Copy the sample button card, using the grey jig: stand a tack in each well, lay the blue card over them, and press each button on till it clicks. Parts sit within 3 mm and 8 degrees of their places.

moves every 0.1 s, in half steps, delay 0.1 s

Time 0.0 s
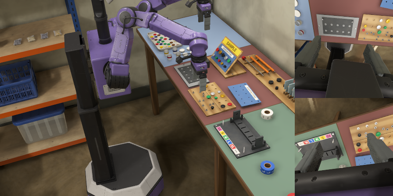C537 R535748601500600500480500598094e461672636 L554725703500600500520500402094e479703724

hold
R498502501
R494506502501498504500
R487516504503496510500e507496483
R478528509507490517500e512494469
R466540512510486526500e518492455
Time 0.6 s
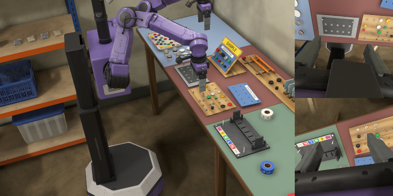C537 R534749602498600501479499598094e462672635 L554725704500600500520500402094e479703724

R455550516514480533500e524494441
R446556521516474539500e530494426
R436558524520468544500e531496411
R428556526523462547500e536502397
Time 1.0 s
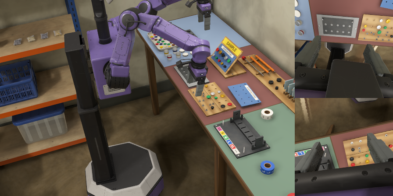C537 R528757604481598507471488595094e464671628 L554725704500600500520500402094e479703723

R423552528525454549500e538508384
R423544528527448548500e539518373
R426536525529440546500e537528366
R433526520529434539500e534540358 Le499498502
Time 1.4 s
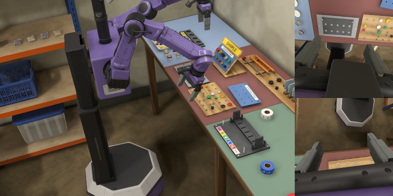C537 R516765608456589512455467583094e469671612 L554725704500600500520500402094e479703723

R443518513528430531500e531552353
R457512505530428522500e526564350
R474506495530430510500e520578352
R492502488529432500500e512590354
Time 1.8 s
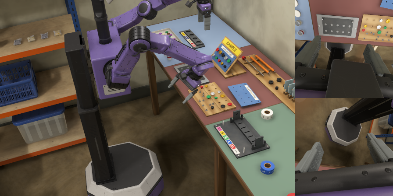C537 R508768611438579505437447557094e474678591 L554725704500600500520500402094e479703723

R509500481528436487500e504602361
R526498475525442478500e496612370
R539498469524448468500e489620380
R551494462521458460500e480624391
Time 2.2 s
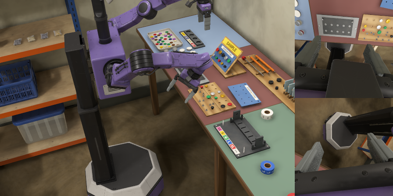C537 R509768608443582496420445525094e474691569 L554725704500600500520500402094e479703724

R557492453518468455500e473626404
R562488448515478452500e469624418
R562486442510488451500e465620431
R558486436509496453500e464616444
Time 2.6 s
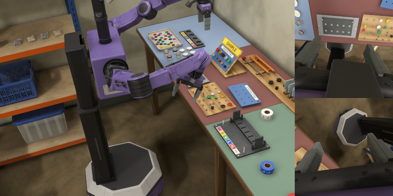C537 R517766601464593496407464506094e471710554 L554725703500600500520500402094e479703723

R552486432506502456500e461610453
R544486432504506459500
R537488435502510464500
R528490439501510470500
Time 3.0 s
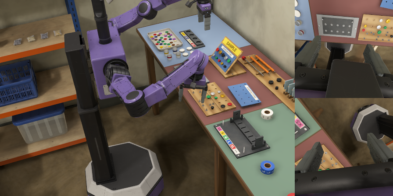C537 R525764591486599500401486505094e465727546 L554725703500600500520500402094e479703723

R522492447499510477500
R515494460499508484500
R510496472499506490500
R504498486500504494500
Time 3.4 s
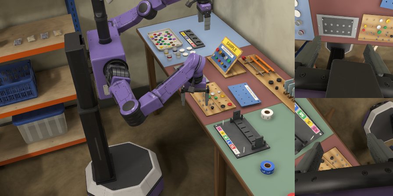C537 R528763583498600500401498510094e461736544 L554725703500600500520500402094e479703724

R502498493
hold
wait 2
B500500498
B500500492
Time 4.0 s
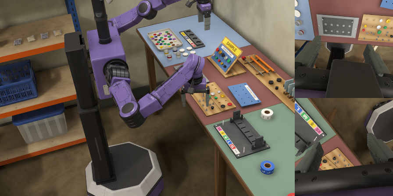C537 R528763582500600500401500512094e460739544 L554725703500600500520500402094e479703724

B500500483
B500500473
L499498496 B500500465
R498500499 B500500456
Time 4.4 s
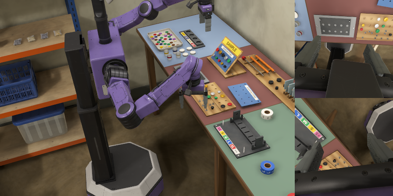C537 R525763577500600500401500515094e455738542 L555725698500600500516500401094e481703721

R498500499 B500500448
L499500498 B500500440
L499500496 B500500434
R498500499 B500500428
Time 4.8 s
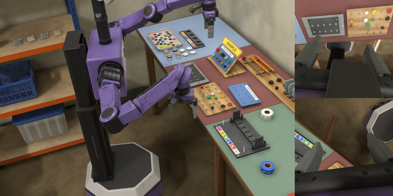C537 R511763563500600500404500529094e437739537 L557725678500600500502500400094e487704710

B500500423
R498500499 B500500418
B500500414
B500500412
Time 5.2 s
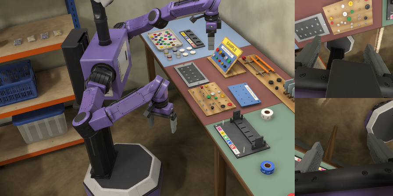C537 R486763544500600500412500548094e408739535 L555725646500600500481500402094e494704692

Le497508490 B500500411
L500500500 B500500410
R498498501 B500500410
B500500411
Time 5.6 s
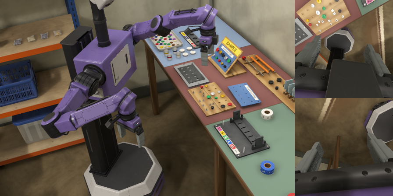C537 R452763529500600500427500568094e375739540 L545725612500600500458500409094e496705671

B500500414
B500500418
B500500422
R502500501 B500500427
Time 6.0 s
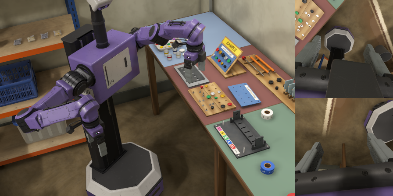C537 R417763524500600500445500584094e344739552 L527725581500600500437500422094e493705650

Le506494505 B500500433
B500500440
B500500448
R502498501 L503498503 B500500456
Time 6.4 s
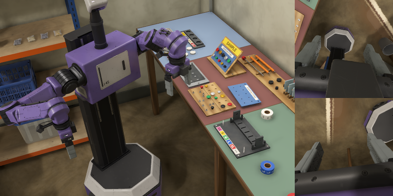C537 R389763525500600500462500593094e323739567 L508725561500600500423500436094e488705635

B500500464
B500500472
B500500482
R504500499 L502500501 B500500492
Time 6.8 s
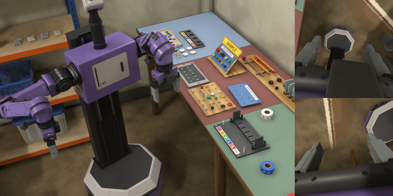C537 R374763528500600500472500596094e312739577 L496725551500600500417500444094e485704627

L505500503 B505500498
B515500500
R504500499 B528500500
B540500501
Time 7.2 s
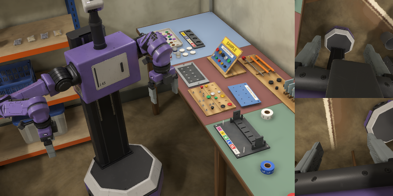C537 R372762528500600500474500597094e312739576 L495724549500600500416500446094e487703625

B551500501
L503504495 B560500501
B566500500
B570500500
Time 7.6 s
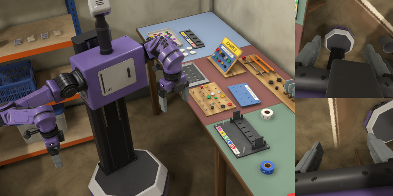C537 R383763511500600500474500597094e323739560 L506724533500600500416500445094e497703609

B570500500
B568500500
B563500500
B556500500
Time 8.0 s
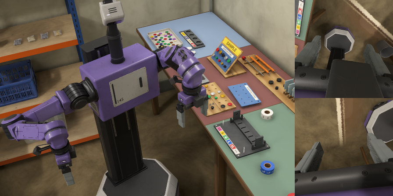C537 R399763488500600500474500597094e338738537 L521725509500600500416500445094e512703586

B545500500
B534500500
B521500500
B509500501
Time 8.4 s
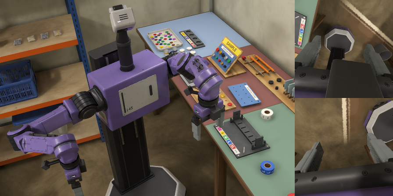C537 R409763471500600500474500597094e348738521 L532725493500600500416500445094e523703570

B501500505
B499500513
B499500522
R506500498 L506502498 B500500531
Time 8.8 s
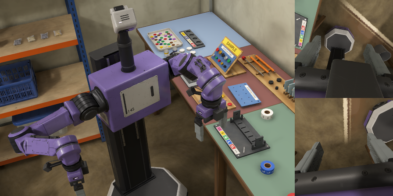C537 R412763470500600500473500596094e351738518 L534724493500600500417500444094e525703569

B500500539
L505500503 B500500548
B500500555
B500500561
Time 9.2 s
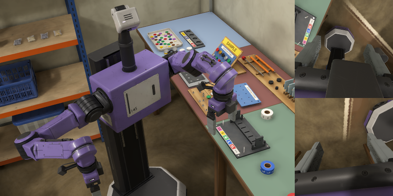C537 R427763466500600500463500593094e361738508 L546725502500600500423500436094e529703577

R502500501 B500500567
B500500573
R502500501 L501500502 B500500578
B500500582
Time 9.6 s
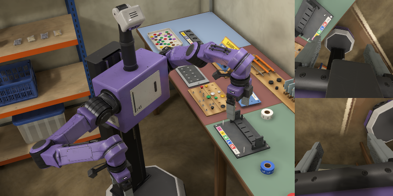C537 R454763465500600500447500585094e381738494 L565725522500600500436500423094e534702593

B500500585
B500500588
B500500590
L501500502 B500500591
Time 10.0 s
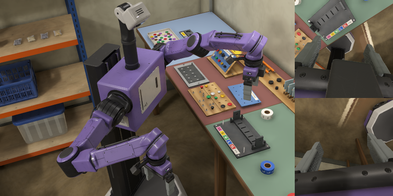C537 R488763470500600500428500570094e411738481 L582725551500600500456500410094e536702614

B500500591
R501498502 B500500590
B500500588
B500500585
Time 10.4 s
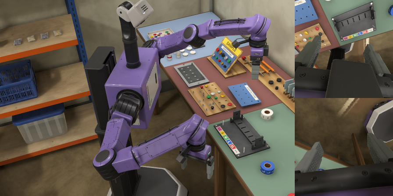C537 R523763484500600500413500550094e445738476 L593725587500600500479500402094e533702636

R500500500 B500500582
B500500578
B500500572
B500500566
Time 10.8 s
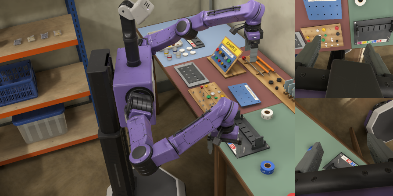C537 R550763505500600500404500528094e476738478 L595725620500600500502500400094e525702655

R498500499 L499498498 B500500560
B500500554
B500500546
L499500498 B500500538
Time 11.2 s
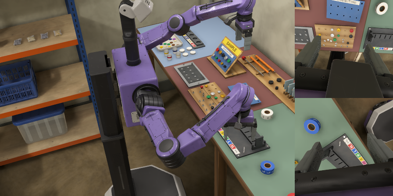C537 R567763524500600500401500512094e499738485 L592725645500600500520500402094e517702666

B500500530
R499500496 L499500496 B500500521
B500500512
R499500496 L501500496
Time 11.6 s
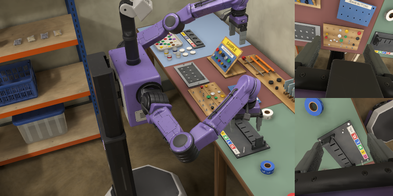C537 R574763534500600500400500503094e510738490 L588725658500600500528500404094e512702672

hold
hold
hold
hold
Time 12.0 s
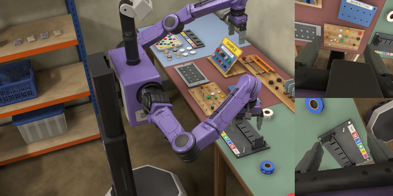C537 R575763535500600500400500502094e511738490 L588725658500600500529500404094e512703672

R500500500500500500488 L485498505500510500460
R500500500 L468500512500522500460
L449498518500534500460e437416594
L434500524500544500460
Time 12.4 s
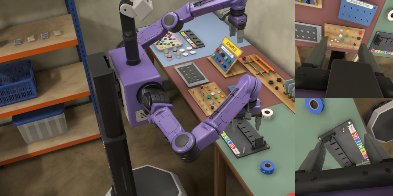C537 R575763535500600500400500502082e510738490 L587725659500600500526500403054e510700675

L426500525498548501500
L424504525498552501500
L427516522498552501500
R500498500 L433532520500552500500
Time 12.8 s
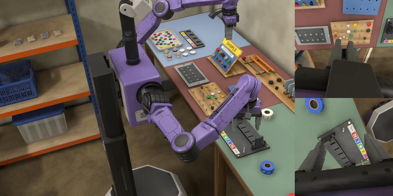C537 R575763535500600500400500502082e510738490 L577725662500600500503500400014e500689690

L445548517500552500500
L454560514501552502500e475514570
L466568510501554502500e488526564
L473572508501554502500
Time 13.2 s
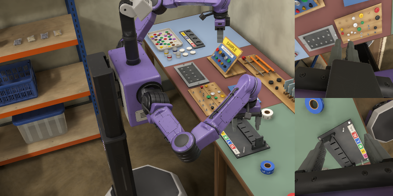C537 R575763535500600500400500502082e510738490 L568731665501600500476500403014e493687702

L481576506500552500500
L483576505500552500500
L487578504500552500500
L489578503498552501500
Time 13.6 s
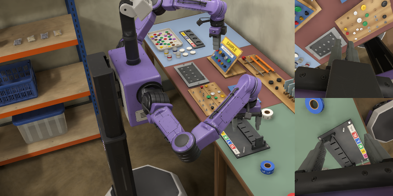C537 R575763535500600500400500502082e510738490 L565742667500600500451500413014e493692710

L492578502500552500500
L494580502500552500500
R498500501 L496580501500552500500
L496578501500552500500
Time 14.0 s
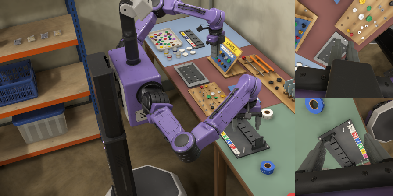C537 R575763535500600500400500502082e510738490 L564753667500600500430500429014e495697715

L498570501500546500500
L498560501500540500500
L498542501500526500500
hold
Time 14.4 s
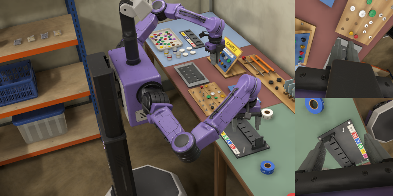C537 R575763535500600500400500502082e510738490 L563764667500600500414500449014e497704718

L500508500500506500500
hold
L500500500
hold
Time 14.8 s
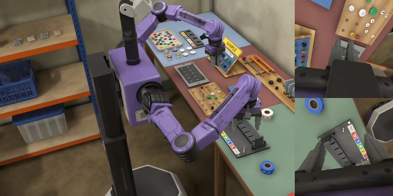C537 R575763535500600500400500502082e510738490 L563767667500600500411500454014e497705719

L498500499
L492500486
L484500467
L470500436
L458500408
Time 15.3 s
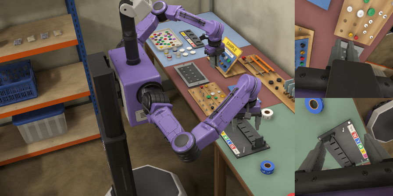C537 R575763535500600500400500502082e510738490 L562767665500600500411500454014e497705718

L447500387e516474457
L441500374e522474447
L437504369e524476441
L437512369e526478434
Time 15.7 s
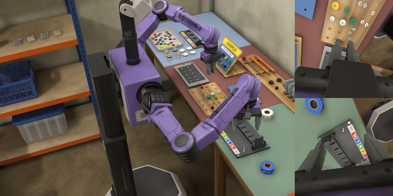C537 R575763535500600500400500502082e510738490 L554767649500600500411500454014e499701713

L443540381e533492436
L451574400e539510442
L465606427e543532456
L477626453e545546468
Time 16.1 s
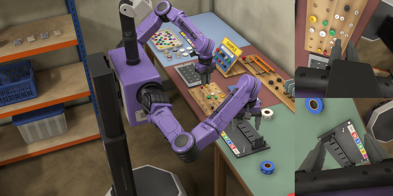C537 R575763535500600500400500502082e510738490 L546773631500600501411500454014e503699703

L486628473e541554477
L492616486e535552485
L494594494
L498568499
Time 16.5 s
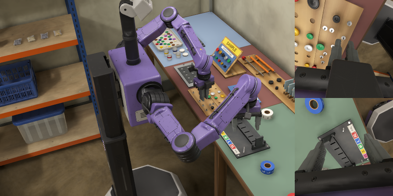C537 R575763535500600500400500502082e510738490 L543791627500600500411500454014e510706698

L498542501
hold
hold
L500502500
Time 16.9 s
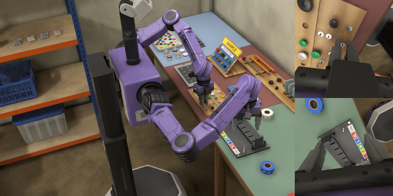C537 R575763535500600500400500502082e510738490 L543798627500600500411500454014e512710697

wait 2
L502508499
L502514501
L502518501
L501514502
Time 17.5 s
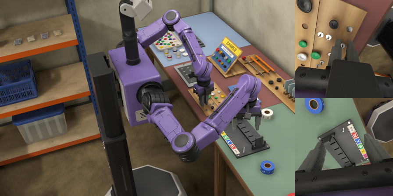C537 R575763535500600500400500502082e510738490 L543799627500600500411500454014e512710697

hold
hold
L500502500
L500502500500500500486
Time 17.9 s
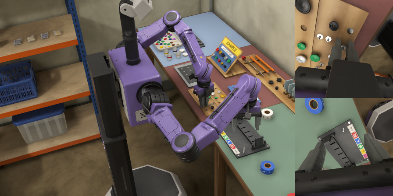C537 R575763535500600500400500502082e510738490 L543801627500600500411500454014e513711697

hold
hold
hold
L500498500
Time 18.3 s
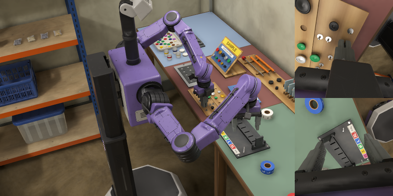C537 R575763535500600500400500502082e510738490 L543801627500600500411500454002e513711697

L500484500
L498470507
L493458533e477480534
L486456565e463480564
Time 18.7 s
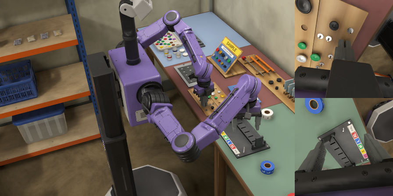C537 R575763535500600500400500502082e510738490 L543800627500600500411500454002e512710697

L482466599e448484589
L476478622e437490603
L474490635e427498610
L472496640e419506610
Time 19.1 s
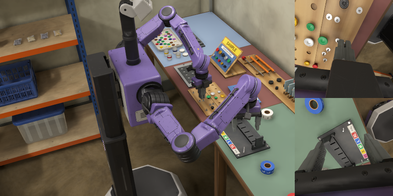C537 R575763535500600500400500502082e510738490 L542794638500600500411500454002e506707708

L472498642e411512606
L473500644e405516600
L472502642e401522593
L472502640e396528586
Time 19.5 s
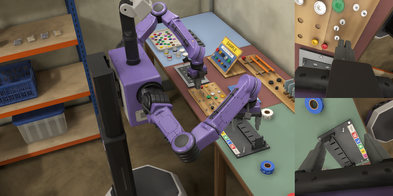C537 R575763535500600500400500502082e510738490 L538793659500600499411500455002e494709724

L474506627
L477510609
L485518580
L490522551
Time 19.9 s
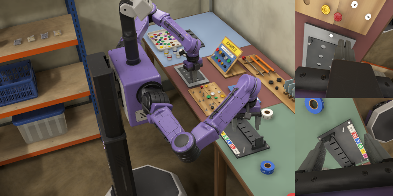C537 R575763535500600500400500502082e510738490 L535794679500600499411500454002e480713737

L495520525
hold
hold
hold
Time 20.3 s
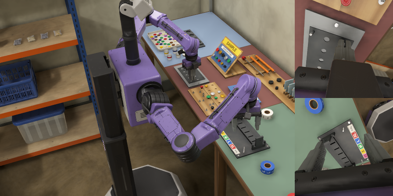C537 R575763535500600500400500502082e510738490 L534797685500600500411500454002e476715739

hold
L501504502
L501508502
L499514502
L499518502
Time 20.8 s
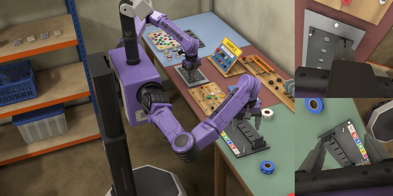C537 R575763535500600500400500502082e510738490 L534797685500600500411500454002e476715739

L499518502
L500516500
L500510500
hold
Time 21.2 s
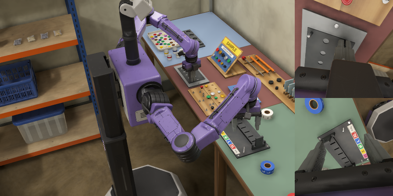C537 R575763535500600500400500502082e510738490 L534800685500600500411500454002e476716739

hold
hold
L500500500500500500512
hold
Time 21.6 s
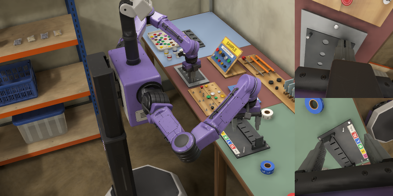C537 R575763535500600500400500502082e510738490 L534801685500600500411500454002e476716739

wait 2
L500498500
L500484500
L502468493500500500506
L512458465e519482486
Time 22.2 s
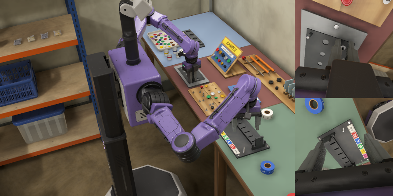C537 R575763535500600500400500502082e510738490 L534800685500600500411500454014e476716739

L523460430e550472466
L536472397e581468444
L541486381e599468426
L541502381e598478422
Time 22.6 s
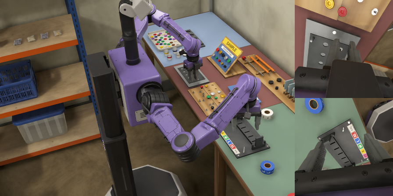C537 R574763535500600500400500502082e510738490 L536794678500600500411500454020e481713735

L535512393e587490428
L525524423e564506449
L513528454e541510469
L506526479
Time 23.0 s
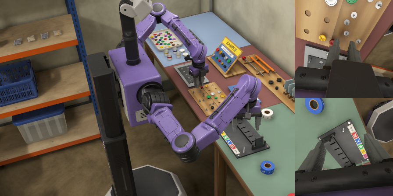C537 R575763535500600500400500502082e510738490 L541795662499600501411500454020e495710724

hold
hold
hold
hold
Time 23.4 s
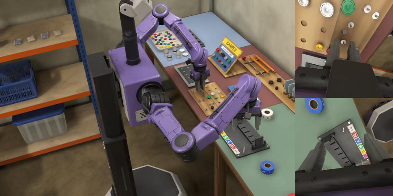C537 R575763535500600500400500502082e510738490 L542798659500600500411500454020e498711722

L501508502500500500494
L501514502
L501518502
L500514500
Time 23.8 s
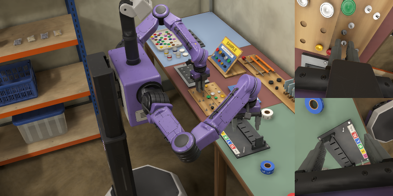C537 R575763535500600500400500502082e510738490 L542800659500600500411500454014e498712722

L498510501
hold
hold
hold
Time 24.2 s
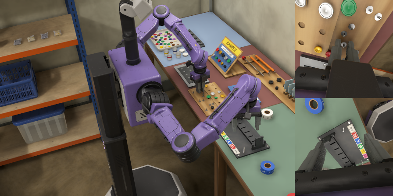C537 R575763535500600500400500502082e510738490 L542801659500600500411500454014e498712722

L500500500500500500486
hold
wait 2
L500496500
L500482500
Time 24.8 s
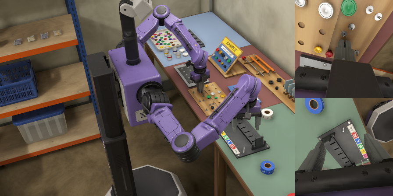C537 R575763535500600500400500502082e510738490 L542801659500600500411500454002e498712722

L500464508
L498454542e461488531
L498456584e437496553
L497470622e419512571
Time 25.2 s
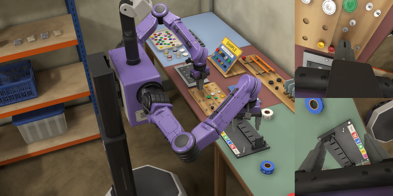C537 R575763535500600500400500502082e510738490 L542797661500600500411500454002e497711723

L498486645500500500500e409522573
L497504641e417530565
L497520626e430534553
L497534587
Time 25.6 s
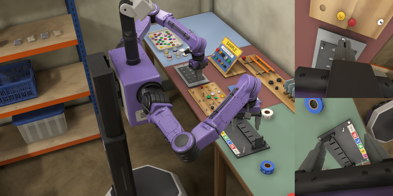C537 R575763535500600500400500502082e510738490 L542794681500600499411500454002e484713734

L497540551
L499536523
L500524508
L501514502
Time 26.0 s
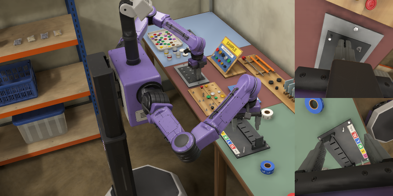C537 R575763535500600500400500502082e510738490 L542800690500600500411500455002e479717738

hold
hold
hold
L500496500
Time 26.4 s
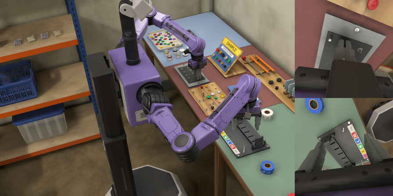C537 R575763535500600500400500502082e510738490 L542801690500600500411500454002e480718738

L500490500
L501488498
L501492496
L501498496
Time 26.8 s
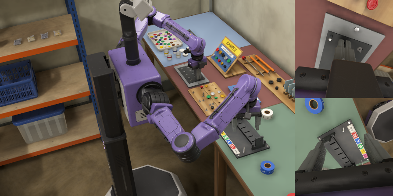C537 R575763535500600500400500502082e510738490 L542800690500600500411500455002e479717738

L501504498
L500508500
L500510500
hold
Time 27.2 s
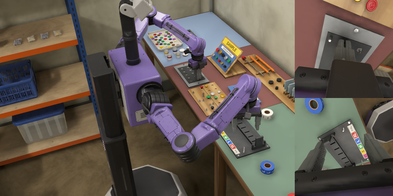C537 R575763535500600500400500502082e510738490 L542800690500600500411500454002e480717738

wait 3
L500498500
L500494500
L499492502
L497492505
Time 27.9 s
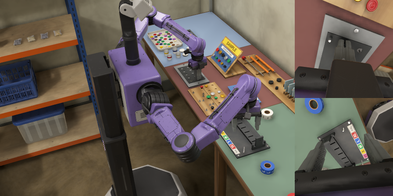C537 R575763535500600500400500502082e510738490 L543800690500600500411500454002e480717738

L495498506
L497504505
L499508502
L500510500
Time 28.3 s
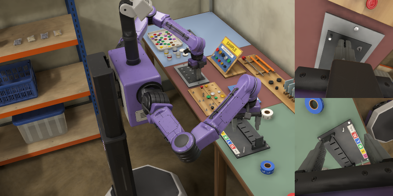C537 R575763535500600500400500502082e510738490 L542799690500600500411500455002e479717738

hold
L500504500
hold
hold
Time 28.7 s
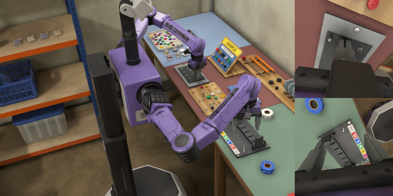C537 R575763535500600500400500502082e510738490 L542801690500600500411500454002e479717738

hold
hold
L500500500500500500512
hold
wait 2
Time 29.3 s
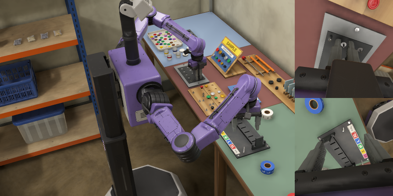C537 R575763535500600500400500502082e510738490 L542801690500600500411500454014e479717738

L500498500
L500484500
L498470494e492494502
L493460471
L486458440
L478468406
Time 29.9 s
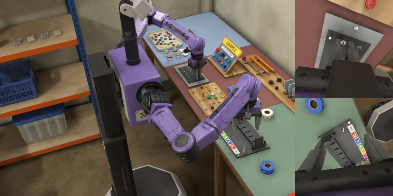C537 R575763535500600500400500502082e510738490 L542798689500600500411500454014e479716738

L473480383
L472492373e560468450
L469500371e567474444
L473508383e565482445
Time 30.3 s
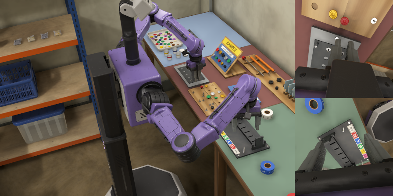C537 R575763535500600500400500502082e510738490 L538794675500600500411500454014e485711733

L476518401e558488449
L483526432
L488530462
hold
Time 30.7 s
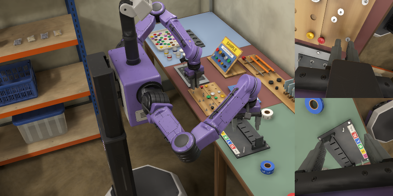C537 R575763535500600500400500502082e510738490 L534796659500600501411500454014e494709725

L496514495
hold
L500502500
hold
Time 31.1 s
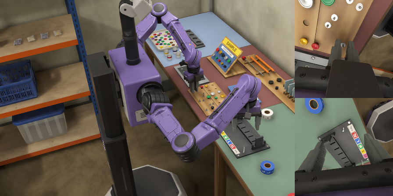C537 R575763535500600500400500502082e510738490 L534798657500600500411500454014e496709723

hold
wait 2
L500508500
L500514500
L500518500
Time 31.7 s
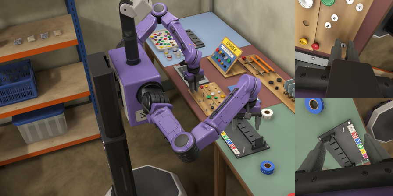C537 R575763535500600500400500502082e510738490 L534798657500600500411500454014e496709723

L500516500
hold
hold
hold
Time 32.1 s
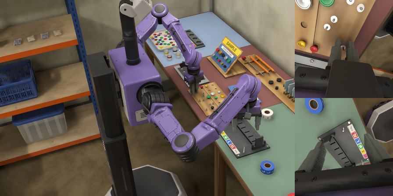C537 R575763535500600500400500502082e510738490 L534801657500600500411500454014e496710723

hold
L500500500500500500486
hold
hold
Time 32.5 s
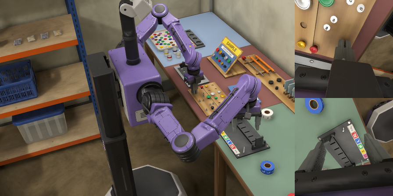C537 R575763535500600500400500502082e510738490 L534801657500600500411500454002e496711723

hold
L500492500
L498476501
L498462520e472488519
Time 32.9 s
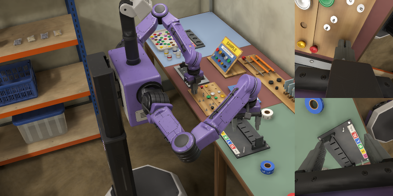C537 R575763535500600500400500502082e510738490 L534801657500600500411500454002e496710723

L495454552e449492538
L491460588e422502561
L488472619e406516575
L485486636e395526576
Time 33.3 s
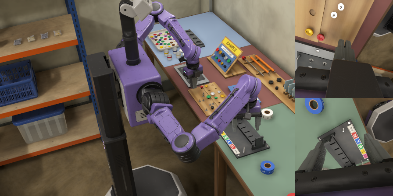C537 R575763535500600500400500502082e510738490 L533795664500600500411500454002e491709728

L485496643e392536570
L485508636e399542560
L486520619
L490532591
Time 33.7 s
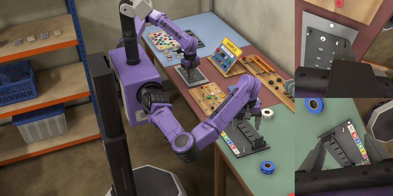C537 R575763535500600500400500502082e510738490 L532794684500600499411500455002e475714739

L494538556
L496538528
L499528511
L499518504
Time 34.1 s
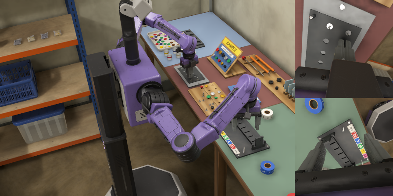C537 R575763535500600500400500502082e510738490 L531799693500600500411500455002e468718743

hold
hold
hold
hold
L499500498500500500512
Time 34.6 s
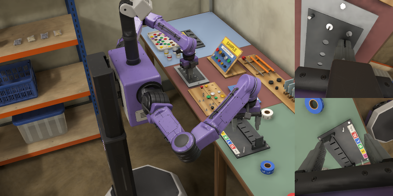C537 R575763535500600500400500502082e510738490 L531801694500600500411500454002e468719743

hold
hold
L500500500
L500496500
L500482500
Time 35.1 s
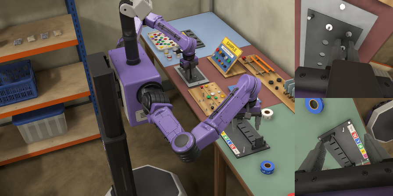C537 R575763535500600500400500502082e510738490 L531801694500600500411500454014e469719743

L502466491
L511458459
L519460419e559462467
L527472383e593456449
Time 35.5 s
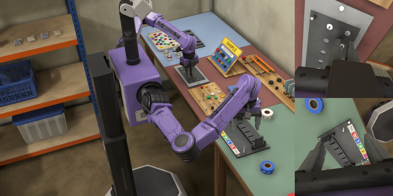C537 R574763535500600500400500502082e510738490 L531796691500600500411500454014e469717743

L532484359e611458433
L533492348e619462418
L532498344e618468408
L531500342e615476398
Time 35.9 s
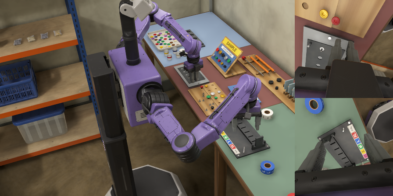C537 R575763535500600500400500502082e510738490 L536794671500600501411500454014e483711734

L533500341e607482390
L533500341e600490382
L535500341e590496377
L533500341e581502373
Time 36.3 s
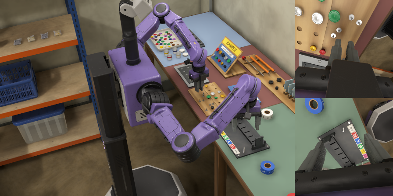C537 R575763535500600500400500502082e510738490 L540794648500600501411500454014e500707717

L534502343e572508372
L531506355e559514378
L526514373e548520389
L519524411e533524423
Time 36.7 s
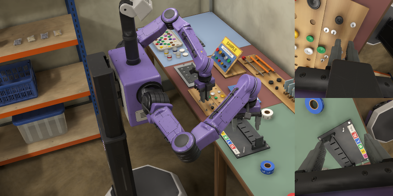C537 R575763535500600500400500502082e510738490 L545794626499600501411500454014e511708698

L511530447
L505526475
hold
L501508498
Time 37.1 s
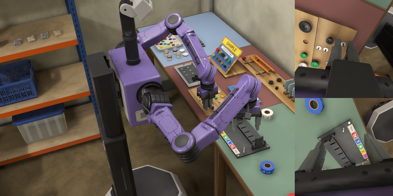C537 R575763535500600500400500502082e510738490 L546798617500600500411500455014e515711688

hold
hold
hold
L501508502
L500514500
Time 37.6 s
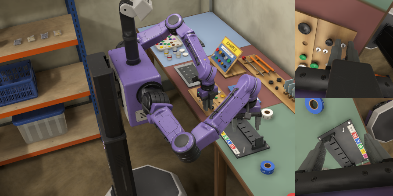C537 R575763535500600500400500502082e510738490 L547798617500600500411500455014e515711688

L500518500
L500516500
hold
hold
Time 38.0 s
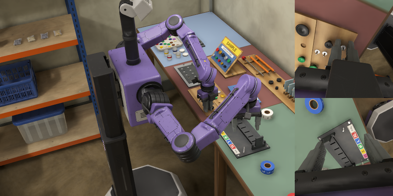C537 R575763535500600500400500502082e510738490 L547801617500600500411500454014e516712687

hold
hold
L498500501500500500486
hold
hold
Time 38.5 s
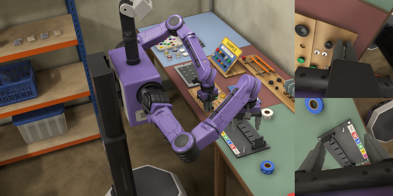C537 R575763535500600500400500502082e510738490 L546801617500600500411500455002e516713687

L500500500
L500490500
L501472502
L497458526
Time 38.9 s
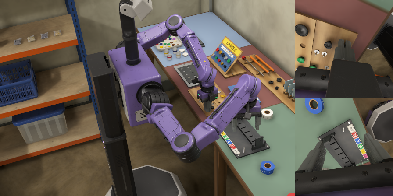C537 R575763535500600500400500502082e510738490 L546801617500600500411500454002e516713687

L494452564e473474563
L489462608e461478598
L486476638e449486620
L484488655e438494627
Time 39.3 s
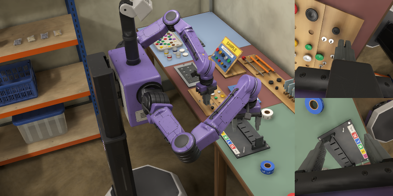C537 R575763535500600500400500502082e510738490 L546794626500600500411500455002e513709694

L482496662e430500626
L482498662e420506622
L481502665e414512616
L483502664e406518610
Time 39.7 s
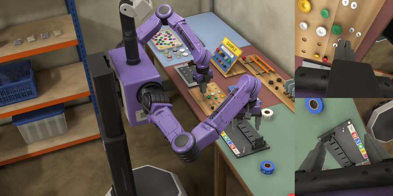C537 R575763535500600500400500502082e510738490 L544793649501600499411500454002e503708713

L482502667e401522601
L484502666e397528594
L481502665e394532584
L483508656e401536572
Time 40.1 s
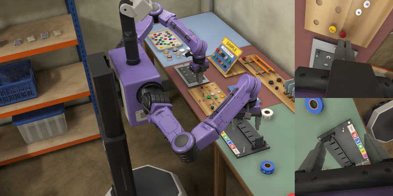C537 R575763535500600500400500502082e510738490 L543793673500600499411500454002e489711730

L485518643e413538558
L488528612
L490540572
L495540537
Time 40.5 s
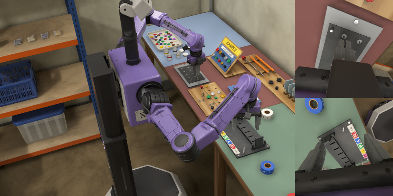C537 R575763535500600500400500502082e510738490 L541796694500600499411500454002e476717740

L498532513
L499520504
hold
hold
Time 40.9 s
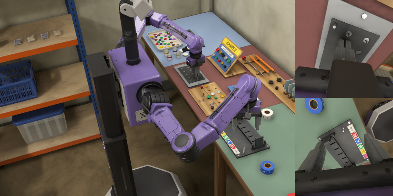C537 R575763535500600500400500502082e510738490 L541800697500600500411500454002e474719741

hold
hold
L500500500500500500512
hold
hold
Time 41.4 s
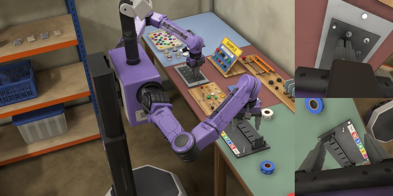C537 R575763535500600500400500502082e510738490 L541801697500600500411500454015e474719741

hold
L500490500
L500474500
L504460478500500500506
L508456443
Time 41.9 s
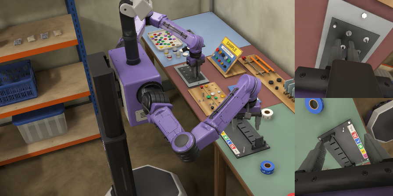C537 R575763535500600500400500502082e510738490 L541799697500600500411500454016e474719741

L512464402e556466464
L516478374e579466449
L517490357e592470437
L519496350e598472424
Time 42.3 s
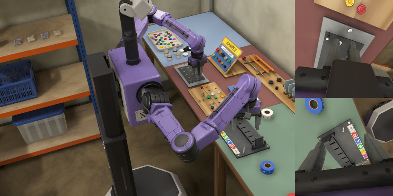C537 R575763535500600500400500502082e510738490 L542794683500600500411500454020e480714737

L517502355e595478419
L516510368e585486422
L512520394e568498435
L506530431
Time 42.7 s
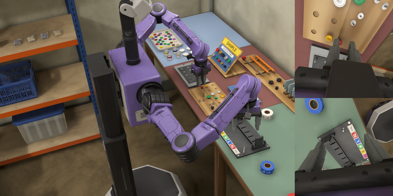C537 R575763535500600500400500502082e510738490 L544794662500600501411500454020e494710725

L504530463
hold
hold
hold
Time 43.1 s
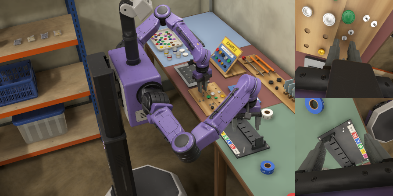C537 R575763535500600500400500502082e510738490 L545798656500600500411500454020e500711719

hold
hold
L501508502500500500494
L501514502
L501518502
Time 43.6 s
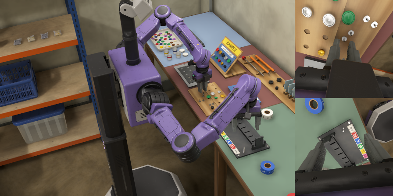C537 R575763535500600500400500502082e510738490 L545799656500600500411500454014e500711719

L500516500
hold
hold
hold
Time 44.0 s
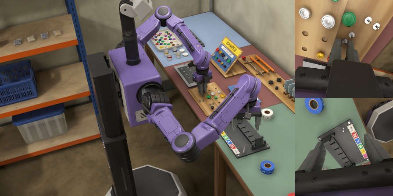C537 R575763535500600500400500502082e510738490 L545801656500600500411500454014e501712719

hold
L500500500500500500486
hold
hold
hold
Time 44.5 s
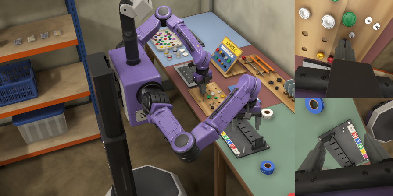C537 R575763535500600500400500502082e510738490 L545801656500600500411500454002e501713719

L498490501
L499474502
L490460522
L478454557e446486548
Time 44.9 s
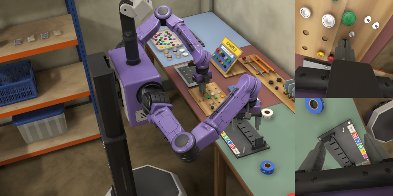C537 R575763535500600500400500502082e510738490 L545799656500600500411500454002e501712719

L463460593e418494573
L452474623e396508590
L444488638e382520592
L440496646e370530588
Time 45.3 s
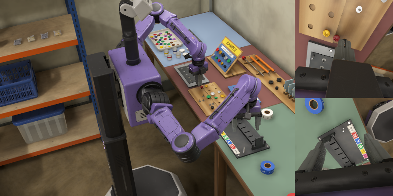C537 R575763535500600500400500502082e510738490 L540794669500600500411500454002e491710728

L440500648e363540579
L440502648e360548568
L442508641e366556555
L446518625
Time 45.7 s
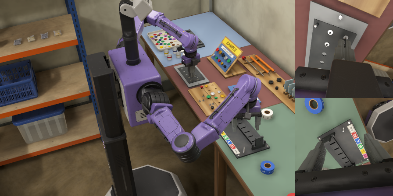C537 R575763535500600500400500502082e510738490 L532793691501600499411500454002e471716741

L458530596
L474540560
L487540531
L495532512
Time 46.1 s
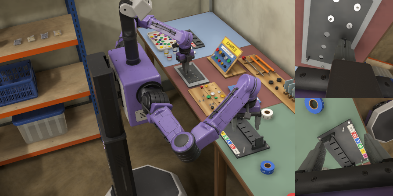C537 R574763535500600500400500502082e510738490 L527797705500600500411500454002e456723747

hold
hold
hold
L500502500
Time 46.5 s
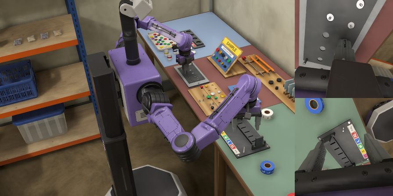C537 R575763535500600500400500502082e510738490 L526801706500600500411500454002e456725747

hold
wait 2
L500500500500500500512
hold
hold
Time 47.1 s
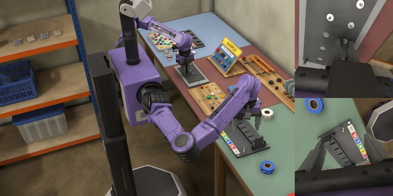C537 R575763535500600500400500502082e510738490 L526801706500600500411500454014e456725747

hold
L500490500
L500476500
L506464484500500500506
L517458451
L529464416
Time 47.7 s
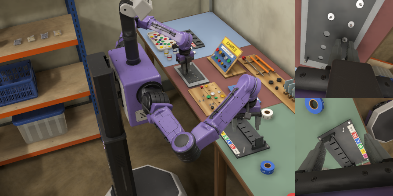C537 R575763535500600500400500502082e510738490 L526798706500600500411500454014e456724747

L539474388e601448467
L545488372
L547496365
L548498362
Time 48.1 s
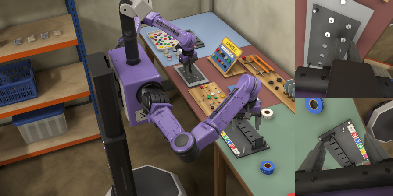C537 R575763535500600500400500502082e510738490 L531794692500600501411500454020e468716743

L547500360e621466424
L547500360e617476416
L547502358e611484410
L545506367e600490409
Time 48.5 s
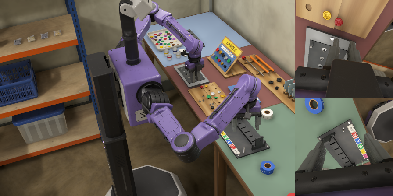C537 R575763535500600500400500502082e510738490 L538794672499600501411500454020e486710731

L541512381e585498416
L531520409
L520528444
L510528472
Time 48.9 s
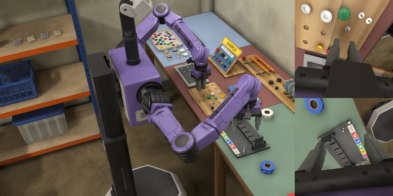C537 R575763535500600500400500502082e510738490 L544795654499600501411500454020e500709718

hold
hold
hold
hold
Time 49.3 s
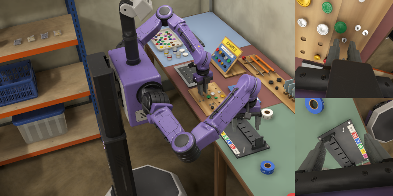C537 R575763535500600500400500502082e510738490 L545798650500600500411500454020e503710715

hold
L500508500500500500494
L500516500
L500520500
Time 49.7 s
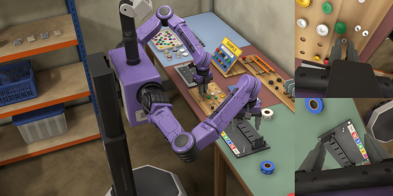C537 R575763535500600500400500502082e510738490 L545799650500600500411500454014e503711715

L500516500
L500510500
hold
hold
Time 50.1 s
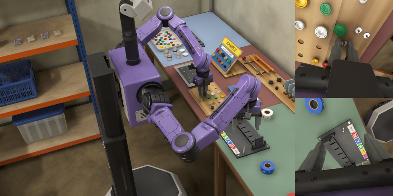C537 R575763535500600500400500502082e510738490 L545801650500600500411500454014e504712715

hold
L500500500499500498486
hold
hold
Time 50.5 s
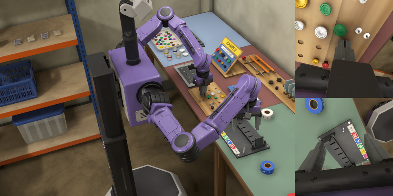C537 R575763535500600500400500502082e510738490 L545801650500600500411500454002e504712715

L500500500500500500500
L500490500
L500476500
L497462518e479486519
L490454551e458486542
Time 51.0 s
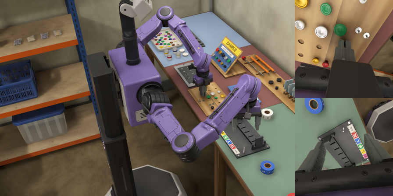C537 R575763535500600500400500502082e510738490 L545800650500600500411500454002e504711715

L485460588e437494567
L480472619e419502583
L476486635e409512586
L475494644e402520584
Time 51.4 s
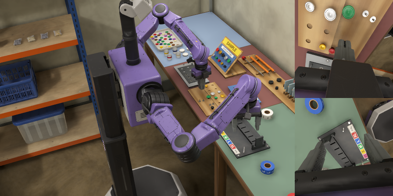C537 R575763535500600500400500502082e510738490 L544794660501600500411500454002e496710723

L475498645e399526579
L473502646e395532574
L473502646e396534563
L473504646e399536554
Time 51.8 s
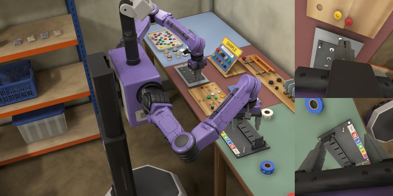C537 R575763535500600500400500502082e510738490 L541793681501600499411500454002e482713736

L475510637e407542545
L480520619e426538533
L484532591
L490538555
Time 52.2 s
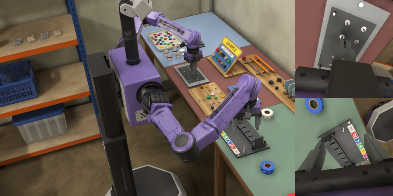C537 R575763535500600500400500502082e510738490 L537794701500600499411500455002e467719743

L496536528
L498528509
L499518502
hold
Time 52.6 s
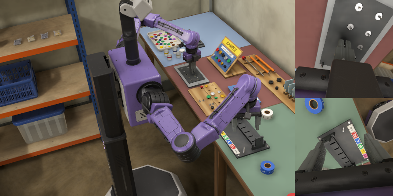C537 R575763535500600500400500502082e510738490 L536800708500600500411500454002e465722745

hold
hold
hold
L500500500500500500512
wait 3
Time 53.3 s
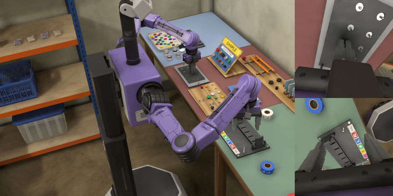C537 R575763535500600500400500502082e510738490 L536801708500600500411500454002e465722745

hold
hold
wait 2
L500492500
L500476500
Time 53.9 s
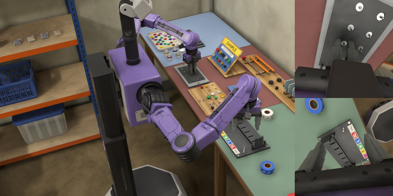C537 R575763535500600500400500502082e510738490 L536801708500600500411500454014e465722745

L504462480500498500500
L509456447500494500500
L514464410500490500500e553462475
L518476382500488500500e575458465
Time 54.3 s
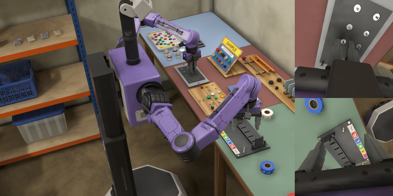C537 R575763535500600500400500502082e510738490 L537797706500600500411500454014e465720744

L519488364500486500500e589460456
L519496356500486500500e598462445
L520498354498484501500e602464436
L522500351498484501500e603464425
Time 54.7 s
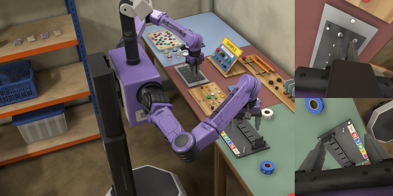C537 R575763535500600500400500502082e510738490 L539794688500600501415500448014e477714738

L522500351498484501500e600468417
L522500351498484501500e597472408
L522500351498486499500e591476401
L522502351498486499500e586482397
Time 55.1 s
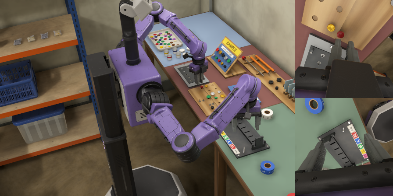C537 R575763535500600500400500502082e510738490 L542794666500600501419500441014e492709726

L520504360499486498500e577490397
L519512375499486498500
L515520404
L509528439
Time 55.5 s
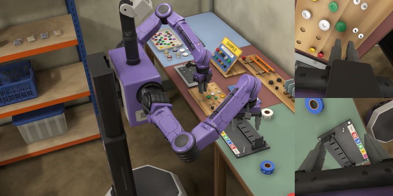C537 R575763535500600500400500502082e510738490 L545794645500600501424500435014e504706711

L505528469498496499500
hold
hold
hold
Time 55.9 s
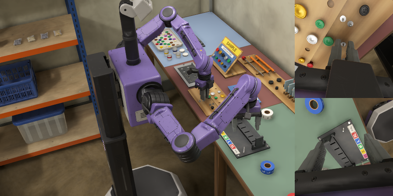C537 R575763535500600500400500502082e510738490 L546798638500600500426500433014e508708704

hold
hold
L500508500
L500516500
L500518500
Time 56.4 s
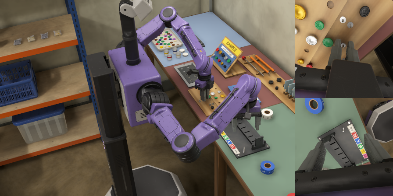C537 R575763535500600500400500502082e510738490 L546799638500600500426500433014e508708704

L500516500
hold
hold
hold
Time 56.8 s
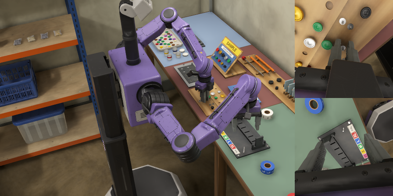C537 R575763535500600500400500502082e510738490 L546801637500600500426500433014e509709703

hold
L500500500500500500486
hold
hold
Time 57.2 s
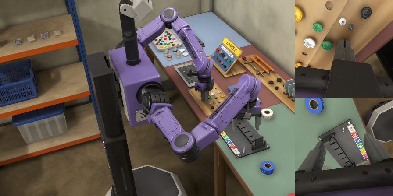C537 R575763535500600500400500502082e510738490 L546801638500600500426500433002e509709703

hold
L498490501
L499474502
L492460523e478484525
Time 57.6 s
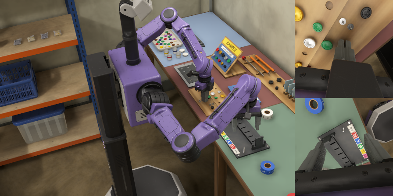C537 R575763535500600500400500502082e510738490 L546801638500600500426500433002e509709703

L484454557e458480555
L470462595e440484583
L463474626e422492601
L458488642e410502609
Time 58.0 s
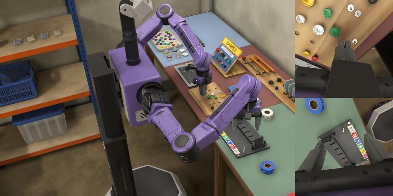C537 R575763535500600500400500502082e510738490 L544795646501600500426500433002e504706710

L455496649e398512610
L454500650e390520605
L454500652e383526596
L454500652e376534588
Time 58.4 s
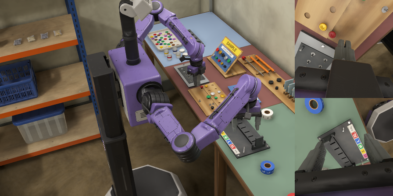C537 R575763535500600500400500502082e510738490 L538794668501600499426500433002e490707727

L454500652e371542579
L452502652e368552569
L454502652e369560558
L456510645
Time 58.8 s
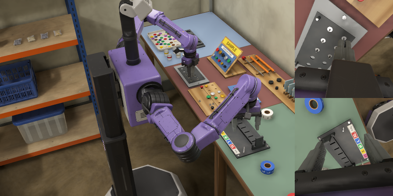C537 R575763535500600500400500502082e510738490 L532793690501600499426500433002e472713740

L460520629
L469532599
L479540563
L491538532
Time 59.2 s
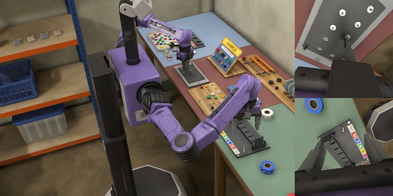C537 R575763535500600500400500502082e510738490 L527796709501600499426500433002e455722747

L495530512
L499518504
L498510501
hold
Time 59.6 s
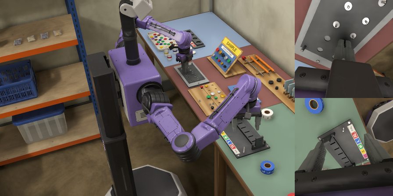C537 R575763535500600500400500502082e510738490 L526800711500600500426500433002e453724747

hold
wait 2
L500500500500500500512
hold
hold
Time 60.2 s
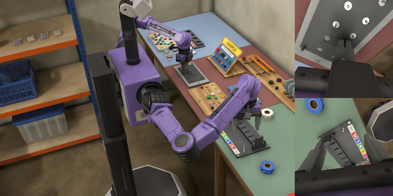C537 R575763535500600500400500502082e510738490 L526801711500600500426500433004e453724747

hold
L500490500
L501474498
L506460477500504500500
L512456442500508500500
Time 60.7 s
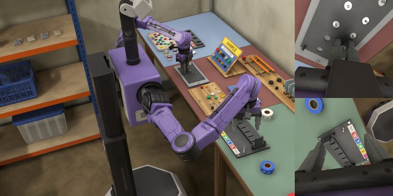C537 R575763535500600500400500502082e510738490 L526800711500600500426500433014e453724747

L521464404500510500500e568452482
L527478375501512502500e598444470
L530490357500514500500
L530496351500516500500
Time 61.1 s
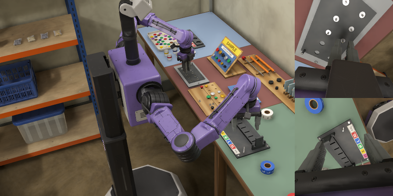C537 R575763535500600500400500502082e510738490 L528794701500600500423501436014e460718745

L531500346498516501500
L530500345498516501500e626458426
L530500345498514501500e623468417
L530500345498514499500e617478410
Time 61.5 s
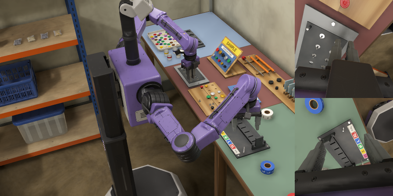C537 R575763535500600500400500502082e510738490 L532794679500600501418500442014e479709735

L530500345498514499500e612484401
L530502345498516499500e604490395
L528506351498516501500e595498394
L526512367498514499500e581506400
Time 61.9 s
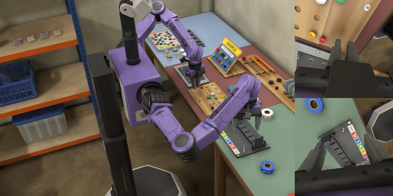C537 R575763535500600500400500502082e510738490 L537794656500600501414500448014e496706721

L521520396498510499500
L515528431498506499500
L508528464
L504520486
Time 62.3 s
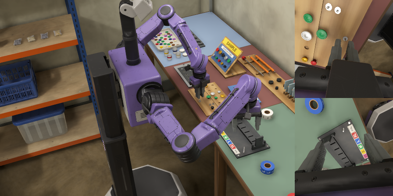C537 R575763535500600500400500502082e510738490 L540796638500600501411500454014e506707707

L501512496
hold
hold
hold
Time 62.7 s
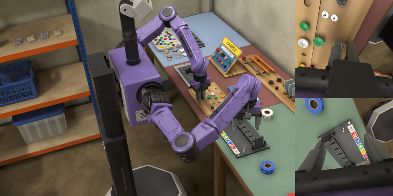C537 R575763535500600500400500502082e510738490 L540799637500600500411500454014e508708706

hold
L500508500
L500514500
L500516500
L500514500
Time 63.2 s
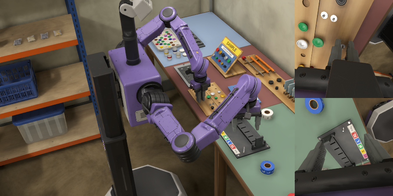C537 R575763535500600500400500502082e510738490 L540800637500600500411500454014e508709705

hold
hold
L500502500
hold
L500500500500500500486
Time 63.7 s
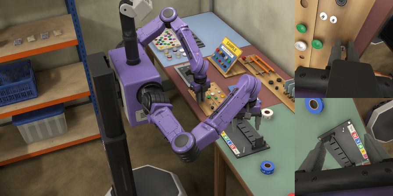C537 R575763535500600500400500502082e510738490 L540801637500600500411500454014e508709705

hold
hold
hold
L501490502
L499474502
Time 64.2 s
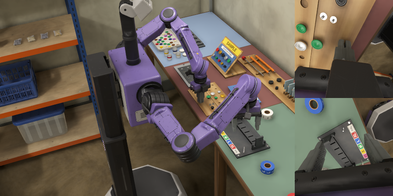C537 R575763535500600500400500502082e510738490 L540801637500600500411500454002e508709705

L497460524e477486528
L495454560e459484556
L491462601e438492586
L490476633e423500603
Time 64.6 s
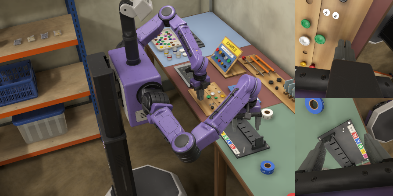C537 R575763535500600500400500502082e510738490 L540797639500600500411500454002e506708708

L487488650e412512608
L485496657e404520604
L484500660e398526598
L484500660e393530589
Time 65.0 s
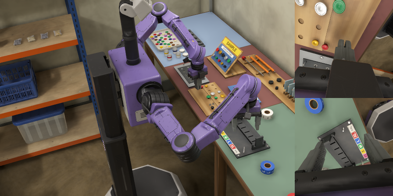C537 R575763535500600500400500502082e510738490 L539794659500600499411500454002e494708724

L484500660e389536582
L484502660
L486502661
L486502661
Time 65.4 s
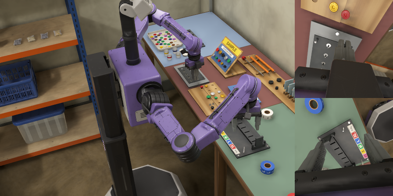C537 R575763535500600500400500502082e510738490 L537793683500600499411500454002e478713737

L486508653
L487518638e425544529
L490530605e449540520
L493540567e474532512
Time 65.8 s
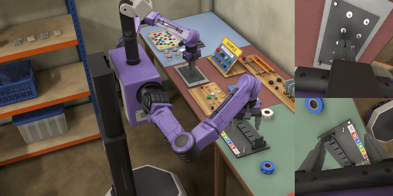C537 R575763535500600500400500502082e510738490 L536794705501600499411500454002e464719744

L496538535
L500530513
L499518504
L501510502
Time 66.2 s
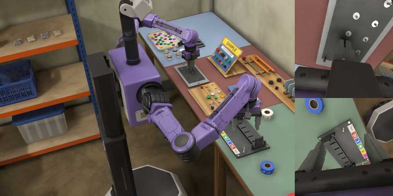C537 R575763535500600500400500502082e510738490 L535800714500600500411500454002e461723746

hold
hold
hold
hold
L500500500500502500512
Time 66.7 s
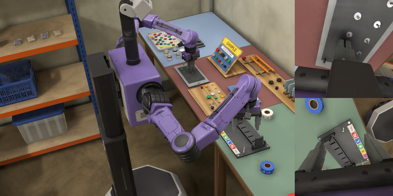C537 R575763535500600500400500502082e510738490 L535801714500600500411500454002e461724746

hold
hold
L500500500500500500500
L500490500
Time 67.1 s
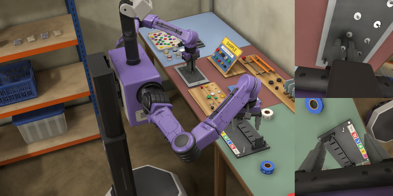C537 R575763535500600500400500502082e510738490 L535801714500600500411500455014e461724746

L499474498500498500500
L506460479500492500500
L516456443500484500500
L528464406500476500500e562460477
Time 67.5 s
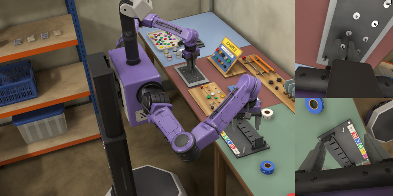C537 R575763535500600500400500502082e510738490 L536797713500600500412500453014e461723746

L536476376500470500500
L539488361500468500500
L541496354500466500500
L542500349498466501500e615458430
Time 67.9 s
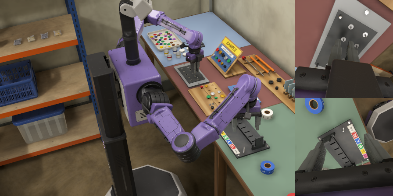C537 R575763535500600500400500502082e510738490 L540794696500600501419501441014e471716741

L542500349498466501500
L542500349498466499500
L542500349498464499500e602470402
L544500349499464498500e597476393
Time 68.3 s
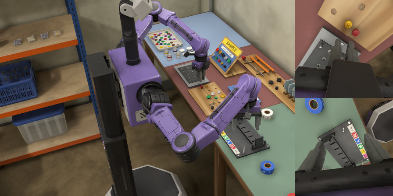C537 R575763535500600500400500502082e510738490 L546794673500600501431500428014e488709729

L543500347499464498500e593484386
L543502347499466498500e585488380
L541502347498466499500e575494377
L540504356498468499500e564500380
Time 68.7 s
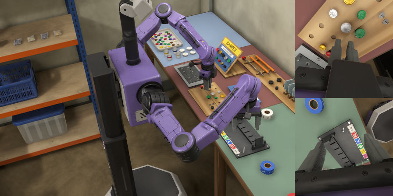C537 R575763535500600500400500502082e510738490 L552794651500600501445501416014e502706713

L536510370498470499500e554508389
L528520400498476499500
L520528433498484499500
L510528465498490499500
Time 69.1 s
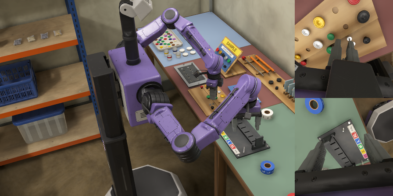C537 R575763535500600500400500502082e510738490 L557795632500600501458500409014e511706695

hold
hold
hold
L500502500
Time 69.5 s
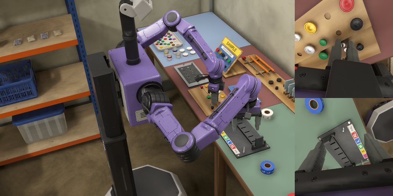C537 R575763535500600500400500502082e510738490 L558798629500600500461500408014e513708691

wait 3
L501508502
L501514502
L501518502
L501516502
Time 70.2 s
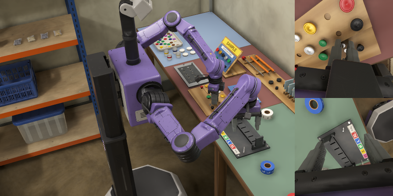C537 R575763535500600500400500502082e510738490 L558799629500600500461500408014e513708691

hold
hold
hold
hold
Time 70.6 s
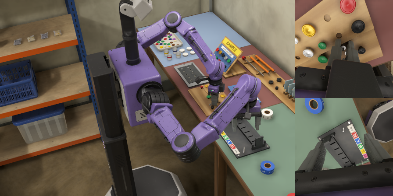C537 R575763535500600500400500502082e510738490 L558801630500600500461500408014e514709691

L500500500500500500486
hold
hold
hold
L500490500
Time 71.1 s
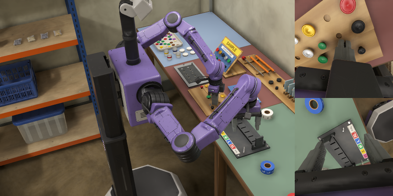C537 R575763535500600500400500502082e510738490 L558801630500600500461500408002e514709691

L498474501
L491460519500504500500e484480524
L478454553500508500500e470474553
L464460588500514500500e455474585
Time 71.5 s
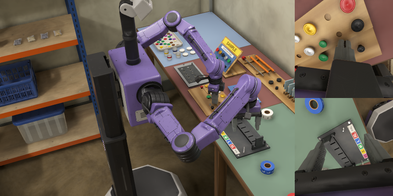C537 R575763535500600500400500502082e510738490 L558799630500600500461500408002e513708692

L452474617501516502500e442478605
L446486633501518502500e432486615
L442496641501518502500e423496617
L441498643502520501500e415504618
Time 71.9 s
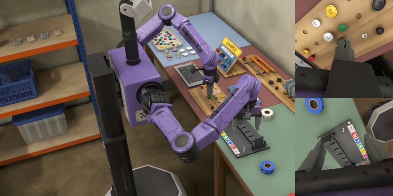C537 R575763535500600500400500502082e510738490 L552794644500600499454500411002e506704706

L439500644502520501500
L439500644502520501500
L439502644501520502500e391524602
L441502643501520502500e383532596
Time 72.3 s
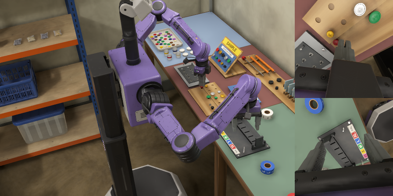C537 R575763535500600500400500502082e510738490 L544793666500600500445500416002e493705723

L439502642501520502500e377542590
L439502644501520502500e369548579
L439502644501520502500e367558570
L439502644502520501500
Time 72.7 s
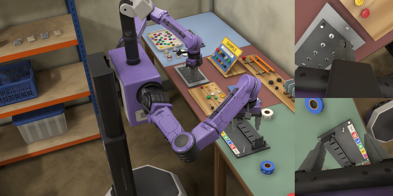C537 R575763535500600500400500502082e510738490 L536793687500600499437500422002e475710738

L441502641502520501500
L445510634502518501500
L450520618501516502500
L461532591501514502500
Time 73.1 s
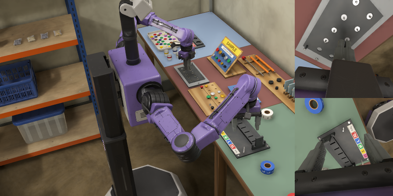C537 R575763535500600500400500502082e510738490 L528794708501600499430500429002e455720746

L476540558
L488538529
L495530512
hold
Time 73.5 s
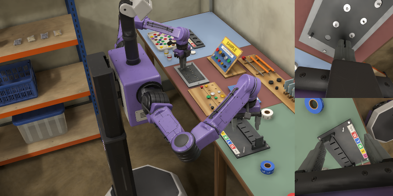C537 R575763535500600500400500502082e510738490 L524798719500600499426499433002e447727748

L499510502
hold
hold
L500500500
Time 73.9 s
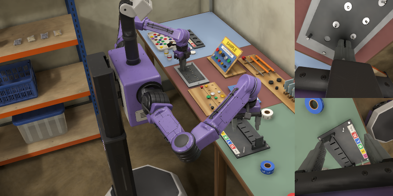C537 R575763535500600500400500502082e510738490 L523801720500600500426500433002e447728748

hold
hold
hold
L500500500500500500512
hold
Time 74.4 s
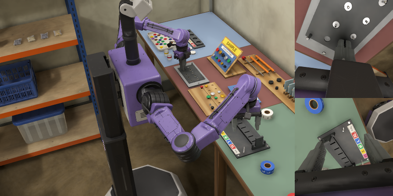C537 R575763535500600500400500502082e510738490 L523801720500600500426500433004e447728748

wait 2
L500498500
L500484500
L502468493500500500506
L512458465500502500500
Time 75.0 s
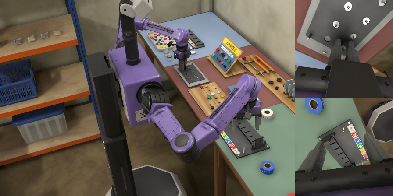C537 R575763535500600500400500502082e510738490 L524800720500600500426500433018e447728748

L523458430500506500500e546462494
L535470395500510500500e579442486
L541482375500510500500e602436477
L546492361500512500500e619432466
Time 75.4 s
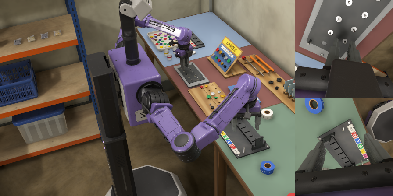C537 R575763535500600500400500502082e510738490 L527794710500600500424500435020e451723747

L546498356500512500500e626438455
L546500354499512498500
L546502354498512499500
L546500354498512499500
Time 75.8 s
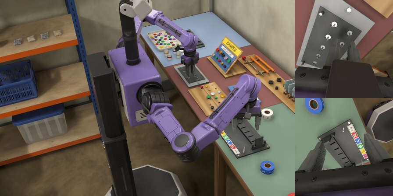C537 R575763535500600500400500502082e510738490 L533794689500600501420501440020e470713741

L548500354498512499500e620470420
L548500354498512501500e616480413
L548500354498512499500e609488406
L548502354498512499500e603494400
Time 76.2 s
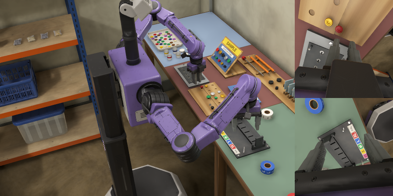C537 R575763535500600500400500502082e510738490 L540794668500600501417500445020e488707729

L548500354498512499500e595500394
L546502354498512499500e588506390
L546502356498512499500e579512388
L542508370498510499500e567518396
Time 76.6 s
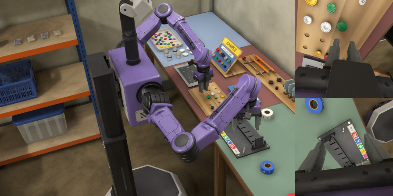C537 R575763535500600500400500502082e510738490 L546794647500600501413500450020e502706713

L537516388498508499500e556522408
L525524423499506498500e539524436
L515530454
L507524481
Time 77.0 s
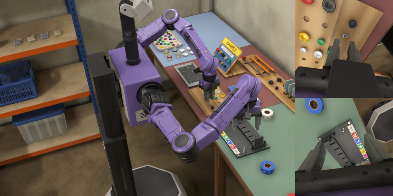C537 R575763535500600500400500502082e510738490 L551796630500600500411500454020e511709698

hold
L502506499
hold
hold
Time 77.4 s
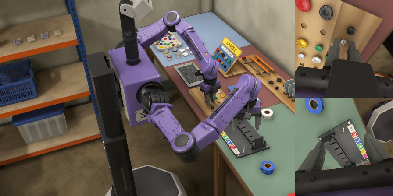C537 R575763535500600500400500502082e510738490 L551798629500600500411500454020e513711696

hold
L500508500500500500494
L500514500
L500518500
L500514500
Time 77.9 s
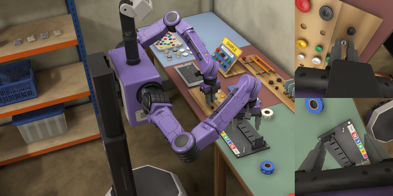C537 R575763535500600500400500502082e510738490 L552799629500600500411500454014e513711696

L500510500
hold
hold
hold
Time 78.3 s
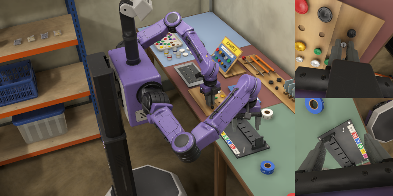C537 R575763535500600500400500502082e510738490 L552801629500600500411500454014e513712695

L500500500500500500486
hold
hold
hold
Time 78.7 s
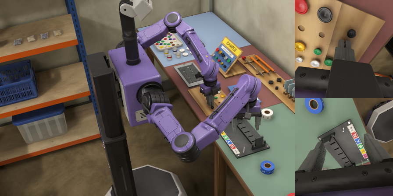C537 R575763535500600500400500502082e510738490 L552801629500600500411500454002e513712695

L500496500
L499482502
L498466509
L491456538
L483456574e460476569
L473468611e444482598
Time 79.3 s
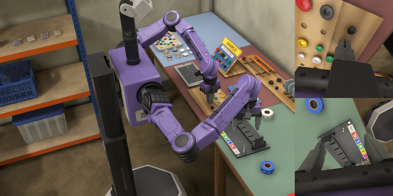C537 R575763535500600500400500502082e510738490 L551798630500600500411500454002e512710697

L467482633e434492612
L465492646e424498615
L464498651501500502500e415504614
L462498651e408510610
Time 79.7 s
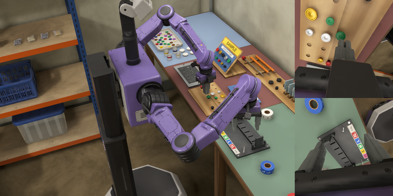C537 R575763535500600500400500502082e510738490 L548794647501600500411501454002e504708712

L462500651e402516603
L462500651e396524597
L463502653
L463502653
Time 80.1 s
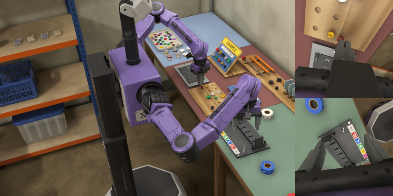C537 R575763535500600500400500502082e510738490 L543793670501600500411500455002e490710728

L462502651
L462502651e386540560
L460502652e388546551
L463502653e388554544
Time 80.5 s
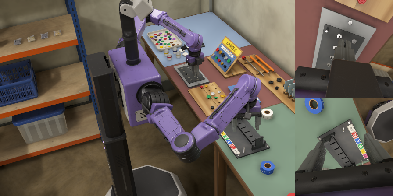C537 R575763535500600500400500502082e510738490 L539793692501600500411500455002e473714740

L462504651
L467514638
L470524616
L480536579
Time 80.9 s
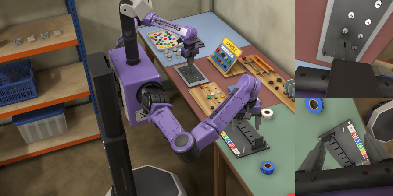C537 R575763535500600500400500502082e510738490 L534794714501600499411500455002e457722746

L489540545
L496534520
L498524507
L499514502
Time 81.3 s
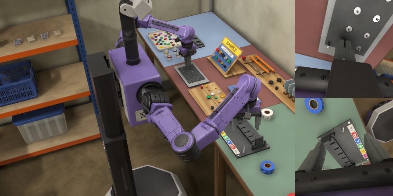C537 R575763535500600500400500502082e510738490 L532799724500600500411500454002e453726747

hold
hold
hold
hold
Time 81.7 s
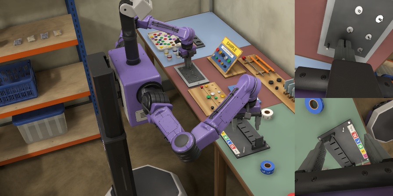C537 R575763535500600500400500502082e510738490 L531801724500600500411500454002e453726748

R504500513 L500500500500500500512
R512500532500498500500 L500498500
R522500564500496500500e532436517 L500482500
R532500593500494500500e550414533 L502462499
R540500617500492500500 L508430491500504500500
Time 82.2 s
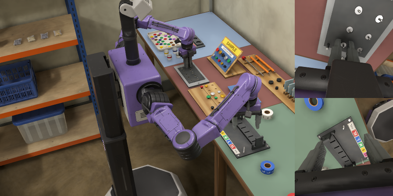C537 R576763538500600500400500501082e512734491 L531800724500600500411500454014e453726748

R544500631499492498500 L516408478500506500540
R546500639501492498500 L535408452500508500540
R549500642501492498500 L556424422498510501539
R549500642502492499500 L574452398498512501500e601440469
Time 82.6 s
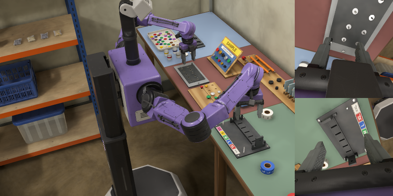C537 R582763556499600499400499498082e522719499 L533789722500600500410501456054e454723747

R550500644502490499500e579442608 L584476385498512501500e617446460
R548500644504490499500 L588492377500512500500e625456450
R548500644504490499500 L589498375500512500500e626464441
R546500645504492499500 L591500372500510500500e626472433
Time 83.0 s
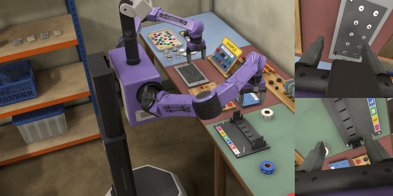C537 R590763576499600499400499493082e534708514 L544783707500600500408500462082e469714741

R547502642501492498500 L591500374499512498500
R546508643501492498500 L599502378498512499500
R546520639501490498500 L606502386498512499500
R539552620 L619502403498512499500
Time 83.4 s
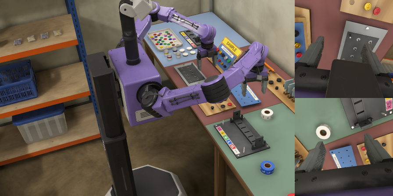C537 R598763596499600499401499489082e544705533 L557783688499600501406500467082e488709730

R532584597502492499500e537544589 L629502423499512498500e606528401
R522614566502492499500e534558559 L639510449499510498500e599548399
R516630545502490499500e531566539 L639520470499510498500e591564401
R508630527 L619546487499510498500
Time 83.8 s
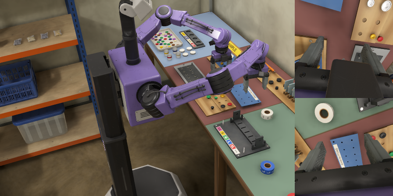C537 R603773612499600499401499485082e550709548 L575783675499600500404499473082e504712715

R505620517501492498500 L591568495499510496500
R500598508 L556574500
R499572504501496498500 L530566501499506496500
R498544501 L513544502
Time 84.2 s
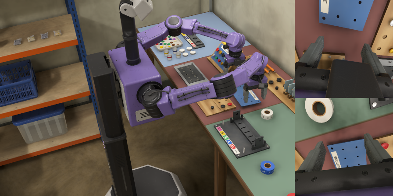C537 R604791616500600499402499481082e554718552 L591791672499600500402499478082e514722703

R500524500 L505526503
hold
hold
hold
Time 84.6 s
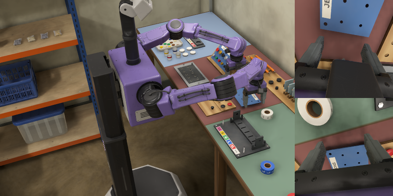C537 R604797616500600500402500480082e554720552 L592796673500600499402500479082e515725702

hold
R498508501 L501510502
R497516503 L501518502
R497526503 L500526500
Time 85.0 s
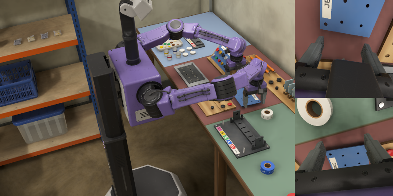C537 R604797616500600500402500480082e554720552 L592797673500600499402500479082e515725702

R499528502 L502528499
R499524504 L501526496
R498518509 L502520491
R497512511 L502514487
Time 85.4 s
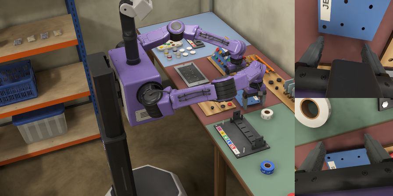C537 R604801617500600500402500480082e555722553 L593801673500600499402500479082e516727701

R496508514 L502506487
R497504511 L503502489
R497500511e502508506 L503500489
hold
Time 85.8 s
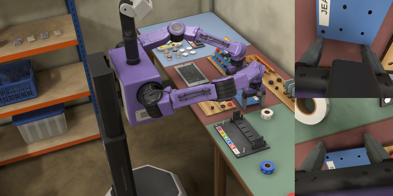C537 R604802618500600500402500480082e555722554 L593802671500600500402500479082e516728700

R498496509 L502498491500500500500
R498482509 L502484491
R496464507 L500464492
R488432510502498501500 L489432493e490464514
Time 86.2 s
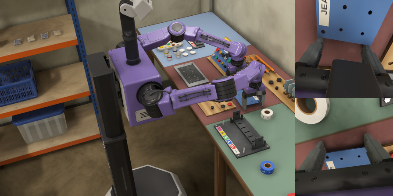C537 R604802618500600499402500480082e555723555 L593802671500600501402500479082e517728699

R474408510 L475408493498498499500e479446527
R448404516502496501500 L447404497e460434554
R420418518 L417418502498496499500e445430573
R392446524502496501500 L391446506e431436588
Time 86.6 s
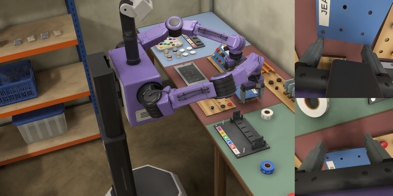C537 R601790619501600499402500479082e554717553 L589790672500600501402500479082e514722702

R378470531 L376470512e422446593
R373486543503496503500 L372486524496496501500e414460595
R375494555503496503500 L371494537
R382496571503496503500 L378496554496496501500
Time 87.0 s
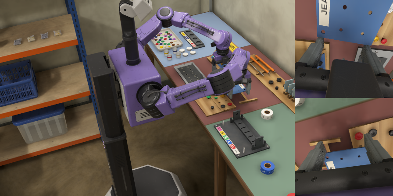C537 R584785623501600499403501477082e551710549 L572785675501600502403501477082e504713716

R388496586502496501500e493480554 L387498568496496501500
R399498600502496501500 L395498580
R405498608502496501500 L404500590496496501500
R413498614504496501500 L412500596e392522570
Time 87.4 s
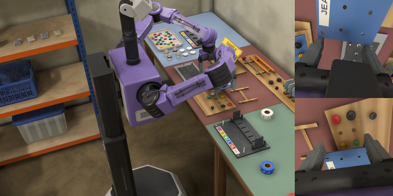C537 R569785635500600498403500475082e550706556 L556785687501600502403501475082e489710729

R419498619504496501500 L418500600497496503500e390530565
R423498624504496501500 L421500605497496503500e390538557
R425498625504496501500 L424500607497496503500e389542548
R428498626504496501500 L426500606
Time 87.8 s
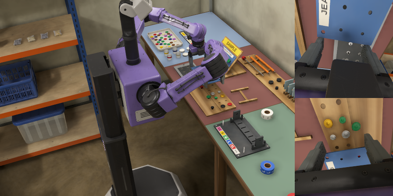C537 R558785651500600498404500474082e548705570 L544785703501600501404501474082e473714740

R428498626504496501500e466520609 L426500606496496501500
R427504625504496501500e462526608 L426506606
R430514620506496500500e459534605 L428518601496496501500
R440538604506496500500e463542591 L438540586497496503500
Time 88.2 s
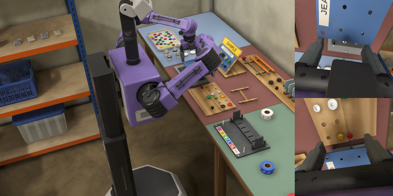C537 R549785669500600498404499472082e544708587 L534785720501600501404501472083e456721746

R452558583e470548574 L453562565
R469566555e482546551 L470568538
R483558532 L484560515
R489540518 L494540502498498501500
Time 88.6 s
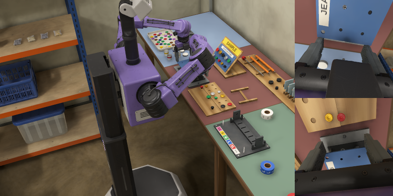C537 R542793680499600498404499471082e539714599 L527793732500600501404501471083e445729748

L498522494
hold
R496500507504498499500
hold
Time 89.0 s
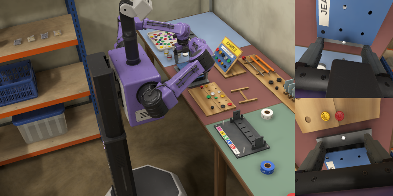C537 R542797681500600499404499471082e539717601 L526797732501600502404501470083e444731748

R496498507
hold
R496500507 L499500490
L499502490496498501500
R496504507 L499504490
R498506507 L501506489
R496508507 L502508491
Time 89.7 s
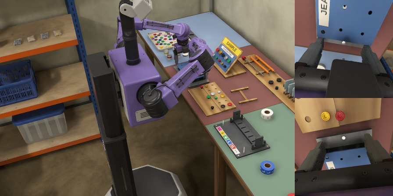C537 R542797681500600498405499470082e539717601 L526797732500600502405501470083e444731748

R496510507 L502510491
R496512507 L502514491
R496514507 L502516491
R496514507 L502516491
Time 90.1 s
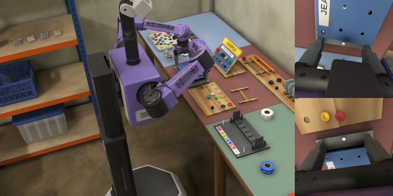C537 R542799681500600498405499470082e539718602 L526799732500600502405501470083e444731748

R496514507 L502516491
R496512507 L502514491
R496510507 L502512491
hold
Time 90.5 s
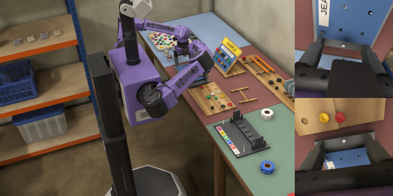C537 R542801681500600498405499470082e539719602 L526801732500600502405501470083e445731748

hold
hold
R497500503 L500502494
R498500501 L499502496
R499500496 L498502501
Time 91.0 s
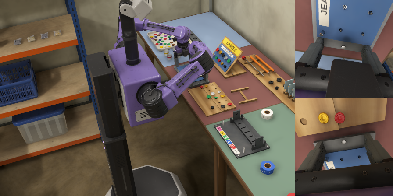C537 R542802681500600499405499470082e539720602 L526802732500600501405501470082e445731748

R500496494 L497500505
R502482493 L495494506
R502460493 L497484505
R503426495500502500500e501466483 L499468502
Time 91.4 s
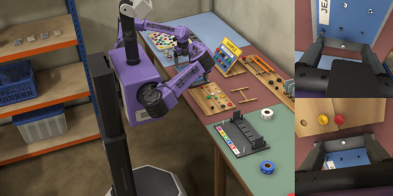C537 R542801680500600500405500470082e539719601 L526802733500600500405500470082e445732748

R501394496500504500500e497452478 L500452500
R501370489500506500500 L499434498500498500500
R504356480500506500500 L501420496
R508356464500508500500 L502412493500496500500
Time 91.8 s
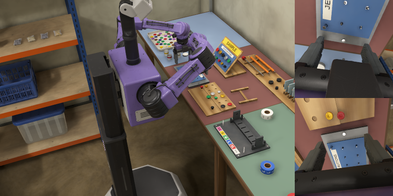C537 R543786679500600500404500472082e539712598 L526795733500600500405500469082e443731748

R514364443500508500500e499426434 L503406491500496500500
R521396412498508501500e512436409 L506406486500496500500
R529432382498508501500e525448384 L508406477501496502500
R533466362499508502500e531460367 L510412465501496502500
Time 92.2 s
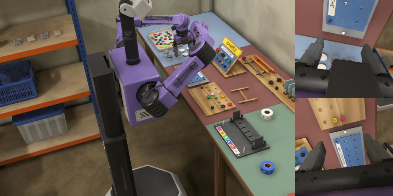C537 R544767671501600501403501475082e538701589 L526781732501600500406500467082e443729748

R536486351499508502500e528470358 L515420454501494502500
R537496347498508501500e522480353 L519438438
R536500345498510501500e513490352 L523458424500494500500
R536502345498510501500e505498352 L524476415
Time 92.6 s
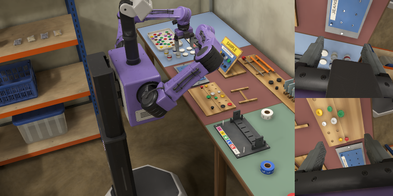C537 R549764649500600501402501479082e542695569 L528770725500600500406500465082e447722747

R536502345498510501500e497506353 L527488410500496500500
R536502345498508501500e489512353 L528496408500496500500
R536502345498508501500e481520355 L528500406498496501500
R535502345499508502500e473528356 L528500406498496501500e559462480
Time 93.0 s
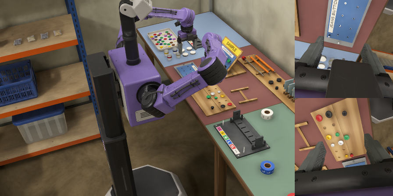C537 R554764627501600501401501484082e542696547 L532768712500600501407500463082e454715745

R535502345499508502500e466536360 L528500406498496499500e560464478
R535502345498508501500e459546364 L528500406499496498500e563464473
R536502345498508501500e452554368 L528500406499496498500e563464468
R536504345498508501500e446562376 L528500406500496500500e564464464
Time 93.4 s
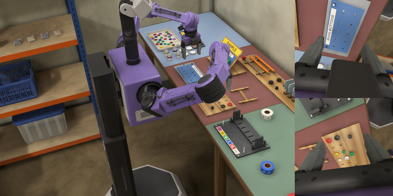C537 R559764604500600501401501488082e537700525 L536768698500600500408500461082e463709741

R537502347498510501500e440570384 L528500406500494500500e566466461
R537504347498508501500e436578394 L528500408
R537502347498510501500e436584405 L528500408
R536504345496508501500e434590413 L528500408498496499500
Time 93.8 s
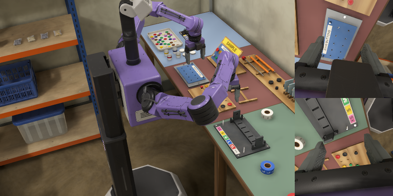C537 R564764581500600501400501493082e528710507 L540768684500600501409500458082e473704735

R536504345496508501500 L528500408498496499500
R536504345496508501500 L526500413498494499500
R536502349498508501500 L526500419
R534504356498508501500 L520500429500496500500
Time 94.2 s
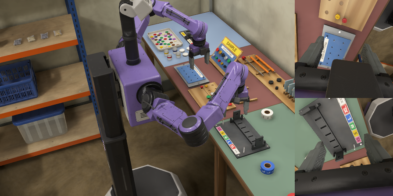C537 R569764558500600501400500497082e518724495 L543768670500600500410500456082e482700728

R531504369498508501500 L517500440
R524504394 L513500454
R519502419 L510500465
R512502450 L506500479
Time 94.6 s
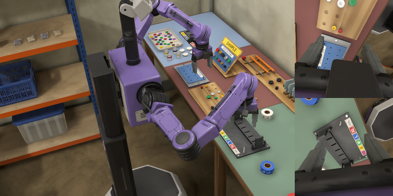C537 R573764540500600501400500501082e511736491 L546768661500600501411500455082e488697721

R506502473498502501500
hold
R501500496
hold
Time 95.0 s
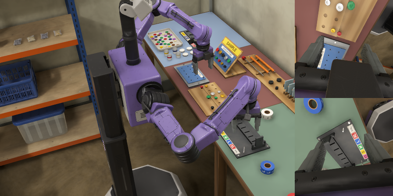C537 R575764535500600501400500502082e510739490 L547768659500600500411500455082e490696719

hold
L503500482500498500460
L509500460500498500460e524500476
L515500424500498500460
L522500393500500500477
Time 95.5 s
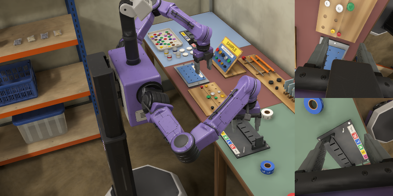C537 R574764535500600500400500502082e510739490 L547768657500600500411500454047e491696717

L526500367
L529506353e569498389
L528530358e569514391
L524562373e566532401
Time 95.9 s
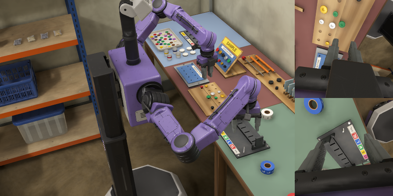C537 R575764535500600500400500502082e510739490 L550768640500600501411500454024e499694704

L518598402498500499500e560546421
L513624431e553556440
L508632458e545560461
L504626478e536556474
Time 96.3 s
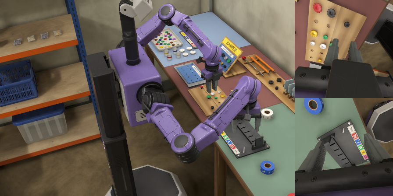C537 R575764535500600500400500502082e510739490 L553779624499600501411500454024e509700690

L502602491e527546486
L499576498e519534492
L500546500e511522497
Le506512498
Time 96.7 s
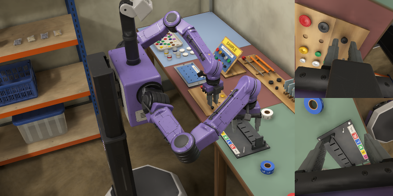C537 R575764535500600500400500502082e510739490 L554795621500600500411500454024e513707687

hold
hold
hold
hold
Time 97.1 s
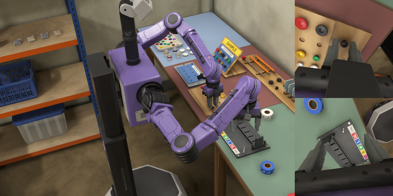C537 R575764535500600500400500502082e510739490 L554799621500600500411500454024e514709686

L498506499
L498512499
L498516499
L498514499
hold
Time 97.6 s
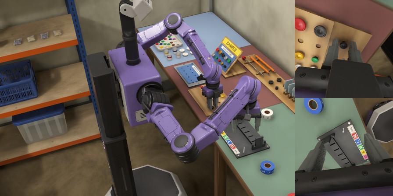C537 R575764535500600500400500502082e510739490 L553800621500600500411500454024e514709686

hold
hold
L501500502500500500476
hold
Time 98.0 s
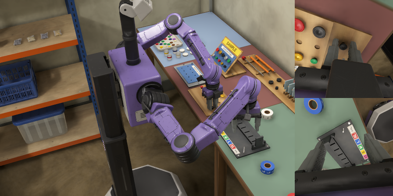C537 R575764535500600500400500502082e510739490 L553801621500600500411500454024e515710686

hold
L500500500
L500498500
L498482501
L497464509
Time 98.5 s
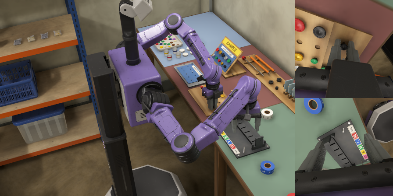C537 R575764535500600500400500502082e510739490 L553801621500600500411500454016e515710686

L486456542e478472544
L472456582e463466578
L460470617e451470607
L453482640e438474619
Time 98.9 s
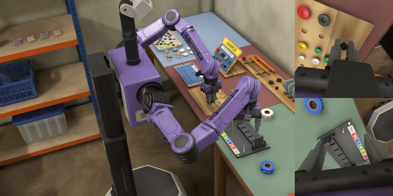C537 R575765535500600500400500502082e510739490 L551795627500600500411500454016e512706691

L449494649e429484624
L448498654e419492625
L446500652e411500621
L446500654e402506618
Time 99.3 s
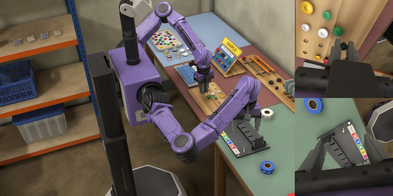C537 R575764535500600500400500502082e510739490 L545793649501600499411500454016e503703709

L445502655e393514610
L446502652e385520604
L449504641e387526591
L455506627e397530575
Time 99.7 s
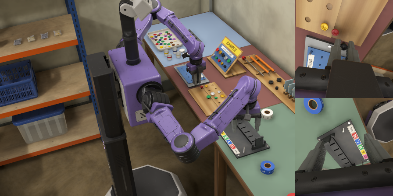C537 R575764535500600500400500502082e510739490 L538793672501600499411500454016e488704727

L466512594e426528552
L477518563e454524533
L489518533
hold
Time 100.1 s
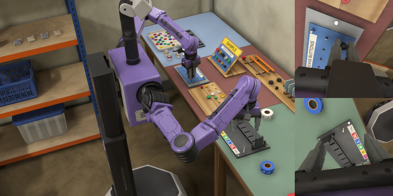C537 R574764535500600500400500502082e510739490 L533795686500600499411500454016e475709737

hold
L499502502
hold
hold
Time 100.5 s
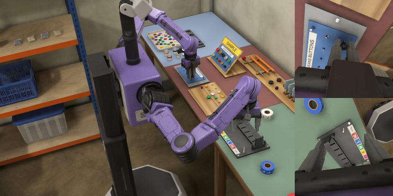C537 R575764535500600500400500502082e510739490 L533796687500600500411500454016e474710738

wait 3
L502502499
L502506499
L502508499
L500510500
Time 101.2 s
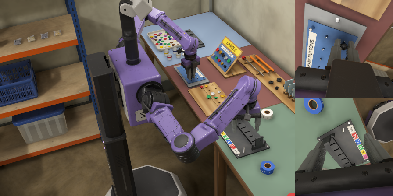C537 R574764535500600500400500502082e510739490 L533797687500600500411500454016e474710738

L500510500
hold
hold
hold
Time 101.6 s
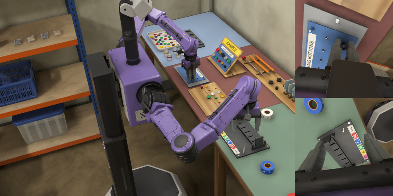C537 R574764535500600500400500502082e510739490 L533798687500600500411500454016e475710738

hold
L498502501
L498500501
hold
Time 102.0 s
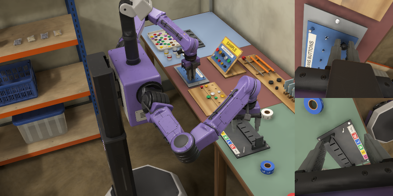C537 R574764535500600500400500502082e510739490 L533798687500600500411500454016e475710738

L500498500
hold
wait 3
L500502500
L500504500
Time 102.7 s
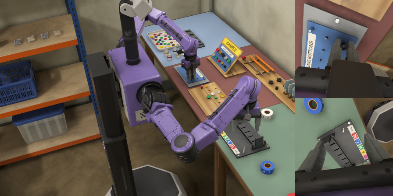C537 R575764535500600500400500502082e510739490 L533798687500600500411500454016e474710738

L500508500
L500508500
L500510500
L500508500
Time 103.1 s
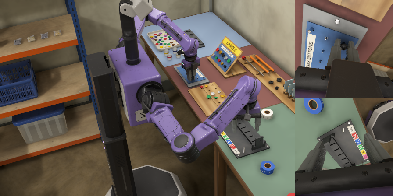C537 R575764535500600500400500502082e510739490 L533799687500600500411500454016e475710738

L498510501
hold
hold
hold
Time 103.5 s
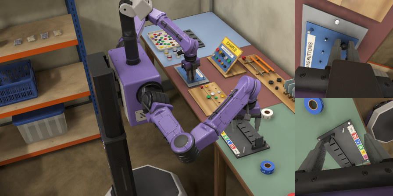C537 R574764535500600500400500502082e510739490 L533799687500600500411500454016e475710738

L501506502
L500506500
L498506501
L496506501
L497506503
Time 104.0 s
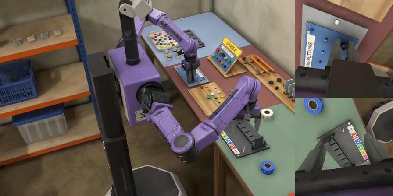C537 R574764535500600500400500502082e510739490 L533799687500600500411500454016e475710738

L499506504
L501506504
hold
L502506501
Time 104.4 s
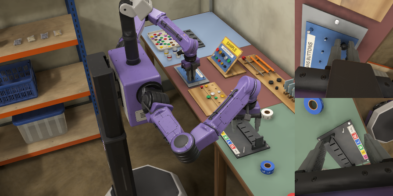C537 R574764535500600500400500502082e510739490 L533799687500600500411500454016e475710738

hold
L504506501
L502506499
L501506498
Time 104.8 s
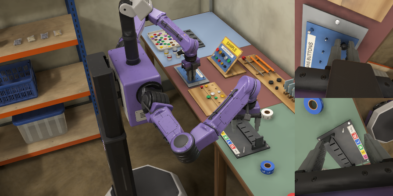C537 R574764535500600500400500502082e510739490 L533799687500600500411500454016e475710738

L499506496
L497506497
hold
L496506499
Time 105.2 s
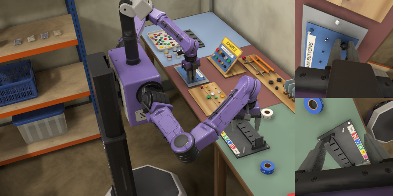C537 R574764535500600500400500502082e510739490 L533799687500600500411500454016e475710737

L494506500
L492506502
L495506504
L495506506
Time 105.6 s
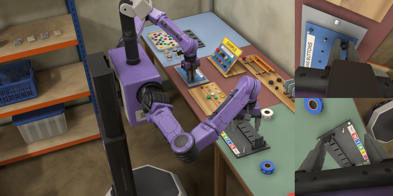C537 R575764535500600500400500502082e510739490 L533799687501600500411500454016e475710738

hold
L500506506
L500506508
L502506508
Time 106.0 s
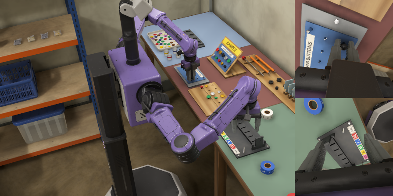C537 R574764535500600500400500502082e510739490 L532799687500600500411500454016e474710738

hold
L506508505
L507506502
hold
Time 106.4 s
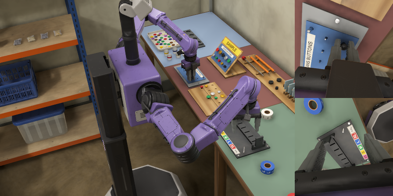C537 R574764535500600500400500502082e510739490 L533799687500600499411500454016e475710738

L506506500
L506506500
L506506498
L507506496
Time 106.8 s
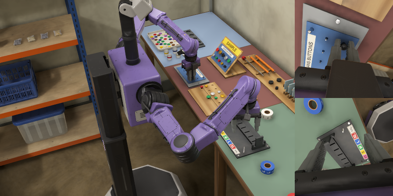C537 R574764535500600500400500502082e510739490 L533799687499600500411499454016e475710737

hold
L505506494
hold
L503506495
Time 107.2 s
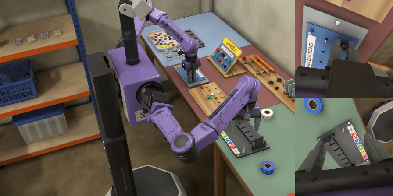C537 R574764535500600500400500502082e510739490 L533799687499600500411500454016e476710737

L501506496
L497506497
hold
L496506499
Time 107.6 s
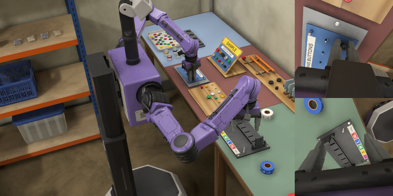C537 R574764535500600500400500502082e510739490 L533799686500600500411500454016e476709737

L496504499
L496506499
hold
L496508501
L496510501502500499500
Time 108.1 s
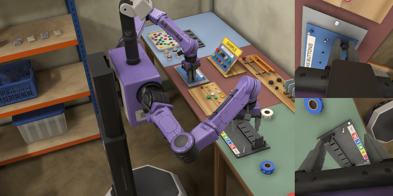C537 R575764535500600500400500502082e510739490 L533799686501600500411501454016e476710737

L498512501
L498512501
hold
L499514502
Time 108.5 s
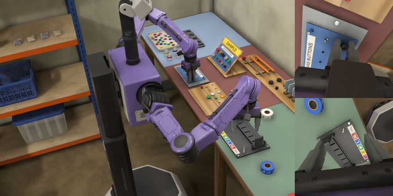C537 R574764535500600500400500502082e510739490 L533799686501600501411502454016e476709737

L500512500500502500500
hold
hold
L502502501500500500500
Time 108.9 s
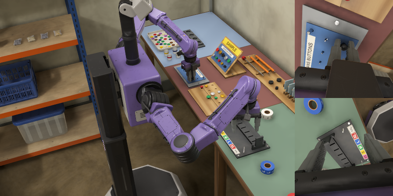C537 R574764535500600500400500502082e510739490 L533799687502600501411502455016e476709737

hold
hold
hold
hold
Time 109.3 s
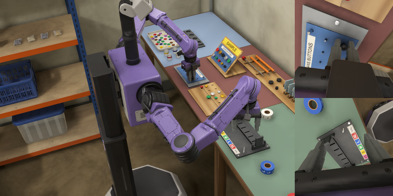C537 R574764535500600500400500502082e510739490 L533799687501600501411502455016e476709737

L500500500
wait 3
L500500500500500500510
L500500500500500500505
hold
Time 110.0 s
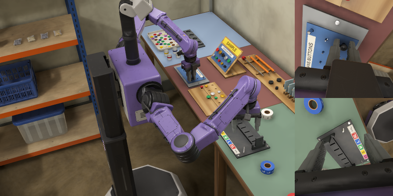C537 R574764535500600500400500502082e510739490 L533799687502600501411502455026e476709737

hold
hold
L500488500
L503474497500500500503
L523466480
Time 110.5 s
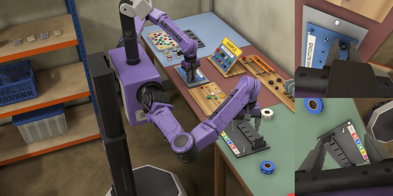C537 R575764535500600500400500502082e510739490 L533799687501600501411502455021e476709737

L547466456
L573476430498500501500e583478443
L590486412e602486429
L600494403e611496418
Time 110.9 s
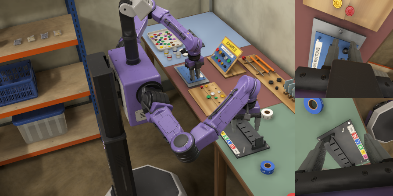C537 R574764535500600500400500502082e510739490 L540794681501600501411502455024e480706733

L603498398498500501500e611506410
L603500398498500501500e603512406
L603502398e596520404
L595508406e583526410
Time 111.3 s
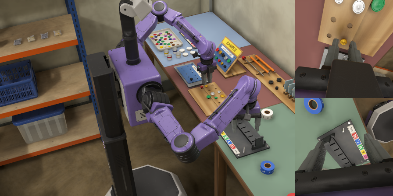C537 R575764535500600500400500502082e510739490 L554794666500600501411501454024e496705720

L582516419498500499500e570532420
L558524443
L536530466
L516526485
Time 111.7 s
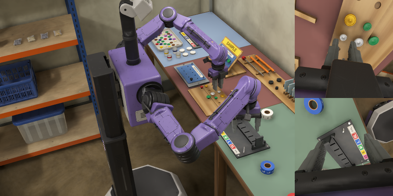C537 R575765535500600500400500502082e510739490 L566796654500600500411500454024e508709707

hold
hold
hold
hold
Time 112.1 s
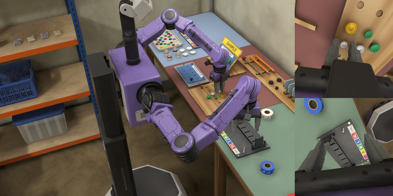C537 R575764535500600500400500502082e510739490 L567799653500600500411500454024e510711705

L500506500
L500512500
L500514500
L500514500
hold
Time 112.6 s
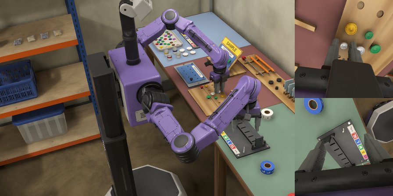C537 R575764535500600500400500502082e510739490 L567800653500600500411500455024e510712705

hold
hold
hold
L498500501500500500476
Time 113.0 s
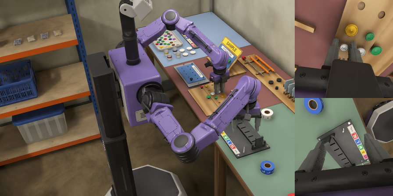C537 R575764535500600500400500502082e510739490 L567801652501600500411500455024e510712704

hold
hold
hold
L501490502
L499472502
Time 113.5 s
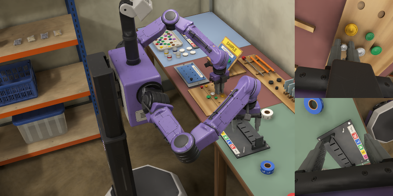C537 R575764535500600500400500502082e510739490 L567801653501600500411500454016e510712705

L486458521
L464454553e457472553
L439464588e433472583
L422478616e416480601
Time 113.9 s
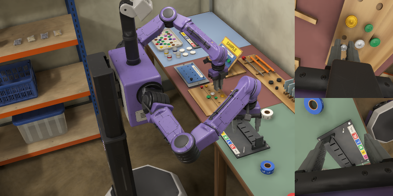C537 R575765535500600500400500502082e510739490 L565796656501600500411501454016e508709707

L412490629e403488607
L407496633e390496606
L407498633e384506600
L405500635e375512592
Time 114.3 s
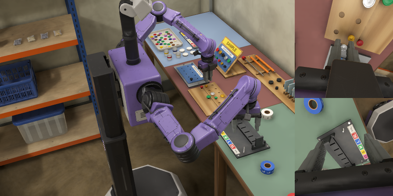C537 R575764535500600500400500502082e510739490 L553794675501600500411501454016e494707723

L405502635e367524586
L405502635e359538580
L405502635
L405502635
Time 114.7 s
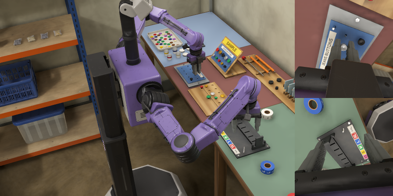C537 R575764535500600500400500502082e510739490 L540793695501600499411501454016e475709737

L409504628
L415506618
L430510594501500504500
L451518567
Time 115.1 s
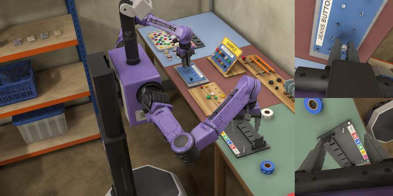C537 R574764535500600500400500502082e510739490 L527794715501600499411501454016e453719746

L470520540
hold
hold
hold
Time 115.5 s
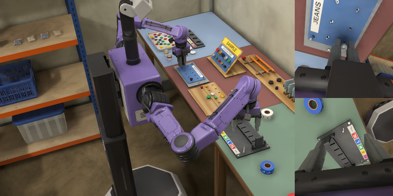C537 R575764535500600500400500502082e510739490 L522796721500600500411500454016e444727748

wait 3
L500502500
L500504500
L500508500
L500508500
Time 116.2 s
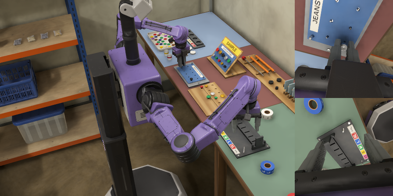C537 R575764535500600500400500502082e510739490 L522797721500600500411500454016e444727748

L500510500
L500510500
hold
L499506502
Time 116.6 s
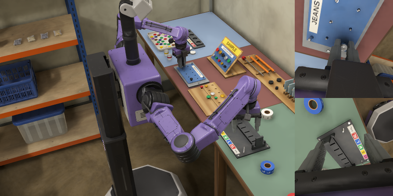C537 R574764535500600500400500502082e510739490 L522798721500600500411500454016e444727748

hold
hold
L500500500
hold
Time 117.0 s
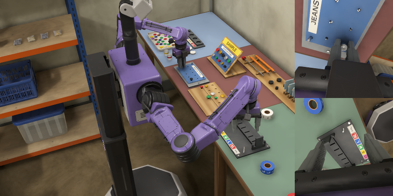C537 R575764535500600500400500502082e510739490 L522798722500600500411500454016e444727748

hold
L500506500
L500512500
L500516500
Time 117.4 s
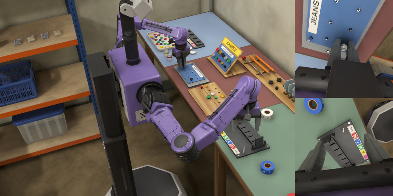C537 R575764535500600500400500502082e510739490 L522799722500600500411500454016e444727748

L499518502
hold
L499516502
L499508502
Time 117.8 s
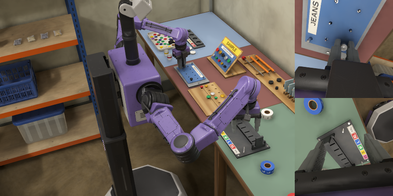C537 R574764534500600500400500502082e510739490 L522799721500600500411500454016e444727748

L499502502500500500510
L499500502500500500505
hold
hold
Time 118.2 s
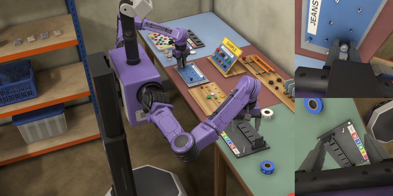C537 R575764535500600500400500502082e510739490 L522800722500600500411500454021e444727748

L499494498
L501482498
L505468490500500500503
L521464458e534468496
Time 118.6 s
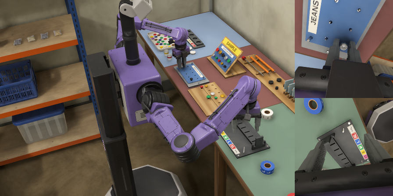C537 R575764535500600500400500502082e510739490 L522798722500600500411500454021e444727748

L539468423
L554480389
L565490371
L568496360e642424453
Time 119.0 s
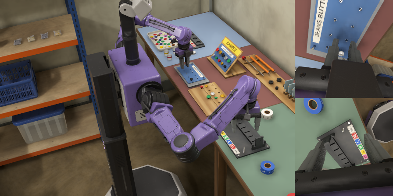C537 R574764535500600500400500502082e510739490 L527794711500600501411501454024e451720746

L570500358e643436442
L571500355e641450434
L571502355e636460423
L572500353e631470414
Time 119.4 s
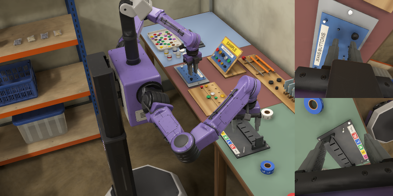C537 R574764535500600500400500502082e510739490 L537793691500600501411500454024e472709738

L570502353e623478408
L570500353e615488402
L571500355
L571500355
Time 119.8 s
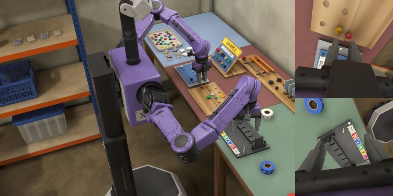C537 R575764535500600500400500502082e510739490 L547794669500600501411500454024e491705725

L572502357
L564508368e579518395
L557514386e566526409
L540524419
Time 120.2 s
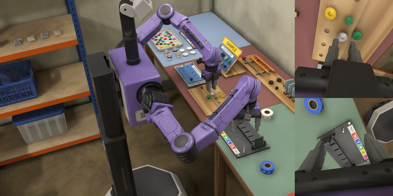C537 R575764535500600500400500502082e510739490 L557794649500600501411500454024e505705708

L523530453
L512526478
hold
hold
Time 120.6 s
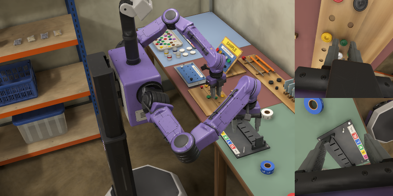C537 R575764535500600500400500502082e510739490 L561798640500600500411500454024e511709699

hold
hold
L499506502
L499512502
L499516502
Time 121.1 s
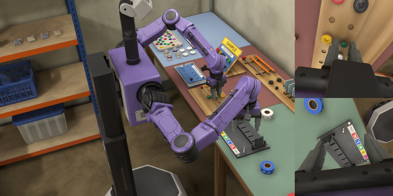C537 R575764535500600500400500502082e510739490 L561799640500600500411500454024e511709699

L498514501
L500510500
hold
hold
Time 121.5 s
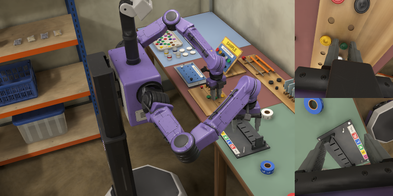C537 R575764535500600500400500502082e510739490 L561801640500600500411500454024e512710699

hold
L500500500500500500476
hold
hold
hold
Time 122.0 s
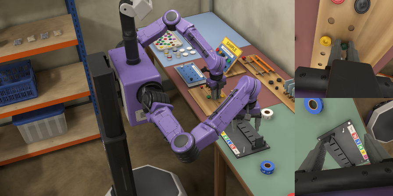C537 R575764535500600500400500502082e510739490 L561801640500600500411500454015e512710699

L500496500
L499480502
L495464510
L479456540
L458458575e449470572
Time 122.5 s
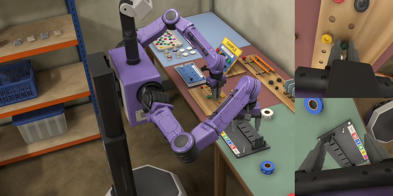C537 R575764535500600500400500502082e510739490 L561798641500600500411500454016e511709699

L441470610e432476598
L431484632e417484613
L425494640e405492614
L422498643e398500610
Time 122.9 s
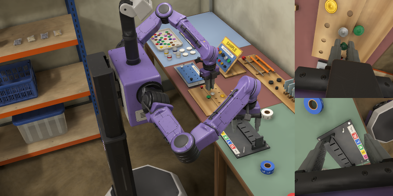C537 R575764535500600500400500502082e510739490 L553794656501600500411501454016e503705711

L420500643e388508607
L420500643e378516602
L421500645e372526593
L421502645e363536586
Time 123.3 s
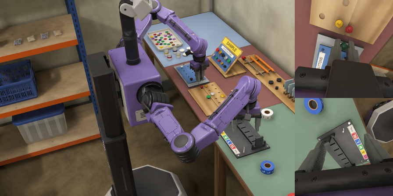C537 R575764535500600500400500502082e510739490 L542793678501600500411501454016e487705728

L423502645e358548577
L422502643e353562568
L427504633
L435508618
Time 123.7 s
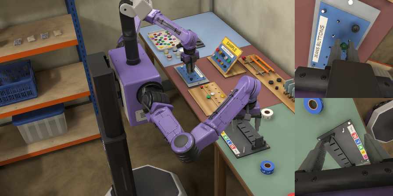C537 R575764535500600500400500502082e510739490 L532793699501600500411501454016e466712741

L452520583
L470528551
L484530524
L495524510
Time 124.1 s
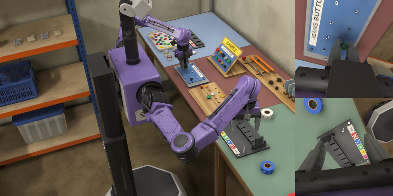C537 R574764535500600500400500502082e510739490 L525796712501600500411500454016e451721747

hold
L499508502
hold
hold
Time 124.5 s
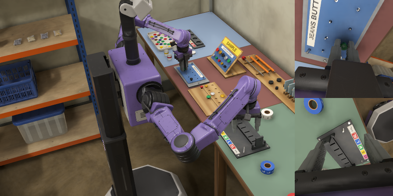C537 R575764535500600500400500502082e510739490 L524798713500600500411500454016e451722747

hold
L500506500
L500512500
L500516500
L500516500
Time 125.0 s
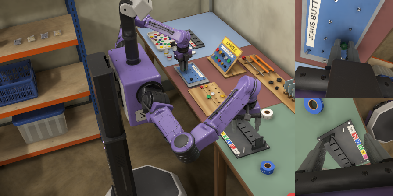C537 R574764535500600500400500502082e510739490 L524799713500600500411500455016e451722747

L500516500
hold
L500508500
L500500500498500501510
L500500500499500502505
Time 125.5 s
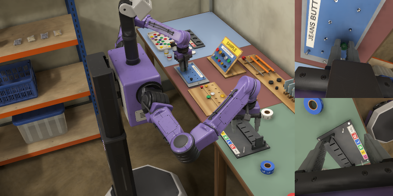C537 R574764535500600500400500502082e510739490 L525799713501600501411501454016e451722747

hold
L500496500500500500500
L499494498
L499482498
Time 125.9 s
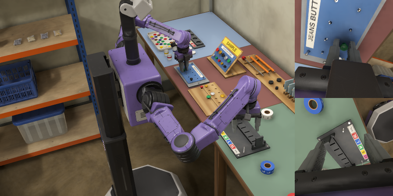C537 R575764535500600500400500502082e510739490 L525800713500600500411500455021e451722747

L505470494500500500510
L522464468
L543468437e571448480
L562478408
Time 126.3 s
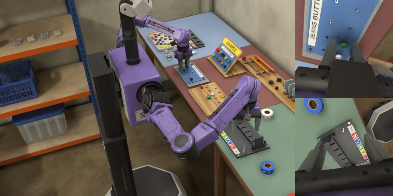C537 R574764535500600500400500502082e510739490 L525796712500600500411500454031e451720746

L575490389
L580496379
L583500374e637456433
L583500373e630468427
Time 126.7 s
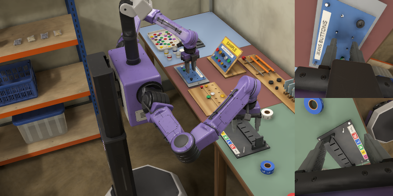C537 R575764535500600500400500502082e510739490 L535794698500600501411500454031e468710740

L584500372e624480420
L584500372e616486415
L585500374e610494408
L585500374e603502404
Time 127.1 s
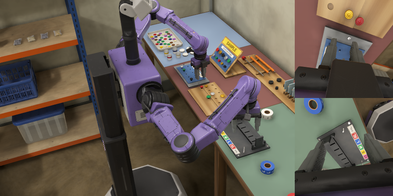C537 R575764535500600500400500502082e510739490 L547794679499600501411500454031e487706728

L585500374e597508399
L583500374e589516395
L582502377e581522394
L575510387e570530401
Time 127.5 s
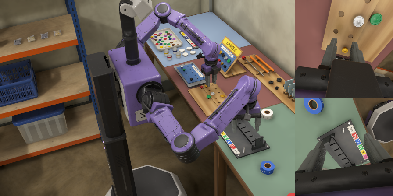C537 R575764535500600500400500502082e510739490 L559794661499600501411500455031e502706713

L563518404
L543526435
L526530463
L512524484
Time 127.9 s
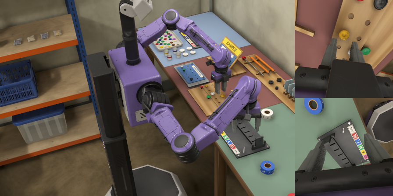C537 R575764535500600500400500502082e510739490 L568796645499600500411499455031e512711699

hold
hold
hold
hold
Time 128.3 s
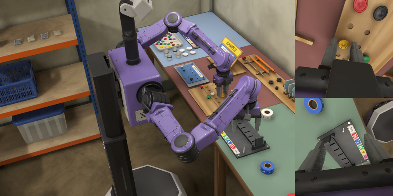C537 R575764535500600500400500502082e510739490 L570799643500600500411500455031e513713697

L500506500
L501512502
L501516502
L501514502
hold
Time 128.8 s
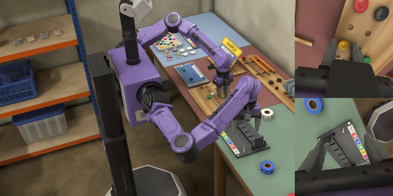C537 R575764535500600500400500502082e510739490 L570800643500600500411500455031e513713697

hold
hold
L498502501500500500469
hold
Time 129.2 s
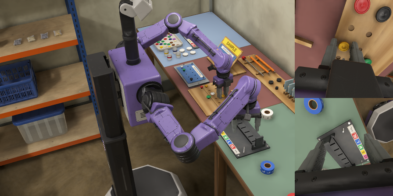C537 R575764535500600500400500502082e510739490 L570801643500600500411500455031e514714697

hold
L500500500
L500496500
L498482501
L496464507
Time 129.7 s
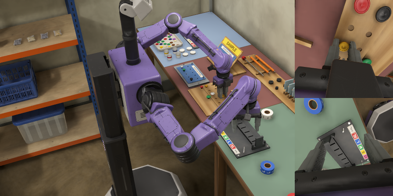C537 R575764535500600500400500502082e510739490 L570801643500600500411500454022e514714697

L481456539
L461456577e453466573
L441470610e437470601
L431482632e424478613
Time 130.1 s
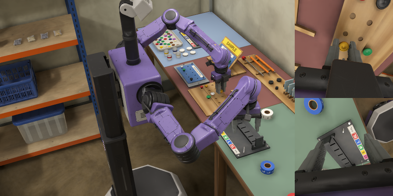C537 R575765535500600500400500502082e510739490 L567795649501600500411501455022e511710701

L425494640e413486614
L424498642e404494611
L422500643e398500604
L423500645e390508600
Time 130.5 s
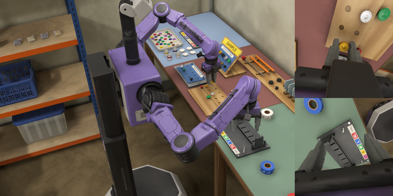C537 R575764535500600500400500502082e510739490 L557794670501600500411500454022e499707718

L423502645e384514594
L423502645e380524587
L423502645e373532578
L424502642e372540568
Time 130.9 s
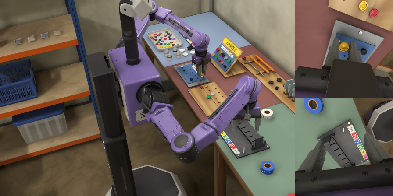C537 R575764535500600500400500502082e510739490 L547794691501600500411500454022e483708733

L428504635e379544556
L435506618e392546543
L453518585
L472528552
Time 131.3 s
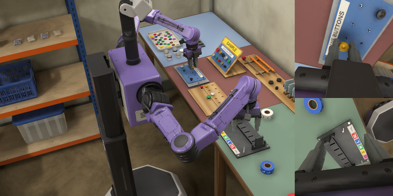C537 R574764535500600500400500502082e510739490 L537794711501600499411500454022e464714743

L487530525
L497524509
L499514504
L499508502
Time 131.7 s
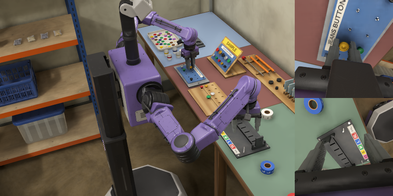C537 R575764535500600500400500502082e510739490 L534797715500600500411500455022e460718745

hold
hold
L499502502
L499498504
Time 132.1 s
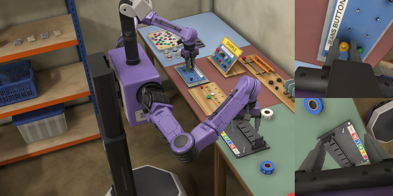C537 R574764535500600500400500502082e510739490 L534798716500600500411500455022e460718745

hold
L499500504
L499504502
L500508500
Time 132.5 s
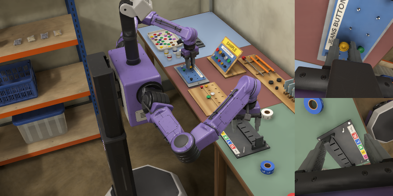C537 R575764535500600500400500502082e510739490 L534797716500600500411500454022e459718745

hold
L500506500
hold
hold
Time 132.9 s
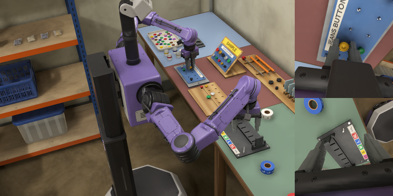C537 R575764535500600500400500502082e510739490 L534798716500600500411500455022e460718745

hold
L500506500
L500512500
L500516500
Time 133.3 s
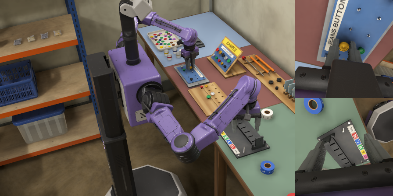C537 R575764535500600500400500502082e510739490 L534799716500600500411500455022e460718745

L500518500
hold
hold
L498508501
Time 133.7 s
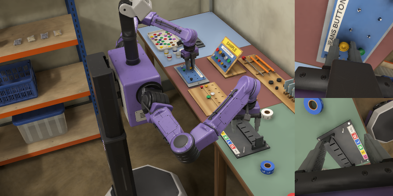C537 R574764535500600500400500502082e510739490 L534799716501600500411501454022e460718745

L498502501498500501510
L498500501498500501506
L500494500500500500500
L501476496500502500500
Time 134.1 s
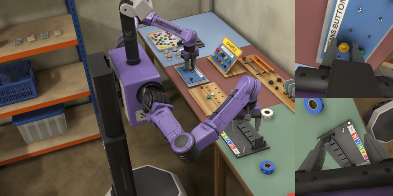C537 R575765535500600500400500502082e510739490 L534800716500600500411500454028e460719745

L504464486500506500503
L519462452500518500500e528478489
L535470414500530500500e562466477
L547482379500542500500e594462465
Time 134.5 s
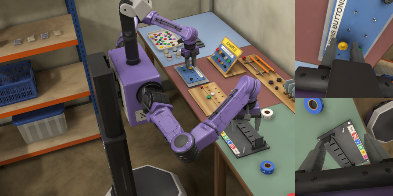C537 R574764535500600500400500502082e510739490 L535795713500600500409500458031e460717745

L553490358500548500500e611464454
L557496349500550500500e620468443
L558500347500552500500e622476434
L557500345498552501500e623484423
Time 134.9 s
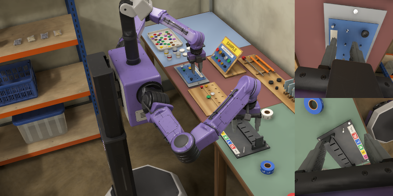C537 R575764535500600500400500502082e510739490 L543794693500600501402500481031e475711738

L557500343498552499500e615492419
L557500343498552499500e611500412
L557502345498550499500e605508405
L553508357498548499500e595516406
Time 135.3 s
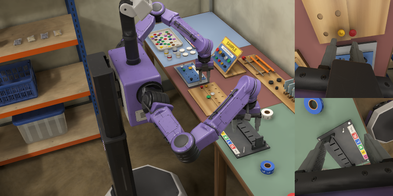C537 R575764535500600500400500502082e510739490 L551794670499600501400499507031e492709726

L547514373498542499500e581522415
L533524409498532499500e559526438
L520530444499520498500
L509528474
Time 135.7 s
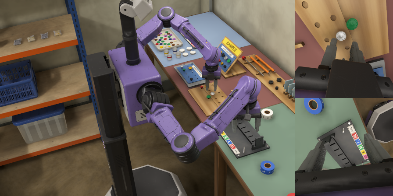C537 R575764535500600500400500502082e510739490 L557796652499600500404499528031e505711713

L503518491499504498500
hold
hold
hold
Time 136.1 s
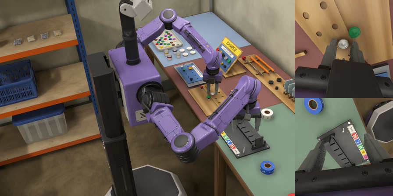C537 R575764535500600500400500502082e510739490 L558799650500600500405500531031e508714710

hold
L500506500
L502512499
L502514499
L502514499
hold
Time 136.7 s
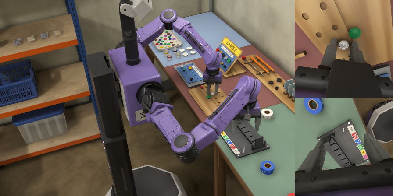C537 R575764535500600500400500502082e510739490 L558800650500600500405500531031e508714710

hold
hold
hold
L500500500500500500469
hold
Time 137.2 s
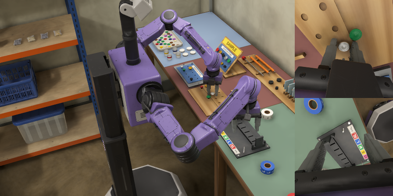C537 R575764535500600500400500502082e510739490 L558801650500600500405500531031e508715710

hold
hold
L498490501
L499476502
L493462517500490500500
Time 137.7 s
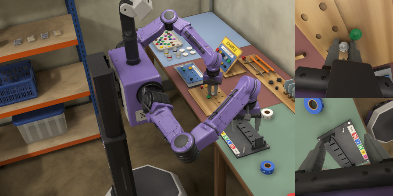C537 R575764535500600500400500502082e510739490 L558801650500600500405500531022e508715710

L482456543500476500500
L470462572500464500500e446470556
L462474595500454500500e435476568
L455486608498450501500e426484575
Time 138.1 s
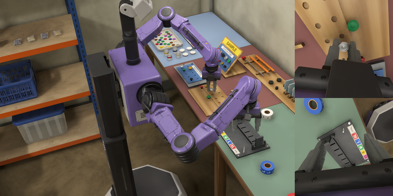C537 R575765535500600500400500502082e510739490 L556795654501600500403501522022e504710714

L455494612501448502500e423488571
L453500613501448502500
L453500613501450502500
L453500615501450502500
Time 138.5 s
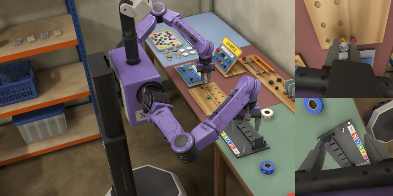C537 R575764535500600500400500502082e510739490 L550794671501600500400501497022e493708725

L453500615501448502500
L455502612501450502500e414510553
L457506605501452502500
L464512586501460502500
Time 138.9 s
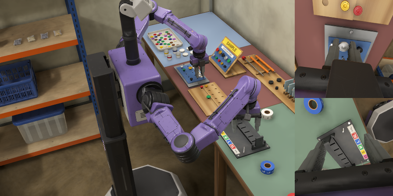C537 R575764535500600500400500502082e510739490 L544793687500600499404500471022e480708734

L476524558
L487528531
L495526512502494499500
L499518504
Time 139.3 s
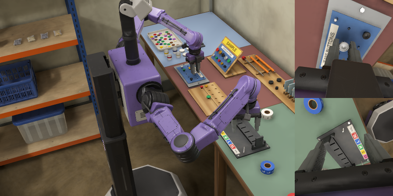C537 R574764535500600500400500502082e510739490 L540796698500600499410500455022e473710739

hold
hold
L500502500
hold
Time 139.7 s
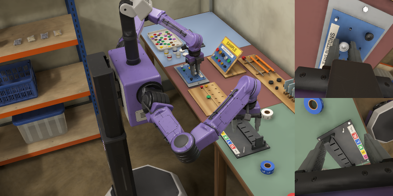C537 R574764535500600500400500502082e510739490 L540798699500600500411500454022e473711739

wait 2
L500506500
L498512501
L500516500
L500518500
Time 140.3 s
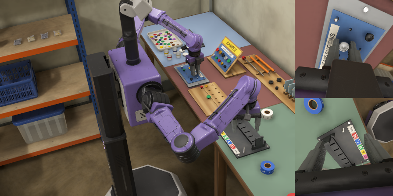C537 R574764535500600500400500502082e510739490 L540799699500600500411500454022e473711739

hold
hold
L498508501
L498502501499500502510
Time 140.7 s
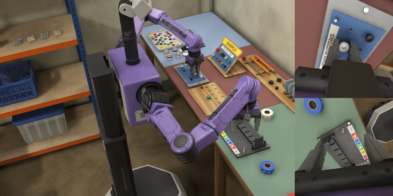C537 R574764535500600500400500502082e510739490 L540799699501600500411501454022e474711739

L498500501499500502506
L500498500
hold
L499492498
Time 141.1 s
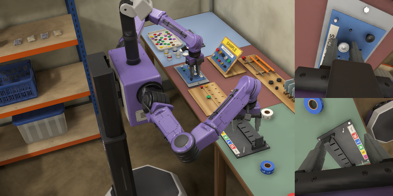C537 R575764535500600500400500502082e510739490 L540800699500600500411500454028e474711739

L501480498
L503468489500502500503e497490497
L511464455e520480483
L520470414500504500500e554472463
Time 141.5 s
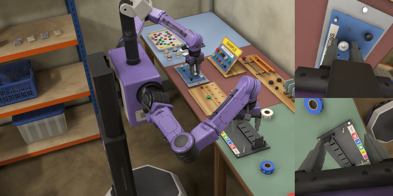C537 R575764535500600500400500502082e510739490 L540798698500600500411500454031e473710739

L530480378500506500500e581466444
L536490355500506500500e597468429
L537496347500508500500e604474416
L536500343e602480408
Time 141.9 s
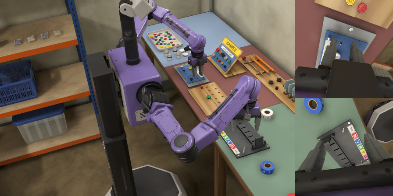C537 R574764535500600500400500502082e510739490 L543794684500600500410500457031e482706732

L536500343499508498500e598486401
L536502345e592494397
L534508356498506499500
L529516374498506499500
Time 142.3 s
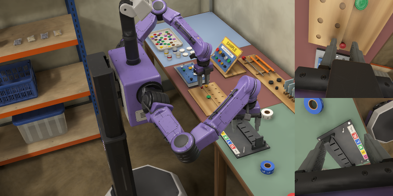C537 R575764535500600500400500502082e510739490 L548794661500600501408500460031e497703717

L521526410
L513530446
L507526475
hold
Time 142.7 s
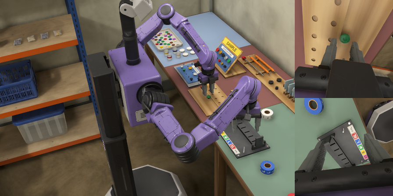C537 R575764535500600500400500502082e510739490 L551796645500600500407500462031e506704705

hold
L500502500500500500500
hold
hold
L500506500
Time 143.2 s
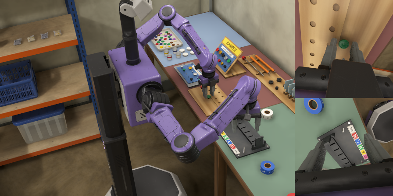C537 R575764535500600500400500502082e510739490 L552799644500600500407500462031e507705704

L500512500
L500516500
L500514500
hold
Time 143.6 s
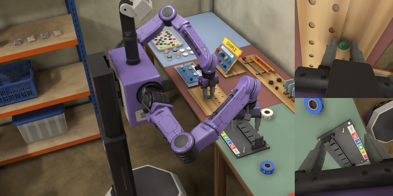C537 R575764535500600500400500502082e510739490 L552800644500600500407500462031e507706704

hold
hold
L500500500500500500469
hold
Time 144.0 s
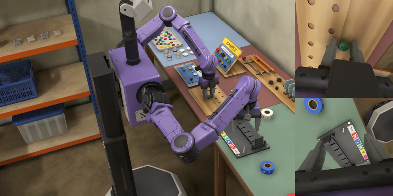C537 R575764535500600500400500502082e510739490 L552801644500600500407500462029e508706704

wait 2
L498498501
L499484502
L498470507e489490512
L493458531e474484533
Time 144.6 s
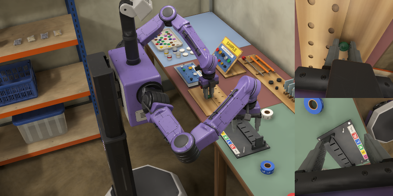C537 R575764535500600500400500502082e510739490 L552800644500600500407500462022e508706704

L486458563e457484557
L478466599e440488579
L472480621e429496590
L469492633e422504595
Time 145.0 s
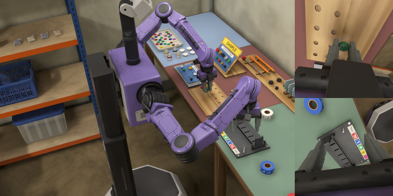C537 R575765535500600500400500502082e510739490 L550794653500600500407500462022e503704710

L467498638e417510592
L467500640e414516587
L467502638e412520581
L469504626
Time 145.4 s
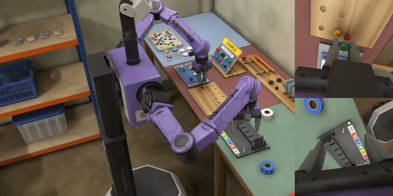C537 R575764535500600500400500502082e510739490 L546793673500600499407500462022e491705725

L474508608
L483518574
L490526543
L495528518
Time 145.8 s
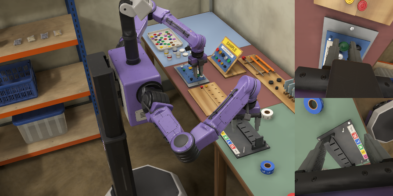C537 R574764535500600500400500502082e510739490 L542795689500600499407500462022e480708734

L498524507
hold
hold
hold
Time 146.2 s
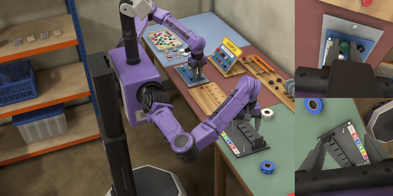C537 R575764535500600500400500502082e510739490 L542798690500600500407500462022e480710735

hold
L500506500
L500512500
L500516500
L500518500
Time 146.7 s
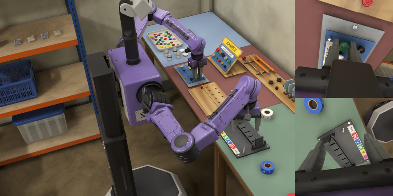C537 R574764535500600500400500502082e510739490 L542799690500600500407500462022e480710735

hold
L500516500
L500508500
L500502500498500501510
L500500500498500501506
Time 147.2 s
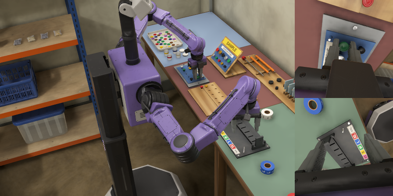C537 R574764535500600500400500502082e510739490 L542799690501600500407501462022e480710735

L500494500
L499478498500500500500e494498502
L502466491500496500503
L516464462500486500500
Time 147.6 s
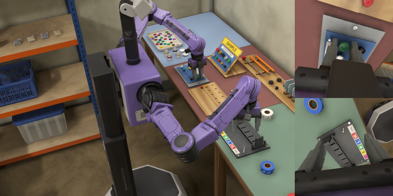C537 R575764535500600500400500502082e510739490 L542799690500600500407500462028e480710735

L528468429500472500500
L541480394500462500500e578462428
L547488373500454500500e590464412
L550496363500452500500e595472400
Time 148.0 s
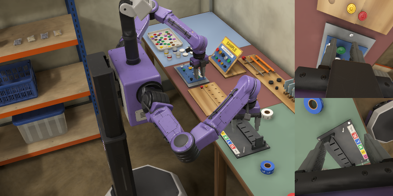C537 R574764535500600500400500502082e510739490 L545794682500600500412500453031e485706730

L552500361500450500500e592478390
L553500358500450500500e586484384
L553500358500450500500e579488380
L553500357499450498500e571496376
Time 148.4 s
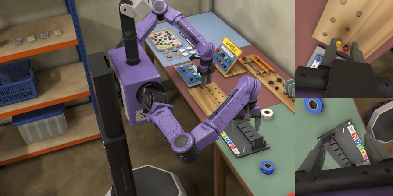C537 R575764535500600500400500502082e510739490 L552794662500600501426500433031e498702714

L553500357498450499500e564502374
L553500357498450499500e555510372
L552502361498450499500e547518373
L547508373499454498500e539526381
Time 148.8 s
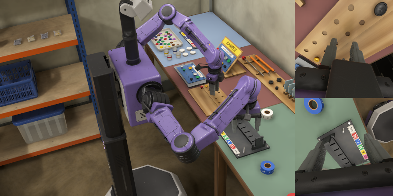C537 R575764535500600500400500502082e510739490 L560794641499600501446500416031e508701695

L540516392499460498500
L527524425499470498500
L516530457
L507526481
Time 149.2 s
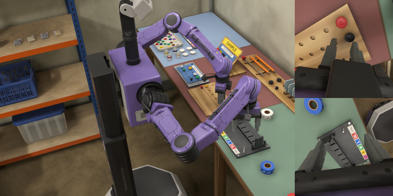C537 R575764535500600500400500502082e510739490 L566795624499600501465500406031e513705679

hold
hold
hold
hold
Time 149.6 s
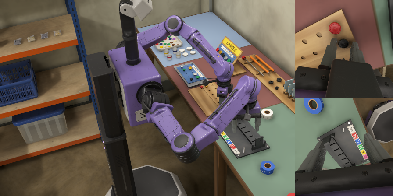C537 R575764535500600500400500502082e510739490 L567798621500600500469500405031e514707676

hold
L501506502
L501512502
L501516502
L501514502
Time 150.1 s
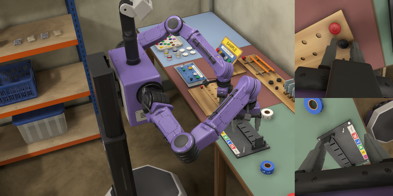C537 R575764535500600500400500502082e510739490 L567799621500600500469500405031e514708676

hold
hold
hold
L500500500500500500469
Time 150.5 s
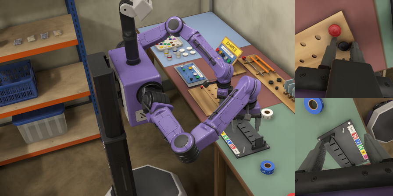C537 R575764535500600500400500502082e510739490 L567801621500600500469500405031e515708676

hold
hold
hold
L500496500
L498482501
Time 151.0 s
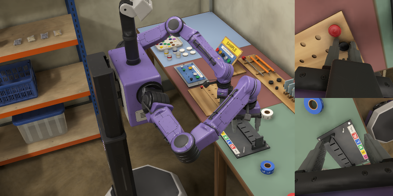C537 R575764535500600500400500502082e510739490 L567801621500600500469500405022e515708676

L496466507500504500500
L485456540500512500500
L471458578500522500500e472460580
L458470615500530500500e463462612
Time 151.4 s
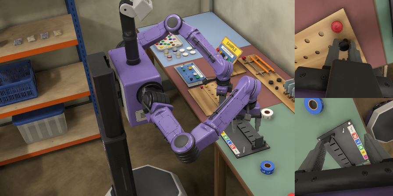C537 R575765535500600500400500502082e510739490 L566797624500600500466500406022e514706677

L449482635501536502500e455470628
L444492647501538502500
L443498649501540502500
L441500650501538502500e431494630
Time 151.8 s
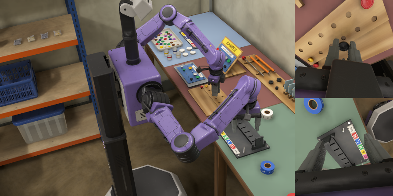C537 R575764535500600500400500502082e510739490 L560794643501600500450500413022e508701694

L441502650501538502500e421502626
L442502652501538502500e414512624
L442500652501540502500e406518618
L442502652501540502500e398524612
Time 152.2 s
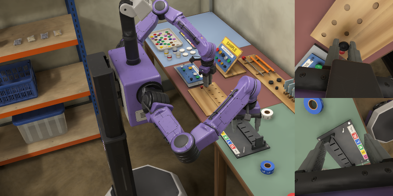C537 R575764535500600500400500502082e510739490 L552794665501600499434500425022e498700714

L442500652501540502500e392530604
L442502652501540502500e387538597
L443502649502538501500e384544587
L446504640502536501500
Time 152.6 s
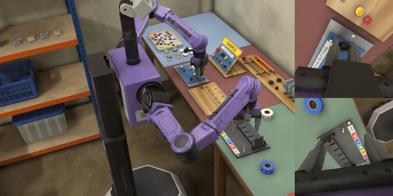C537 R575764535500600500400500502082e510739490 L544793688500600499420500440022e483704730

L452508623502532501500
L465518590502524501500
L477528555
L489530526
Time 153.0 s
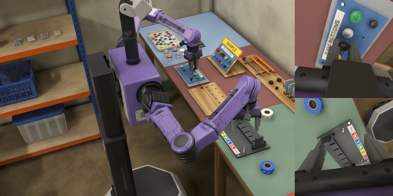C537 R574764535500600500400500502082e510739490 L538795705500600500412500453022e468711741

L497526509
hold
hold
hold
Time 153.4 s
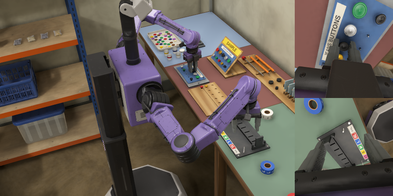C537 R575764535500600500400500502082e510739490 L537798707500600500411500454022e467713742

hold
L500506500
L500512500
L500516500
L498518501
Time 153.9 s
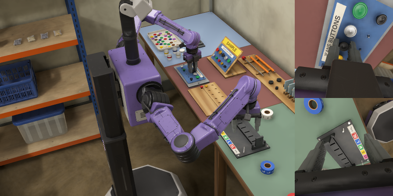C537 R574764535500600500400500502082e510739490 L537799707500600500411500454022e467713742

hold
hold
L498508501498500501500
L498502501498500501510
L498500501498500501506
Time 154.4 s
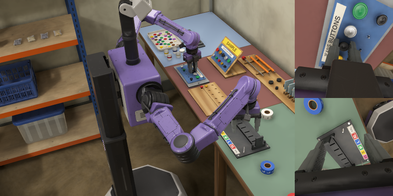C537 R574764535500600500400500502082e510739490 L537799707501600501411501454022e467713742

hold
hold
L500494500
L501482498
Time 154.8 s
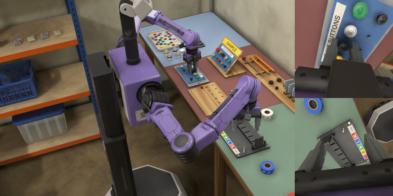C537 R575764535500600500400500502082e510739490 L537800707500600500411500454028e467713742

L507468489500500500503e501490496
L523464458e530478482
L539468421e565468466
L556480387e598462445
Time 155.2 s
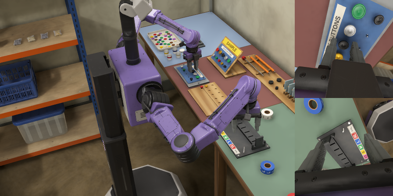C537 R574764535500600500400500502082e510739490 L538796706500600500411500454031e467712741

L566490367e615464432
L570496358e620470420
L571500355e618478412
L568500354e611486406
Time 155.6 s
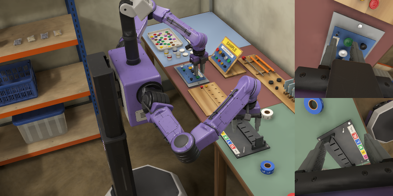C537 R575764535500600500400500502082e510739490 L546794689500600501411500454031e482706732

L570500353e607496398
L572500353e599502393
L572500353e593510388
L570502353e586518384
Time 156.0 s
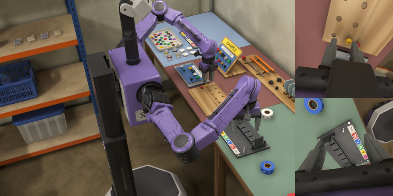C537 R575764535500600500400500502082e510739490 L556793667500600501411500454031e498705717

L570500353e579524380
L570500353e571532376
L571502355e562538373
L566506365e552544375
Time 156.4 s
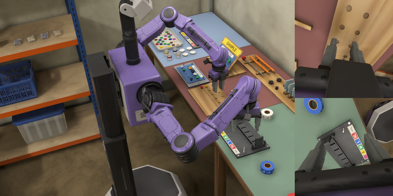C537 R575764535500600500400500502082e510739490 L566794646499600501411500454031e510707699

L556514383e542550389
L540524417e528544418
L525532451
L513526479
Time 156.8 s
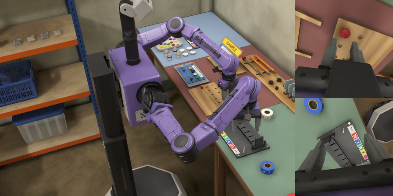C537 R575765535500600500400500502082e510739490 L574795627499600500411499454031e517714682

hold
hold
hold
L500502500
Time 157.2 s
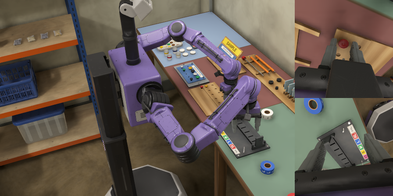C537 R575764535500600500400500502082e510739490 L576798624500600500411500454031e518717679

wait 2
L500506500
L500512500
L500516500
L500514500
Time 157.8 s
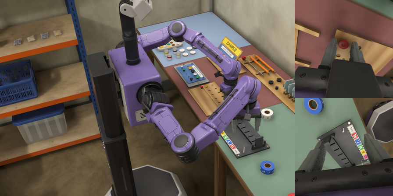C537 R575764535500600500400500502082e510739490 L576799624500600500411500454031e518717679

hold
hold
hold
L498500501500500500469
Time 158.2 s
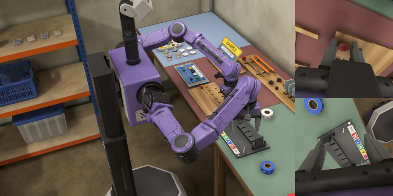C537 R575764535500600500400500502082e510739490 L576801624500600500411500454031e518718679

hold
hold
L501500502
L501496502
L501482502
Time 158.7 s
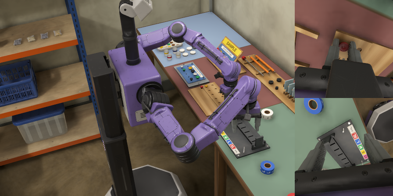C537 R575764535500600500400500502082e510739490 L576801624500600500411500454022e518718679

L498466507
L483456534
L467458569e476454572
L452470602e464452603
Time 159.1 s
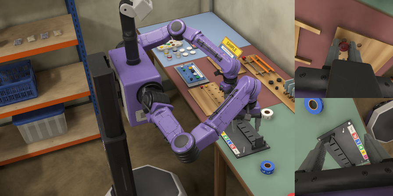C537 R575765535500600500400500502082e510739490 L575797626500600500411500454022e517716680

L442482624e454456618
L434492635e445462621
L432496640e436468620
L432500640e429476618
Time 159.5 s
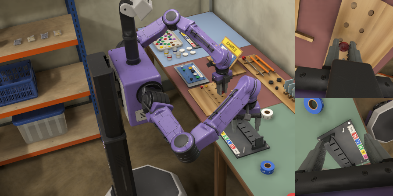C537 R575764535500600500400500502082e510739490 L568794644501600499411501454022e512708696

L432500640e424484613
L432500640e418490609
L432502642e411496605
L430502642e405502600
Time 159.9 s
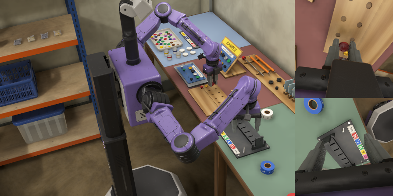C537 R575764535500600500400500502082e510739490 L558793665501600499411501454022e501705714

L430502640e399508593
L430502640e393516589
L432502640e389524582
L432502640e385530575
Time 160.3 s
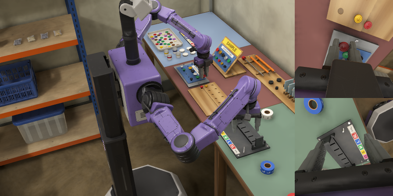C537 R575764535500600500400500502082e510739490 L549793686501600499411500454022e487706729

L432502642e382538567
L432502640e380544559
L434502639e382550551
L436504628e393554539
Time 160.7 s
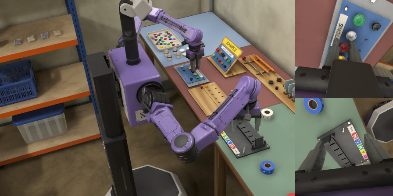C537 R575764535500600500400500502082e510739490 L540793707501600499411500454022e470711740

L444508613e408550528
L459520579e441542518
L477528547e469526509
L490530522e491516505
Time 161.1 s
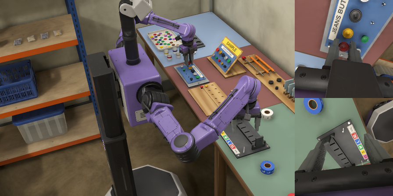C537 R574764535500600500400500502082e510739490 L532795723501600499411500454022e455718746

L497524509
L499514502
hold
L498506501
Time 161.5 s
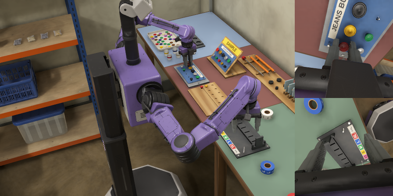C537 R574764535500600500400500502082e510739490 L532798724500600500411500454022e454720746

hold
hold
hold
L500504500
L500510500
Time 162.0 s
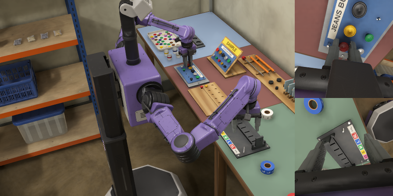C537 R575764535500600500400500502082e510739490 L531799724500600500411500454022e454720746

L500516500
L500518500
hold
hold
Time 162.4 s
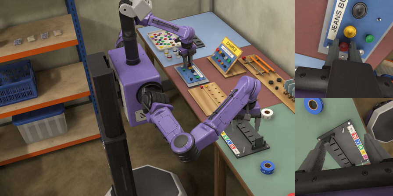C537 R574764535500600500400500502082e510739490 L531799724501600500411501454022e454720746

L500508500
L500502500499500502510
L500500500499500502506
L501498502500500500500
hold
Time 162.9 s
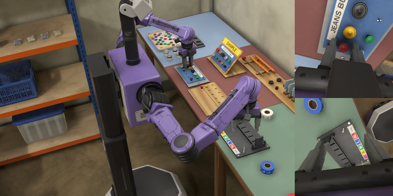C537 R575765535500600500400500502082e510739490 L531800724500600500411500454029e454720746

L498492501
L499482498
L502470493500496500496
L510466465500482500500
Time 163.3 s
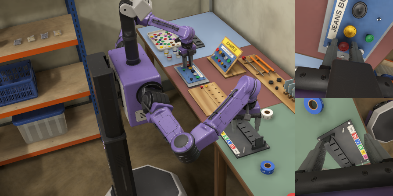C537 R574764535500600500400500502082e510739490 L531799724500600500411500454028e454720746

L516470437500468500500
L523480411500456500500e556452479
L527490398500452500500e569450473
L528496393500448500500e574452469
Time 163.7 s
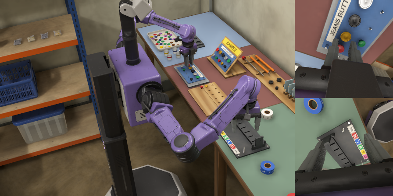C537 R574764535500600500400500502082e510739490 L533794718500600500417500444024e457715745

L528498391498448501500
L529498389498448501500
L529500389498448501500
L529500389498448501500
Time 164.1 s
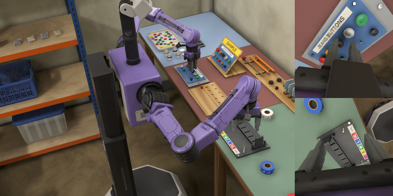C537 R575764535500600500400500502082e510739490 L537794702500600501435500424024e469708739

L529500389499448498500e581458436
L529500389499446498500e578462432
L530502391499448498500
L529508395498448499500
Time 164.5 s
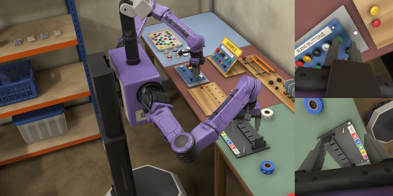C537 R575764535500600500400500502082e510739490 L541794685500600501457501410024e481701729

L525516405498452501500
L520524429498464501500
L512530457
L504526480499488498500
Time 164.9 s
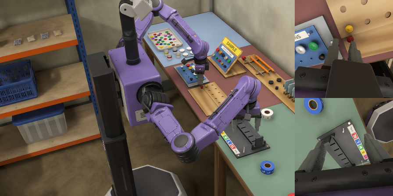C537 R575764535500600500400500502082e510739490 L545795671499600500481500402024e491696718

hold
L500506500499498498500
hold
hold
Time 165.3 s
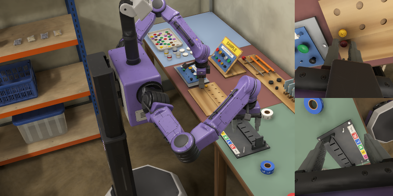C537 R575764535500600500400500502082e510739490 L545799668500600500486500401024e494697715

hold
L500500500
L500504500
L500510500e506510505
L500514500
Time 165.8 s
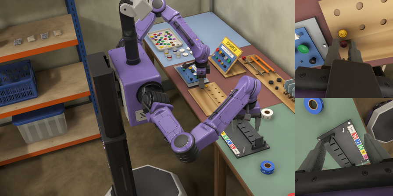C537 R575764535500600500400500502082e510739490 L545799668500600500486500401024e494697715

L500514500
L500512500
hold
hold
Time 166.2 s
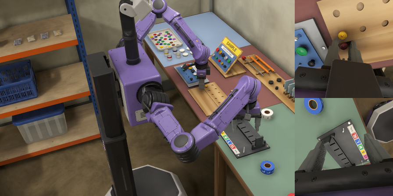C537 R575764535500600500400500502082e510739490 L545801668500600500486500401024e495698716

hold
L500500500500500500476
hold
hold
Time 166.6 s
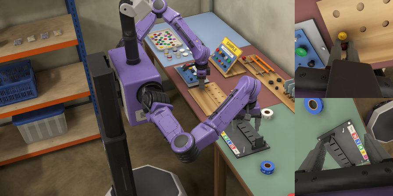C537 R575764535500600500400500502082e510739490 L545801668500600500486500401015e495698716

hold
L500496500
L498484501500502500500
L497468505500506500500
L491460517500518500500
L481460535500532500500
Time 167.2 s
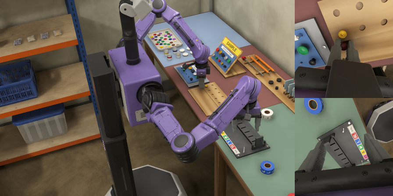C537 R575764535500600500400500502082e510739490 L545799668500600500485500401016e494698716

L472470552500542500500
L467480562500548500500e439518562
L464490567501550502500e438526565
L462496568501552502500
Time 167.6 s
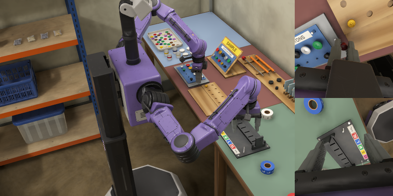C537 R574764535500600500400500502082e510739490 L542794676501600500465500406016e487697722

L463498570501552502500
L463500570500552500500
L463500570500552500500
L463500570500552500500
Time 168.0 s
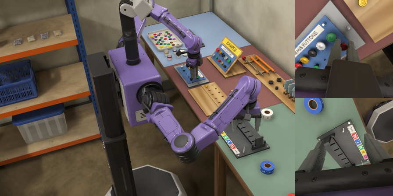C537 R575764535500600500400500502082e510739490 L536794686500600499441500419016e478702732

L463500570502552499500e429544547
L463502570502552501500
L461504570502552501500
L464508567501550502500
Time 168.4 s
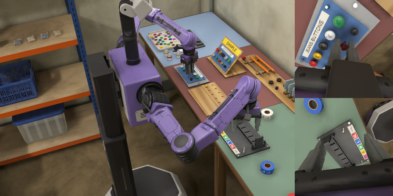C537 R575764535500600500400500502082e510739490 L531794697500600500422500438016e467708740

L473516550500538500500
L485526532
L492528515
L497524505
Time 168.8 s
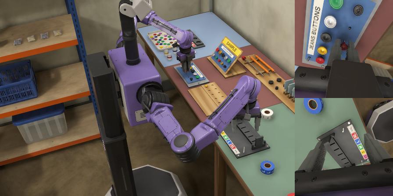C537 R574764535500600500400500502082e510739490 L527796704500600499411500454016e458714744

hold
hold
hold
hold
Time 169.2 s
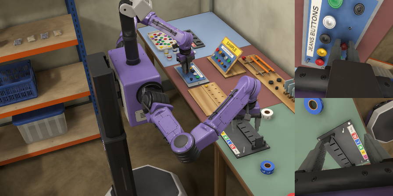C537 R574764535500600500400500502082e510739490 L527798704500600500411500455016e458715744

hold
hold
L500504500
L500502500
L500500500
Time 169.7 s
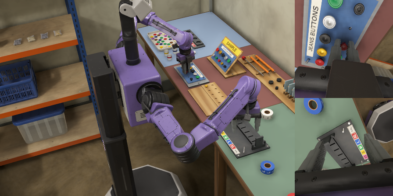C537 R574764535500600500400500502082e510739490 L527798704500600500411500455016e458715744

hold
hold
hold
L500502500
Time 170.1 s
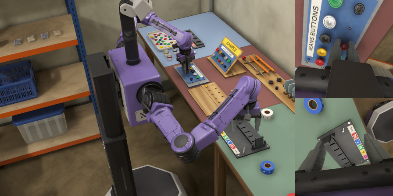C537 R575764535500600500400500502082e510739490 L527798704500600500411500455016e458715744

L500504500
L500506500
hold
hold
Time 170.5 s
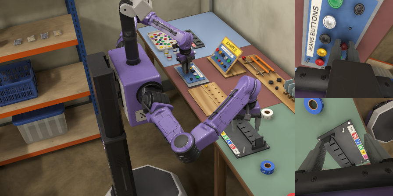C537 R574764535500600500400500502082e510739490 L527798704500600500411500455016e458715744

hold
hold
hold
L501506502
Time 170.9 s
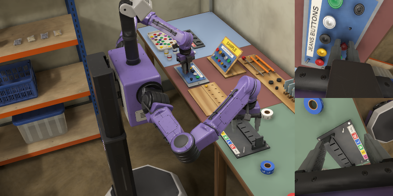C537 R574764535500600500400500502082e510739490 L527798704500600500411500455016e459715744

L500506500
L499506498
L496506499
L496506501
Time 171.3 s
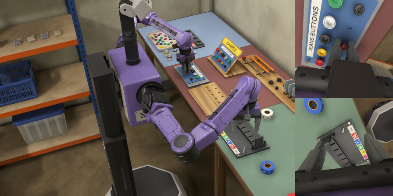C537 R574764535500600500400500502082e510739490 L527798704500600500411500455016e459715744

L497506505
L499506504
L501506504
hold
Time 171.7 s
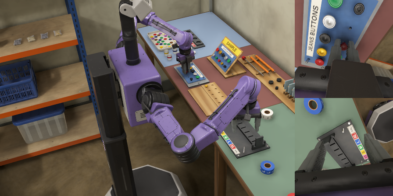C537 R574764535500600500400500502082e510739490 L527798705501600500411500455016e458715744

L502506501
hold
L504506499
hold
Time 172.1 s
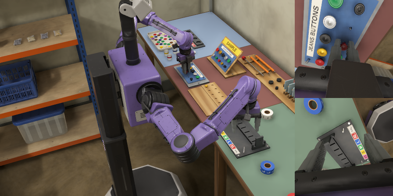C537 R574764535500600500400500502082e510739490 L527798704500600500411500455016e459715744

hold
L499506498
L499506496
hold
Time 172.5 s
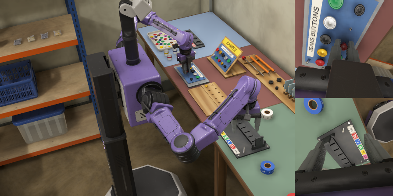C537 R574764535500600500400500502082e510739490 L528798704500600500411500455016e459715744

L498506499
L496506499
L494506500
L494506500
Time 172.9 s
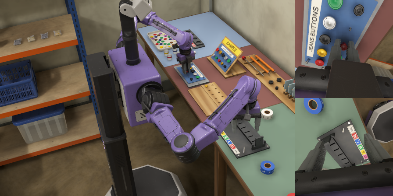C537 R574764535500600500400500502082e510739490 L527798704501600500411501455016e459715744

L494506502
L494506502
L495506504
L497506505
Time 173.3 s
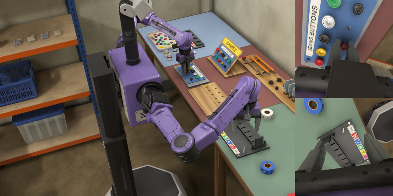C537 R574764535500600500400500502082e510739490 L527798704501600500411501455016e458715744

hold
L500508506
L502506506
hold
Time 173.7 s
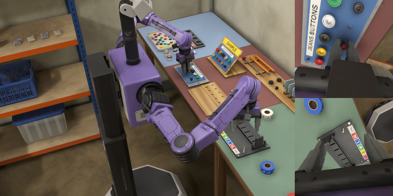C537 R574764535500600500400500502082e510739490 L527798705501600500411500455016e458715744

hold
L503508503
L505506503
L507506502
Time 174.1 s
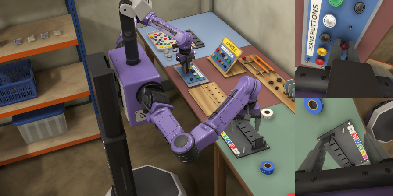C537 R574764535500600500400500502082e510739490 L527798705500600500411500454016e458715744

hold
L506506500
hold
L504506499
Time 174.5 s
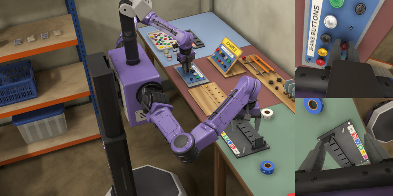C537 R574764535500600500400500502082e510739490 L528798705500600500411500455016e459715744

L505506496
hold
L503508497
L501506496
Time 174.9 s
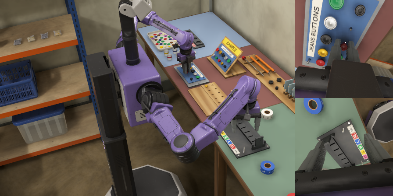C537 R574764535500600500400500502082e510739490 L528797704500600500411500455016e460714744

hold
L497506497
L496506499
L498504501
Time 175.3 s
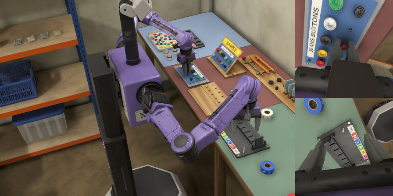C537 R574764535500600500400500502082e510739490 L528798704500600500411500455016e460714744

L501506502
hold
L501508502
hold
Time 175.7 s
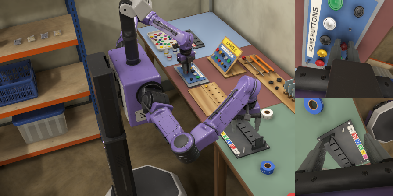C537 R574764535500600500400500502082e510739490 L528798704500600500411500455016e460714744

L501510502
hold
L501510502501500502500
L501512502
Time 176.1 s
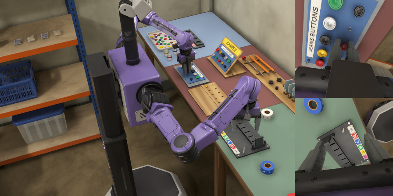C537 R574764535500600500400500502082e510739490 L528798704500600500411500455016e460714744

hold
L500506500
L500506500
L500508500
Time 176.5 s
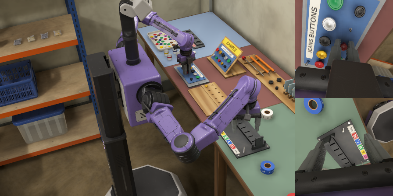C537 R574764535500600500400500502082e510739490 L528799704499600500411500455016e460714744

hold
L500510500
hold
L498512501501500502500
hold
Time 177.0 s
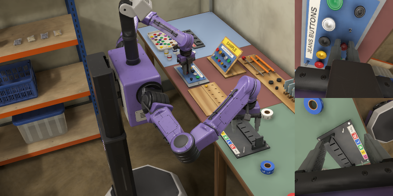C537 R574764535500600500400500502082e510739490 L528799704500600501411500455016e461714744

L499512502
hold
hold
L501502502500500500500
hold
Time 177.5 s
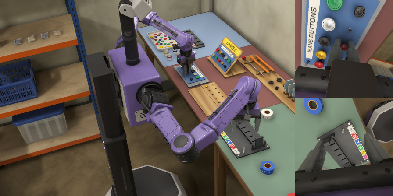C537 R574764535500600500400500502082e510739490 L528800704499600501411500455016e461714743

hold
hold
hold
L500500500
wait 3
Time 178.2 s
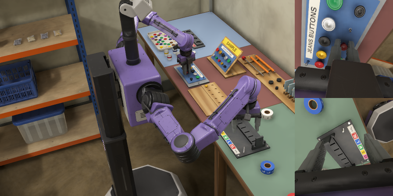C537 R575764535500600500400500502082e510739490 L528799704499600501411500455016e461714743

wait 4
L500500500500500500510
L500500500500500500505
hold
hold
L500496500
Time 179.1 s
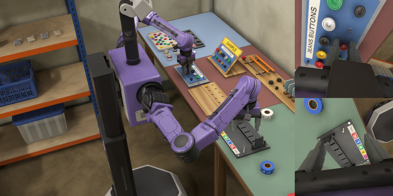C537 R575764535500600500400500502082e510739490 L528799704499600501411500455021e461714743

L502482499
L510468491500500500503
L530464462
L554470429
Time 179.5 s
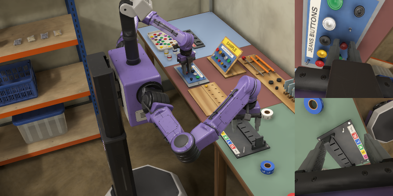C537 R575764535500600500400500502082e510739490 L528798704499600501411500455024e461713743

L574482400500500500500e613452445
L585490382e628460432
L589496373498500499500e629472423
L589502373e626482418
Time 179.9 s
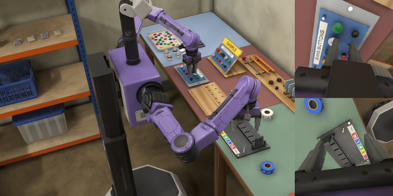C537 R575764535500600500400500502082e510739490 L537794692499600502411500455024e474706736

L581510381e612494420
L569518397497500497500
L549528429
L529532458
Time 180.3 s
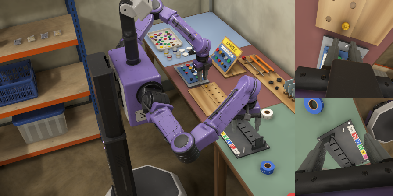C537 R575764535500600500400500502082e510739490 L549795674499600501411500455024e492704724

hold
L505516494
hold
hold
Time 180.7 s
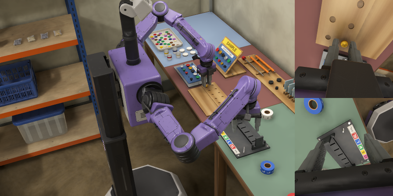C537 R575764535500600500400500502082e510739490 L552798669500600500411500455024e497706719

hold
hold
L498504501
L498510501
L498512499
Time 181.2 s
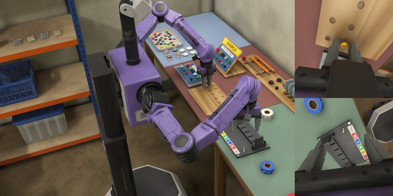C537 R575764535500600500400500502082e510739490 L552799669500600500411500455024e497706720

L498512499
L500508500
hold
hold
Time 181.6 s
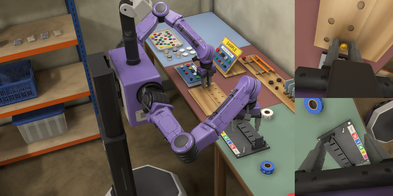C537 R575764535500600500400500502082e510739490 L552801669500600500411500455024e497706719

L500500500
L500500500500500500476
hold
hold
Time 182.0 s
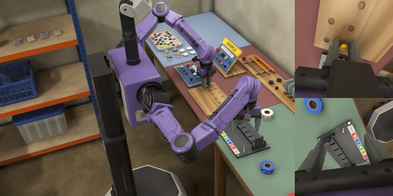C537 R575764535500600500400500502082e510739490 L552801669500600500411500455015e497706719

hold
L500492500
L500478500
L489464512
L472456532e455484532
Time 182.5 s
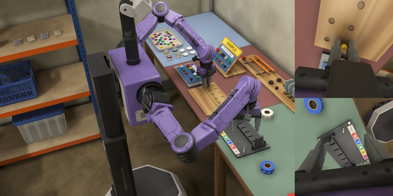C537 R575764535500600500400500502082e510739490 L552800669500600500411500455016e497706719

L448460557
L431472582
L418486596
L414496601e387516576
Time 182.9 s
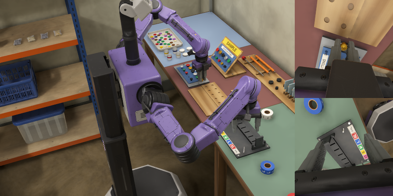C537 R575764535500600500400500502082e510739490 L545794677501600500411501455016e489704726

L418502594e389526569
L425504583
L443510566
L461516543501500502500
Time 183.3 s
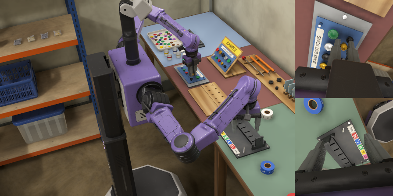C537 R574764535500600500400500502082e510739490 L534794691501600500411501455016e473706737

L478518525
L489514512
hold
hold
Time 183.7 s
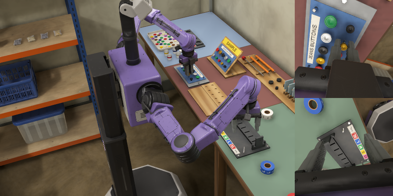C537 R575764535500600500400500502082e510739490 L530796696500600500411500455016e466709740

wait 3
L500502500
L500506500
L500508500
L500510500
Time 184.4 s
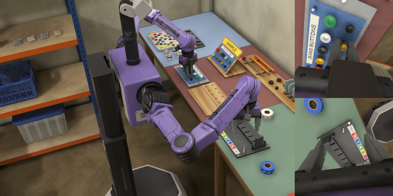C537 R575764535500600500400500502082e510739490 L530797696500600500411500455016e466709740

L500510500
L500510500
hold
hold
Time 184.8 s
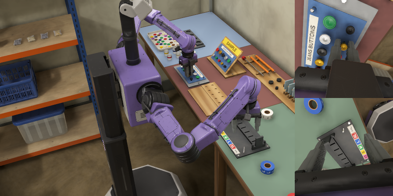C537 R575764535500600500400500502082e510739490 L530798696500600500411500455016e467710740

hold
hold
hold
hold
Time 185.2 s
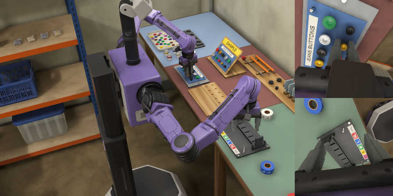C537 R575764535500600500400500502082e510739490 L530798696500600500411500455016e467710740

L500506500
L500512500
L500516500
L500518500
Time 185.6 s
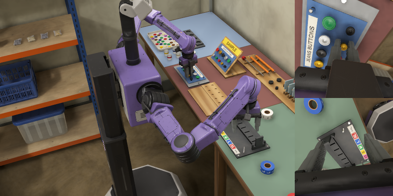C537 R574764535500600500400500502082e510739490 L530799696500600500411500455016e467710740

hold
hold
L498508501
L498502501
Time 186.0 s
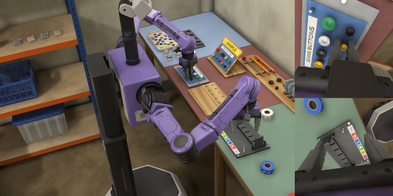C537 R574764535500600500400500502082e510739490 L530799696501600500411501455016e468710740

L498500501
hold
hold
hold
hold
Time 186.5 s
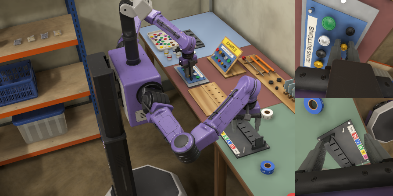C537 R574764535500600500400500502082e510739490 L530799696500600500411500455016e467710740

L501500502500500500510
L501500502500500500505
L501498502
L500484500
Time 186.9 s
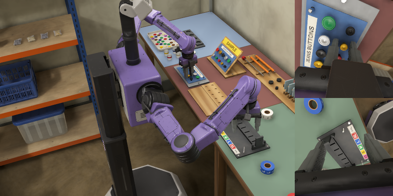C537 R575764535500600500400500502082e510739490 L530799696500600500411500455020e467710740

L500464500e486496502
L499432498
L498404499500500500539
L493380498
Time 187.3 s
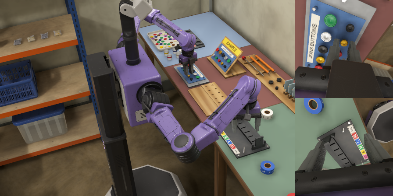C537 R575764535500600500400500502082e510739490 L530794696500600500411500455021e466709740

L488366495
L474364491e447464491
L456372486e441474493
L435404478e440504508
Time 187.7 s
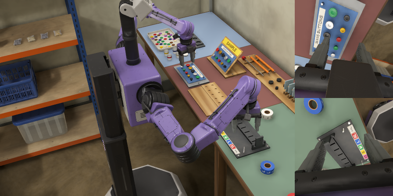C537 R575764535500600500400500502082e510739490 L528775695501600500411501454060e459704739

L421438474e443530517
L423470473e455546524
L435488480e467548523
L459496487e480536517
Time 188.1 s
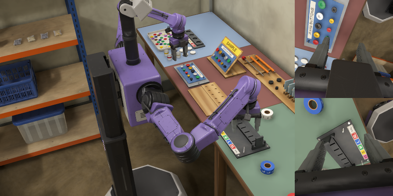C537 R574764535500600500400500502082e510739490 L517765692501600500411501455060e450706741

L477500494
hold
hold
hold
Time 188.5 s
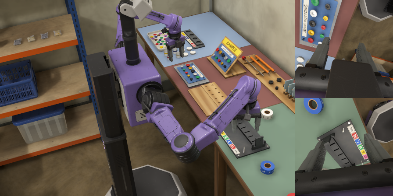C537 R575764535500600500400500502082e510739490 L513764691500600500411500455060e448710743

hold
hold
hold
hold
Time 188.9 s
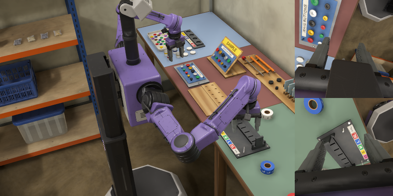C537 R575764535500600500400500502082e510739490 L513764691500600500411500455060e448710743

hold
hold
hold
hold
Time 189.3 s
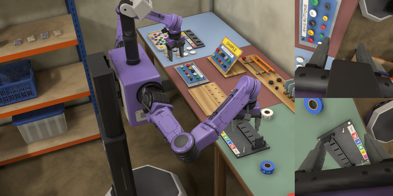C537 R575764535500600500400500502082e510739490 L513764691500600500411500455060e448710743

done
